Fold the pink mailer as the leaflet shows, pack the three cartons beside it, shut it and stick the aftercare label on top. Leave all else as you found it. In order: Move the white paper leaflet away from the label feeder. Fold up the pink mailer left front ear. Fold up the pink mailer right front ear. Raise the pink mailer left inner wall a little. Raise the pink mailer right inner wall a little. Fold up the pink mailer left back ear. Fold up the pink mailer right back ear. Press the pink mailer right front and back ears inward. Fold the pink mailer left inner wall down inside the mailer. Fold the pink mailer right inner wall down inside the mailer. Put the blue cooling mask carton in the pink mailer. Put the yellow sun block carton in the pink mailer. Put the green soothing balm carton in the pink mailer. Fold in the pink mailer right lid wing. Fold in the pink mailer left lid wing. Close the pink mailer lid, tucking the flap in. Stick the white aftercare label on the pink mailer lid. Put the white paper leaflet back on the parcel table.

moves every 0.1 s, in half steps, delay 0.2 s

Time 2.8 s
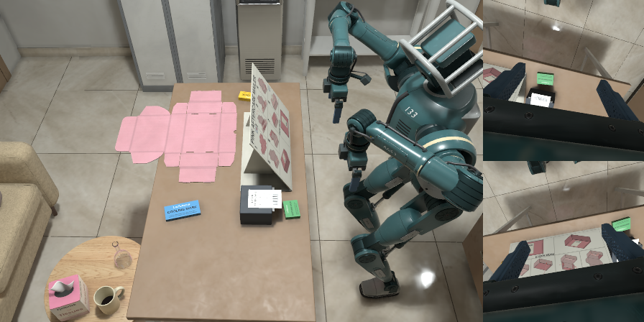C550 R562762529500600499500499400110e574720602 L566767464499600500500500400110e618715409

hold
E490504
E466513
E438523
E422529
E428527
E452518
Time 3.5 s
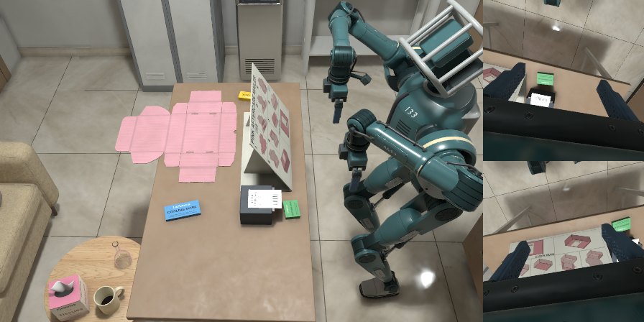C550 R562762529500600499500499400110e574720602 L566767464499600500500500400110e618715409

hold
hold
hold
hold
hold
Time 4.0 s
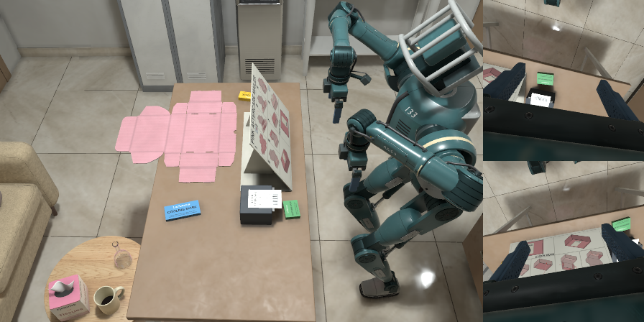C550 R562762529500600499500499400110e574720602 L566767464499600500500500400110e618715409

hold
R500498500 L500498500
R500488500e500488500 L500488500e500488500
R500472500e500472500 L500472500e500472500
R500458500e500460500 L500458500e500460500
R500452500e500456498 L500452500e500456502
R500454500e502456500 L500454500e500456502
R500464500e500460500 L500464500e500460500
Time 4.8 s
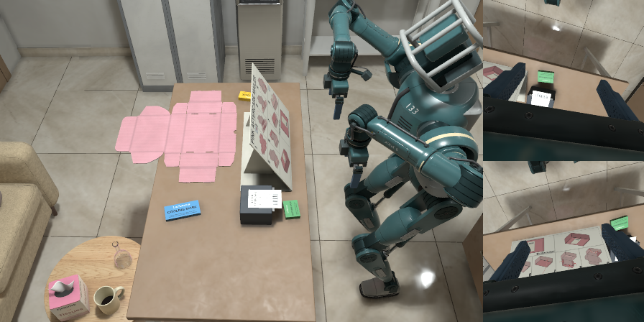C550 R562753529500600499500499400110e575713602 L566758464499600500499500400110e618708410

R500480500e498472502 L500480500e498472498
R500494500
hold
hold
hold
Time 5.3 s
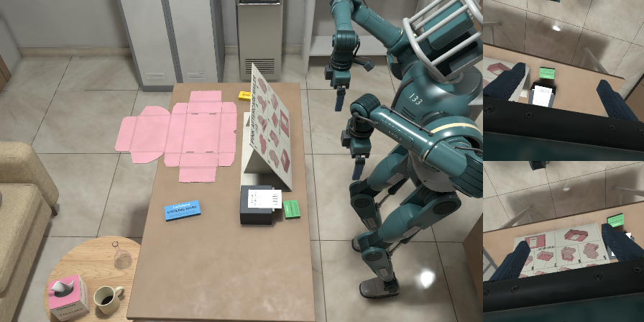C550 R562748529500600499500499400110e574707602 L566754464500600500500500400110e618702409

hold
hold
L494498498500498502500
L488498496502498506500
L480498494504496512500
L472498492506494516500e514504494
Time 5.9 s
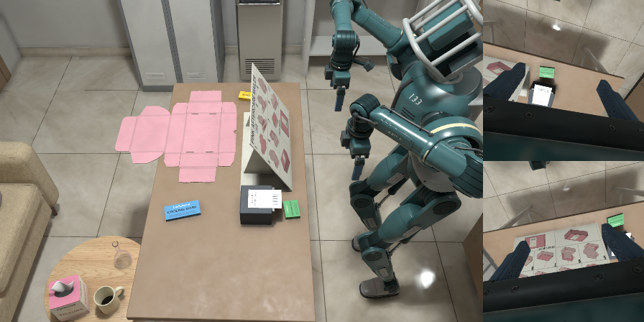C550 R562748529500600499500499400110e574707602 L564753464497600501500501400110e618702409

L464494490508492520500e518502494
L456490486508490524500e520504492
L448488481510488528500e520508490
L440484477512488532500e524512486
L436476471512488536500e526514484
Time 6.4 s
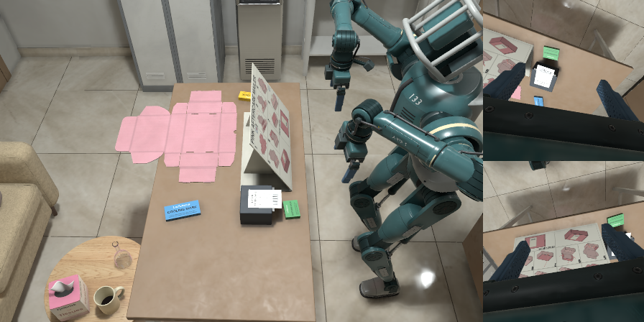C550 R562748529500600499500499400110e575707602 L552751459474596508509510401110e622703407

L432470465510488540500e528516484
L430462461510490544500e530520484
L430456457511492548500e530524482
L429446449511494552500e532528480
L431438445509498556500e530532480
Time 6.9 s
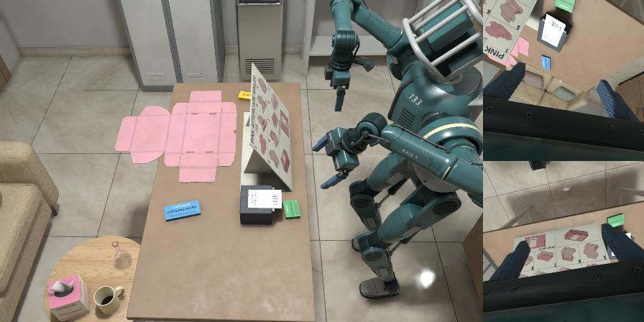C550 R562748529500600499500499400110e575707602 L535742450442580513511523403110e630708402

L437430443503502558500e528536480
L445422443495506562500e528542480
L455416443487510566500e526546480
L465410444479512568500e522550480
L477408448467514572500e514558480
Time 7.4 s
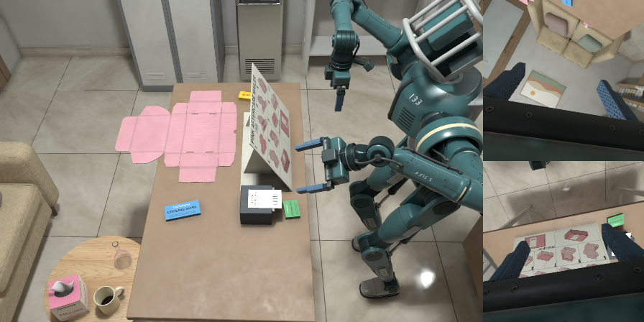C550 R562748529500600499500499400110e575707602 L519720433407532516490521403110e637719397

L490408458455514577500e508562482
L502408470443512581500e500562484
L512414486435508583500e490564486
L522424504429504585500e478568488
L530436520429500587500e468566490
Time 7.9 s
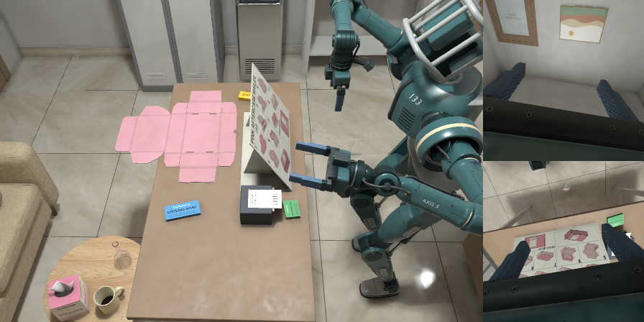C550 R562748529500600499500499400110e574707602 L518698424406478525483467407110e639734392

L536450538429496587500e460558494
L537468552433494583500e454554501
Re500500500 L535488566437496577500e450542503
L531502574441498571500e448530505
Re500500498 L529516588439502571500e444518509
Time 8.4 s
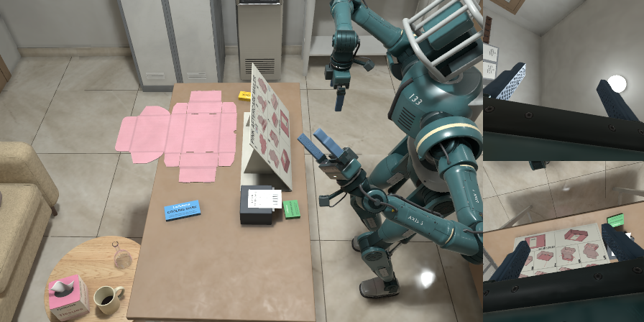C550 R562748529500600499500499400110e575707602 L527688437441440554536420452110e629748392

L519534590441504561500e446506509
L515546590443506553500e448498511
L513558588441510549500e448492513
Re500500500 L511568586439514547500e450482515
Re500502500 L511576580439514545500e454474517
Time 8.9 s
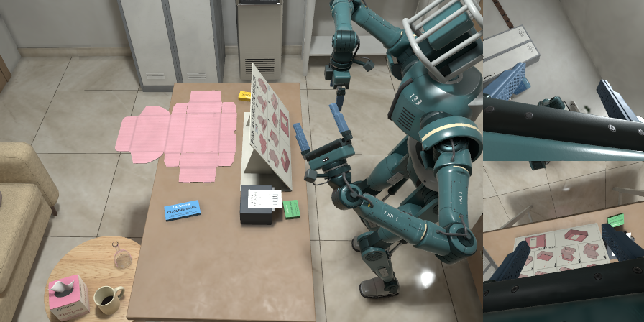C550 R562748529500600499500499400110e575706602 L532697459472455585573433489110e615750395

L509582570436516543500e456472518
L507588554434518541500e460466518
L504590538434518537500e466456518
L502588522434520535500e472456518
L498584504434520531500e474452520
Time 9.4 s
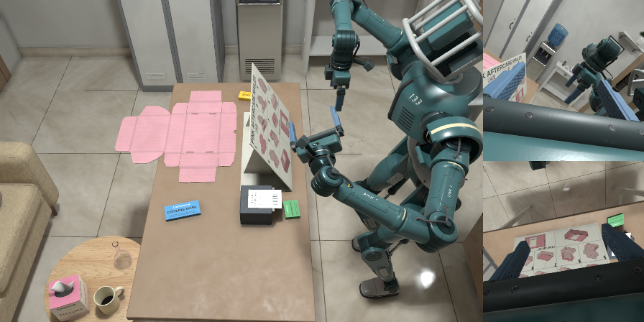C550 R562748529500600499500499400110e575707602 L533720476495507600594466507110e603741399

L496578486434518527500e478450520
L494568468434516523500e484448520
L493556454436514519500e488448520
L493544442440512517500e496450518
L493532432442510513500e498452518
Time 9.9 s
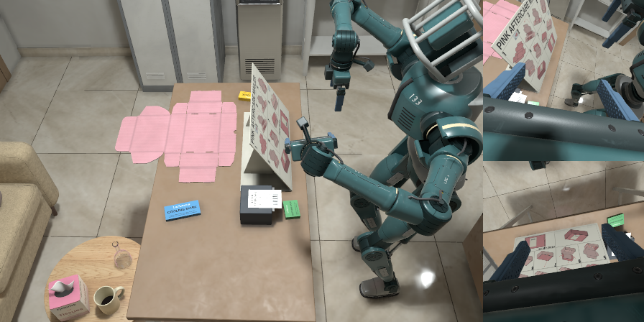C550 R562748529500600499500499400110e575707602 L532741470502567574600495502110e598728404

L495520428444508509500e500454518
L497510426448506507500e506456516
L499500426452504505500e506460516
L501492428456502502500e506462516
L503488432462500500500e508466514
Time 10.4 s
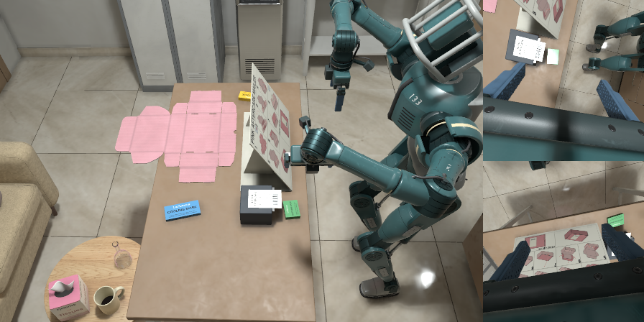C550 R562748529500600499500499400110e575707602 L531744452500593538600501497110e599716409

L505484440466500500500e510470512
L507482446470498500500e510476510
L509480454476498500500e508480508
L508482462480498498500e508482508
L506486472484498498500
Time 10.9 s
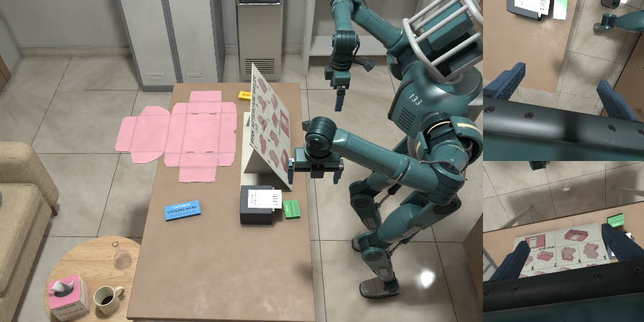C550 R562748529500600499500499400110e575707602 L533740435499600507600501498110e602709411

L504492482490498498500
L502496490494498500500
hold
hold
L500500500
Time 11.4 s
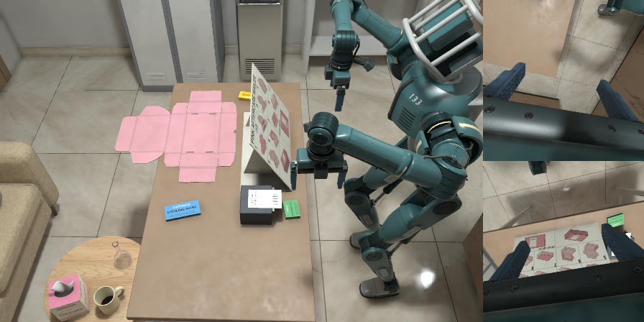C550 R562748529500600499500499400110e575707602 L534738432500600500600500500110e603707412

B503499500
B512495502
B525491504
B537486505
B547482506
B553480507
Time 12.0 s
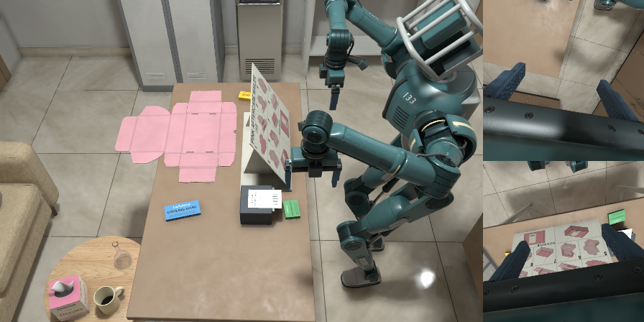C550 R550748532499600499501499400110e564707605 L523738435500600500600500501110e594707415

B558479508
B559478508
B558478508
B554480508
B547483507
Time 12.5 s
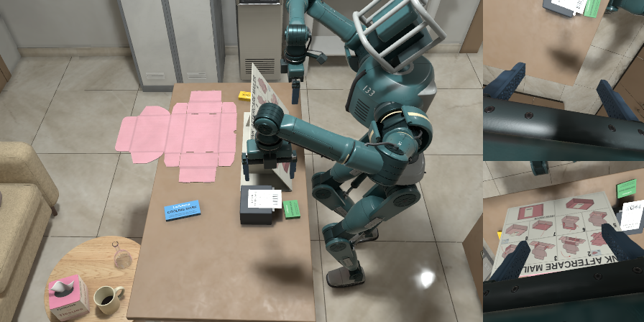C550 R521748540500600499504499400110e531707614 L497738442500600500600500504110e567707425

B537486505
B527490504
B515494502
hold
hold
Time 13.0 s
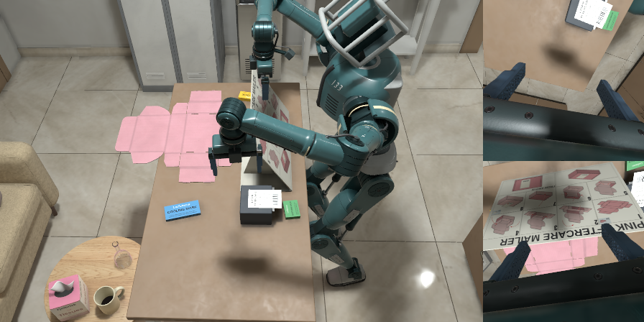C550 R502748545500600499506499400110e511707619 L480738447500600500600500505110e550707431

hold
hold
hold
L500500500
hold
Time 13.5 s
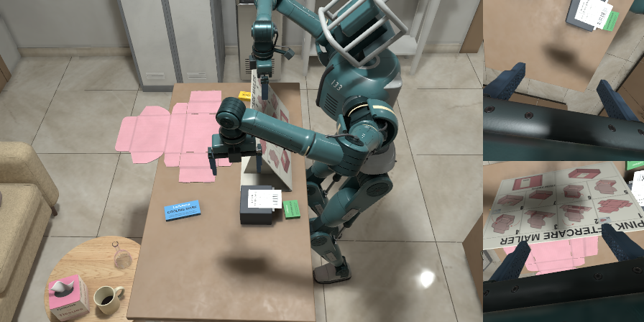C550 R503748545500600499505499400110e511707619 L480738446500600500600500505110e550707431

hold
hold
R484512539500540500460 L506514552508498492460
R468524581500580502460 L509526605519498485460
R461530600500594502460e530506585 L510530629523498481460e467496523
R463530598500594502460e534506580 L512530631523496481460e465496526
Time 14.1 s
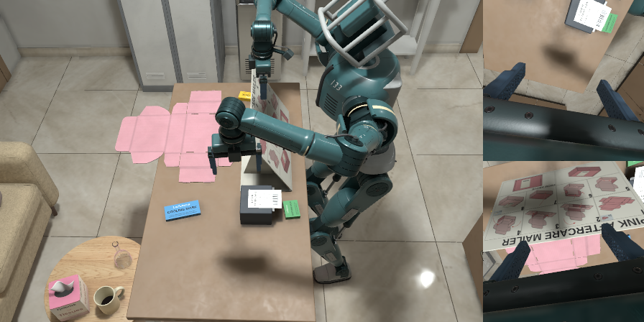C550 R500750550499600499485499401102e513708627 L481740453504600505600496506106e548707432

R466528593500594502460e535510574 L512532625523496481460e463500526
R464528592500594504460e535512570 L512532625523496481461e459504528
R462530596500594504460e535516564 L510530629525496479500e457506530
R464530596500594502460e535518560 L510530629525496481500e457510532
R464528594498594504460e536520554 L510530627523498481500e454512536
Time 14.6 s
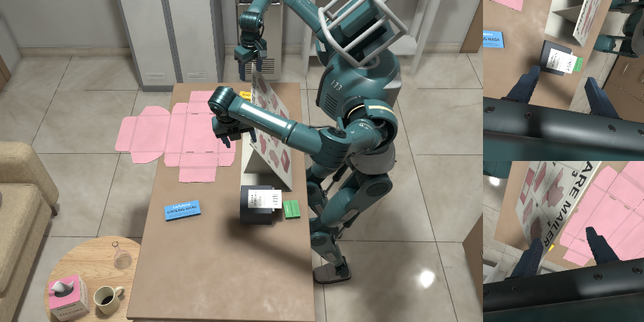C550 R490758577497600500414497449057e523711647 L484748488521595525597477506061e537707440

R464528592498594504460e534522550 L510528625523498481500e452516540
R464528594498594504465e532522543 L510528627525496481500e452520542
R464528594498594504500e530524539 L510530627525496481500e452524544
R464528594498594504500e529524533 L510528627525496481500e452528548
R464530594498594504500e525524529 L509526617523496483500
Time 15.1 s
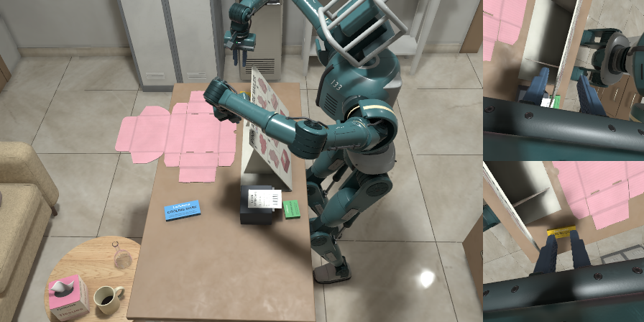C550 R480766603495600501407495536012e532717660 L487756522536582545591459501044e524712451

R464530594498594506500e523522525 L505516574515496489500
R464530592496594506500e519520521
R464528592496594506500 L500500502
R466526587496588504500
R479518555498554502500
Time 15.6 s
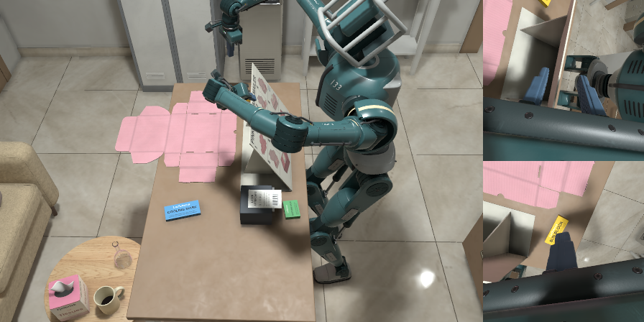C550 R470774628493600502469496595000e538723667 L489760542543571556586450497044e518716458

R493506520500518502500
hold
hold
hold
hold
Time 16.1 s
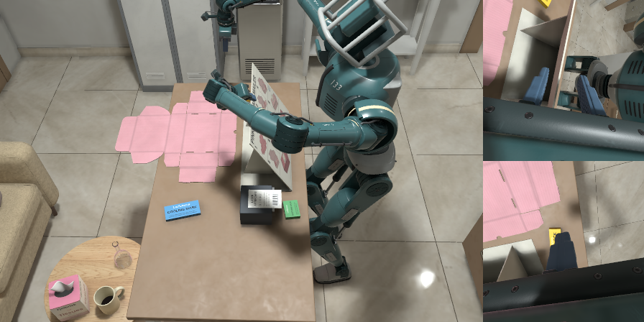C550 R466777638492600503502498600000e539725668 L489760542543571556586450497044e518716458

L504516510500500500490
L513534523500500500480
L528556541
L538566552500500500467
L528546535
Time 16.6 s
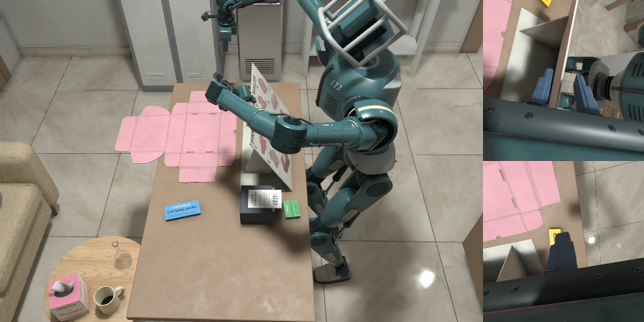C550 R466777638492600503502497600000e539725668 L493769549543571556586450497020e516718459

L512516511
hold
L500498498500500500500
L498488500
L498474500
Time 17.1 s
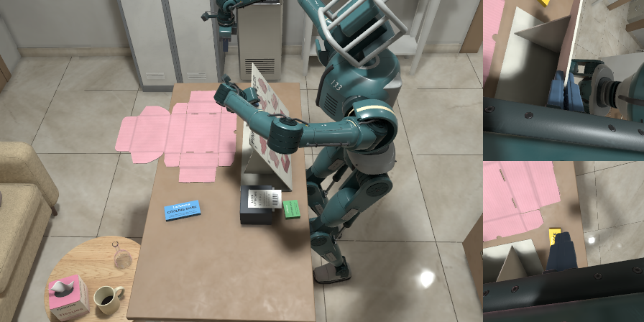C550 R466777638492600503502497600000e539725668 L495773552542571556587451497003e515720461

L500450500
L500430500e514468505
L498422500e516464507
L500422502
L500424502
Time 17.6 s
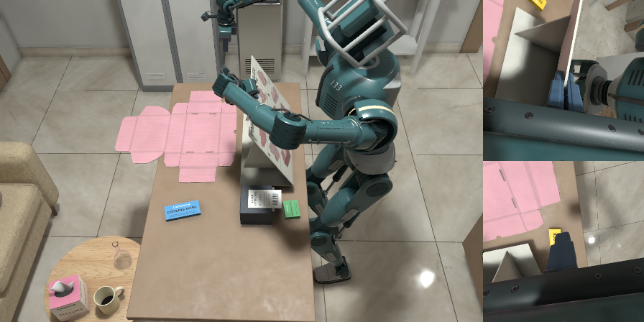C550 R466777638492600503502497600000e539725668 L495759551543571556587450497003e517713461

L500430500
L500456500
hold
L500498500
hold
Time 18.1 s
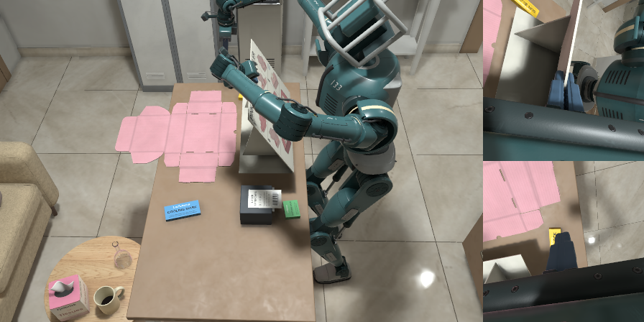C550 R466777638492600503502497600000e539725668 L495746552543571556587450497003e520709463

L500500494
L496500462500498498500
L493500428500494498500e524502447
L492498410500486498500e537500432
L492496412500480500500
L490498413500476500500
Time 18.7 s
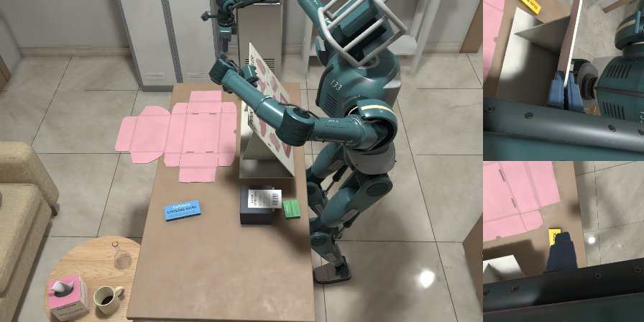C550 R466777638492600503502498600000e539725668 L494746541541571558587450500003e524709453

L488500413500476498500
L488498411500476498500
L490498411500476498500e553512444
L490498413500476498500e554512450
L490500413500476500500e552518454
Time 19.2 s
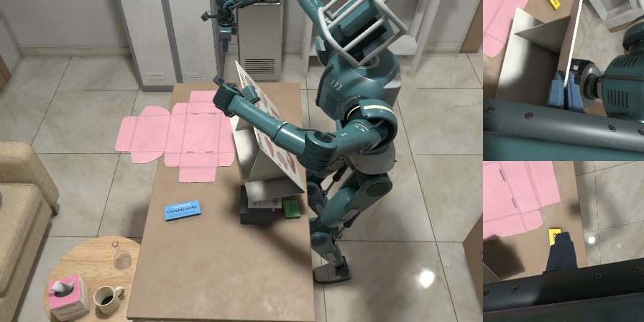C550 R466777638492600503502498600000e539725668 L491746514525571566584450522003e538713435

L488500413500476500500
L488498413500476498500
L488498411502474498500
L488498411502474500500
L488498411500476500500e541522474
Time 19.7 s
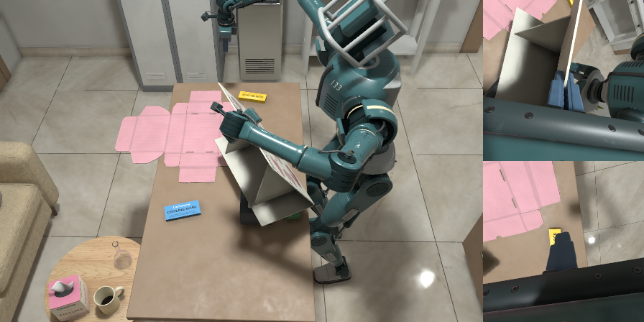C550 R466777638492600503502498600000e539725668 L488746493511571569577450539003e551719424

L488498411500476498500e537518480
L488500413500476498500e531524481
L488500411500476500500e527532481
L488498411502476500500
L486498409502474500500
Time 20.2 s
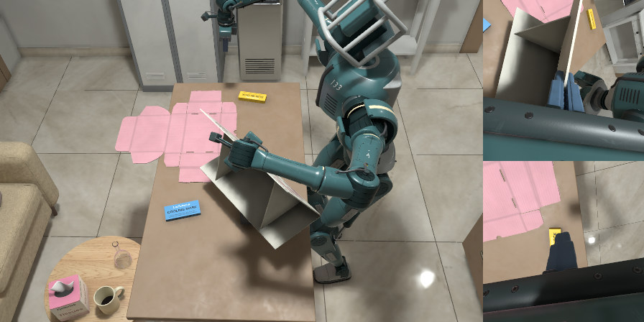C550 R466777638492600503502498600000e539725668 L485746468495571570566450556003e560726418

L488498411500474500500
L488498413500476500500
L488498411502476500500
L486498409502474500500
L488500409500474500500e504498500
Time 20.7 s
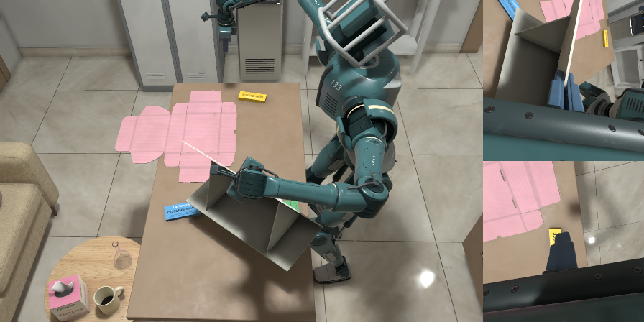C550 R466777638492600503502498600000e539725668 L481746441477571566549450571003e564731415

L488504411500476500500e498496502
L488512413500480500500e490498504
L490528419500484500500e486500503
L493550440502490500500e494510502
L496570464
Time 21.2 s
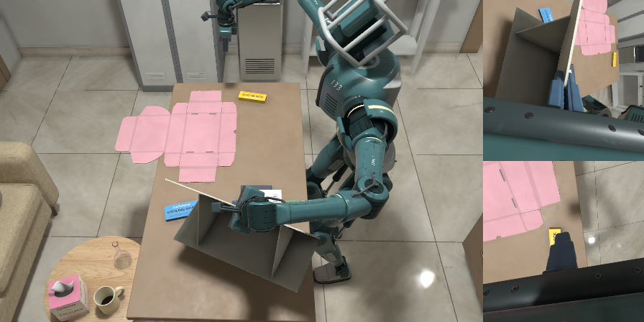C550 R466777638492600503502497600000e539725668 L478749416464571560534450580003e563731416

L499582484
L500582496
L502564500
L502540500
L502524502
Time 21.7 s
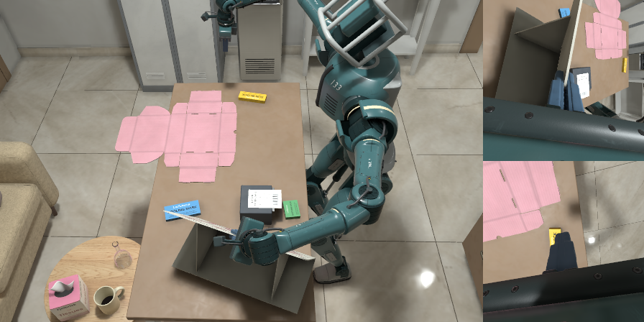C550 R466777638492600503502497600000e539725668 L478769411462571560532450580003e564737414

L502518502
L502510500
L502504500500500500525
hold
hold
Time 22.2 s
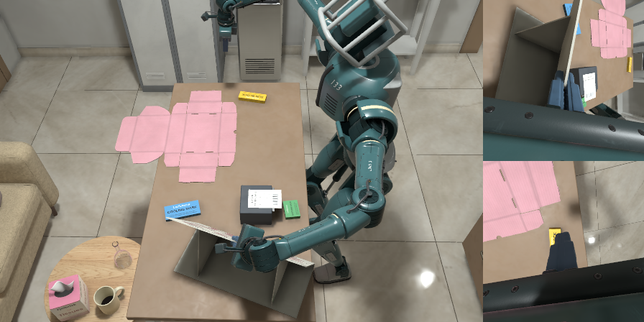C550 R466777638492600503502498600000e539725668 L478773411462571559533450580003e565738414

L500502500
hold
hold
L502496496
L513474479
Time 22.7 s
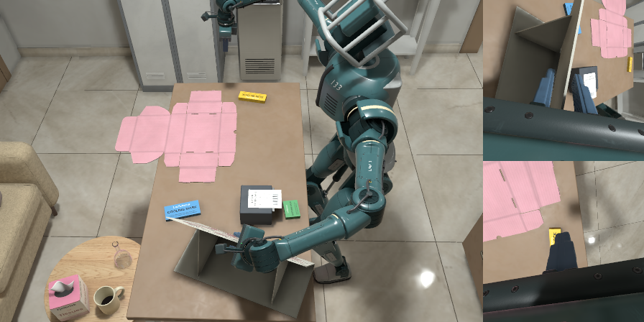C550 R466777638492600503502497600000e539725668 L478774411462571559533450580028e565739414

L524450461
L530438451
L528442453
L517464473
L504486492
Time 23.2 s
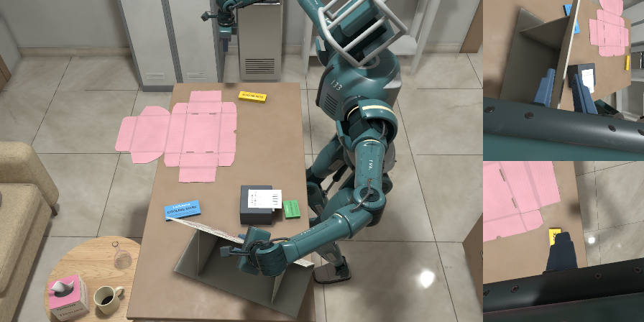C550 R466777638492600503502497600000e539725668 L484762402462571560533450580028e563735415

hold
hold
R499538488 L492500544496498496472
R497576476e484532501 L484498587490498494500
R497594472e478532497 L481496609486496493500
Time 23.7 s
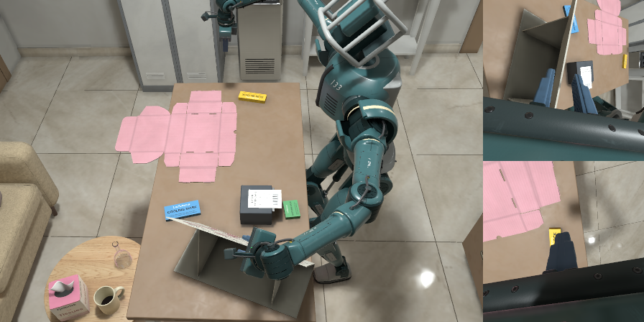C550 R466777638491600503502498600000e538726668 L484760401462571559532450580028e564735414

R497594470 L481500613488496493500
R497592468 L481502613488496493500
R497592468 L481504611488496493500
R497594470 L479502615488496493500
R497590470e473534487 L481502615488494493500
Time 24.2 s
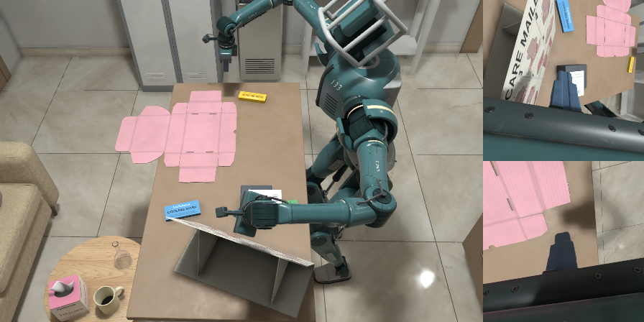C550 R465802629492600503502497600000e531733666 L479760431466580549526458587000e569736413

R499558480e482530493 L481502613488494493500e467462515
L481502611488496493500e461452520
L481502611488496493500
L481502611488496493500
L481502609488496493500
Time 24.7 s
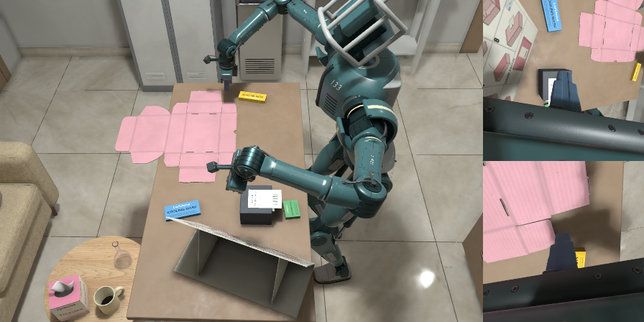C550 R464818624492600503502497600000e527739664 L473761462469587538520466592000e559726418

L481500609488496493500e435442555
L479500611488494495500e433442567
L479500611488494495500e432446577
L479502609488496493500e432454585
L479502609488496493500e434460593
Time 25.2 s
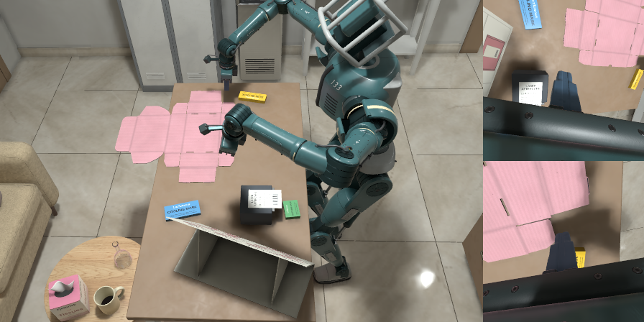C550 R464818624492600503502497600000e527739664 L468761493473592527514476596000e540711435

L481516605488496495500e440472595
L484536595490496496500e444486592
L489570560490496494500
R500500500 L497600520488496493500
L500616498488496493500
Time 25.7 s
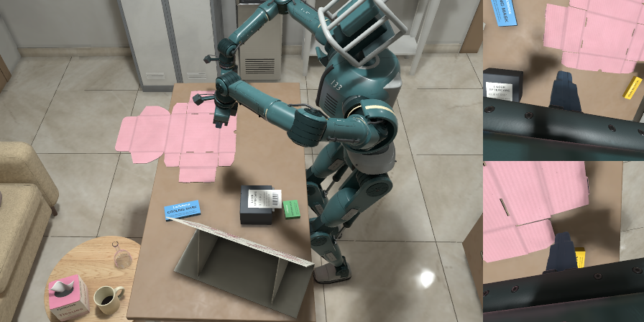C550 R464818624492600503502497600000e527739664 L463767522478596516509486599000e524705459

L502618496488496493500
L502618496488496495500
L502618496488496495500e463556524
L502616494488496493500e461570522
L502612496490496494500e465578518
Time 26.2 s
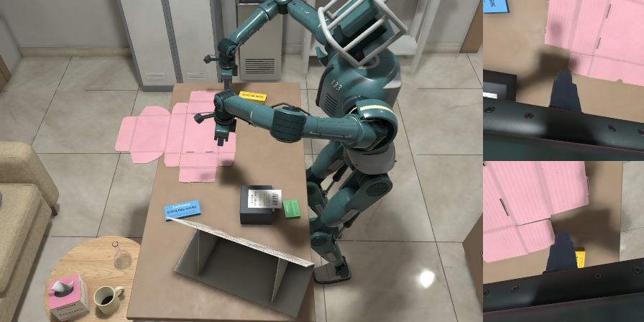C550 R464818624492600503502497600000e527739664 L463799522484599504505497600000e514717466

L502574498494496496500e479554511
Le494518504
L500498500498500502500
hold
hold
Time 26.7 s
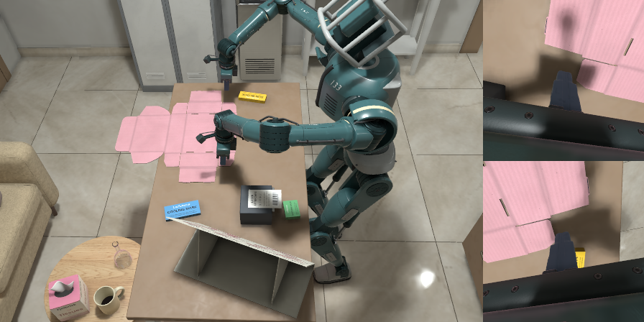C550 R464818624492600503502497600000e527739664 L463818521488599498501502600000e509728469

R496536498 L496536510
R494568496 L495568518
R494568498 L495570516500502500500e485554515
R498546500500500502500 L498548506e492548500
R502532500 L502532500e498532492
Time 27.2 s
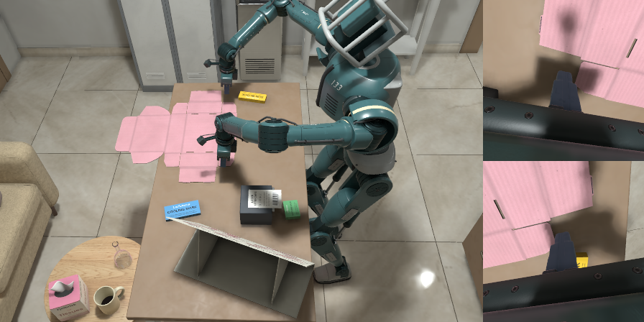C550 R464827624492600503502497600000e524743662 L462827524488599497502503600000e506735472

R500524500 L502524498e498520498
R500514500 L498514500e500506500
L498514500
R500514500
L500514500500500500500
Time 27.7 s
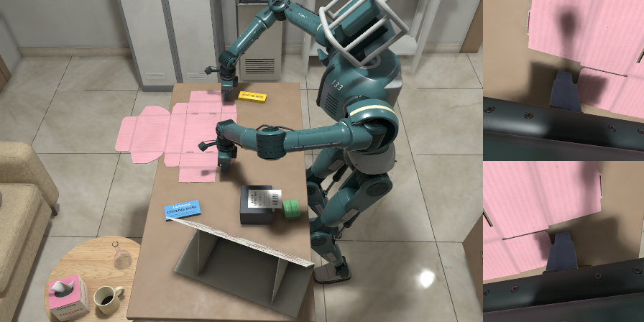C550 R464832624491600503502497600000e523744661 L462832524487599497502503600000e506740472

hold
hold
R498512490 L498512510
R497508482 L497510520
R495506472 L497508530
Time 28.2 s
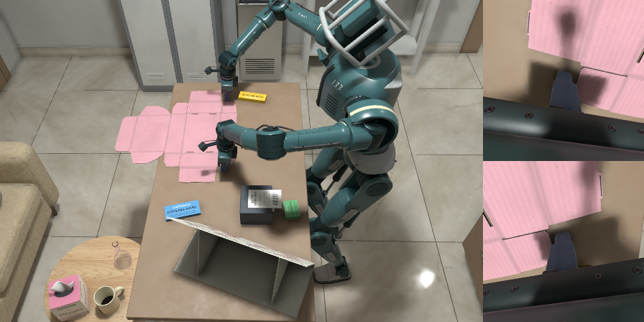C550 R464832624491600503502497600000e523744661 L463832524487599497502503600000e506740472

R495504470 L499506532
R497504480 L499506526
R499504486
hold
hold
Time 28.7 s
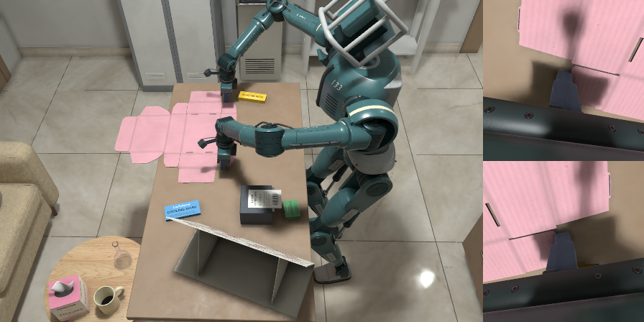C550 R463832621491600505502496600000e521744659 L462832527488599495502505600000e505740475

R519504471496496500500 L532504503506498500500
R540502456496492500500 L565504489506494500500
R556502446494488500500 L585504478504492500500e514490447
R557502442494488500500 L587504476504492498500e517498443
R555502444494490498500 L583504478506494498500
R550502448494490498500e496494496 L577502479504494498500e516500459
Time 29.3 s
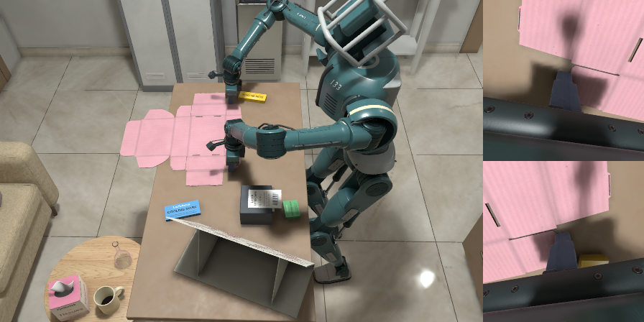C550 R472832614490599505497494600000e523743661 L476832521486599495495505600000e508737465

R536496464502492498500e490490490 L553498486496498496500e507510478
R517490479508496498500e488498489 L522490495488500495500e498506504
R503484488508498500500e492504494 L504484504490502498500
R500482492506498500500e494504494 L502482508494502498500
R502478490506500500500 L502478510494500498500
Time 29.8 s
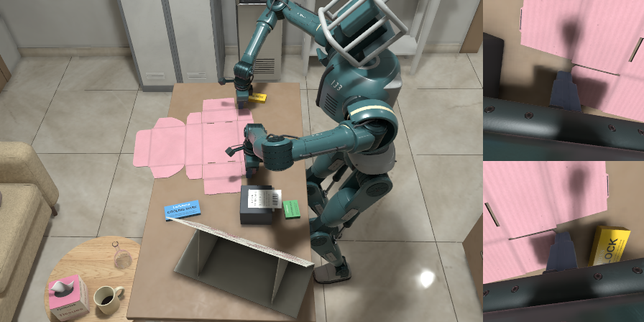C550 R479830609490599512493488599000e521742659 L487831516488598487492512599000e510736461

R501476488506500500500 L499476512492500498500
R501470484508498500500 L497470516490502500500
R501468478510498500500 L499466520488502499500
R501466474506500500500 L499466526494500500500
R501468468 L497468532
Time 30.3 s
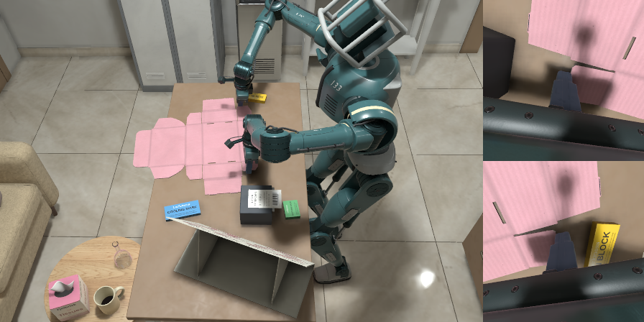C550 R479823607489597521492478597000e518740655 L487824518489597477493522597000e508732468

R502472462490500500500 L496472538512500501500
R502476458480500499500 L496478542520500501500
R502482454476500499500 L496484546524500501500
R502490452476498497500 L496492552526500501500
R504498450474498497500 L498500550526500501500
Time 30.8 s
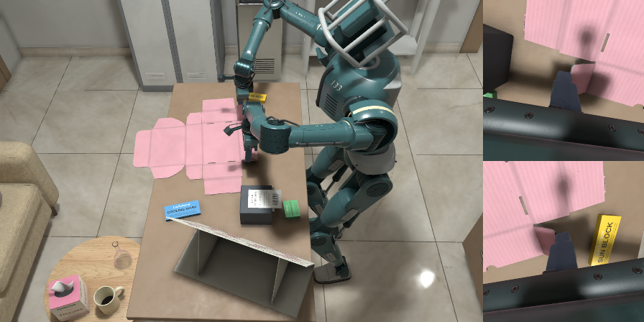C550 R480816599490598514493485599000e517737654 L486816526489598484492515599000e509730468

R504502450474500499500 L498504550524500503500e496512498
R504512452474502499500 L498512548524500503500e496514500
R502520454474500499500 L496520548526500501500
R502528458474500499500 L496530542526500501500
R502532462476500499500 L498534538524500501500
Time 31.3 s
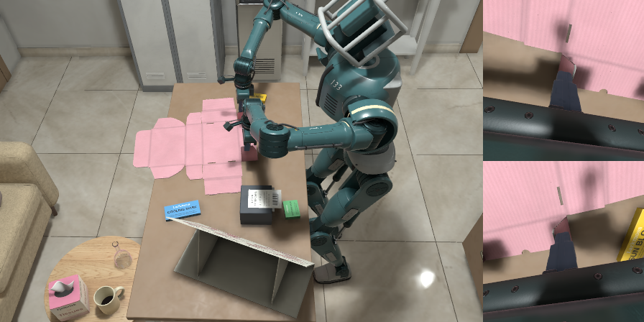C550 R481817585492599491492509599000e517742655 L485817539487599507492492599000e508735468

R503538468482500499500 L499538532520500501500
R503542476488500499500 L499540524514500503500
R503542482492500500500e488516489 L499542516
R501538488 L500538510502500500500
R500526494500500500500 L500528506
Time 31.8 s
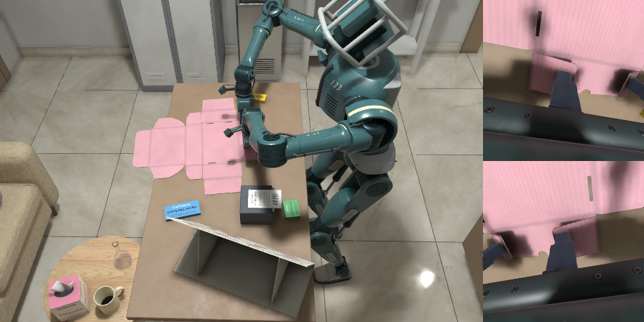C550 R481828576493596474492526596000e516748654 L485828548485596524492475596000e507744468

R496518506 L496522496
R476512545506500498500 L484514453494502498500
R454500592514500501500 L466502404486500497500e518482447
R441488617516502503500 L456490376482500497500e527472433
R443474614516500503500 L459480378484500497500e529470439
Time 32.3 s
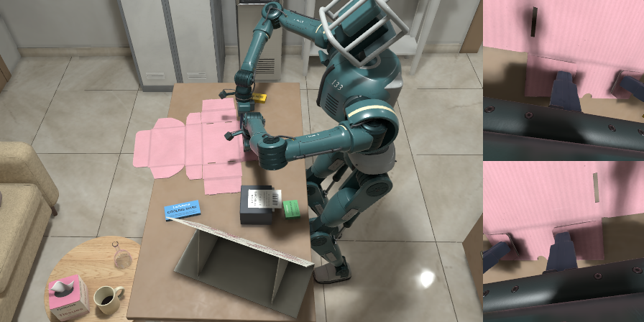C550 R478830582493597477492523597000e518748656 L483830543486596522493476597000e508744462

R447472614516500503500 L461474380484500497500
R445474612516500503500 L459472382484500497500
R445474612516502503500 L459474382484500497500
R447478608516502501500 L461478386484500499500
R452498594516500501500 L464498402484502499500
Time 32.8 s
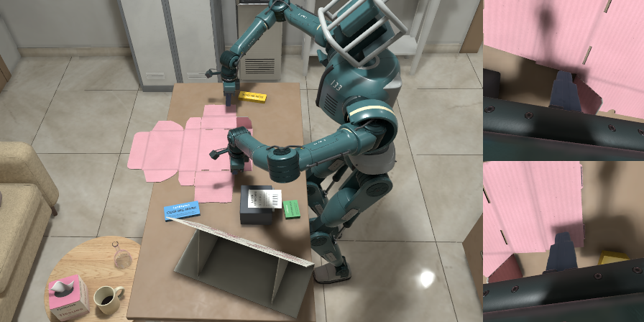C550 R463824613490599491492509599000e525745663 L471824509488599508493491599000e517738447

R459518570514500503500e485500487 L469518425486502497500
R476518539510500502500e490500492 L480518459490500498500
R491506512 L493506488
hold
hold
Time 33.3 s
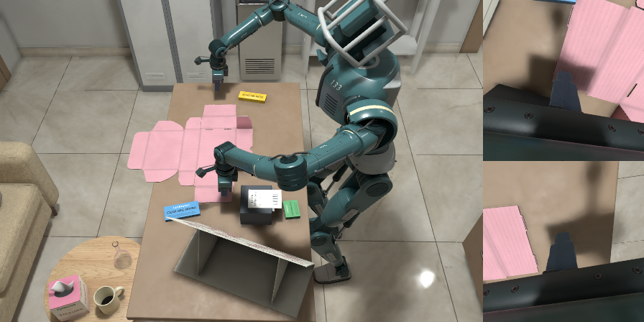C550 R453824632489599501493498600000e523745661 L464825489490599497493503600000e519739444

hold
hold
hold
R500502498
hold
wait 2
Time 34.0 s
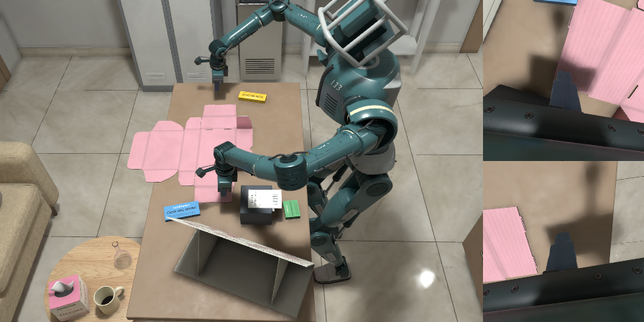C550 R453824632489599502493497600000e523745661 L464825490489599496493503600000e519738444

R507502472500506500500 L475502481500506502500
R513508445500510500500 L450508462500510502500
R513524445500512500500 L448526460502512502500
R510540462500512498500 L461540470502512502500
R507536482 L479534485500508502500
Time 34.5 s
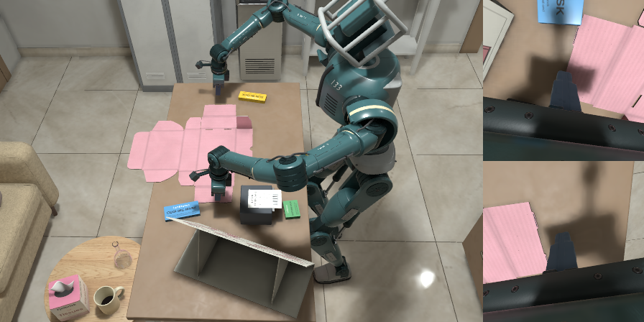C550 R455828622489599503500497600000e521746659 L455829483488599498500502600000e518742444

R502522494500502500500 L492522498
R498510490 L500510510
R499504480 L501504518
R499504472 L501504524e491496514
R499504472 L501504526e491496514
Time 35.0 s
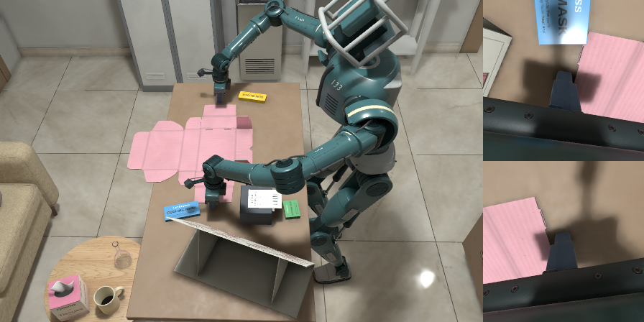C550 R456832618489599503502497600000e518748656 L453832483487599497502503600000e516745446

R499504482 L501504520e494500510
L501504518e496498508
Le498502504
hold
hold
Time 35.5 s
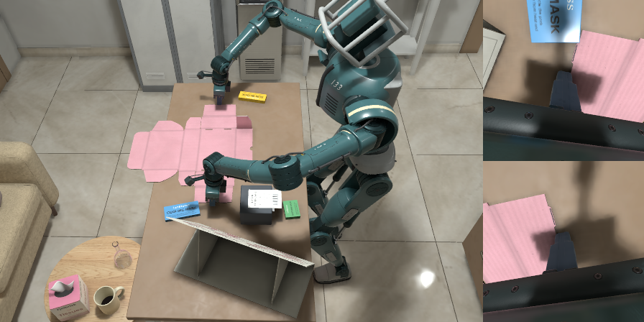C550 R456832617490599505503496600000e517748655 L453832484487599496502505600000e515744448

R496504504496494500500 L520504535504496500500
R493504522496488500500 L542504552504490500500
R492504534496486500500 L553504564506490500500
R492502534496488500500 L553502563504492498500
R495496520502492502500 L534496546498496498500
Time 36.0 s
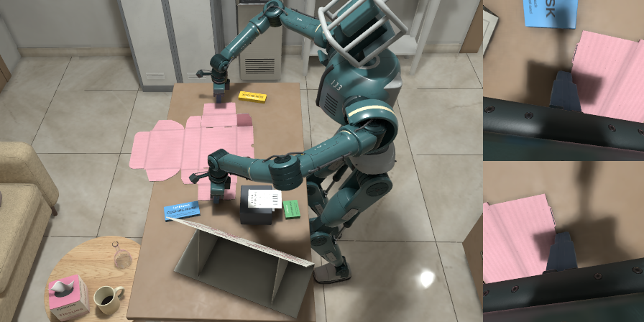C550 R454832622490599504497496600000e519748657 L459832490486599494495505600000e516742448

R498490504508496502500 L515490523494498498500
R498482492506498502500 L504482510496500500500
R499476488 L502478510
R499470484498498500500 L499470514
R501464480 L499464520
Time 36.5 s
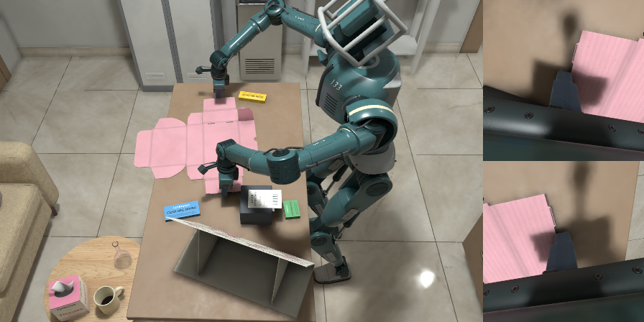C550 R454829626489599509494490599000e519746658 L464829494487599489493510599000e514739450

R501460472e500478498 L497462528
R502460464e496478494 L498460536506500500500e495476516
R502466456494500500500e496484494 L498466544
R502474454490500500500e492490492 L498474546508502500500
R502486460 L496484540
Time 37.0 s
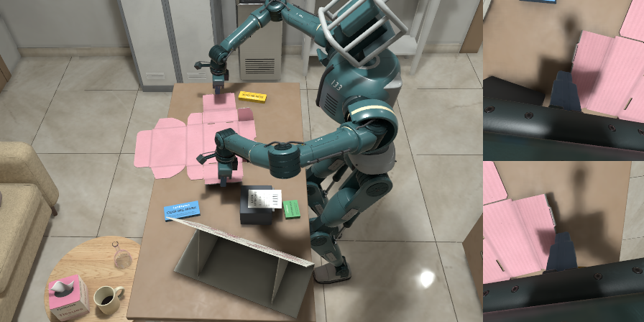C550 R454818620489599509494491599000e519742657 L463819500487599490493509599000e514734453

R499496480494498500500 L497496520506500500500
R497512530494498500500 L501512468506500498500
R487524573492500500500 L499524424508500496500
R454518544494500502500 L462518450506500500500
R419502486498500506500 L418504504502500504500
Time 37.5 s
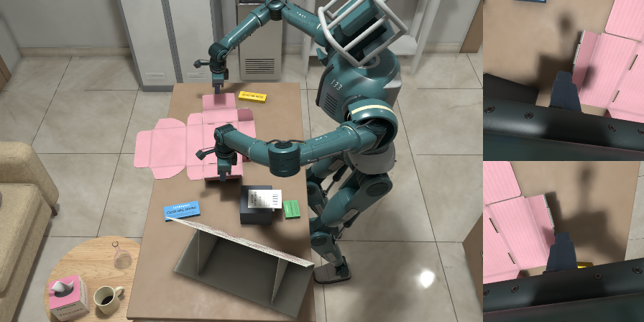C550 R453819623489599503493496600000e521743659 L463819497488599496493504600000e516735448

R402500456500500508500 L394498533500500508500
R402504452500500510500 L398502537500500508500
R420518446500500510500 L416518544500500510500
R442536445500500508500 L436536547500500510500
R470530463 L463530532
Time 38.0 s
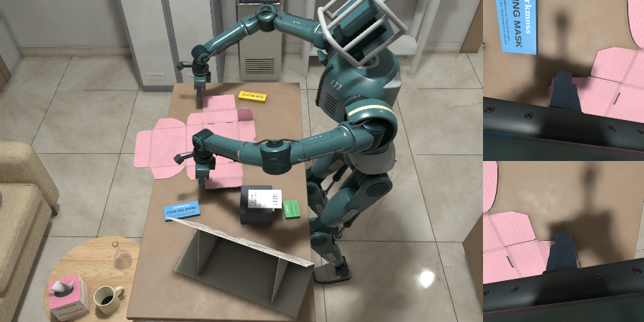C550 R431821614483599501493498600000e507748641 L440821503483598497493502600000e508743464

R489510485
hold
R500500500500498502500
R500502500
R500500500
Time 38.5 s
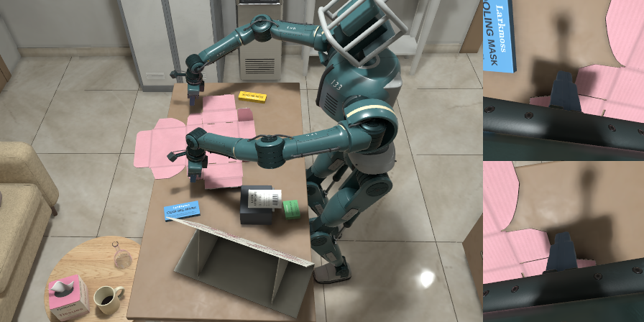C550 R427825610481598501493498600000e505751636 L435825507480598496493502600000e506747470

hold
hold
hold
R500498502
hold
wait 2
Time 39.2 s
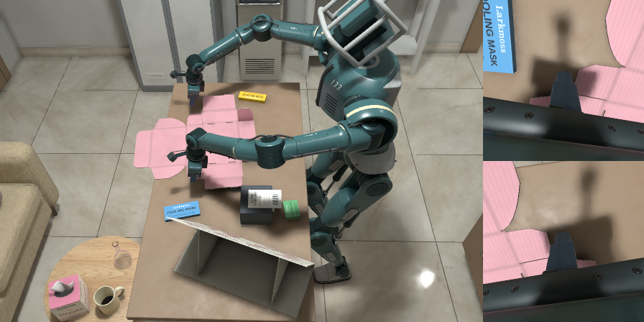C550 R427824610481598501493498600000e505751636 L435825507480598496493502600000e506747470

R498522494 L498522504
R499540488 L498542506
R500540490 L498540504
R500524496 L498522502
R500510490 L500508510
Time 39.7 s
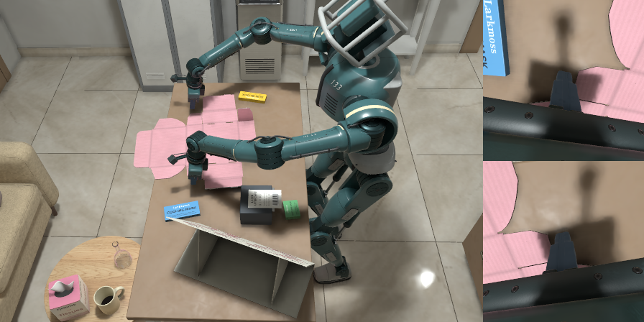C550 R426831608481598501493498600000e504754634 L434832507481598496493502600000e505751472

R501502480 L499504520
R501502474 L499504526
R501502476 L499504528
R501502484
L499504518
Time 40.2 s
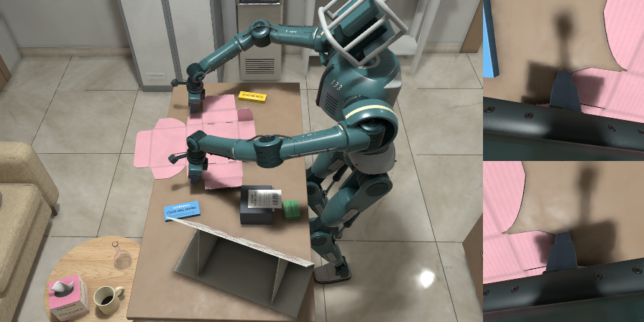C550 R427831605480598502493497600000e503755632 L434832510481598495492504600000e505752476

R501502488498500500500
hold
hold
R498496490504498500500 L499496512496502500500
R498488492512498501500 L500490510488502499500
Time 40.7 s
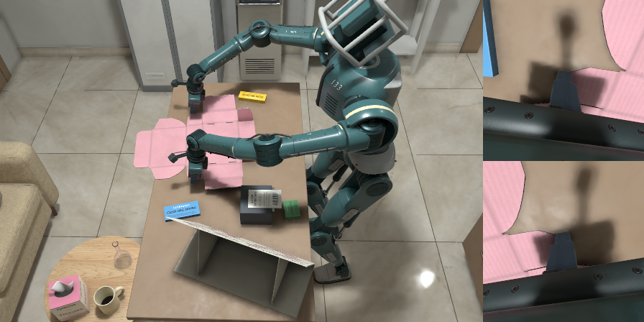C550 R427831605480598503494496600000e503754631 L434832510481598494492505600000e505752476

R500482490512498501500e493476484 L500484508488500501500
R502482490508500500500 L500480508494500502500
R501478488506500500500 L500478510494502500500
R501476486506500500500 L499476512492502500500
R501472484510498500500 L499472518490500500500
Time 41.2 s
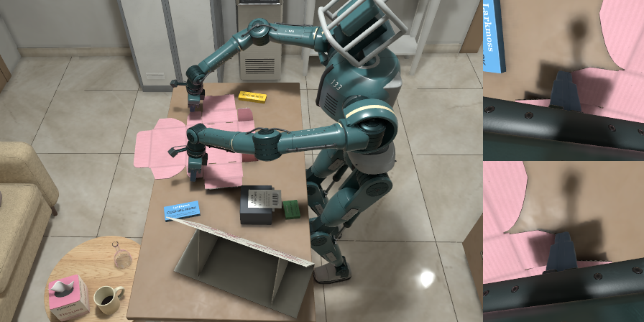C550 R427828604480597514494485599000e502750628 L434828511481597484493515599000e504749481

R501468480512498501500 L499466522490500500500
R501466472 L499464528494500500500
R501468468 L499468532500500500500
R502472464490500500500 L498474538510500500500
R502476458480500499500 L496476542520502501500
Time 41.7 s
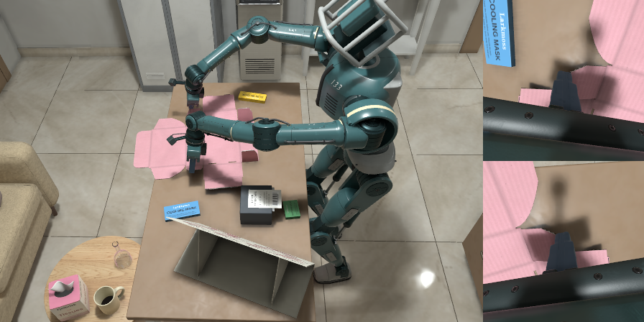C550 R427819599479596521493477597000e500745624 L434820516482595476493523597000e503746488

R502484454476500499500 L496484546524502501500
R502492450476500497500 L498492550526500501500
R502500450476500497500 L498500552526500501500
R502504450474500499500 L496504550524500501500
R504512452474500499500 L496512548524500501500
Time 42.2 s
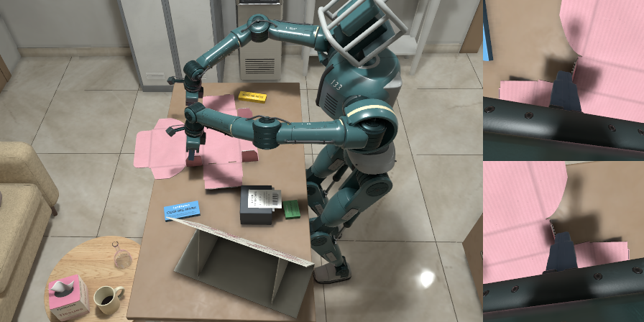C550 R428815587481598502493496600000e501745625 L433815528480598496493503600000e503745487

R504520456474500499500 L496520548526500503500
R504528458474500499500 L498528544526500503500
R502534462476500499500 L498534538524500501500
R501538468482500499500 L499540532520500501500
R503542474488500499500 L499542526514500501500
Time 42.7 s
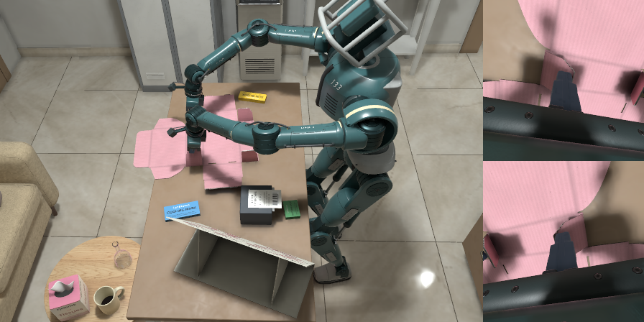C550 R429822575482596477493522597000e501751626 L432822540479596520493479597000e503751487

R503540482494500500500 L499540518
R500538490 L499536512
R500528496 L500528506
R500512498 L500514502
R500472498500496498500 L502480500494500498500
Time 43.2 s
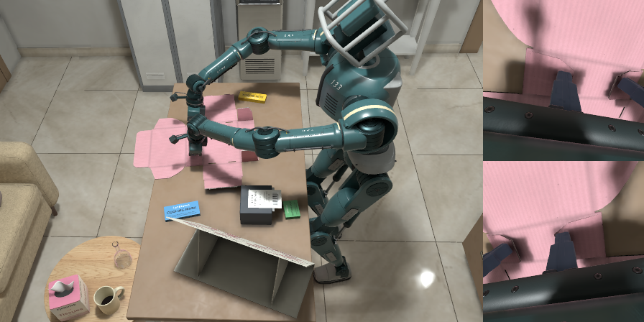C550 R429829571481595473493526596000e501757624 L432830544478595524493474596000e504758490

R502422498502488500540 L510442502488500495540
R510384504510462510540 L536426510486500495540e497432488
R530388511517436517540 L569444515486500495540
R561432523519422519540 L587476520486500495540
R593474534519420517540e540466586 L593496522486500495540
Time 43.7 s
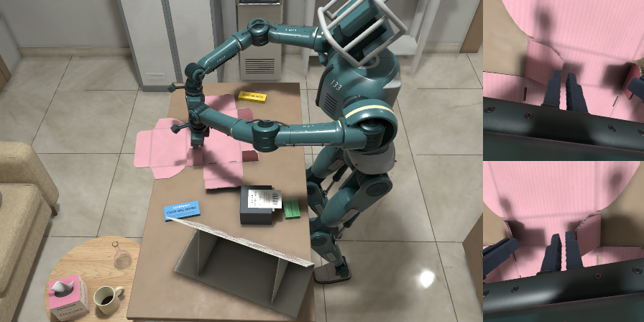C550 R434807573482595476459515590022e502747629 L442817547481597514493485599023e503746488

R612496541519420517540e548472588 L597504526486500495540
R616500541521420515540 L593510524486500495540
R616504539521420513540 L569540517486500495540
R616504541519418513540 L542566510486500495500
R616504541520418511540 L520566505
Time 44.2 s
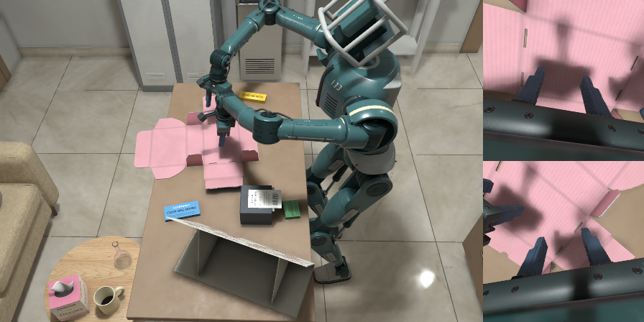C550 R460805582482597481411492545062e515740651 L464821553484599503493496600064e504739488

R608504539518424509533 L508548502
R569502523512452505500 L502534500
R524502507 L500528500
L500524498
R498506502500500498500
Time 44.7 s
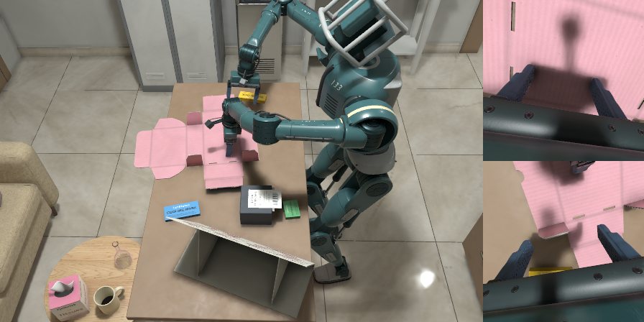C550 R482806589483597485402482493104e526740663 L466831553485599500493499600085e503745492

R498504502 L500524498496500498500
hold
hold
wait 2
R494502502
R494504502
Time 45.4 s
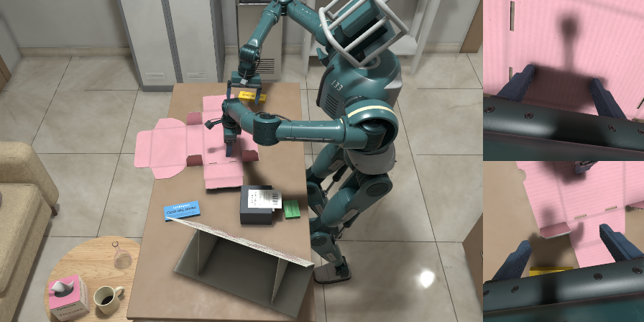C550 R482806590484597485402482493104e526740663 L466831553486599501493498600085e503746492

hold
hold
hold
R496544502e492510494
R498584502e488526493
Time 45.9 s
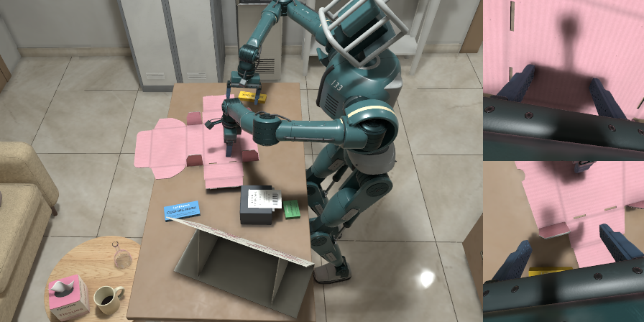C550 R481807590483597485402482493104e526740663 L466831553486599501493498600085e503746492

R498584500e488528493
R496558500
R484532501500500496500
R474512499500500492500
R472490499
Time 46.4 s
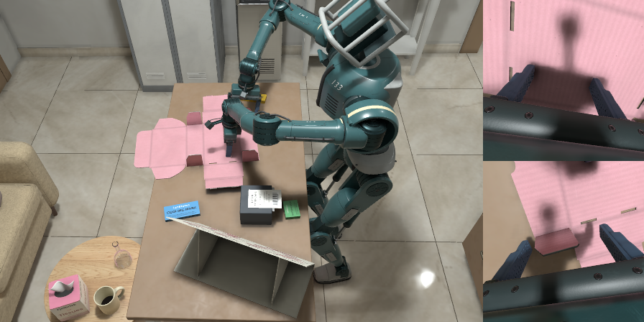C550 R480823590485598485402484493104e522746661 L466831553486599501493498600085e503746492

R474472499
R468464499
R460462498
R452466498
R446474498
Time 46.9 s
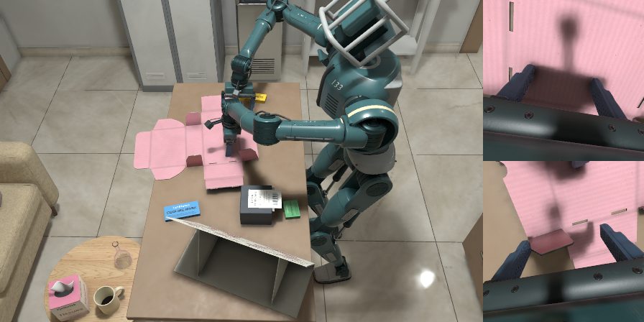C550 R473815589489598485401488493106e520744658 L466831554485599501491498600085e503746492

R440482497
R438490497
R438502495
R442510495
R450518496e479502473
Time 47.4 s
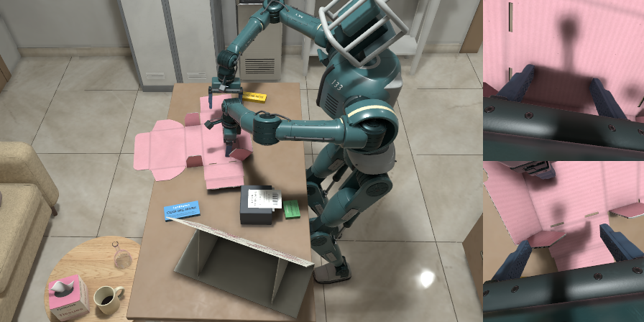C550 R459811588489598485401487493105e515743652 L466831554485599500491498600085e503746492

R458522496
R468524497
R480520499
R504498502500500496500
R520478505502500490500
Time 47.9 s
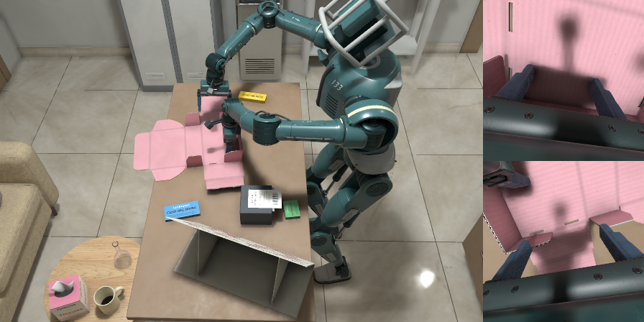C550 R452813587489598485401488493104e510744646 L466831554485599500491498600085e503746492

R508470506503500486500 L504524496496504498500
R484476505501500484500
R442492499
R406508496500500504500
R394530493499500514500
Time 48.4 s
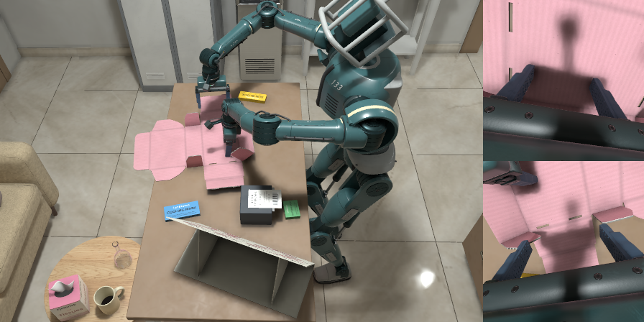C550 R449808587499599486400498493104e507743641 L466831554485599500491498600085e503746492

R404544494499500520500
R440532497
R476512499500500506500
hold
R498504502
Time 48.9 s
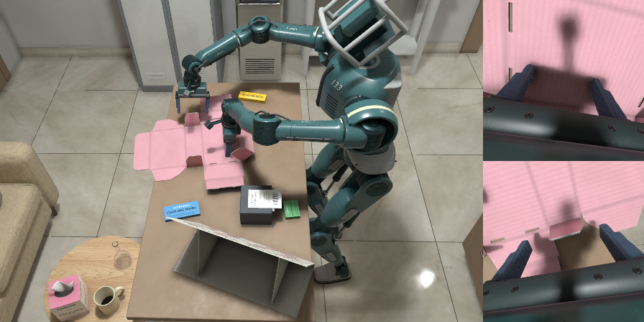C550 R431814586490598485401488493104e502749629 L466831554485599500491498600085e503746492

hold
hold
R498504500
hold
R498504500
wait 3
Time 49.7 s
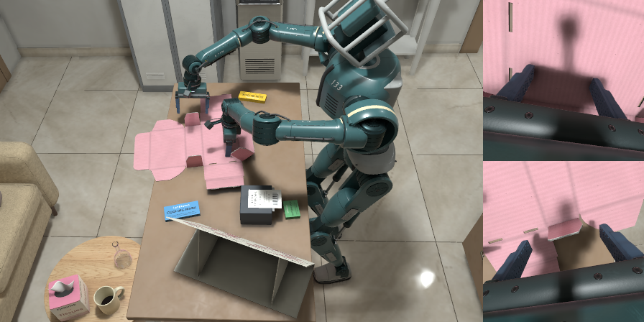C550 R431814586489598485401488493104e502749629 L466831554485599500491498600085e503746492

R494528498500498502500
R492552496500496502500
R490564496500494502500
R492558496500494502500
R508536500
R524510503
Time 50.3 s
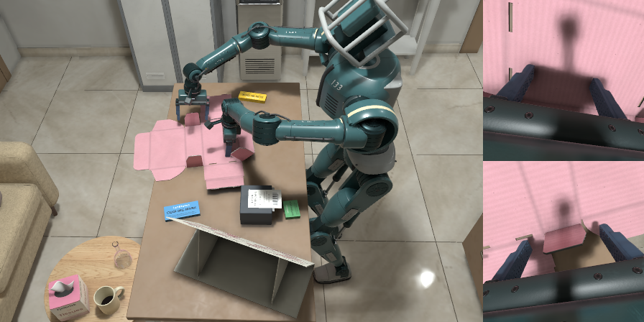C550 R429826585488598485402486489104e501755626 L466831554485599500491498600085e503746492

R524488503500500504500
R518476503498500506500
R520468503
R528466503e513466533
R536464504502500490500
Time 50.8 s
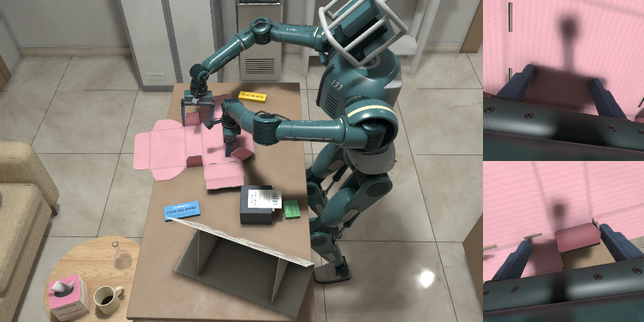C550 R435823586484597484402482489105e504752635 L466831554485599500491498600085e503746492

R546468506503500478500 L504524496
R554476506503500468500
R558484509504500460500
R558494507506498456500
R558504505506498456500
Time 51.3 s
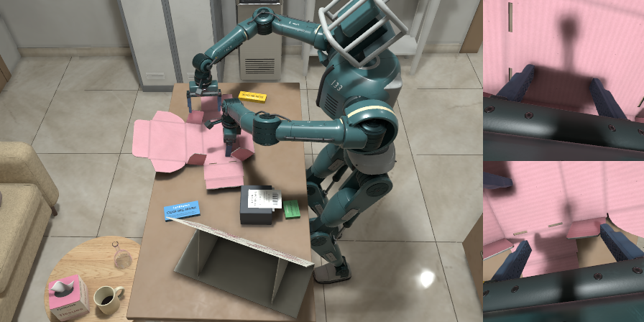C550 R446812587500599486401499490106e506745638 L466831554485599501492498600085e503746492

R552516502504498462500
R546526502503500468500
R544534502503500474500
R542540504503498480500
R528538505503498484500
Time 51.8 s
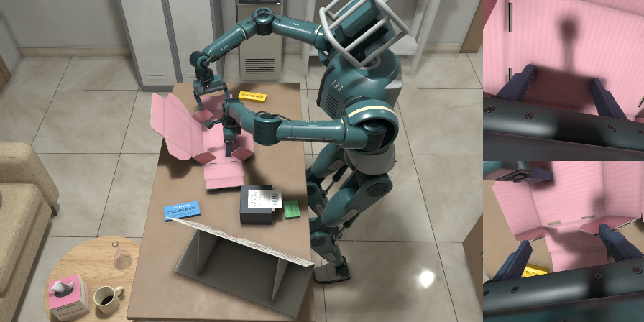C550 R458809587522597488403521490102e505744637 L466831554485599501492498600085e503746492

hold
hold
hold
R502534504499502514507
R504540506496500534489
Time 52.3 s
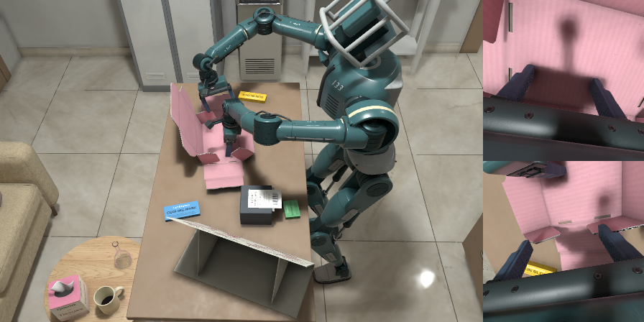C550 R461810588526596489404525489101e506745638 L466831554484599501492498600085e503746492

R500536506
R492532502500500494473
R490536500503500482500
R490534500503500482474
R490534500503500480500
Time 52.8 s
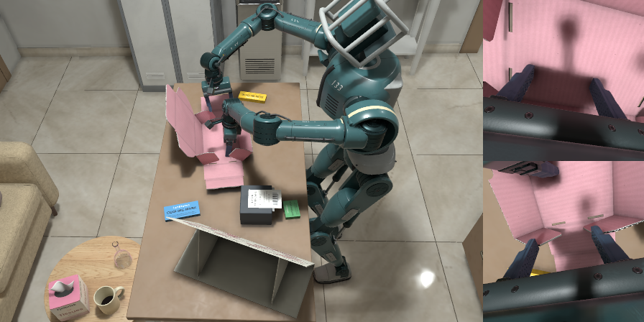C550 R460813588515598488402514489071e508745642 L466831554485599501492498600085e503746492

R488532499503502476480
R486532499503502472500
R486530499503500470487
R480530499
R482526499500500500500
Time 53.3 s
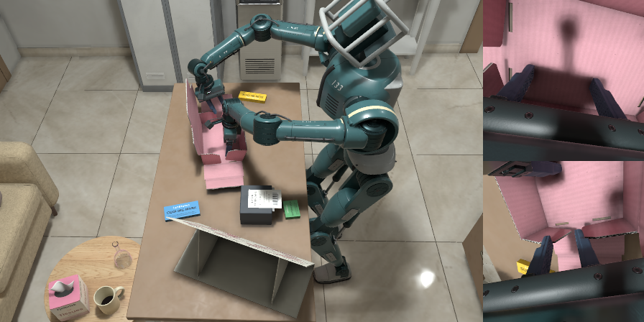C550 R459816588538592491408537489024e502750629 L466831554485599501492498600085e503746492

R484526499
hold
hold
hold
R488526501498502510500
R490526502497502518496
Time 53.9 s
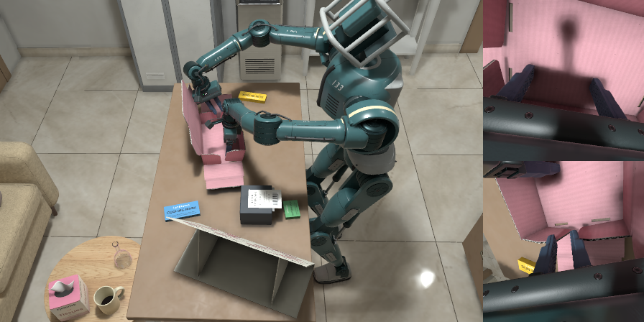C550 R458816588538592491408537489021e501751627 L466831554484599501492498600085e503746492

R490528502497500522500
R492528502497500522495
R492526500497500522500
R492526500497500522500e513492531
R492526500497500522500
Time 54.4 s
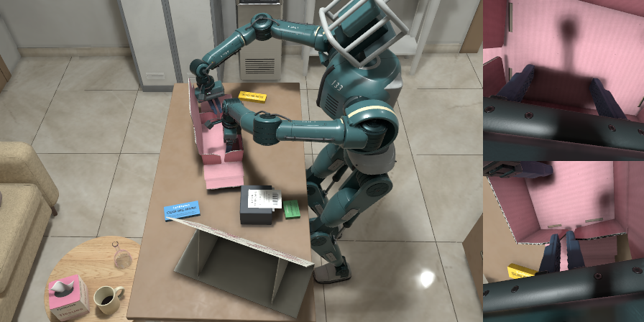C550 R457817588520597488402518489010e505748636 L466831554485599501492498600085e503746492

R492528500497500520500
hold
R494528502500500504504
R494528502500500500504
R494528502500500500504
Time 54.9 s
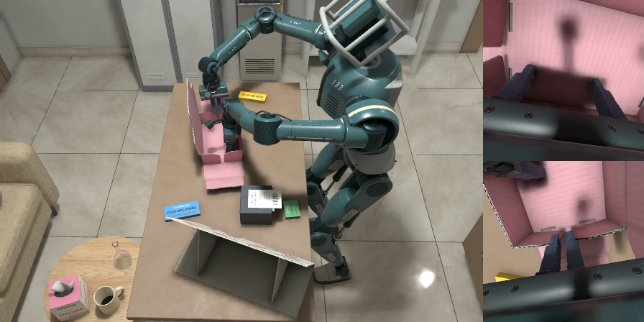C550 R457817588508599487401507489010e508746642 L466831554484599501492498600085e503746492

R494528502500500500504
R494528500500500500504
R496528500500500500504
R496528500500500500504
R496528502500500498504
R494528502500500498504
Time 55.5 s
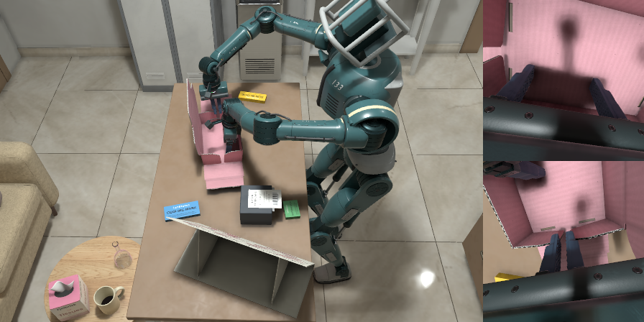C550 R456817588507599487401506489010e508746642 L466831554484599501492498600085e503746492

R494528502500500500504
R494528500500500500504
R496528500500500500503 L504516496496502496460
R496528502500500500503 L504476496496502496460
R496528502 L504428496496502496460
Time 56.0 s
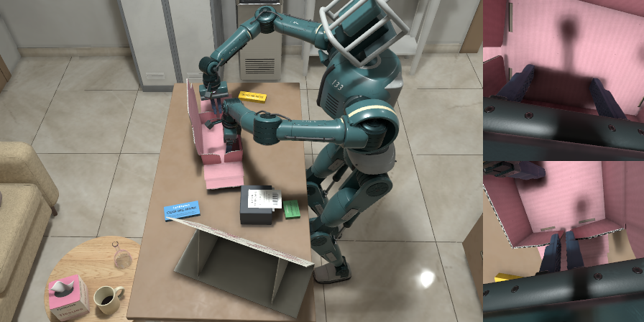C550 R456817588508599486401506489009e508746642 L466831554485599500492498600085e503746492

L496394494498502500460
L493396484500500500460e509434472
L486426453510500498460e511454434
R496528502502500500503 L480460421520500499460e517476393
R496528500502500500503 L476488401524498499460
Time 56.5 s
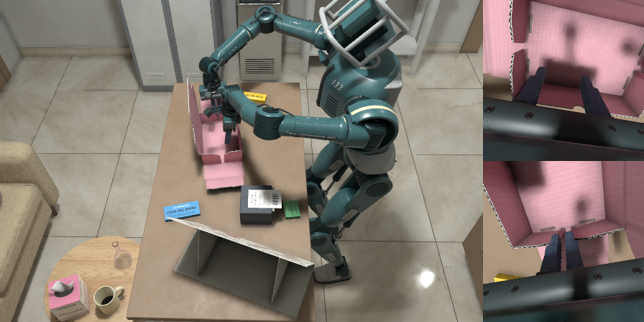C550 R456817588507599486401506489009e508746642 L466809549485599502493497600040e505732483

R496528500500500500503 L475500399524498501500
R496528500500500500503 L475506399524498501500
R496528502500500500503 L475506399524498501500
R496526502500498500504 L475508399526500499500
R496526502500498500505 L476512401526500499500
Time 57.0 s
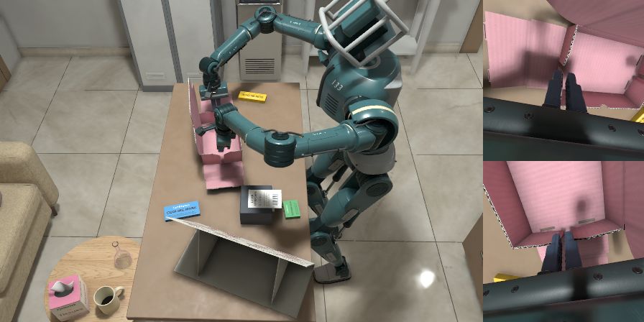C550 R456818588507599487401506489006e508746642 L460806523483596522492477597000e515735451

R496526500500500500505 L482528403524498501500
R496528500500500500504 L490548409524498501500
R496528500500500498504 L498566420526498501500
R496528500502500498504 L501572430524498501500
R496528500502500500504 L500548458514498501500
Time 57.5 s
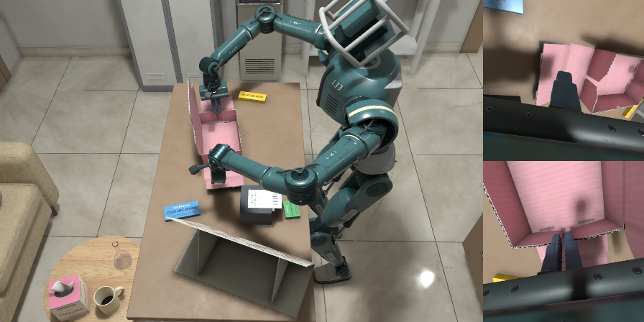C550 R456818588507599486401506489007e508746642 L457816495481587546491452587000e529749432

R496526500500500500504
R496526500498500500505 L496504502
R496526500500500500504
R496528500500500500504
R496528500500500500504
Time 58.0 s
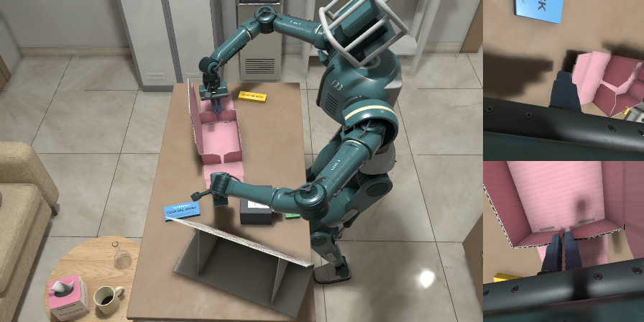C550 R456818588507599487401506489007e508746642 L457821489480584551490447584000e532753429

R496526500500500500505
R496526500500500500505
R496526500500500500504
R496528500500500500504
R496528502500500498504
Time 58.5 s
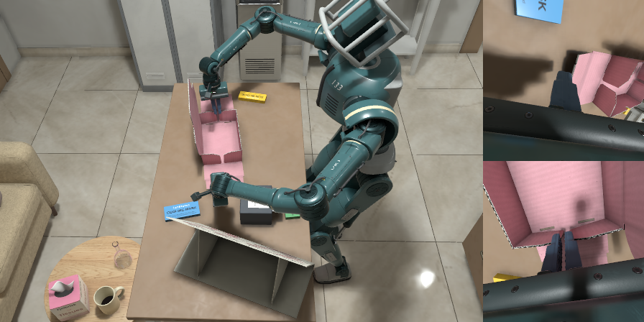C550 R456818588507599487401505489006e508746642 L457821489480584550490447584000e532753429

R498526502500500498505
R496526500500500500504 L494506502
R496528500500500500504
R496528500500500500504
R498526502500500500504
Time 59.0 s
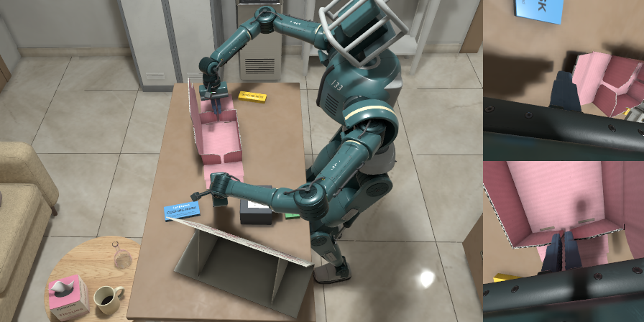C550 R456818588507599486401506489006e508746642 L457822489480584550490447584000e532753430

R498526502500500500505
R496526502502500500505
R496528500502500498504
R496528500500500498504
R498526500500500500504
R498526500500500500504
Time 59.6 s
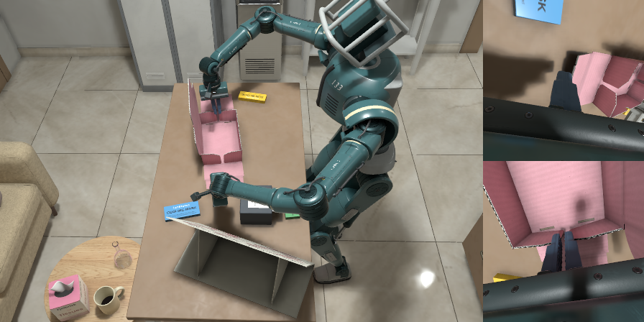C550 R456818588507599487401506489006e508746642 L457822489480584550490447584000e532753430

R498526500500500500503 L496514502
R498528502500500500503 L492542506500502500500
L491554516
L492532534502500500500e483510517
L492498546504500500500e483496515
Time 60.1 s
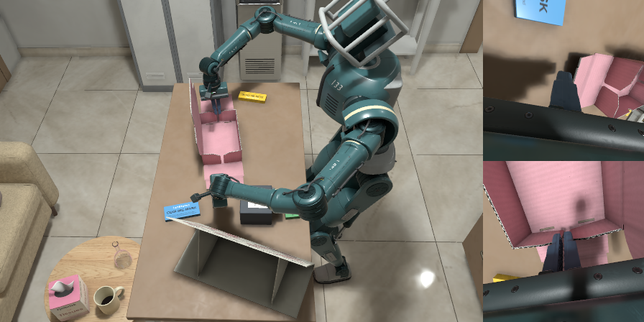C550 R456818588507599487401505489004e508746642 L456829491481584551491447584000e530757432

L492472548508500500500e485488511
R498526502500500500505 L492462546508500500500e488486509
R498526502500500500505 L492470548e485488513
R498526502500500498505 L492492548
R498526502500500498505 L494530540
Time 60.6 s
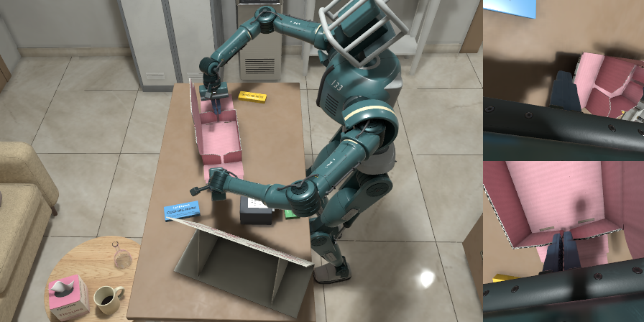C550 R456818588506599487401505489004e508746643 L454822503480581555492443582000e526754435

R498526500500500498505 L495542532502500500515
R498526500500500500505 L497512518
R498526500500500500505 L495476516504498502532
R498526502500500500504 L495460528508494508500
R498526502500500498504 L494462538507490514531
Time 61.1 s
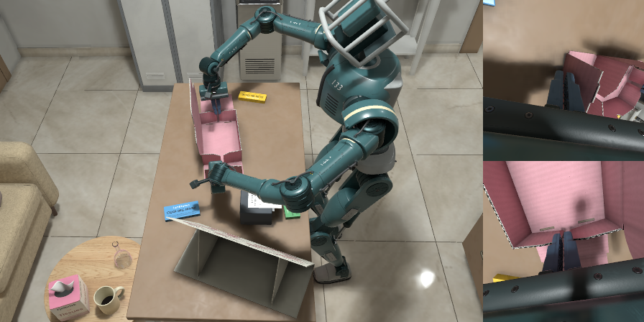C550 R456818588506599486401505489005e508746643 L454824509479580556491442581017e523755438

R498526502500500498504 L492472546507486518500
R498524502500500498503 L492482550505482520528
L492492546501484520500
L494500540497486516500
L496502540497486516500
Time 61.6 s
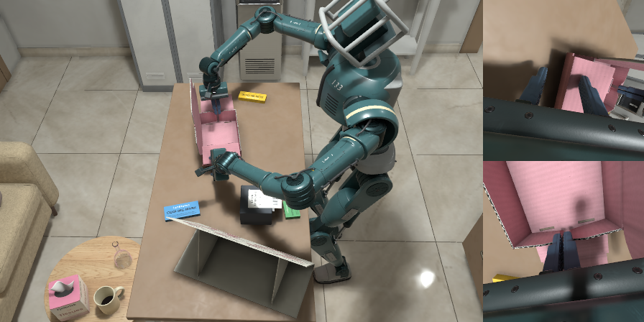C550 R456818588507599486401506489000e508747642 L453816520460572556492436576059e522748439

L496502544497488516497
L496504542493490514488
L494506534486494505500
L495514528476498499493
L493522516460500496500e461472560
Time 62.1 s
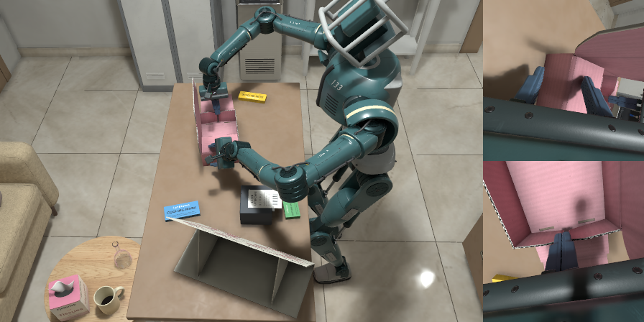C550 R456818588507599486401506489000e508747642 L452815530445568549492438578052e518751445

Re498506500 L496530504446500494494e456460580
L494534498434500493500e455458600
L496534496430498495500e461472608
L496528494436498497500e471484603
L498524492444500501504e480492595
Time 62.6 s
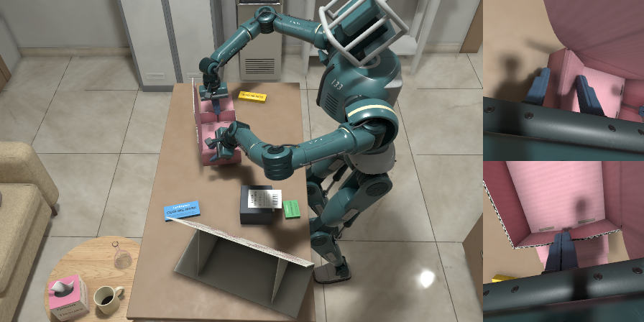C550 R456819588507599486401505489000e508747642 L451821534448584514490477597041e507743467

L498520490450500504500
L499514488460500504489
L499510482478500503500
L499508480492500502460
L499508484
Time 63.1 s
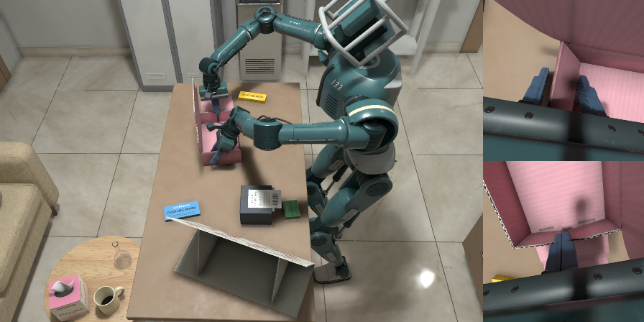C550 R456818588507599486401505490000e508747642 L452826533446581477490521597037e504742485

hold
hold
L498510496498498500500
hold
L498510496
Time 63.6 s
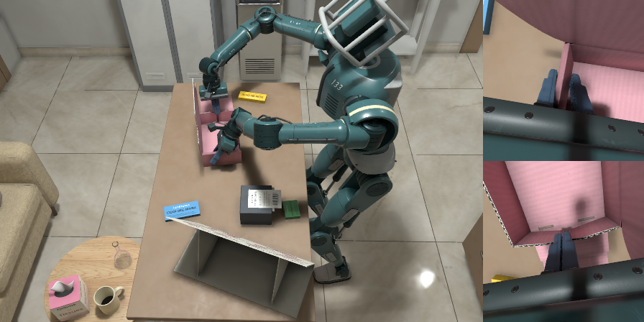C550 R456818588507599486401505490001e508747642 L452825531445580477491521597020e504741483

hold
hold
hold
hold
hold
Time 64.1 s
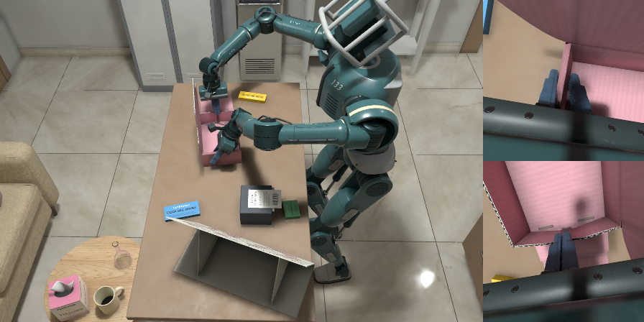C550 R456818588507599486401505490001e508747642 L452825530445580478491521597018e504741483

hold
hold
hold
hold
L498518496496498500507
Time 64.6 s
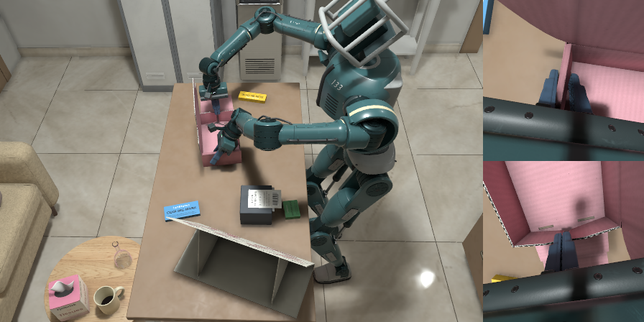C550 R456818588507599486401505490000e508747642 L452825530445580478491521597018e504741483

L498526496
L498534494494498500507
L498538494496498498507
L498538494498498498507
L498536494498500500515
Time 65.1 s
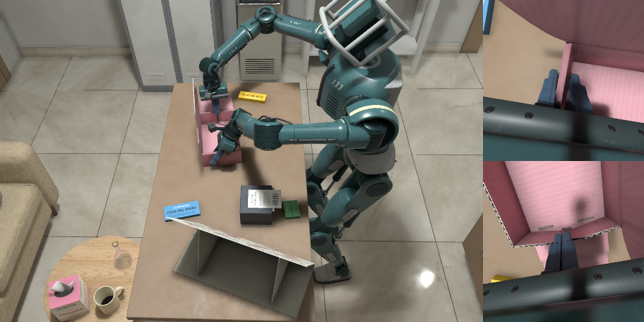C550 R456818588506599486401505490000e508747642 L452826530445580476490522597021e504742484

hold
hold
hold
hold
hold
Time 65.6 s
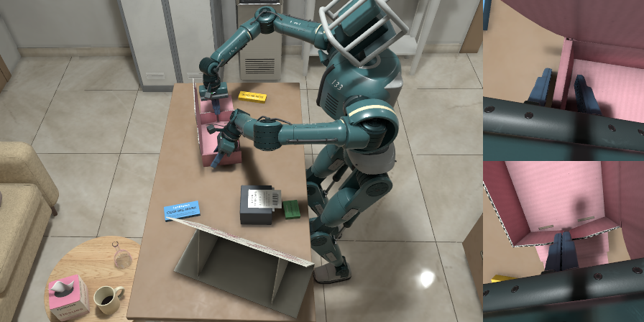C550 R456818588506599486401505490000e508747642 L453828530448582475490523597036e504743484

R500506500 L494522496
R500488500500504498500
R498460500496524498495
R492438506490548498500
R481450527486560493500
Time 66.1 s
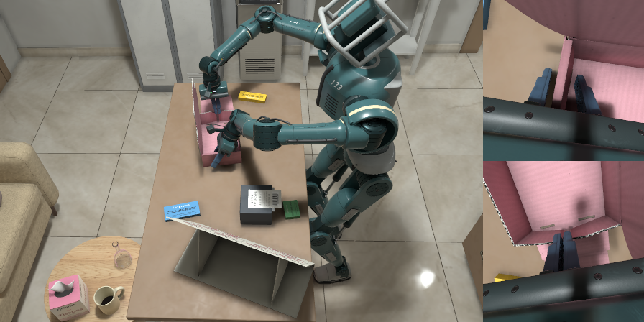C550 R456812588505598484400506502000e509745644 L453828530448582475491523597036e504743484

R470472551486562491500
R465492562486560489500
R465502564484558489500e519502525
R465506564485558487500e517506521
R465508566485558485500
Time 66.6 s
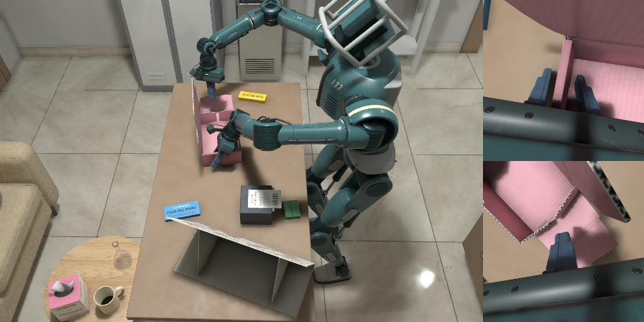C550 R449807601501595469415517549000e515744652 L453828530448582475491523597036e504743484

R469520565483556483500
R473528563483556483500
R479540557483556481500
R486548553483556479500
R490554552481554477500
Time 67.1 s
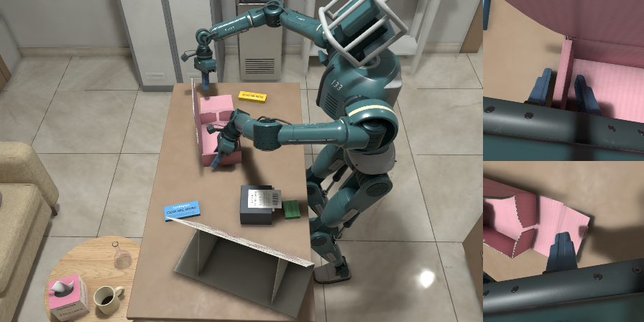C550 R442812618495589455455538581000e517750655 L453828530448582476491523597036e504743484

R490552546481548477500
R493534528489530485500
hold
hold
hold
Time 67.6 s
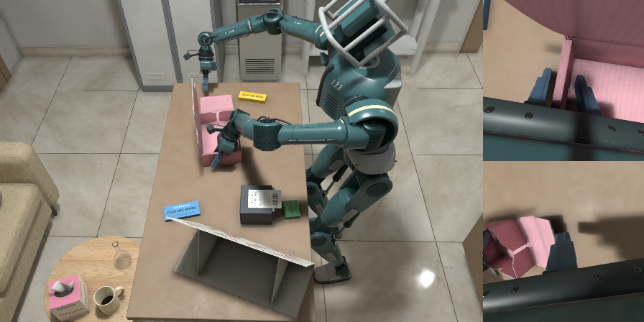C550 R441821628492584446491553584000e518757655 L453828530448582476491523597036e504743484

hold
hold
hold
R498502498
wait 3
R498532494
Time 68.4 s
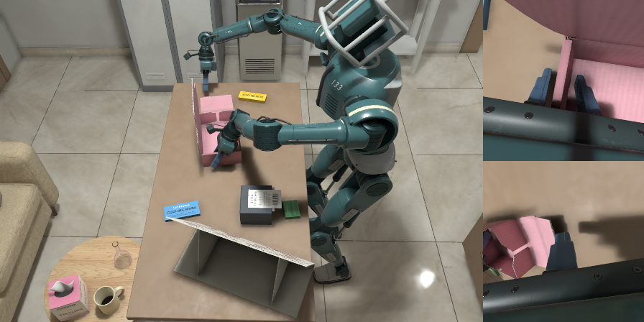C550 R441821628492584446491553584000e518756655 L453828530448582476491523597036e504743484

R501558486
R501544468498500500500
R502510454496502500500
R502478450494502500500
R502460454492500500500
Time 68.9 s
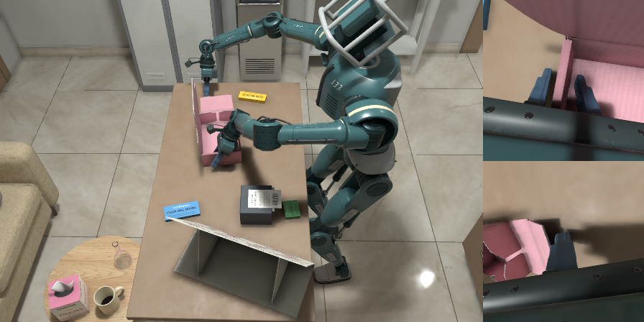C550 R442829621491583445491554584000e517760654 L453828530448582476491523597036e504743484

R502464452
R502484452498500498500e494480498
R502520458e488502489
R502544464498498498515e493522486
R501526478e496514492 L494522496
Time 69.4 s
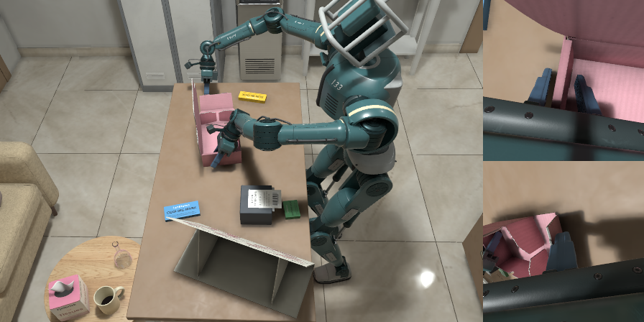C550 R443824609492581442492557582000e517756655 L453828530448582476491523597036e504743484

R499484484496500500531e504492504
R499462476492504506500e517480519
R502462466489510512530
R502468454489514516500
R504476446489516520527
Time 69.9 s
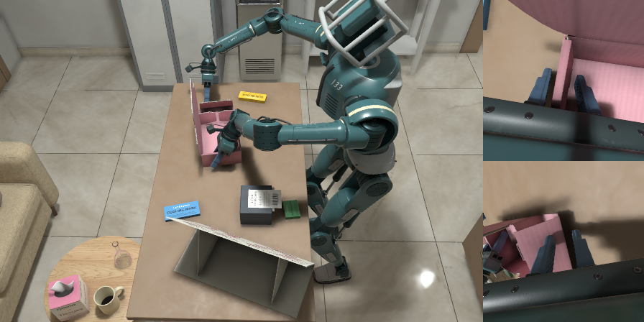C550 R443819604486578439492561579037e520755657 L453828530448582476491523597036e504743484

R504486446493518522500
R504496446497518522506
R504500450497516520500
R504502454499514518489
R504506462508508510500
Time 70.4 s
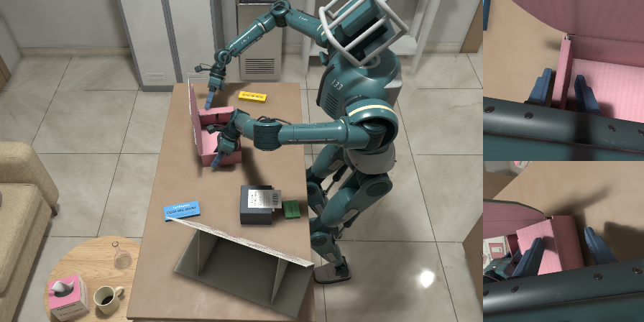C550 R445815589459568439492564576057e525752663 L453828530448582476491523597036e504743484

R501512468518502503493
R501520478534498502500e462450460
R498528490548498502495e460466456
R496532498562500505500
R496534500570500507497
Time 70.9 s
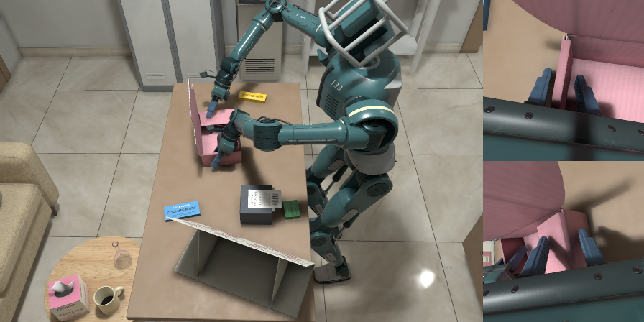C550 R446817582454577456490545589041e518742655 L453828530448582476491523597036e504743484

R494532506566502511500e455498436
R494528508557502513507e463512442
R496524510551500514500
R496520510546500512490
R495514514526500509500
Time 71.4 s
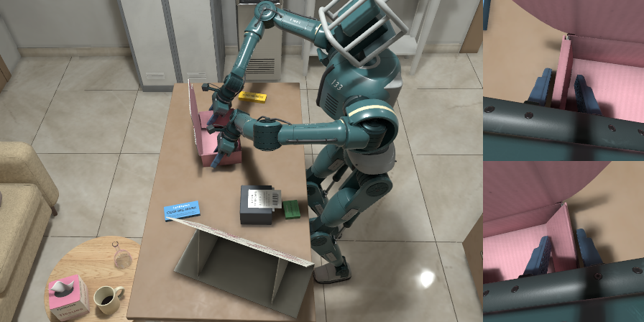C550 R446824583445583503489490599045e506741639 L453828530448582475491523597036e504743484

R495508520510500506460
R495508520502500502490
R497508512502502500490
R498510508502502498490
R496508506502502498474
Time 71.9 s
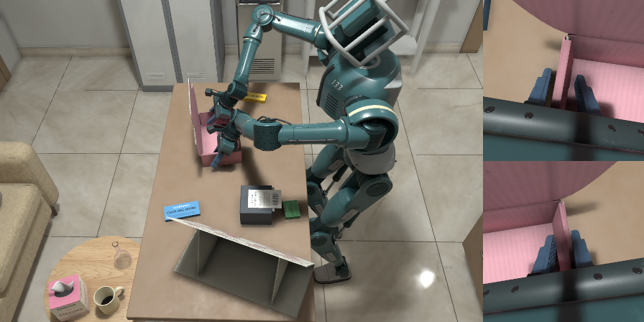C550 R446825585440579511489478597026e505741637 L452828530448582476491523597036e504743484

hold
hold
hold
hold
hold
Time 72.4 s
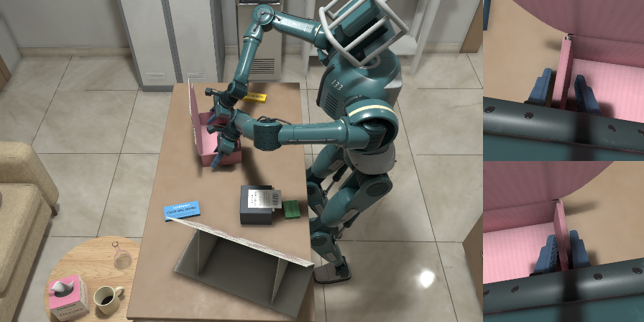C550 R446825586441580510489480597020e506741637 L452828530448582476491523597036e504743484

hold
hold
hold
hold
hold
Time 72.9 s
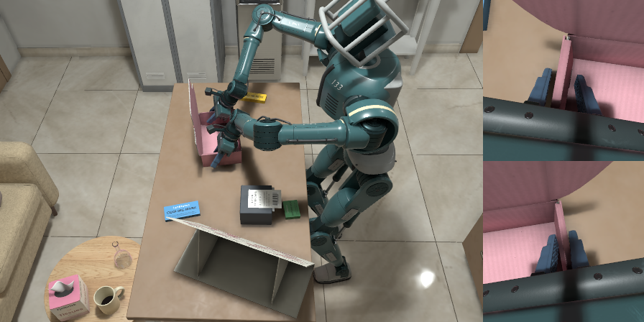C550 R446825586441580510489480597018e506741638 L452828530448582476491523597036e504743484

hold
hold
hold
hold
hold
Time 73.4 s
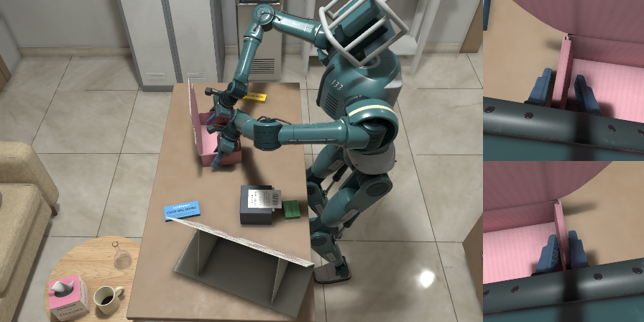C550 R446825586441580510489480597017e506741638 L452828530448582476491523597036e504743484

R496518502506502500507
R496524504
R496532504504504500507
R496540506502502498507
R498538506502502498507
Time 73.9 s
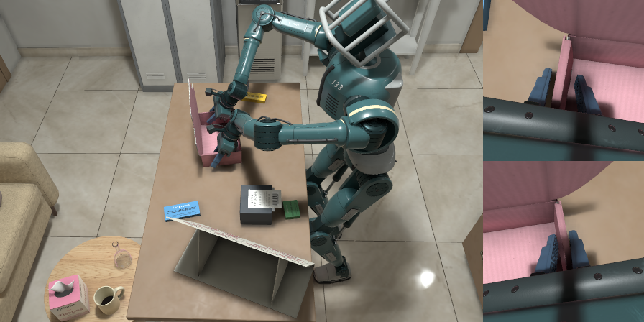C550 R446825586440579511489478597020e505742637 L452828530448582476491523597036e504743484

R496536504502502500516
R496534504
hold
hold
hold
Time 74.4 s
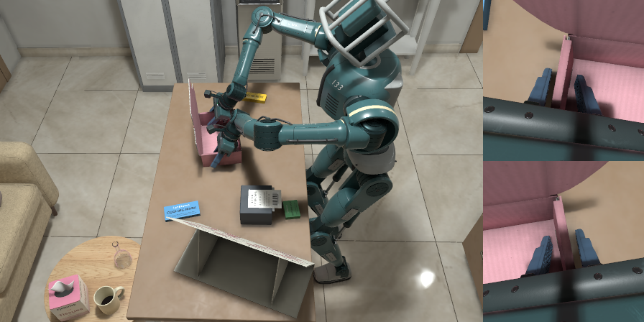C550 R446827586443581513489477597036e505742636 L452828530448582475490523597036e504743484

hold
hold
R494470504e511500523 L494476496
R496420506496504504536e520472535 L494428496498504506540
R505386512492512494500 L494392500488522499540
R531394521489518479500 L502386498477546485540
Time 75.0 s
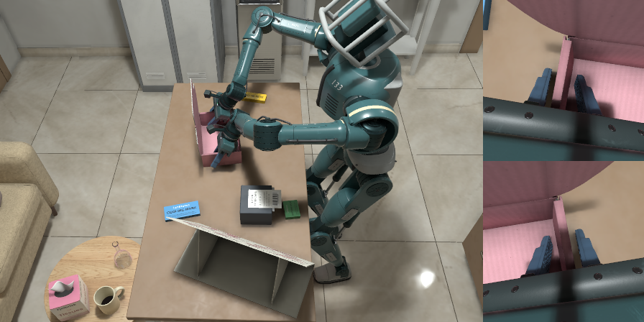C550 R446823587444582513490477597036e507740639 L452824529448581475491524597037e504738482

R558444543485520471500 L495398486467564474538
R581492564485520469500 L485408471461576468500
R593514572485520471500e559504573 L478426453459580468500
R595518572487520471500e565510573 L471444435461582468500
R595518570487520469500e569516569 L466468420463582468500
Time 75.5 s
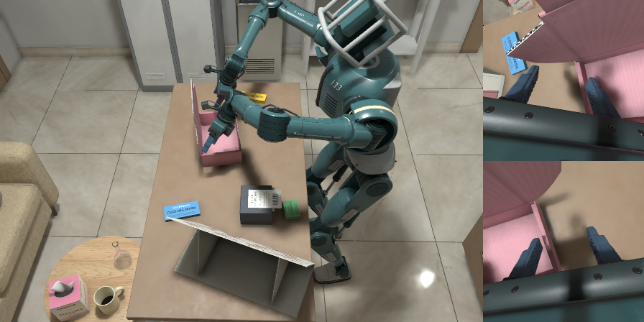C550 R460807598464593511502489599072e519733655 L450796525451585480545545577081e510721472

R595520570487518469500e575520565 L462486414467584470500
R593518570487518471500e581522560 L462498412469584473500
R591516568487520471500e584524554 L462500412469584475500
R579514560487518473500 L462504416471584477500
R545508532 L462510418475584477500
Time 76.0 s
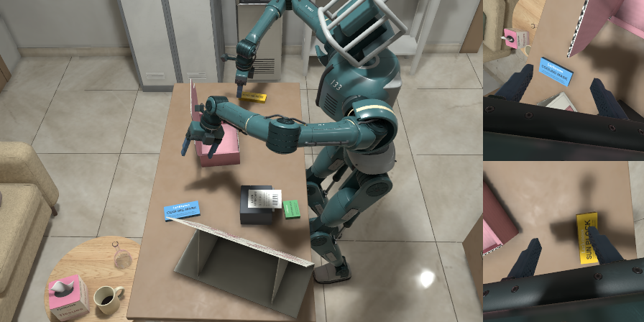C550 R484811618490599504518498598072e540739672 L440790502460591485591541506088e515723458

R516504509498502494500 L464520416475584477500
L465540424477588479500
L473562439477592479500
L484586461479596479500
L495598488481598481500
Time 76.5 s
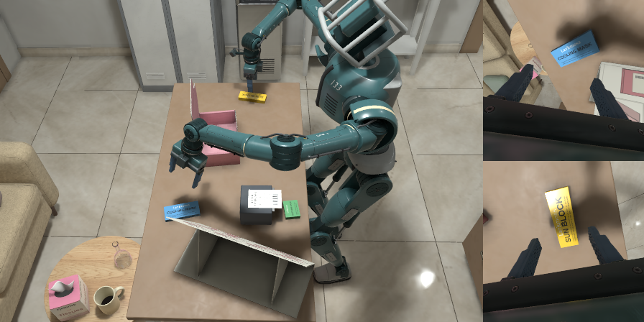C550 R493812623500600500524500597072e545741675 L431796480470595491570516430088e514733453

L502574498487568487500
L502530502494528496500
hold
hold
hold
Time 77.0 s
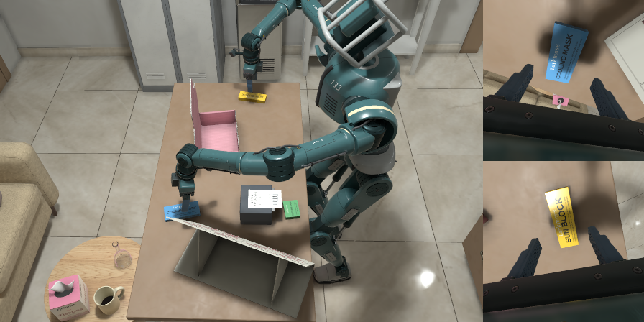C550 R493812624500600500524500597072e545741675 L430813477477597495521500402088e511742455

hold
L500498498
R502500502 L502496498
hold
L502500500
hold
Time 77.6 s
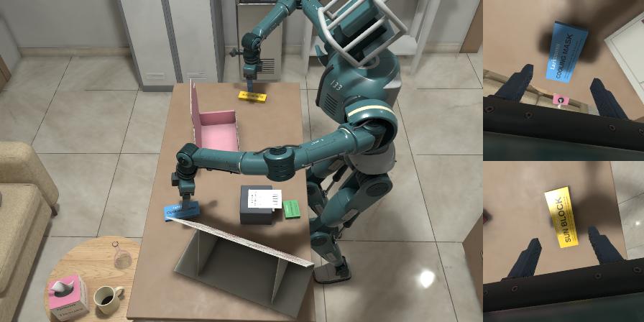C550 R493812624500600500524500597072e545741675 L430812477477597495522500402088e512742455

hold
L486528495
L474556491500502500500
L478572491
L486570493
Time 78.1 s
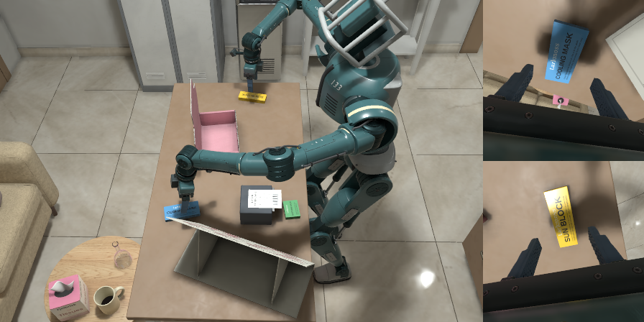C550 R493812624500600500524500597072e545741675 L427818476477597495521500402088e510747458

L494556498
L498538500500500502460
L500518502500500502460
L500506500500500500460
L500500498500500500460
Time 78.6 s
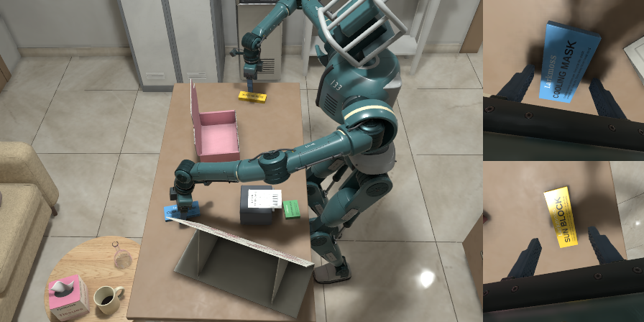C550 R493812624500600500524500597072e545741675 L426831475476597495521500402076e509755462

L500500500500500500460
L500498500500500500460
L500490500500500500490
L500448500500500500490e505458488
L500400500500500500490e505434482
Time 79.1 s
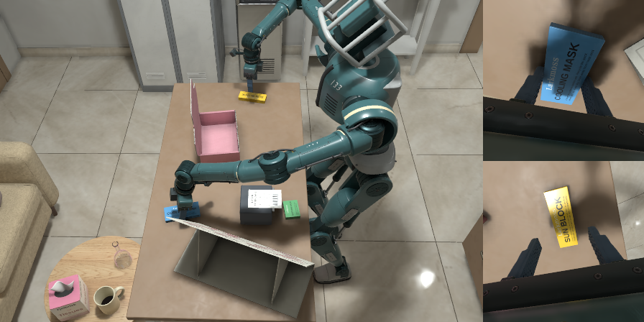C550 R493813624500600500524500597072e545741675 L426829475477597495521500402057e509755462

L504376502
L512380509500502500500
L531396529500504500500
L552412550500504498500
L571446567500504498500
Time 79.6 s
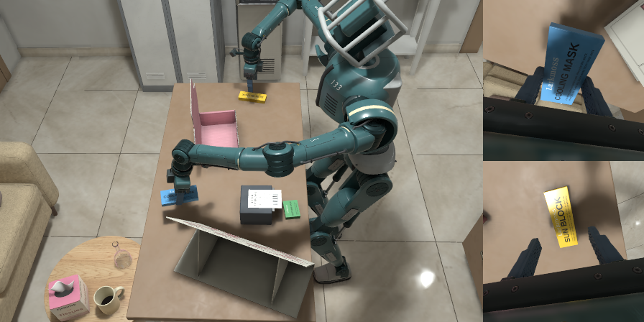C550 R493813624500600500524500597072e545741675 L429801478476597495519500402057e512736455

L583476578
L588494584500504500500
L588500586
L588502586500504498500e504472510
L590502588500504498500
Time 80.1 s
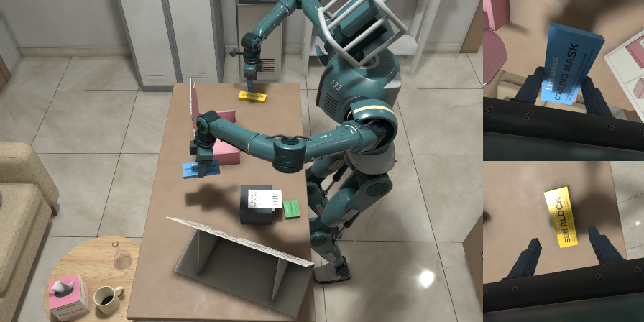C550 R493812624500600500524500597072e545741675 L453793501475597496516500401057e518726450

L588502588500504498500
L584502590500504498500
L564502597500504500500
L537502606500504500500e473488577
L485504599500504500500e468502591
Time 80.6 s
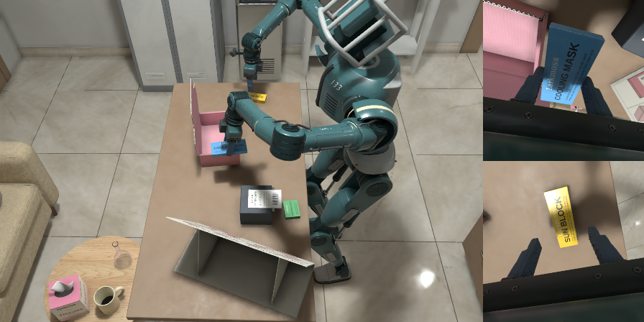C550 R493812624500600500524500597072e545741675 L472793524476597497512500401057e515720459

L438512587500506500500e466524589
L433546561502506500500e469544571
L452574534502504500500
L477556513
R500498500 L492522504
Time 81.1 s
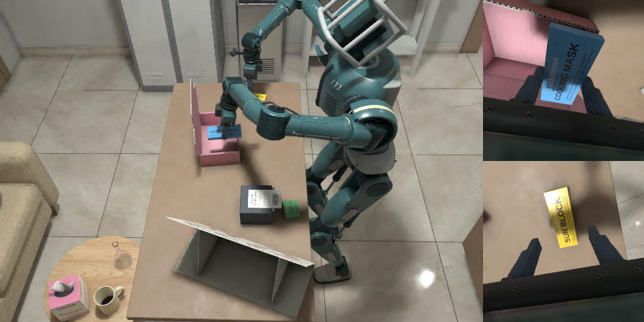C550 R493813624500600500524500597072e545741675 L462804544477597498508499400057e507727480

hold
hold
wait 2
L482522503
R500504500 L468548507
R496530502 L476572505500502500500
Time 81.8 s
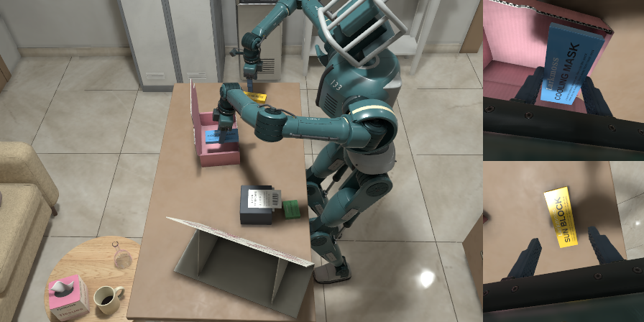C550 R493812624500600500524500597072e545741675 L461806544476597498508500400057e506731482

R492558502 L492582502
R494568502 L500576498
R498566500e482524493 L500562500
R500554500 L500544500
R500536500 L500528500
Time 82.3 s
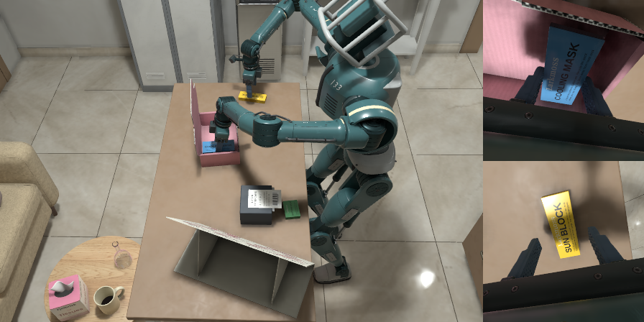C550 R491826624500600500524500597072e541744673 L457827545476597498507500400057e504743486

R500518500 L500512500
hold
hold
R500500500500500500460 L500502500500500500510
R500500500500500500460 L500502500500500500507
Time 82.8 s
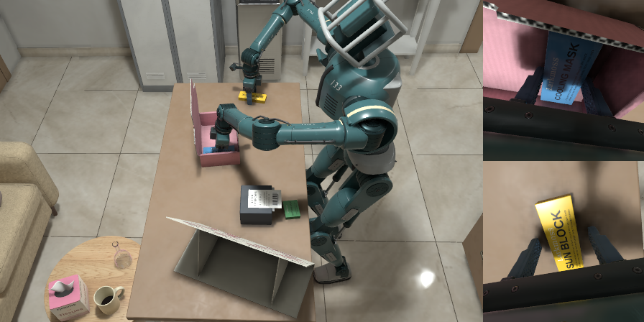C550 R491831624500600500524500597072e540746673 L457830545476597498507500400057e503745486

R500500500500500500460
R500500500500500500460
R500500500500500500460
R500500500500500500460
R500500500500500500490
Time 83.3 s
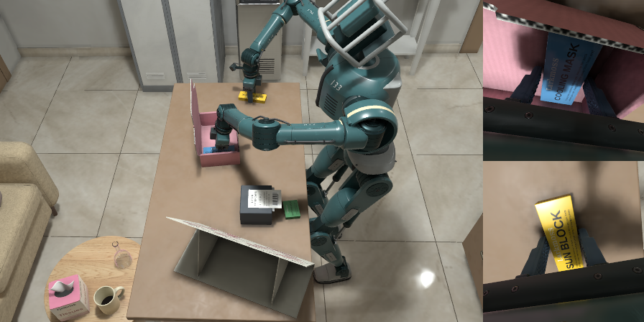C550 R491831624500600500524500597042e540746673 L457830545476597498507500400064e503745486

R500500500500500500490
R500500500500500500490
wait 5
R500470500 L500450500
R500442500500498500500 L502400498500500500536
R500428500500486500500 L504378494500498498500e511424480
R500430500500468500500 L515392487500498496500e513434475
R496430498500440498500 L536420462500500492500e518446447
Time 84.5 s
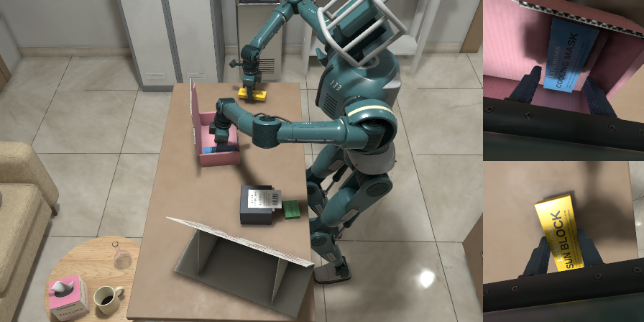C550 R491823624499600500522500598041e543744674 L457817545476597498507500400074e505735483

R494434492500416498500 L561454435500500490500
R485446475500404500500 L576480415500498490500
R474464459500402500500e459476478 L580494412501498488500
R464482448500402498500e441478467 L580502412501500488500
R460494444498402498500e440482463 L582502410501500488500
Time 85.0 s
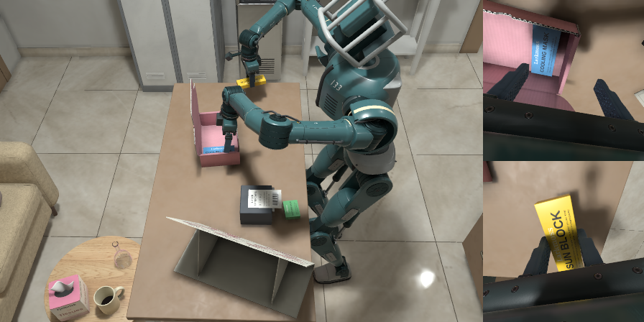C550 R489806621499600500455500589041e540739672 L471801530482598499508500400100e512725463

R463500442498402500500e442488459 L582502412501498488500
R463500442498402502500e446488458 L582502412501498488500
R463500442498402500500 L582502412501500488500
R461500442500402500500 L582502412501500488500
R461500442500402500500 L582502412501498488500
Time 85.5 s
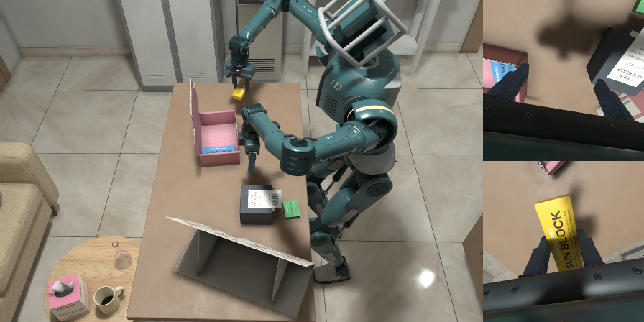C550 R479805605500600500402500518041e524736661 L492801506492600500508500400100e528725438

R462500444500402500500 L582502412501498488500
R462500444498402500500 L582504414501500488500e607534427
R463500442498402500500 L578512419501500488500
R461500442498402500500 L561546439501500488500
R460500444500402500500e465504442 L540574460500498490500e543558478
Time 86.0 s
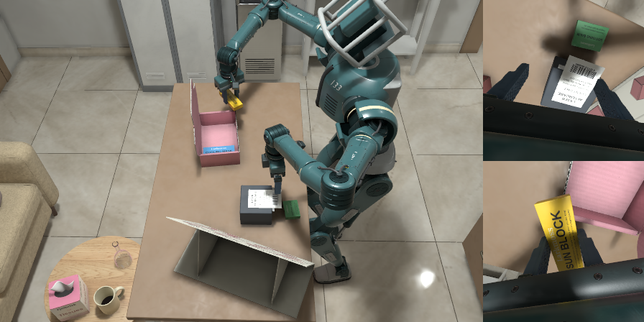C550 R469805589500600500426500433041e512737647 L514801482501600501509501400100e555734417

R460502444500400500500e467502440 L519556479e518538491
R464502446498408502500 L506520492498500498500e502510498
R479500467498444502500 Le498500500
R494500490500480500500
R500500500500496500500
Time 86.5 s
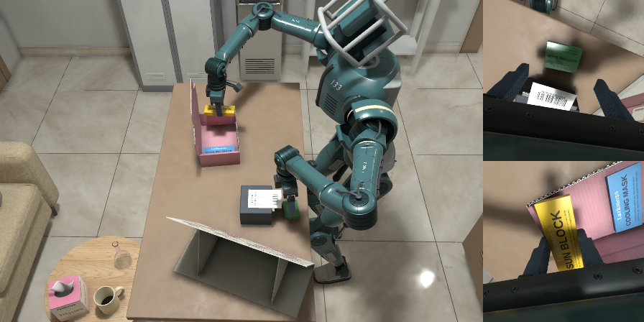C550 R459805574500600500504500400041e504739633 L521812474507600500509500400100e561741415

hold
hold
R490522498
R482548495 L500506500
R486572495 L506530498500498500500
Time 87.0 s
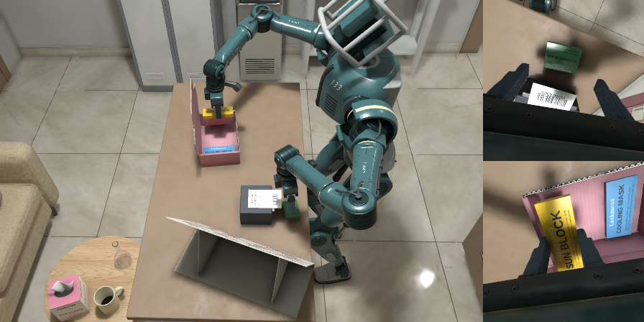C550 R459806574500600500508500400041e504740632 L522812474507600500510500400100e561741415

R494582500 L512556499500496500500e500522496
R500576500 L510566498e494530500
R500562500 L504566498e486524503
R500544500 L502554500e486518501
R500528500 L502536500e490514502
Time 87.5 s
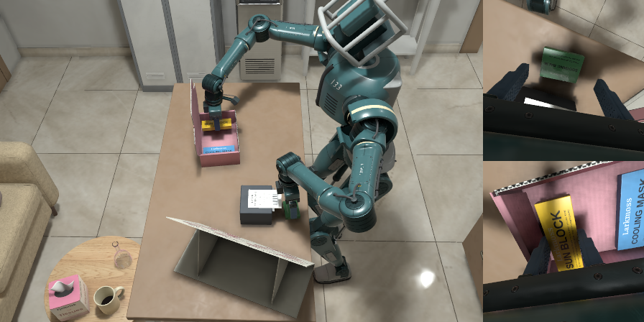C550 R456825573500600500508500400041e502750629 L523824474507600500511499401100e559747415

R502514500 L500518500e496508500
Le500504500
hold
R500500500500500500510 L500500500500500500460
R500500500500500500507 L500500500500500500460
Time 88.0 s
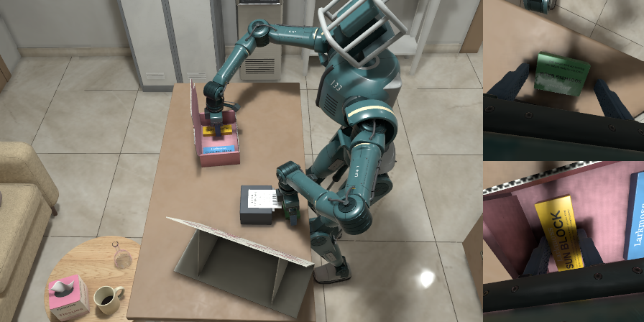C550 R456830573499600500508500400041e502752629 L523831474507600500511499401100e558749415

L500500500500500500460
L500500500500500500460
L500500500500500500460
L500500500500500500460
L500500500500500500490
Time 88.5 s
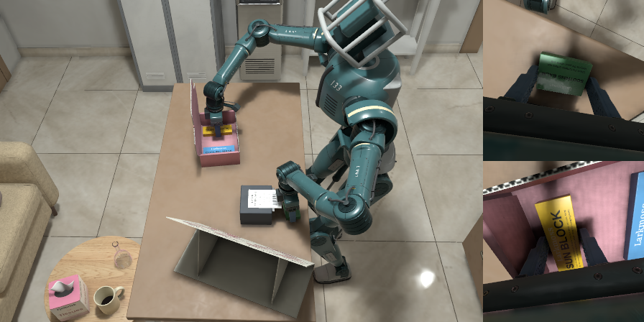C550 R456830573499600500508500400048e502752629 L523831474507600500511500401069e558749415

L500500500500500500490
L500500500500500500490
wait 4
R500452500 L500450500
R500402500500504500482 L500402502500498500500
R500378500500522500500e506434510 L496386508500490500500
R500382500498540498500 L487396519500480498500
R498384500496552498500 L464432548498466498500
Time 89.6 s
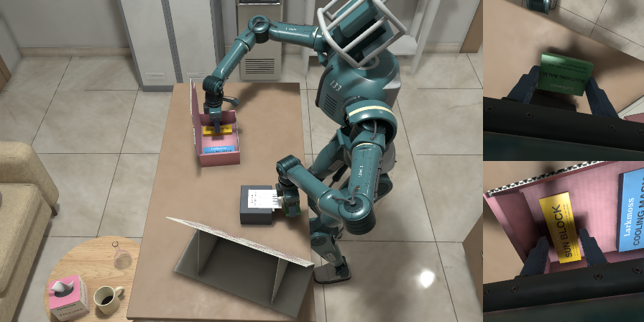C550 R456813573499600500501500400034e503743631 L523815475506600501515500401069e562745414

R498386502496560498500 L442468579498458500500
R492386508496562498500 L434490595498454500500
R485388517496562498500 L434498597500452502500
R472402539498560498500 L434500595500452502500e400480576
R459420562498560496500 L432500597500452502500e410480580
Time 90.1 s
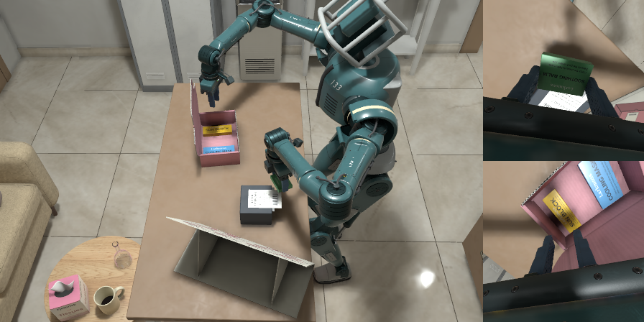C550 R455785574500600496454496411030e506729633 L511805492507600502546498411069e537738426

R446454580496560496500 L429500599500452504500
R438484589496560496500 L429502599500452504500
R436510593496560496500 L432502597502452502500
R440532587498560496500 L432500597502452502500
R461568558498560496500e492528500 L430500597500452504500e452496598
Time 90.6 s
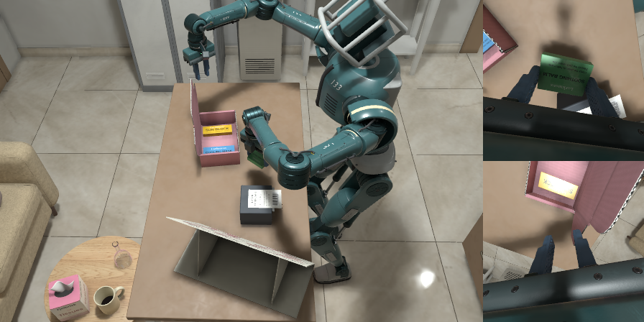C550 R442770594501600492413497451030e507727634 L493805519505600505580499440069e515735450

R481590527498556496500 L430500597500452504500
R494566510500536498500 L430500597500452502500
R498524502500512500500 L430500597500452502500
L432500597500452504500
L436502589502456504500
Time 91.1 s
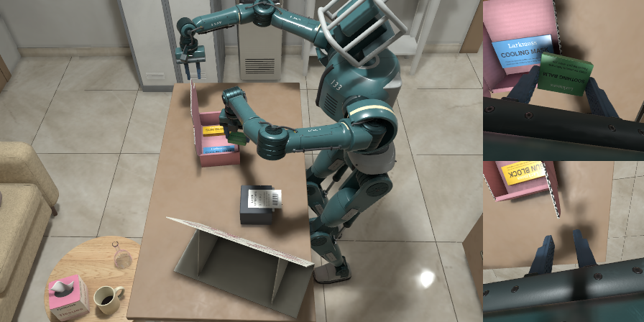C550 R435786604501599490400500493030e505733634 L474805545503600506598498481069e505737478

L460500554502472504500
L485500517
hold
L498500498
hold
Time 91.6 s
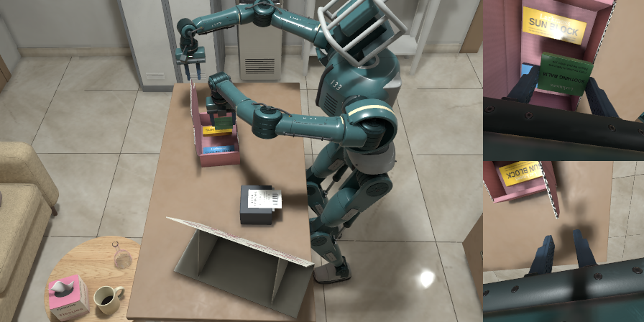C550 R435786604501599490400500493030e505733634 L464805560499600507600500507069e504739493

L496504500
L482522497
L468546499
R500502500 L476570499500498500500
L492582500
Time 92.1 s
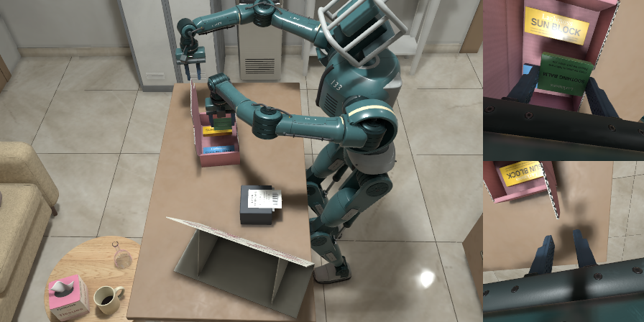C550 R435786604501599490400500493030e505733634 L460810560500600507600500507069e504743496

L500576500
L500562502
L500544500
L500528500500502500510
L500512500500500500507
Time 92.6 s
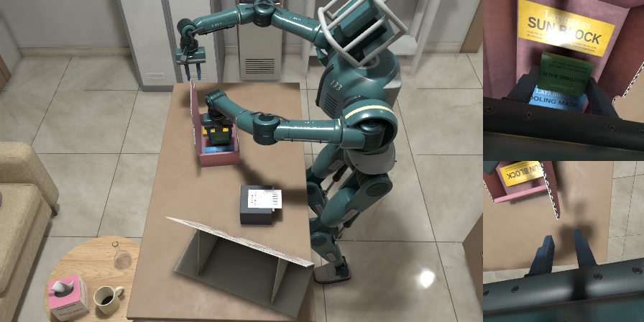C550 R435786604501599490400500493030e506733634 L459828560500600507600500508069e504754499

L500504500500500500500
hold
hold
hold
L500450500
L500398500500500500460
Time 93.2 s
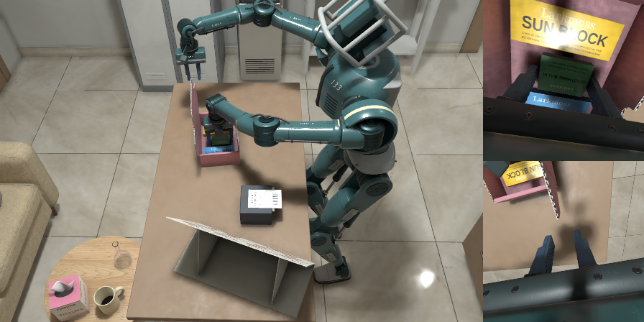C550 R435786604501599490400500493030e506733634 L459831560500600507600500507076e504755499

L500378500502500500460
L502380502506500500463
L504380498510498500500e503432470
L514386493512500501500
L533398475512500499500
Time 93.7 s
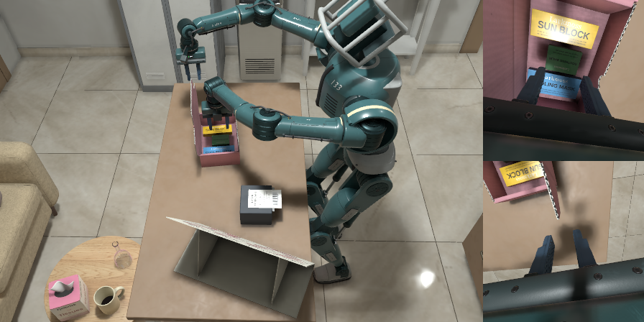C550 R435786604501599490400500493030e505733634 L459803560499599510600501508045e504738493

L554418458512500499500
L571448439514500501500
L576478423514500501500
L544494408514500499500
L499500400514500499500
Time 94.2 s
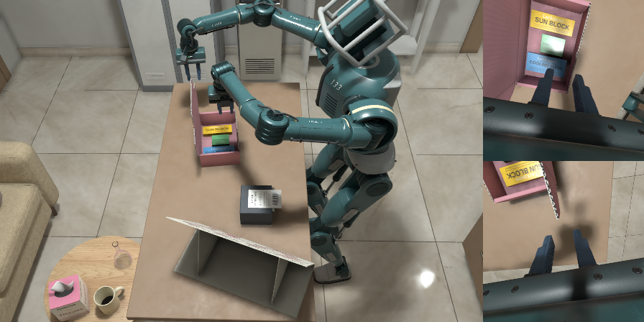C550 R435786604501599489400500493030e505733634 L472781549497597522600501508030e510727467

L454504406514500499500
L424502418514500499500
L409502426512500499500
L407502430512500499500e498520498
L407510432514500501500
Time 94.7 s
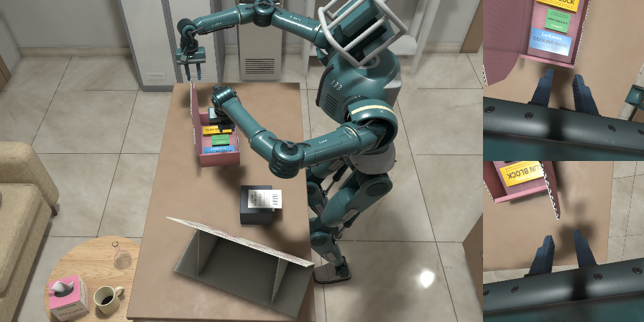C550 R435786604501599490400500493030e506733635 L464781525497594535600500508030e516735449

L411522436514500503500
L434556455514500503500
L463582476512500503500
L484562491
L496522498502500500500
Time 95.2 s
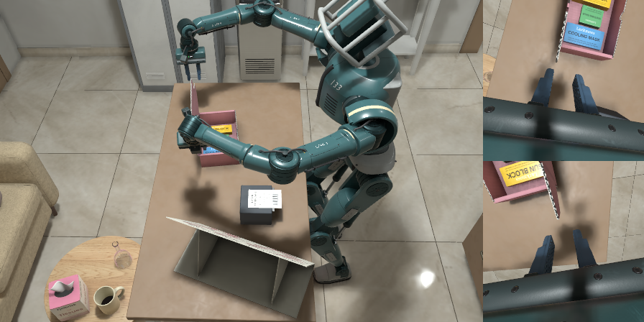C550 R435786604501599490400500493030e506733635 L443790509497588547600499508030e513745452

hold
hold
hold
hold
R501508478500500496500 L497508522500500498500
R500518456500500494470 L494516544500500494470
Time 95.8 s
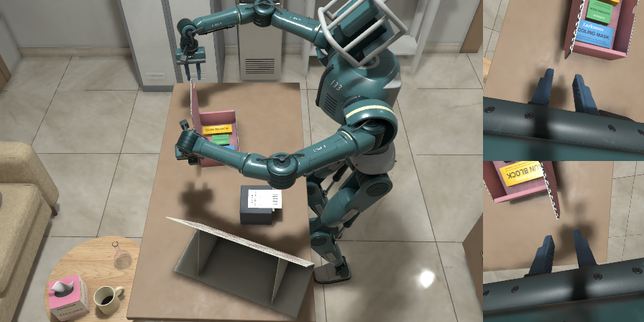C550 R435786604501599490400500493030e505733634 L442795508497587548600500508030e513747452

R500520452 L494520548
R502514466 L496516536
R503506480500498500500 L499508518
R502502494500502500500 L502502506500496500500
R508500498500518500500 L508500502500482500500
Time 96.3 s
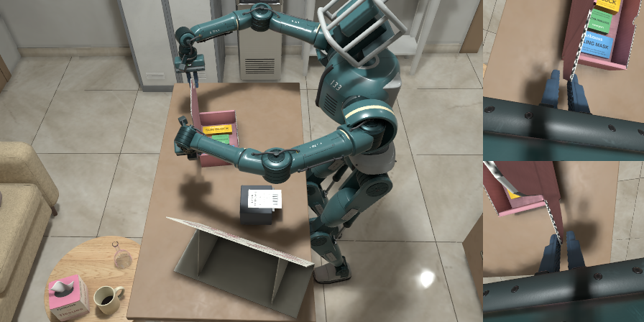C550 R435789595503599490400503493003e503735629 L441798518499587549600497507005e509749459

R516500497502536500500 L516502503498464500500
R524500495502556500500 L524502507498444500500e526470449
R528500491502572500500 L528502511496428500500e528450455
R531500485502576500500 L529504517496422500500e521448473
R529500481502576500500 L525504519496424500500e508448498
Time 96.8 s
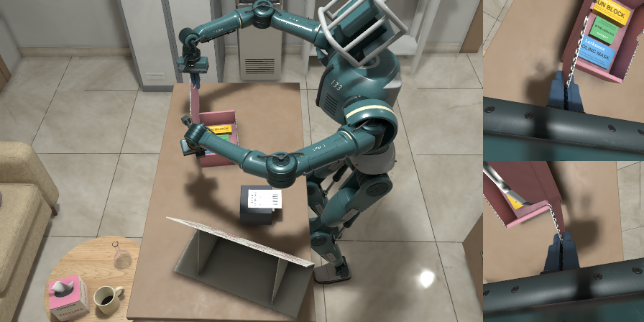C550 R440789594499600491405502532002e506732636 L445798519480588543589498546002e515742449

R527502479502574500500 L521504521496428500500
R523502477502570502500 L517506523496430502500
R523504477500570506500 L515506523496430506500e482474541
R523504477500570508500 L513508525496430508500e476496547
R523508475497572514500e512474505 L513510527499428514500
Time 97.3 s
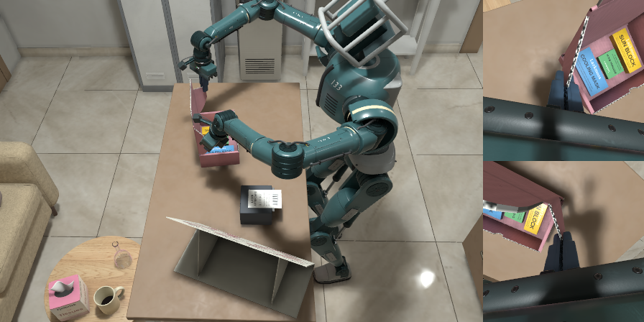C550 R446789590492600494441500581002e510728640 L451798525458588523547499588002e515730453

R525512473495574520500e514472505 L513512529499426522500
R529518479493560530500 L513518523501438532500
R533526489490540540500 L515524515500458542500
R536534500492520548500 L518530503498480550500
R538538506496506552500 L518534497496494554500
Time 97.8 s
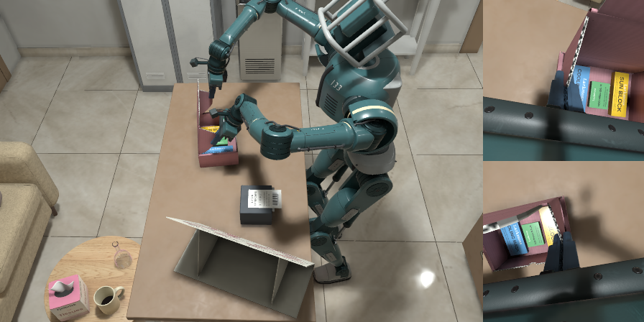C550 R454793583469595498496500600002e514722644 L456801532435576494489498599002e508732469

R532538507498496548500e510542535 L514532491490506550500
R524536507500492542500e504560534 L511530486484514543500
R514522507501496528500 L505520488487512529500
hold
R500500502
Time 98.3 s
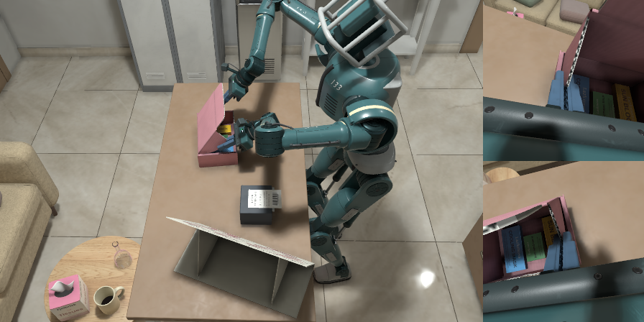C550 R462803584432573495495502600002e517731652 L460809532409542495495500600002e505741475

hold
R498500502500500500510
L498502496498498502500
hold
hold
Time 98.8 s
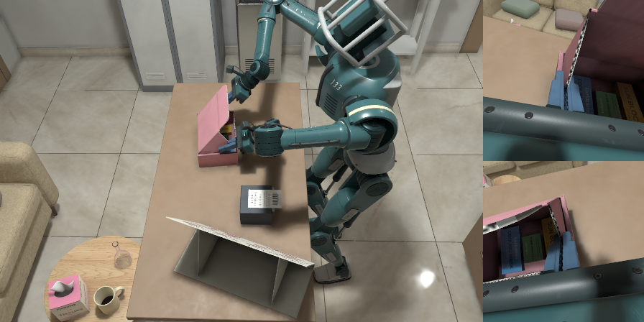C550 R462803584430572495495502600012e517731652 L460810532408539495495501600002e505741476

L498498498
hold
R502498502500500498504
R518476507505500480500e513490513
R534450512508496460500e527468519
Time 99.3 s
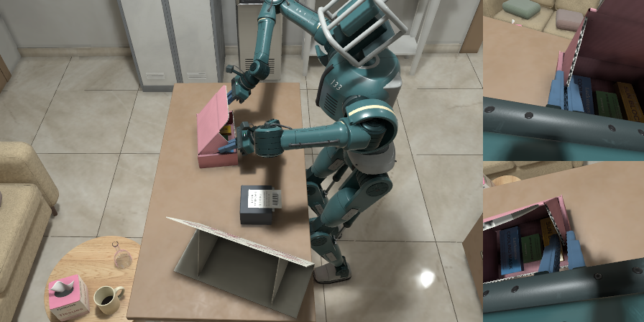C550 R463802584432573495495502600016e517731653 L460810531408540495495502600002e505741475

R519442529514474463500
R488450549519450477500
R465454556523438485500
R450446542523434489500
R443436521520430493540
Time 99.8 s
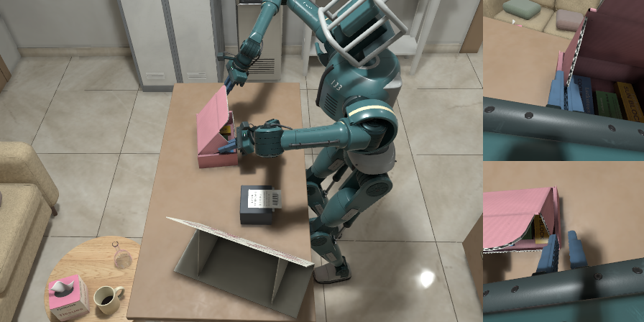C550 R463790594453588491465491593016e528725661 L460810531408539495495502600002e505741475

R442432491520422493540
R444430459520416495540
R463448422516412497540
R491472395512412499539e447490432
R511490384510418500500e451494430
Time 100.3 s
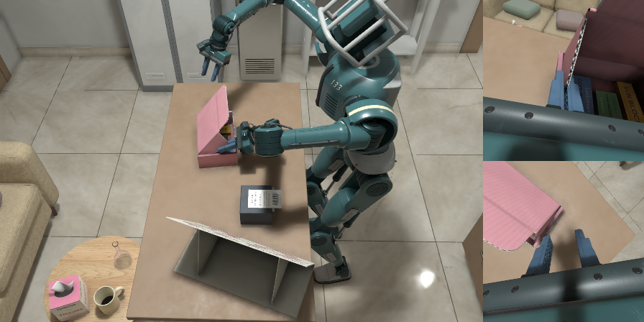C550 R449772587470593479412481543044e520722651 L460810531408540495495502600002e505741475

R519498383506428502500e457500434
R529512423502456500500
R541526472500484494500
R544540502500498490500
R540552506501500484500
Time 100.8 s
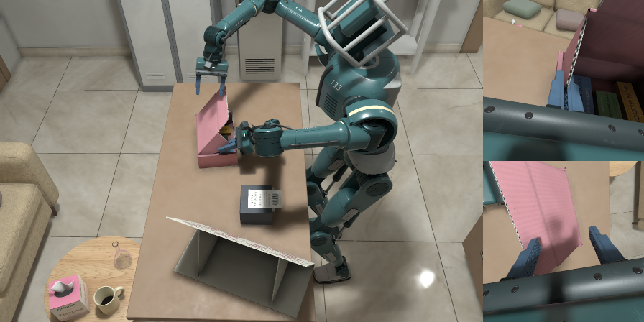C550 R457774565485595471402483493074e511722639 L460810531408539495495502600002e505741476

R528566503501500480500
R514576503501500480500
R496574502503500480500
R484568501503500478500
R476558501503500472500
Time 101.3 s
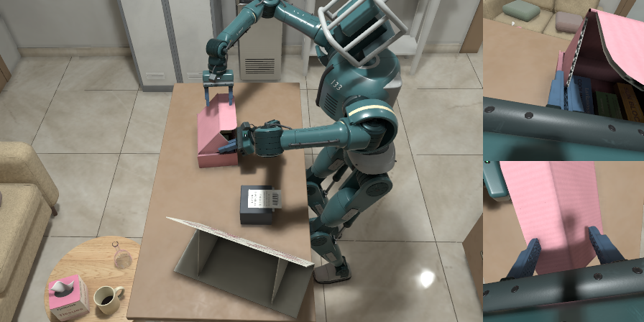C550 R461789565500596472400498493074e508729638 L460810531408538495495502600002e505741476

R472550501503500468500
R474538501503502468500
R478530501503502470500 L500500500500498500510
R488522501503500480497 L502498502
hold
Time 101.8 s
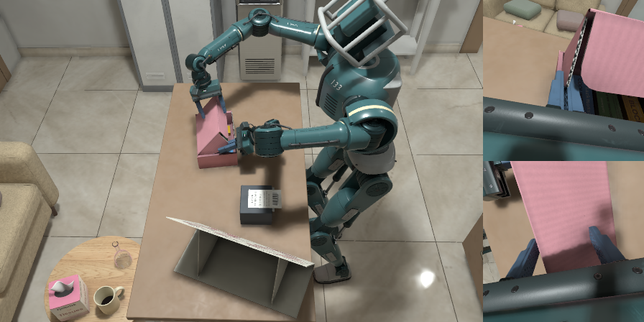C550 R454799564530592474404529493075e500740622 L460809531408539493494502600011e505741476

hold
hold
hold
L500502500500500498504
L522504501503500480500
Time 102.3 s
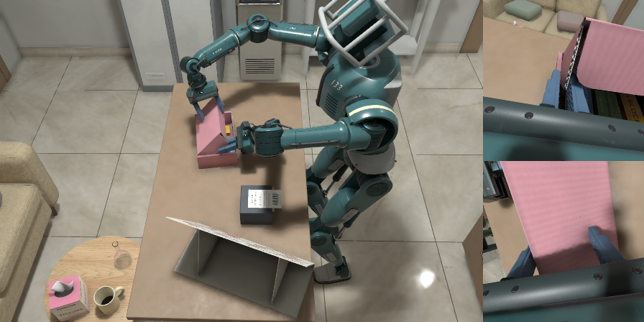C550 R454799564530592474405529492073e500741620 L461810531408539494494502600012e505741476

L548508496506496458500e509470472
L555504470505496434500
L545496444506496418500
R498512502502502496500 L528492455507498438500e536468416
Le516494463
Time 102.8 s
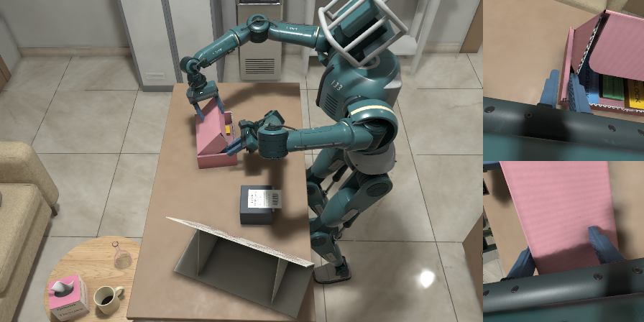C550 R454799564530592474405529492073e500741620 L471809524438578495492500600016e510732463

L500502500500502494500
L498502500
hold
hold
hold
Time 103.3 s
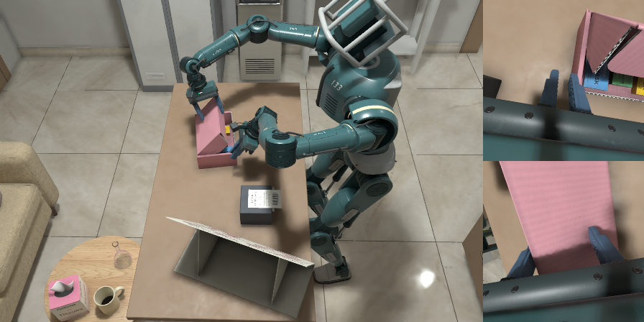C550 R454799564531592474405530492074e500741619 L472809523443582496493500600016e512732458

hold
L496502500
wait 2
R502516500500498510500 L510482454502496464506e527514443
R506520498499496524500 L524460411503496434531e553526396
R510530498498498540500 L526450407494530452500e563514401
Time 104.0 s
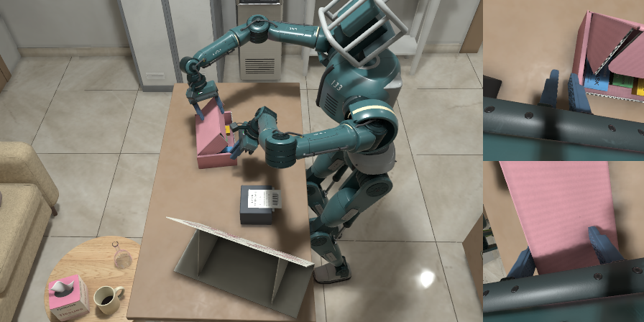C550 R454800564528592474404527491074e500741621 L473808520451587495492501600017e514733453

R516542501496498550500e531478577 L523452427485570485500
R520546505496500554500 L519454437478590505500
R516546505496500548514 L517454437475594513500
R518530503497500516500 L515456433471596515500
R520512503501500478517 L515454435469596517500
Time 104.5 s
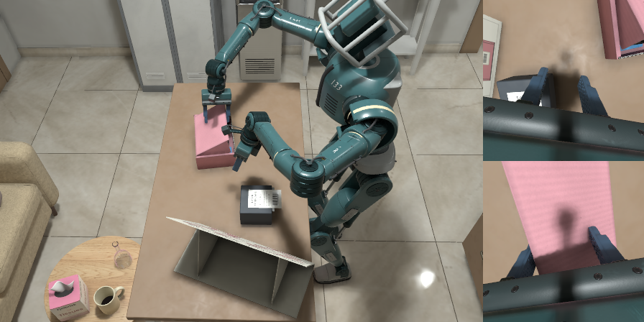C550 R459810564485595471402481490084e507735639 L480793496462593503555520581047e533733430

R516504505504500460500 L515456435467594517500e591504446
R514508505504500458500 L515456435465592518500e594508452
R512514503504500466500 L517456437463592520500
R510518500503500478500 L517456439461588522500
R506520500 L510470456471560515500
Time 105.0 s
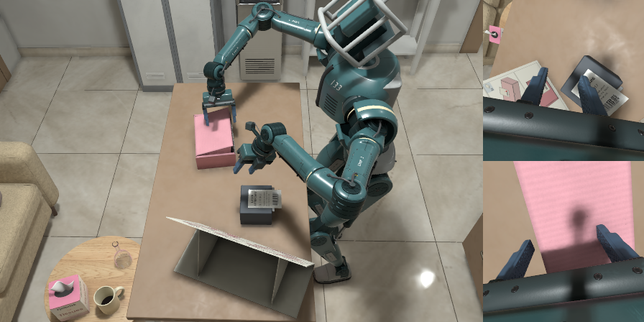C550 R462810565512596473401509490096e504739634 L484781478450586510587550502047e558736416

R504522502 L503488482488524505500
hold
R502512502
hold
hold
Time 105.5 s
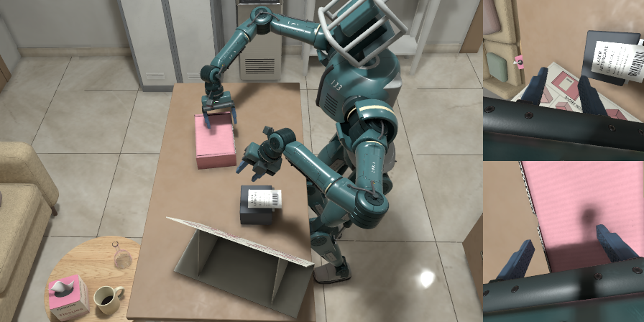C550 R462812564513596473401510489095e504741633 L485778474448585512583553481047e565739414

R491472512500504498460
R477438525500508500460
R452438546498510506460
R435466565496512510460e511492523
R423484575493514512460e511496521
R422488577493516512460e507504516
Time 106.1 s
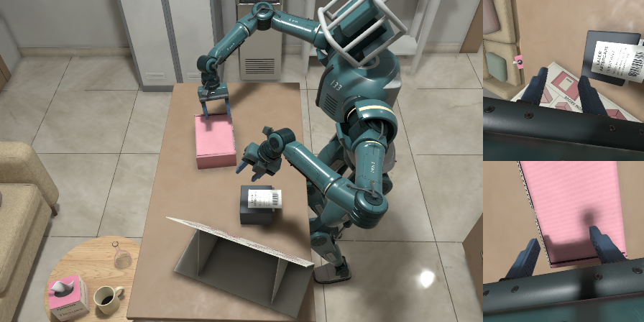C550 R455802572508595472400507495067e506737637 L485778474448585512583553482047e565739414

R423488575495516512460
R429488569495514512500
R456494544498508508500
R485498515
hold
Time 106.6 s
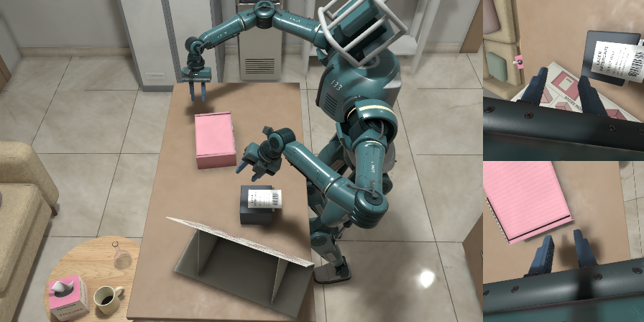C550 R435799592494594466400497508018e507739639 L485778474448585511583553482047e565739414

hold
R500502500
hold
B497498504
B490491515
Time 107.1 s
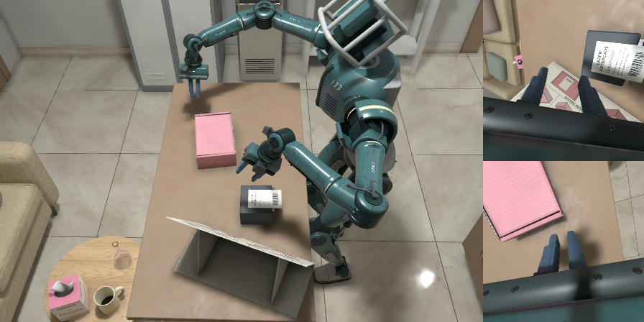C550 R434799592494594466400497508014e507739639 L485778474448585512583553482047e565739414

B480482530
B472475542
B469472547
B471473545
B476478536
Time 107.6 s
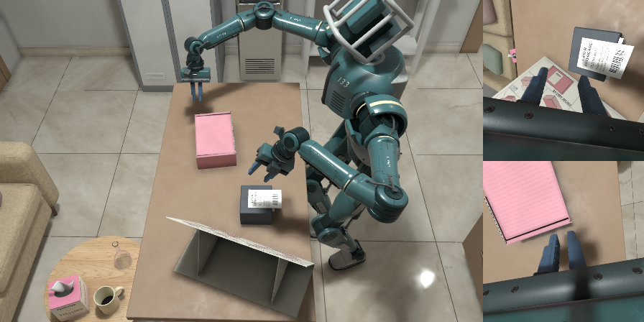C550 R440799585497594466400497499014e507739639 L501778473447585506584553490047e591739422

L498502500 B485487522
hold
hold
hold
hold
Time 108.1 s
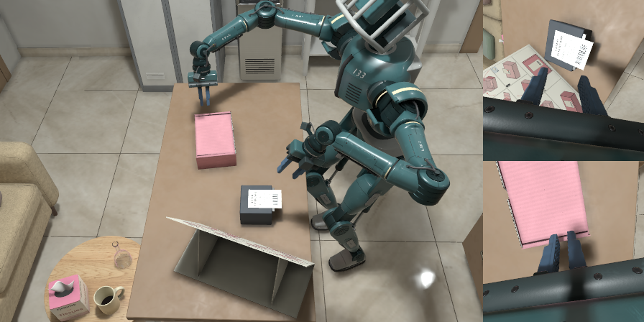C550 R445799579500594466401497490014e507739640 L517778473447585502585553498047e607739429

hold
hold
hold
L498528500
L496556501
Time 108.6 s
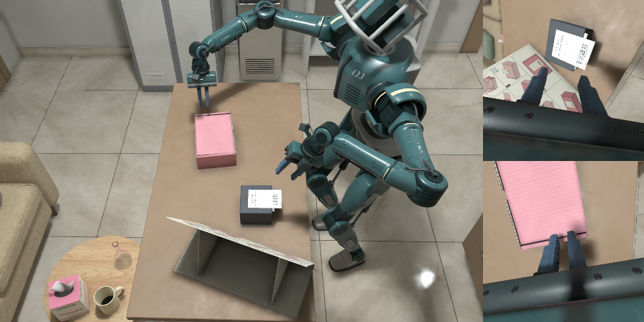C550 R445799579500594466401497490014e507739640 L516778473447585502585553497047e607739429

L496568501
L496566501
L496564501
L496560501
L498538500
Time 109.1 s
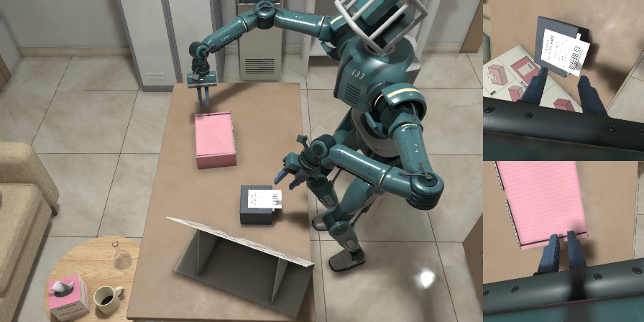C550 R445799579500594466401497490014e507739640 L515795473447585501585553497047e605743429

hold
hold
L500500500
L498506501
L493536504
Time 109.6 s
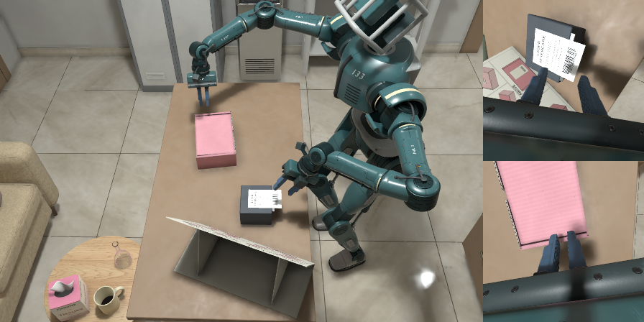C550 R445799579500594466401497490014e507739640 L515800473447585502585553497047e605744429

L486564505e471502501
L481566504
L477548503
L475528502
L475508500500500500487
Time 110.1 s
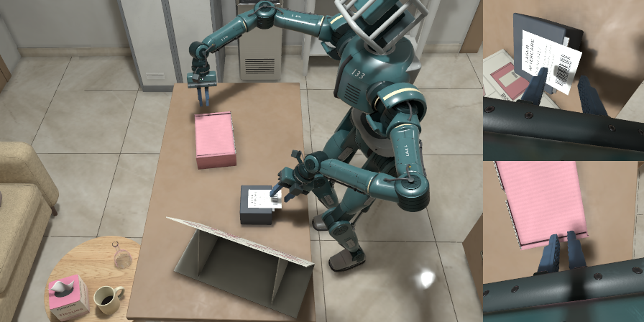C550 R445799579500594466401497490014e507739640 L511813475447585502585553497047e597745430

L484482500
L494464501
L498470500
hold
hold
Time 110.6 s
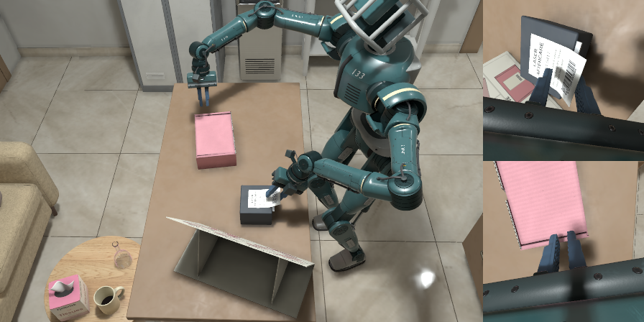C550 R445799580500594466401497490014e507739640 L507809475447585502585553497034e594743430

L500500500500500500466
hold
hold
hold
hold
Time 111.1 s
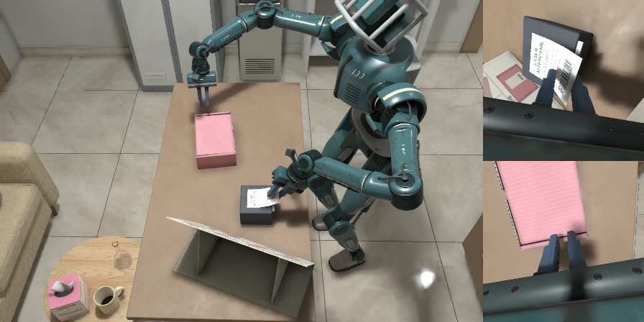C550 R445799579500594466401497490014e507739640 L507809475447585502585553497015e594743430

hold
hold
hold
L500496500
L500476500
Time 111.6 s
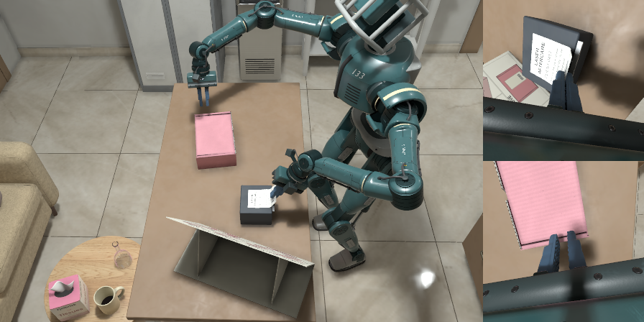C550 R445799579500594466401497490014e507739640 L507809475447585502585553497000e595743430

L496452499
L490430500
L478422507500500502500e488470505
L461448542499498506500
L448482578499496512500
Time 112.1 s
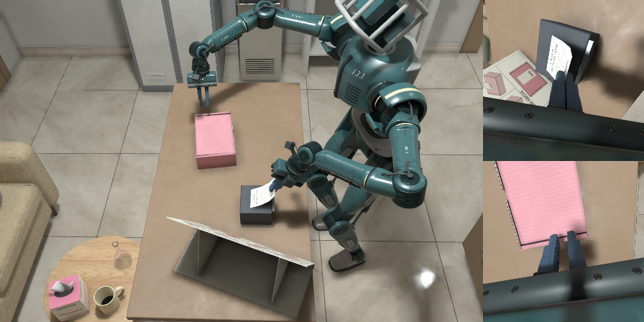C550 R445799579500594466401497490014e507739640 L505795475447585502585553497000e595739430

L444500598499496514500
L444500598498496516500e397484545
L444498596500496516500
L444498598500496516500
L442500597500496516500
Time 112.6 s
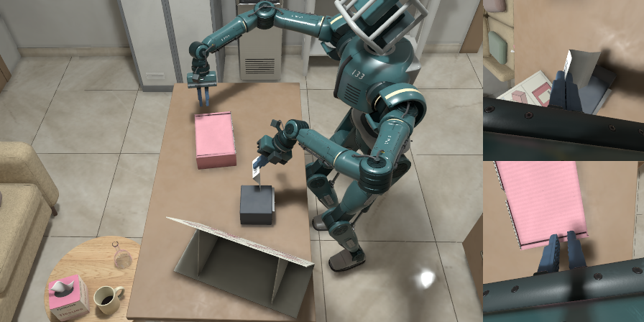C550 R445799579500594466401497490014e507739640 L490792500437577499577563500000e569735441

L444500598500496516500
L444498598500496516500e418506583
L444496598498496516500e425506591
L444498598498496516500e435510591
L444498598500496516500e445514594
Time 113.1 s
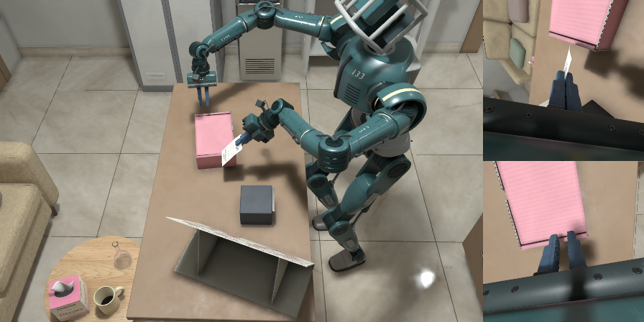C550 R445799579500594466401497490014e507739640 L475792527427568496568574503000e545737462

L444498598500498516500
L444496598498498516500
L444496598498496516500
L448498590498496516500
L468498556500498510500
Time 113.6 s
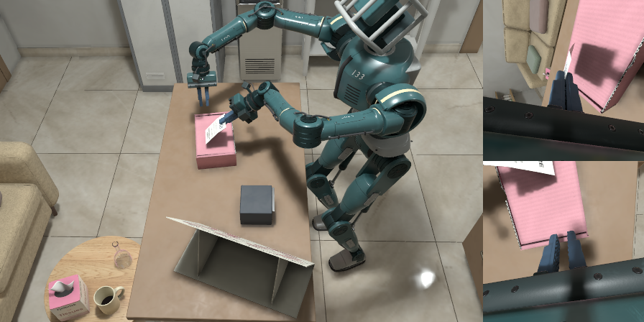C550 R445799579500594466401497490014e507740640 L460792554418557493556582505000e532742490

hold
hold
L499500496
R499502498 L498504500
R497508479 L501528502
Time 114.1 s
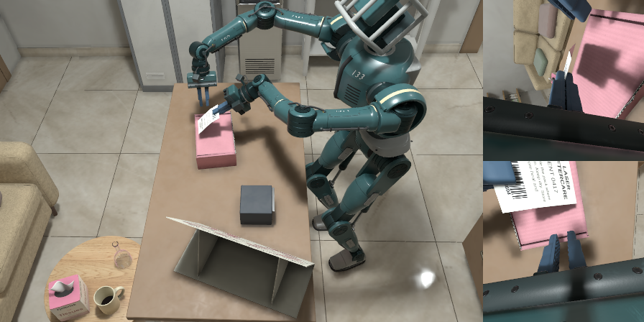C550 R445799579500594466401497490014e507740640 L456792561416553492553585505000e531744498

R496514456 L507552506
R494520447 L513552505
R494522447 L518538504
R496524450 L520534503
R497528452 L518534502
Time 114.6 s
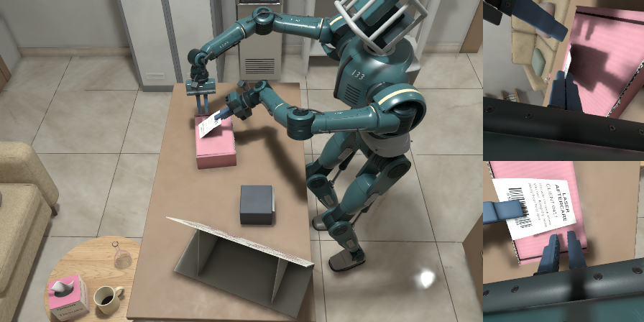C550 R444803569501594466401497490014e505742631 L458802562416553492553585505000e531749500

R500536457 L514534501
R503540464 L510530500500500500513
R501538480 L506518501
R499532494 L502506500
R500520500
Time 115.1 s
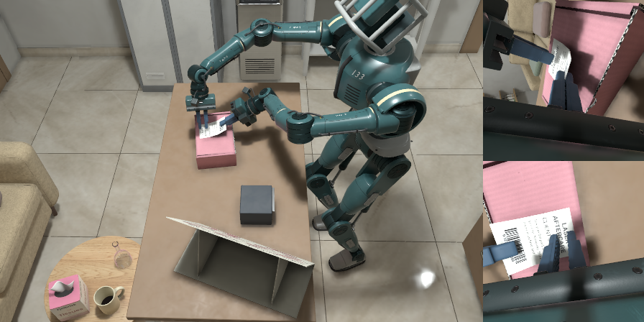C550 R444812559501594466401497490014e503748621 L461810562416553492553585506009e531754500

L504500501
L510500500
L520500501
L533498502
L538494503
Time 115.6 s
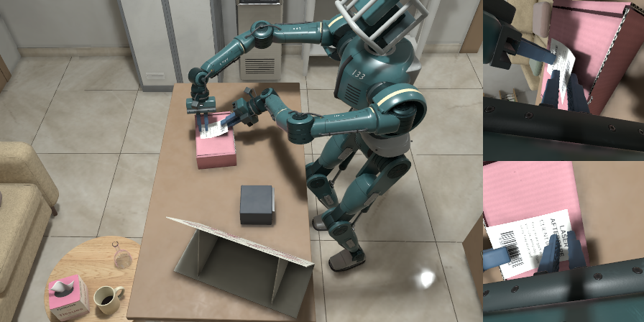C550 R444813559500594465401496490014e503749621 L464809562416553492553585505013e531754499

L530482503
L516472502
L506480499
L500494500
hold
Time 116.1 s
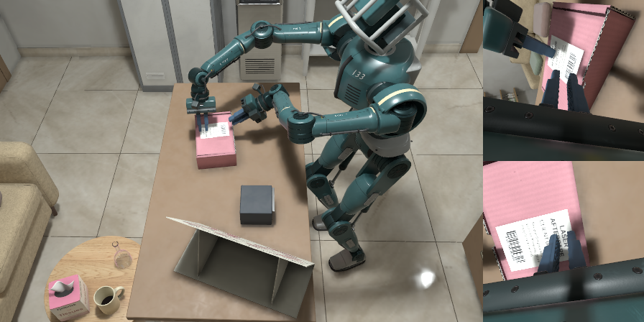C550 R444813559500594465401496490014e503749621 L471805563416553492553585505013e531751498

hold
hold
hold
R507498497 L505458481500500500531
R515486495 L512420458e508442448
R540486497 L524426426e518438424
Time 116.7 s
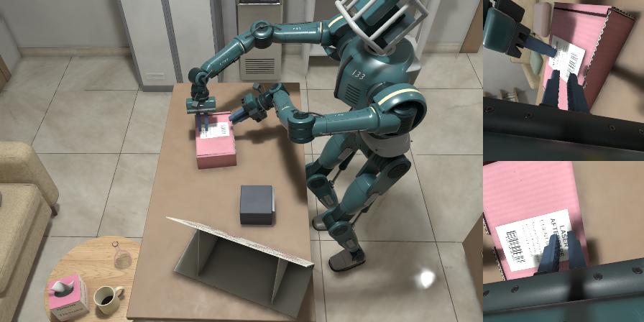C550 R444813559501594466401497490014e503748622 L472799560416553492553585506019e531749496

R559498504 L534454401502498499500e530460400
R546516507 L536470391515496497500e545484379
R518518502 L537472389530492495500e565488365
R504518499e502502500 L539476388537490492500
R502508499e500500498 L539474390539488491500
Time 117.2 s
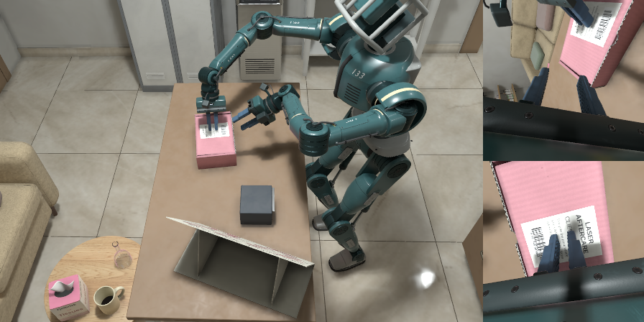C550 R454814559500594466401496490014e504745631 L480787536417555496554583516044e542739467

R506498499500500498500e501492502 L538472392541488491500
R515486499e502486509 L538474394542488489500
R538486503e506486528 L540474392540488489500
R558498506e509486539 L540472394538488486500
R544514506e506496526 L538472394538486486500
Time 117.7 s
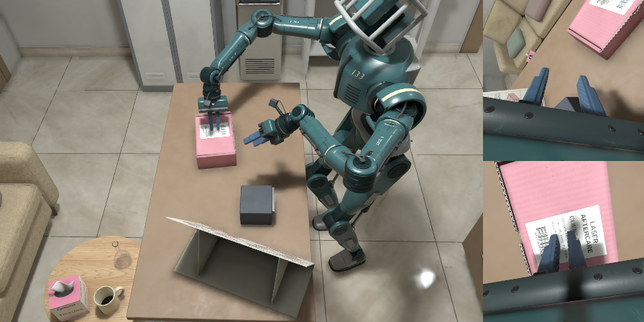C550 R458812559500594466401497490014e505742633 L491780506421561509556565551044e573740437

R518522502e501506506 L538472392538486486500
R504518501e500504500 L539472390537486484500
R502502500500500498526 L538472392537486482500
R503466507 L536474393535486482500
R500424518502502500500 L536472393536486480500
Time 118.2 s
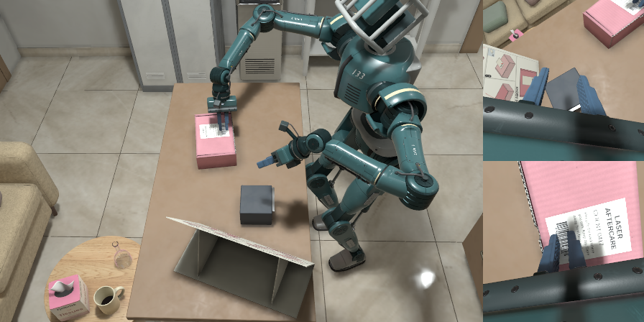C550 R464814560500594466401497490019e506741637 L502772476428566522555535576044e607743429

R502416552506512499500 L540470394536486480500
R509438584511522496500 L540470394534486479500
R511456601514526495500 L538470394532484479500
R512462606516528494500 L538470392532484477500
R513464608516528494500 L539472390530484476500
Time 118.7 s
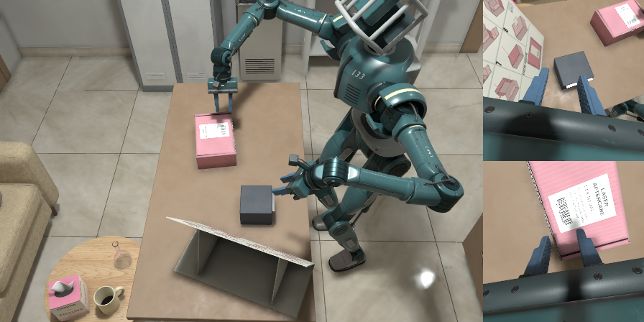C550 R466796579498596474400499506040e512731650 L514763444437569536545495589044e620746430

R511464608516528494500e542474555 L539472390531484474500
R511464608516528494500 L538470392529484474500
R512464606516528494500 L536470393527484474500
R511468593514526495500 L530476407523486475500e442470501
R508474578513522497500 L525480422518488477500
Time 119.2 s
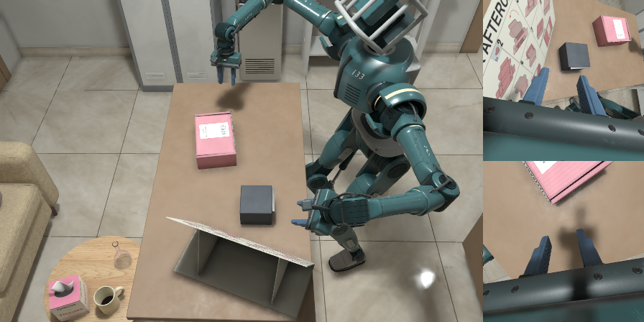C550 R469787605497599486405501530040e523726665 L524755417446570547529464588044e613744429

R510476572513518497500 L523480429515490481500
R511470583514522495500 L515490456509494488500
R511466593514526495500
R509478566509518496500 L498500500
R504492526 L498500500499498498500
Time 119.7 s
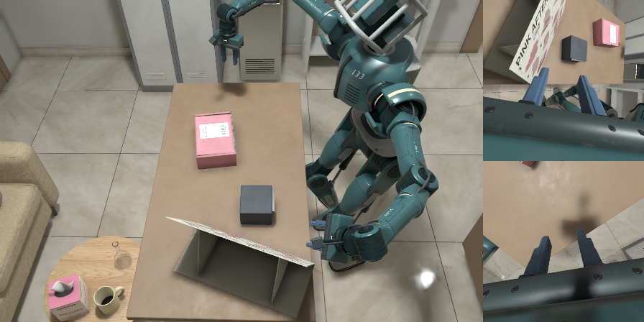C550 R472778630499600499414500551040e532726674 L529752403451570552518450585044e600737430

hold
hold
hold
L500500502
B502502497
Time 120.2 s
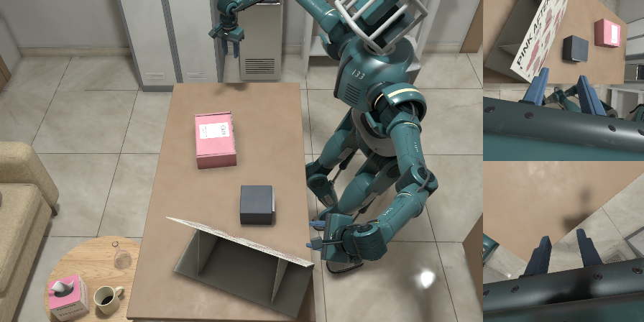C550 R472778631500600500415500552040e533726675 L529752402452571551517450585044e600737430

B509508487
B518516473
B526522461
B531526455
B532526454
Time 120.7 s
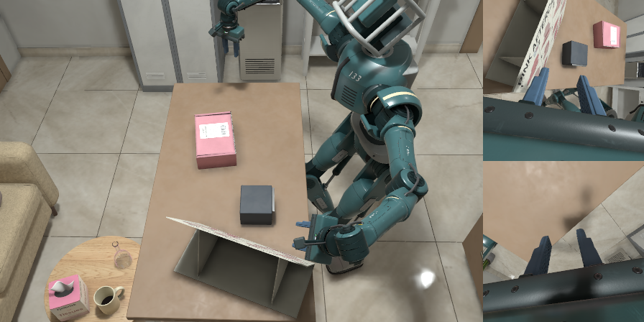C550 R472778634500600500420500559040e536726672 L508752401456571555524450583044e585737423

B528523459
B519517470
R502500502 B509508485
hold
hold
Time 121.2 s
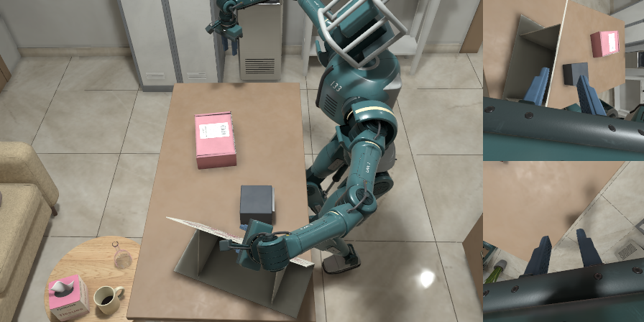C550 R471778637500600500427500568040e540726668 L481752402463571560534450580044e557737414

hold
hold
hold
hold
L504526502500500500492
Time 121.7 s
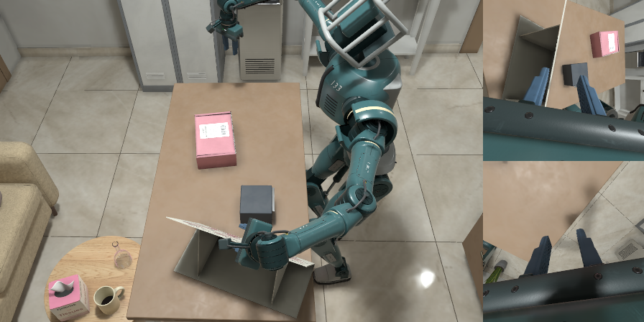C550 R471778637500600500427500568040e540726668 L482752402463571560533450580044e557737415

L506554504
L502562512
L491560524500500500488
L476566545
L468570557500500500472
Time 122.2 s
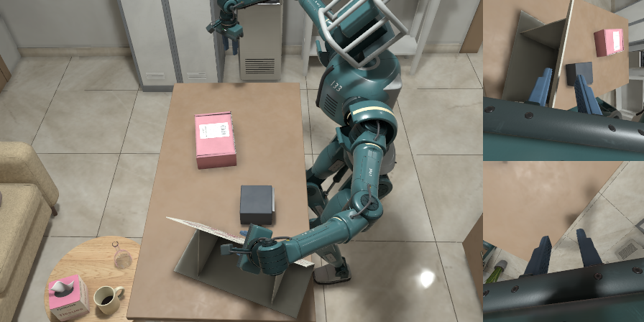C550 R471778637500600500427500568040e540726668 L482764405463571560533450580027e563742413

L477548539
hold
hold
L500496500
L500486500
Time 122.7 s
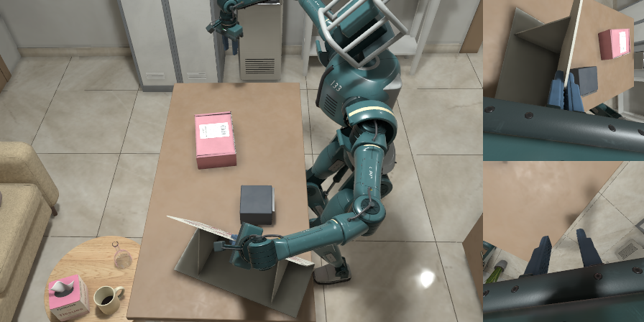C550 R471778637500600500427500568040e540726668 L477774413463571560533450580003e565745412

L500472500
L500450500
L500430500
L500422500
L500422500
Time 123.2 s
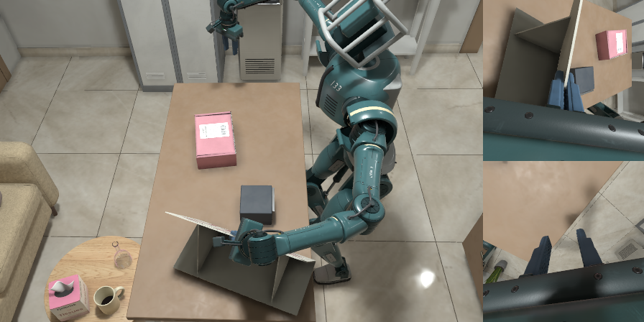C550 R471778637500600500427500568040e540726668 L477764413463572559533451580003e563743413

L498424500
L498428500
L500454500
hold
hold
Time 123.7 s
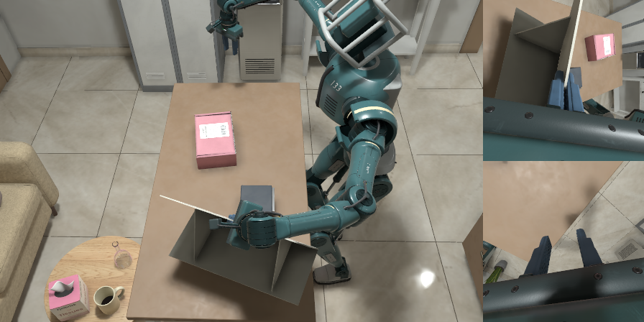C550 R471778637500600500427500568040e540726668 L477746413463571560533450580003e557737415

hold
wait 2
L502498502
hold
L502496502
hold
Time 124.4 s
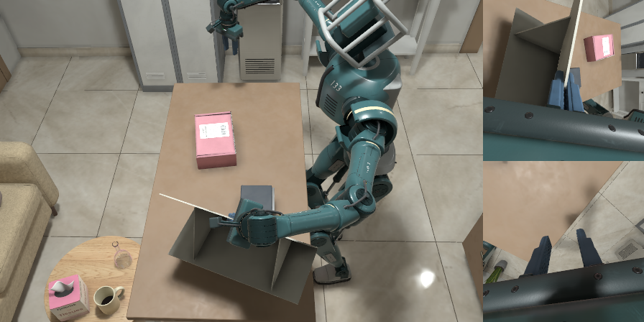C550 R471778637500600500427500568040e540726668 L477746413463571560533450580003e557737415

hold
hold
L509500540502512498500e514498498
L515500581502524498500
L519498597502528500500
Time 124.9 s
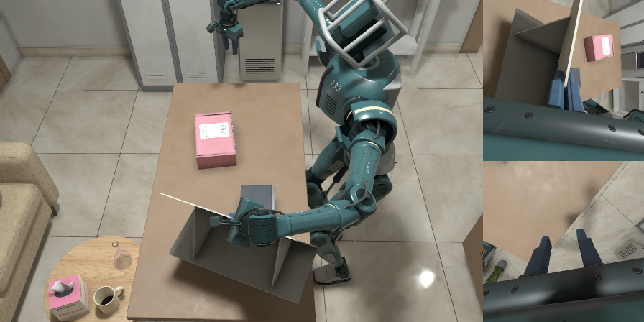C550 R471778637500600500427500568040e540726668 L478746419466571562538450578003e558737414

L519498595502528500500
L519498591500530498500
L519498591500530498500
L519498595502530500500
L519500593502528500500
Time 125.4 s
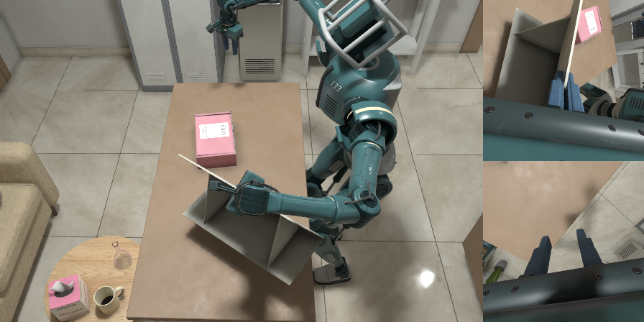C550 R471778637500600500427500568040e540726668 L483746444484571569557450565003e560738414

L519500591500528498500
L517498593500530498500
L517498591502530500500e472488511
L517498591502528500500e472484513
L519498589500528500500
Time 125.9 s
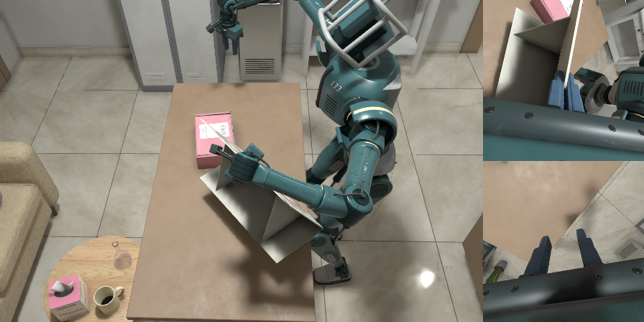C550 R471778637500600500427500568040e540726668 L487746467502571571572450549003e554737416

L519498589500528498500
L517498591502528498500
L517498589502528500500
L517498587500528500500
L517498589500528498500
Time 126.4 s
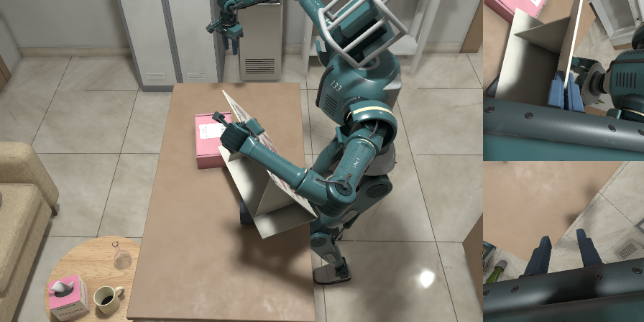C550 R471778637500600500427500568040e540726668 L492746492520571568582450528003e543734422

L517498589500528498500e444482544
L515498587500528500500e446480548
L517498587500528500500e444482556
L517498589500526498500
L513500589500518500500
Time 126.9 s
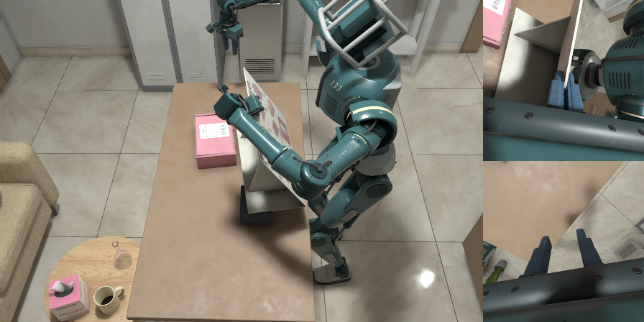C550 R471778637500600500427500568040e540726668 L496746516538571560587450505003e527730434

L513500589502510500500
L513498589
L511500588e468482557
L509510586
L507524578
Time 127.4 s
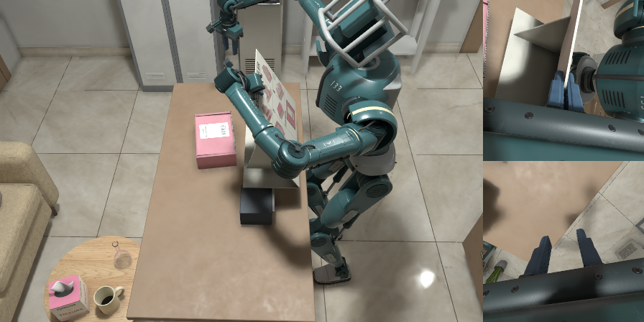C550 R471778637500600500427500568040e540726668 L500746541543570556586450496003e516727450

L498550550
L489574524
L486588506
L488586500
L492566498
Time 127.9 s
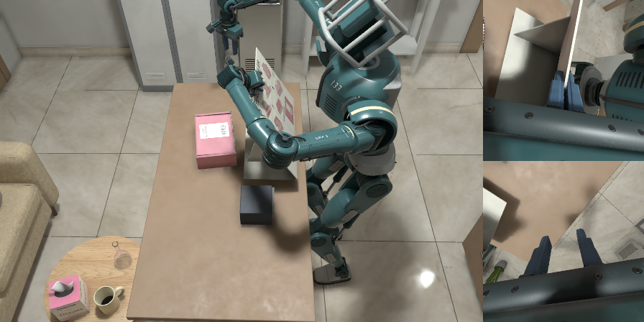C550 R471778637500600500427500568040e540726668 L498761553543570557587450496003e511733457

L498542498
L500524498e500500500
L502518498e500500500
L500508500
L500504500498500500527
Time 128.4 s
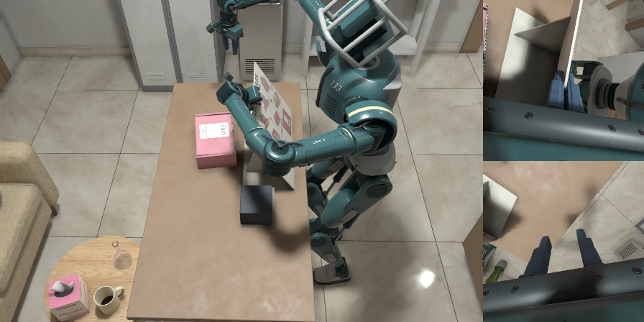C550 R471778637500600500427500568040e540726668 L497773553543571556587450497003e510737456

hold
hold
hold
hold
hold
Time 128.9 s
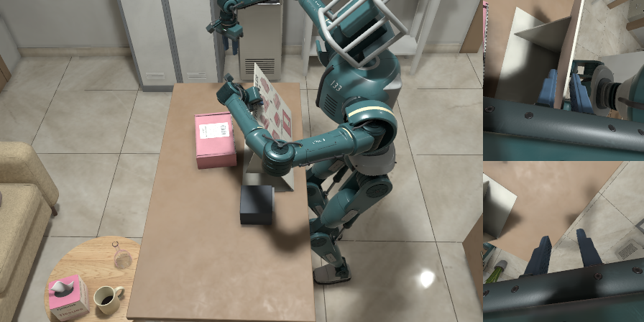C550 R471778637500600500427500568040e540726668 L497774553543571556587450497030e510738456

L498496498500500500520
L485472481
L469448461
L466440449
L470444445
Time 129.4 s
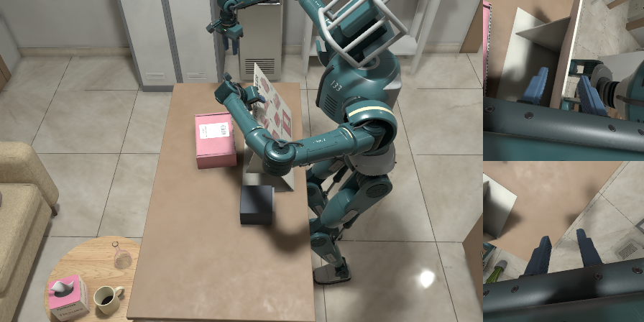C550 R471778637500600500427500568040e540726668 L494768549543571556587450497050e511736455

L482452435
L493462426
L501470420
L503472418
L505474420e534492457
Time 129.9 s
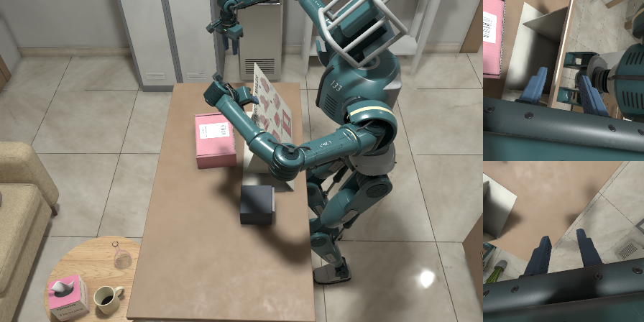C550 R471778637500600500427500568040e540726668 L490756530543571556587450497050e517733446

L505476424e531492463
L504486454e519496479
L501496484
hold
hold
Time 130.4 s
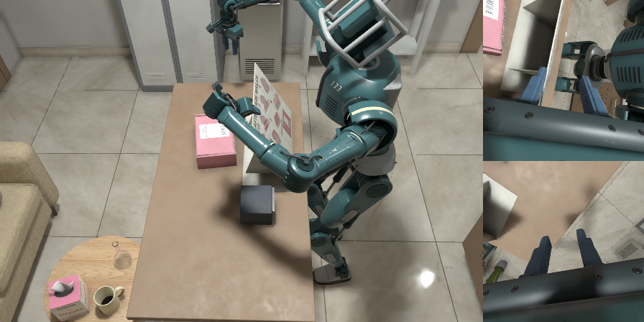C550 R471778637500600500427500568040e540726668 L491751515543571556587450497050e524732438

hold
hold
hold
hold
hold
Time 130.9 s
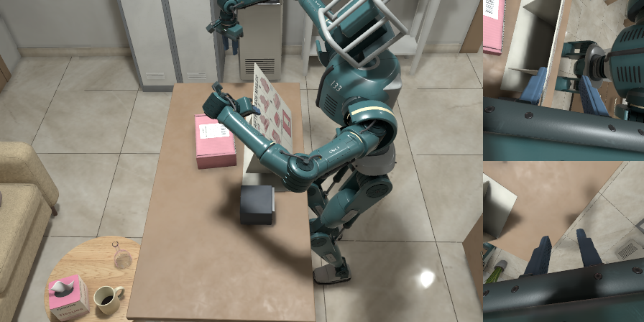C550 R471778637500600500427500568040e540726668 L491751515543571556587450497050e523732438

hold
hold
hold
hold
hold
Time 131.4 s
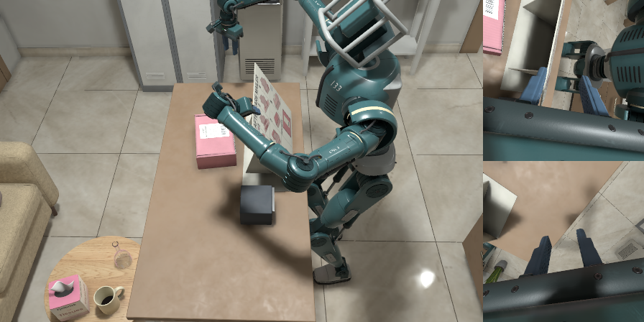C550 R471778637500600500427500568040e540726668 L491751515543571556587450497050e523732438

done
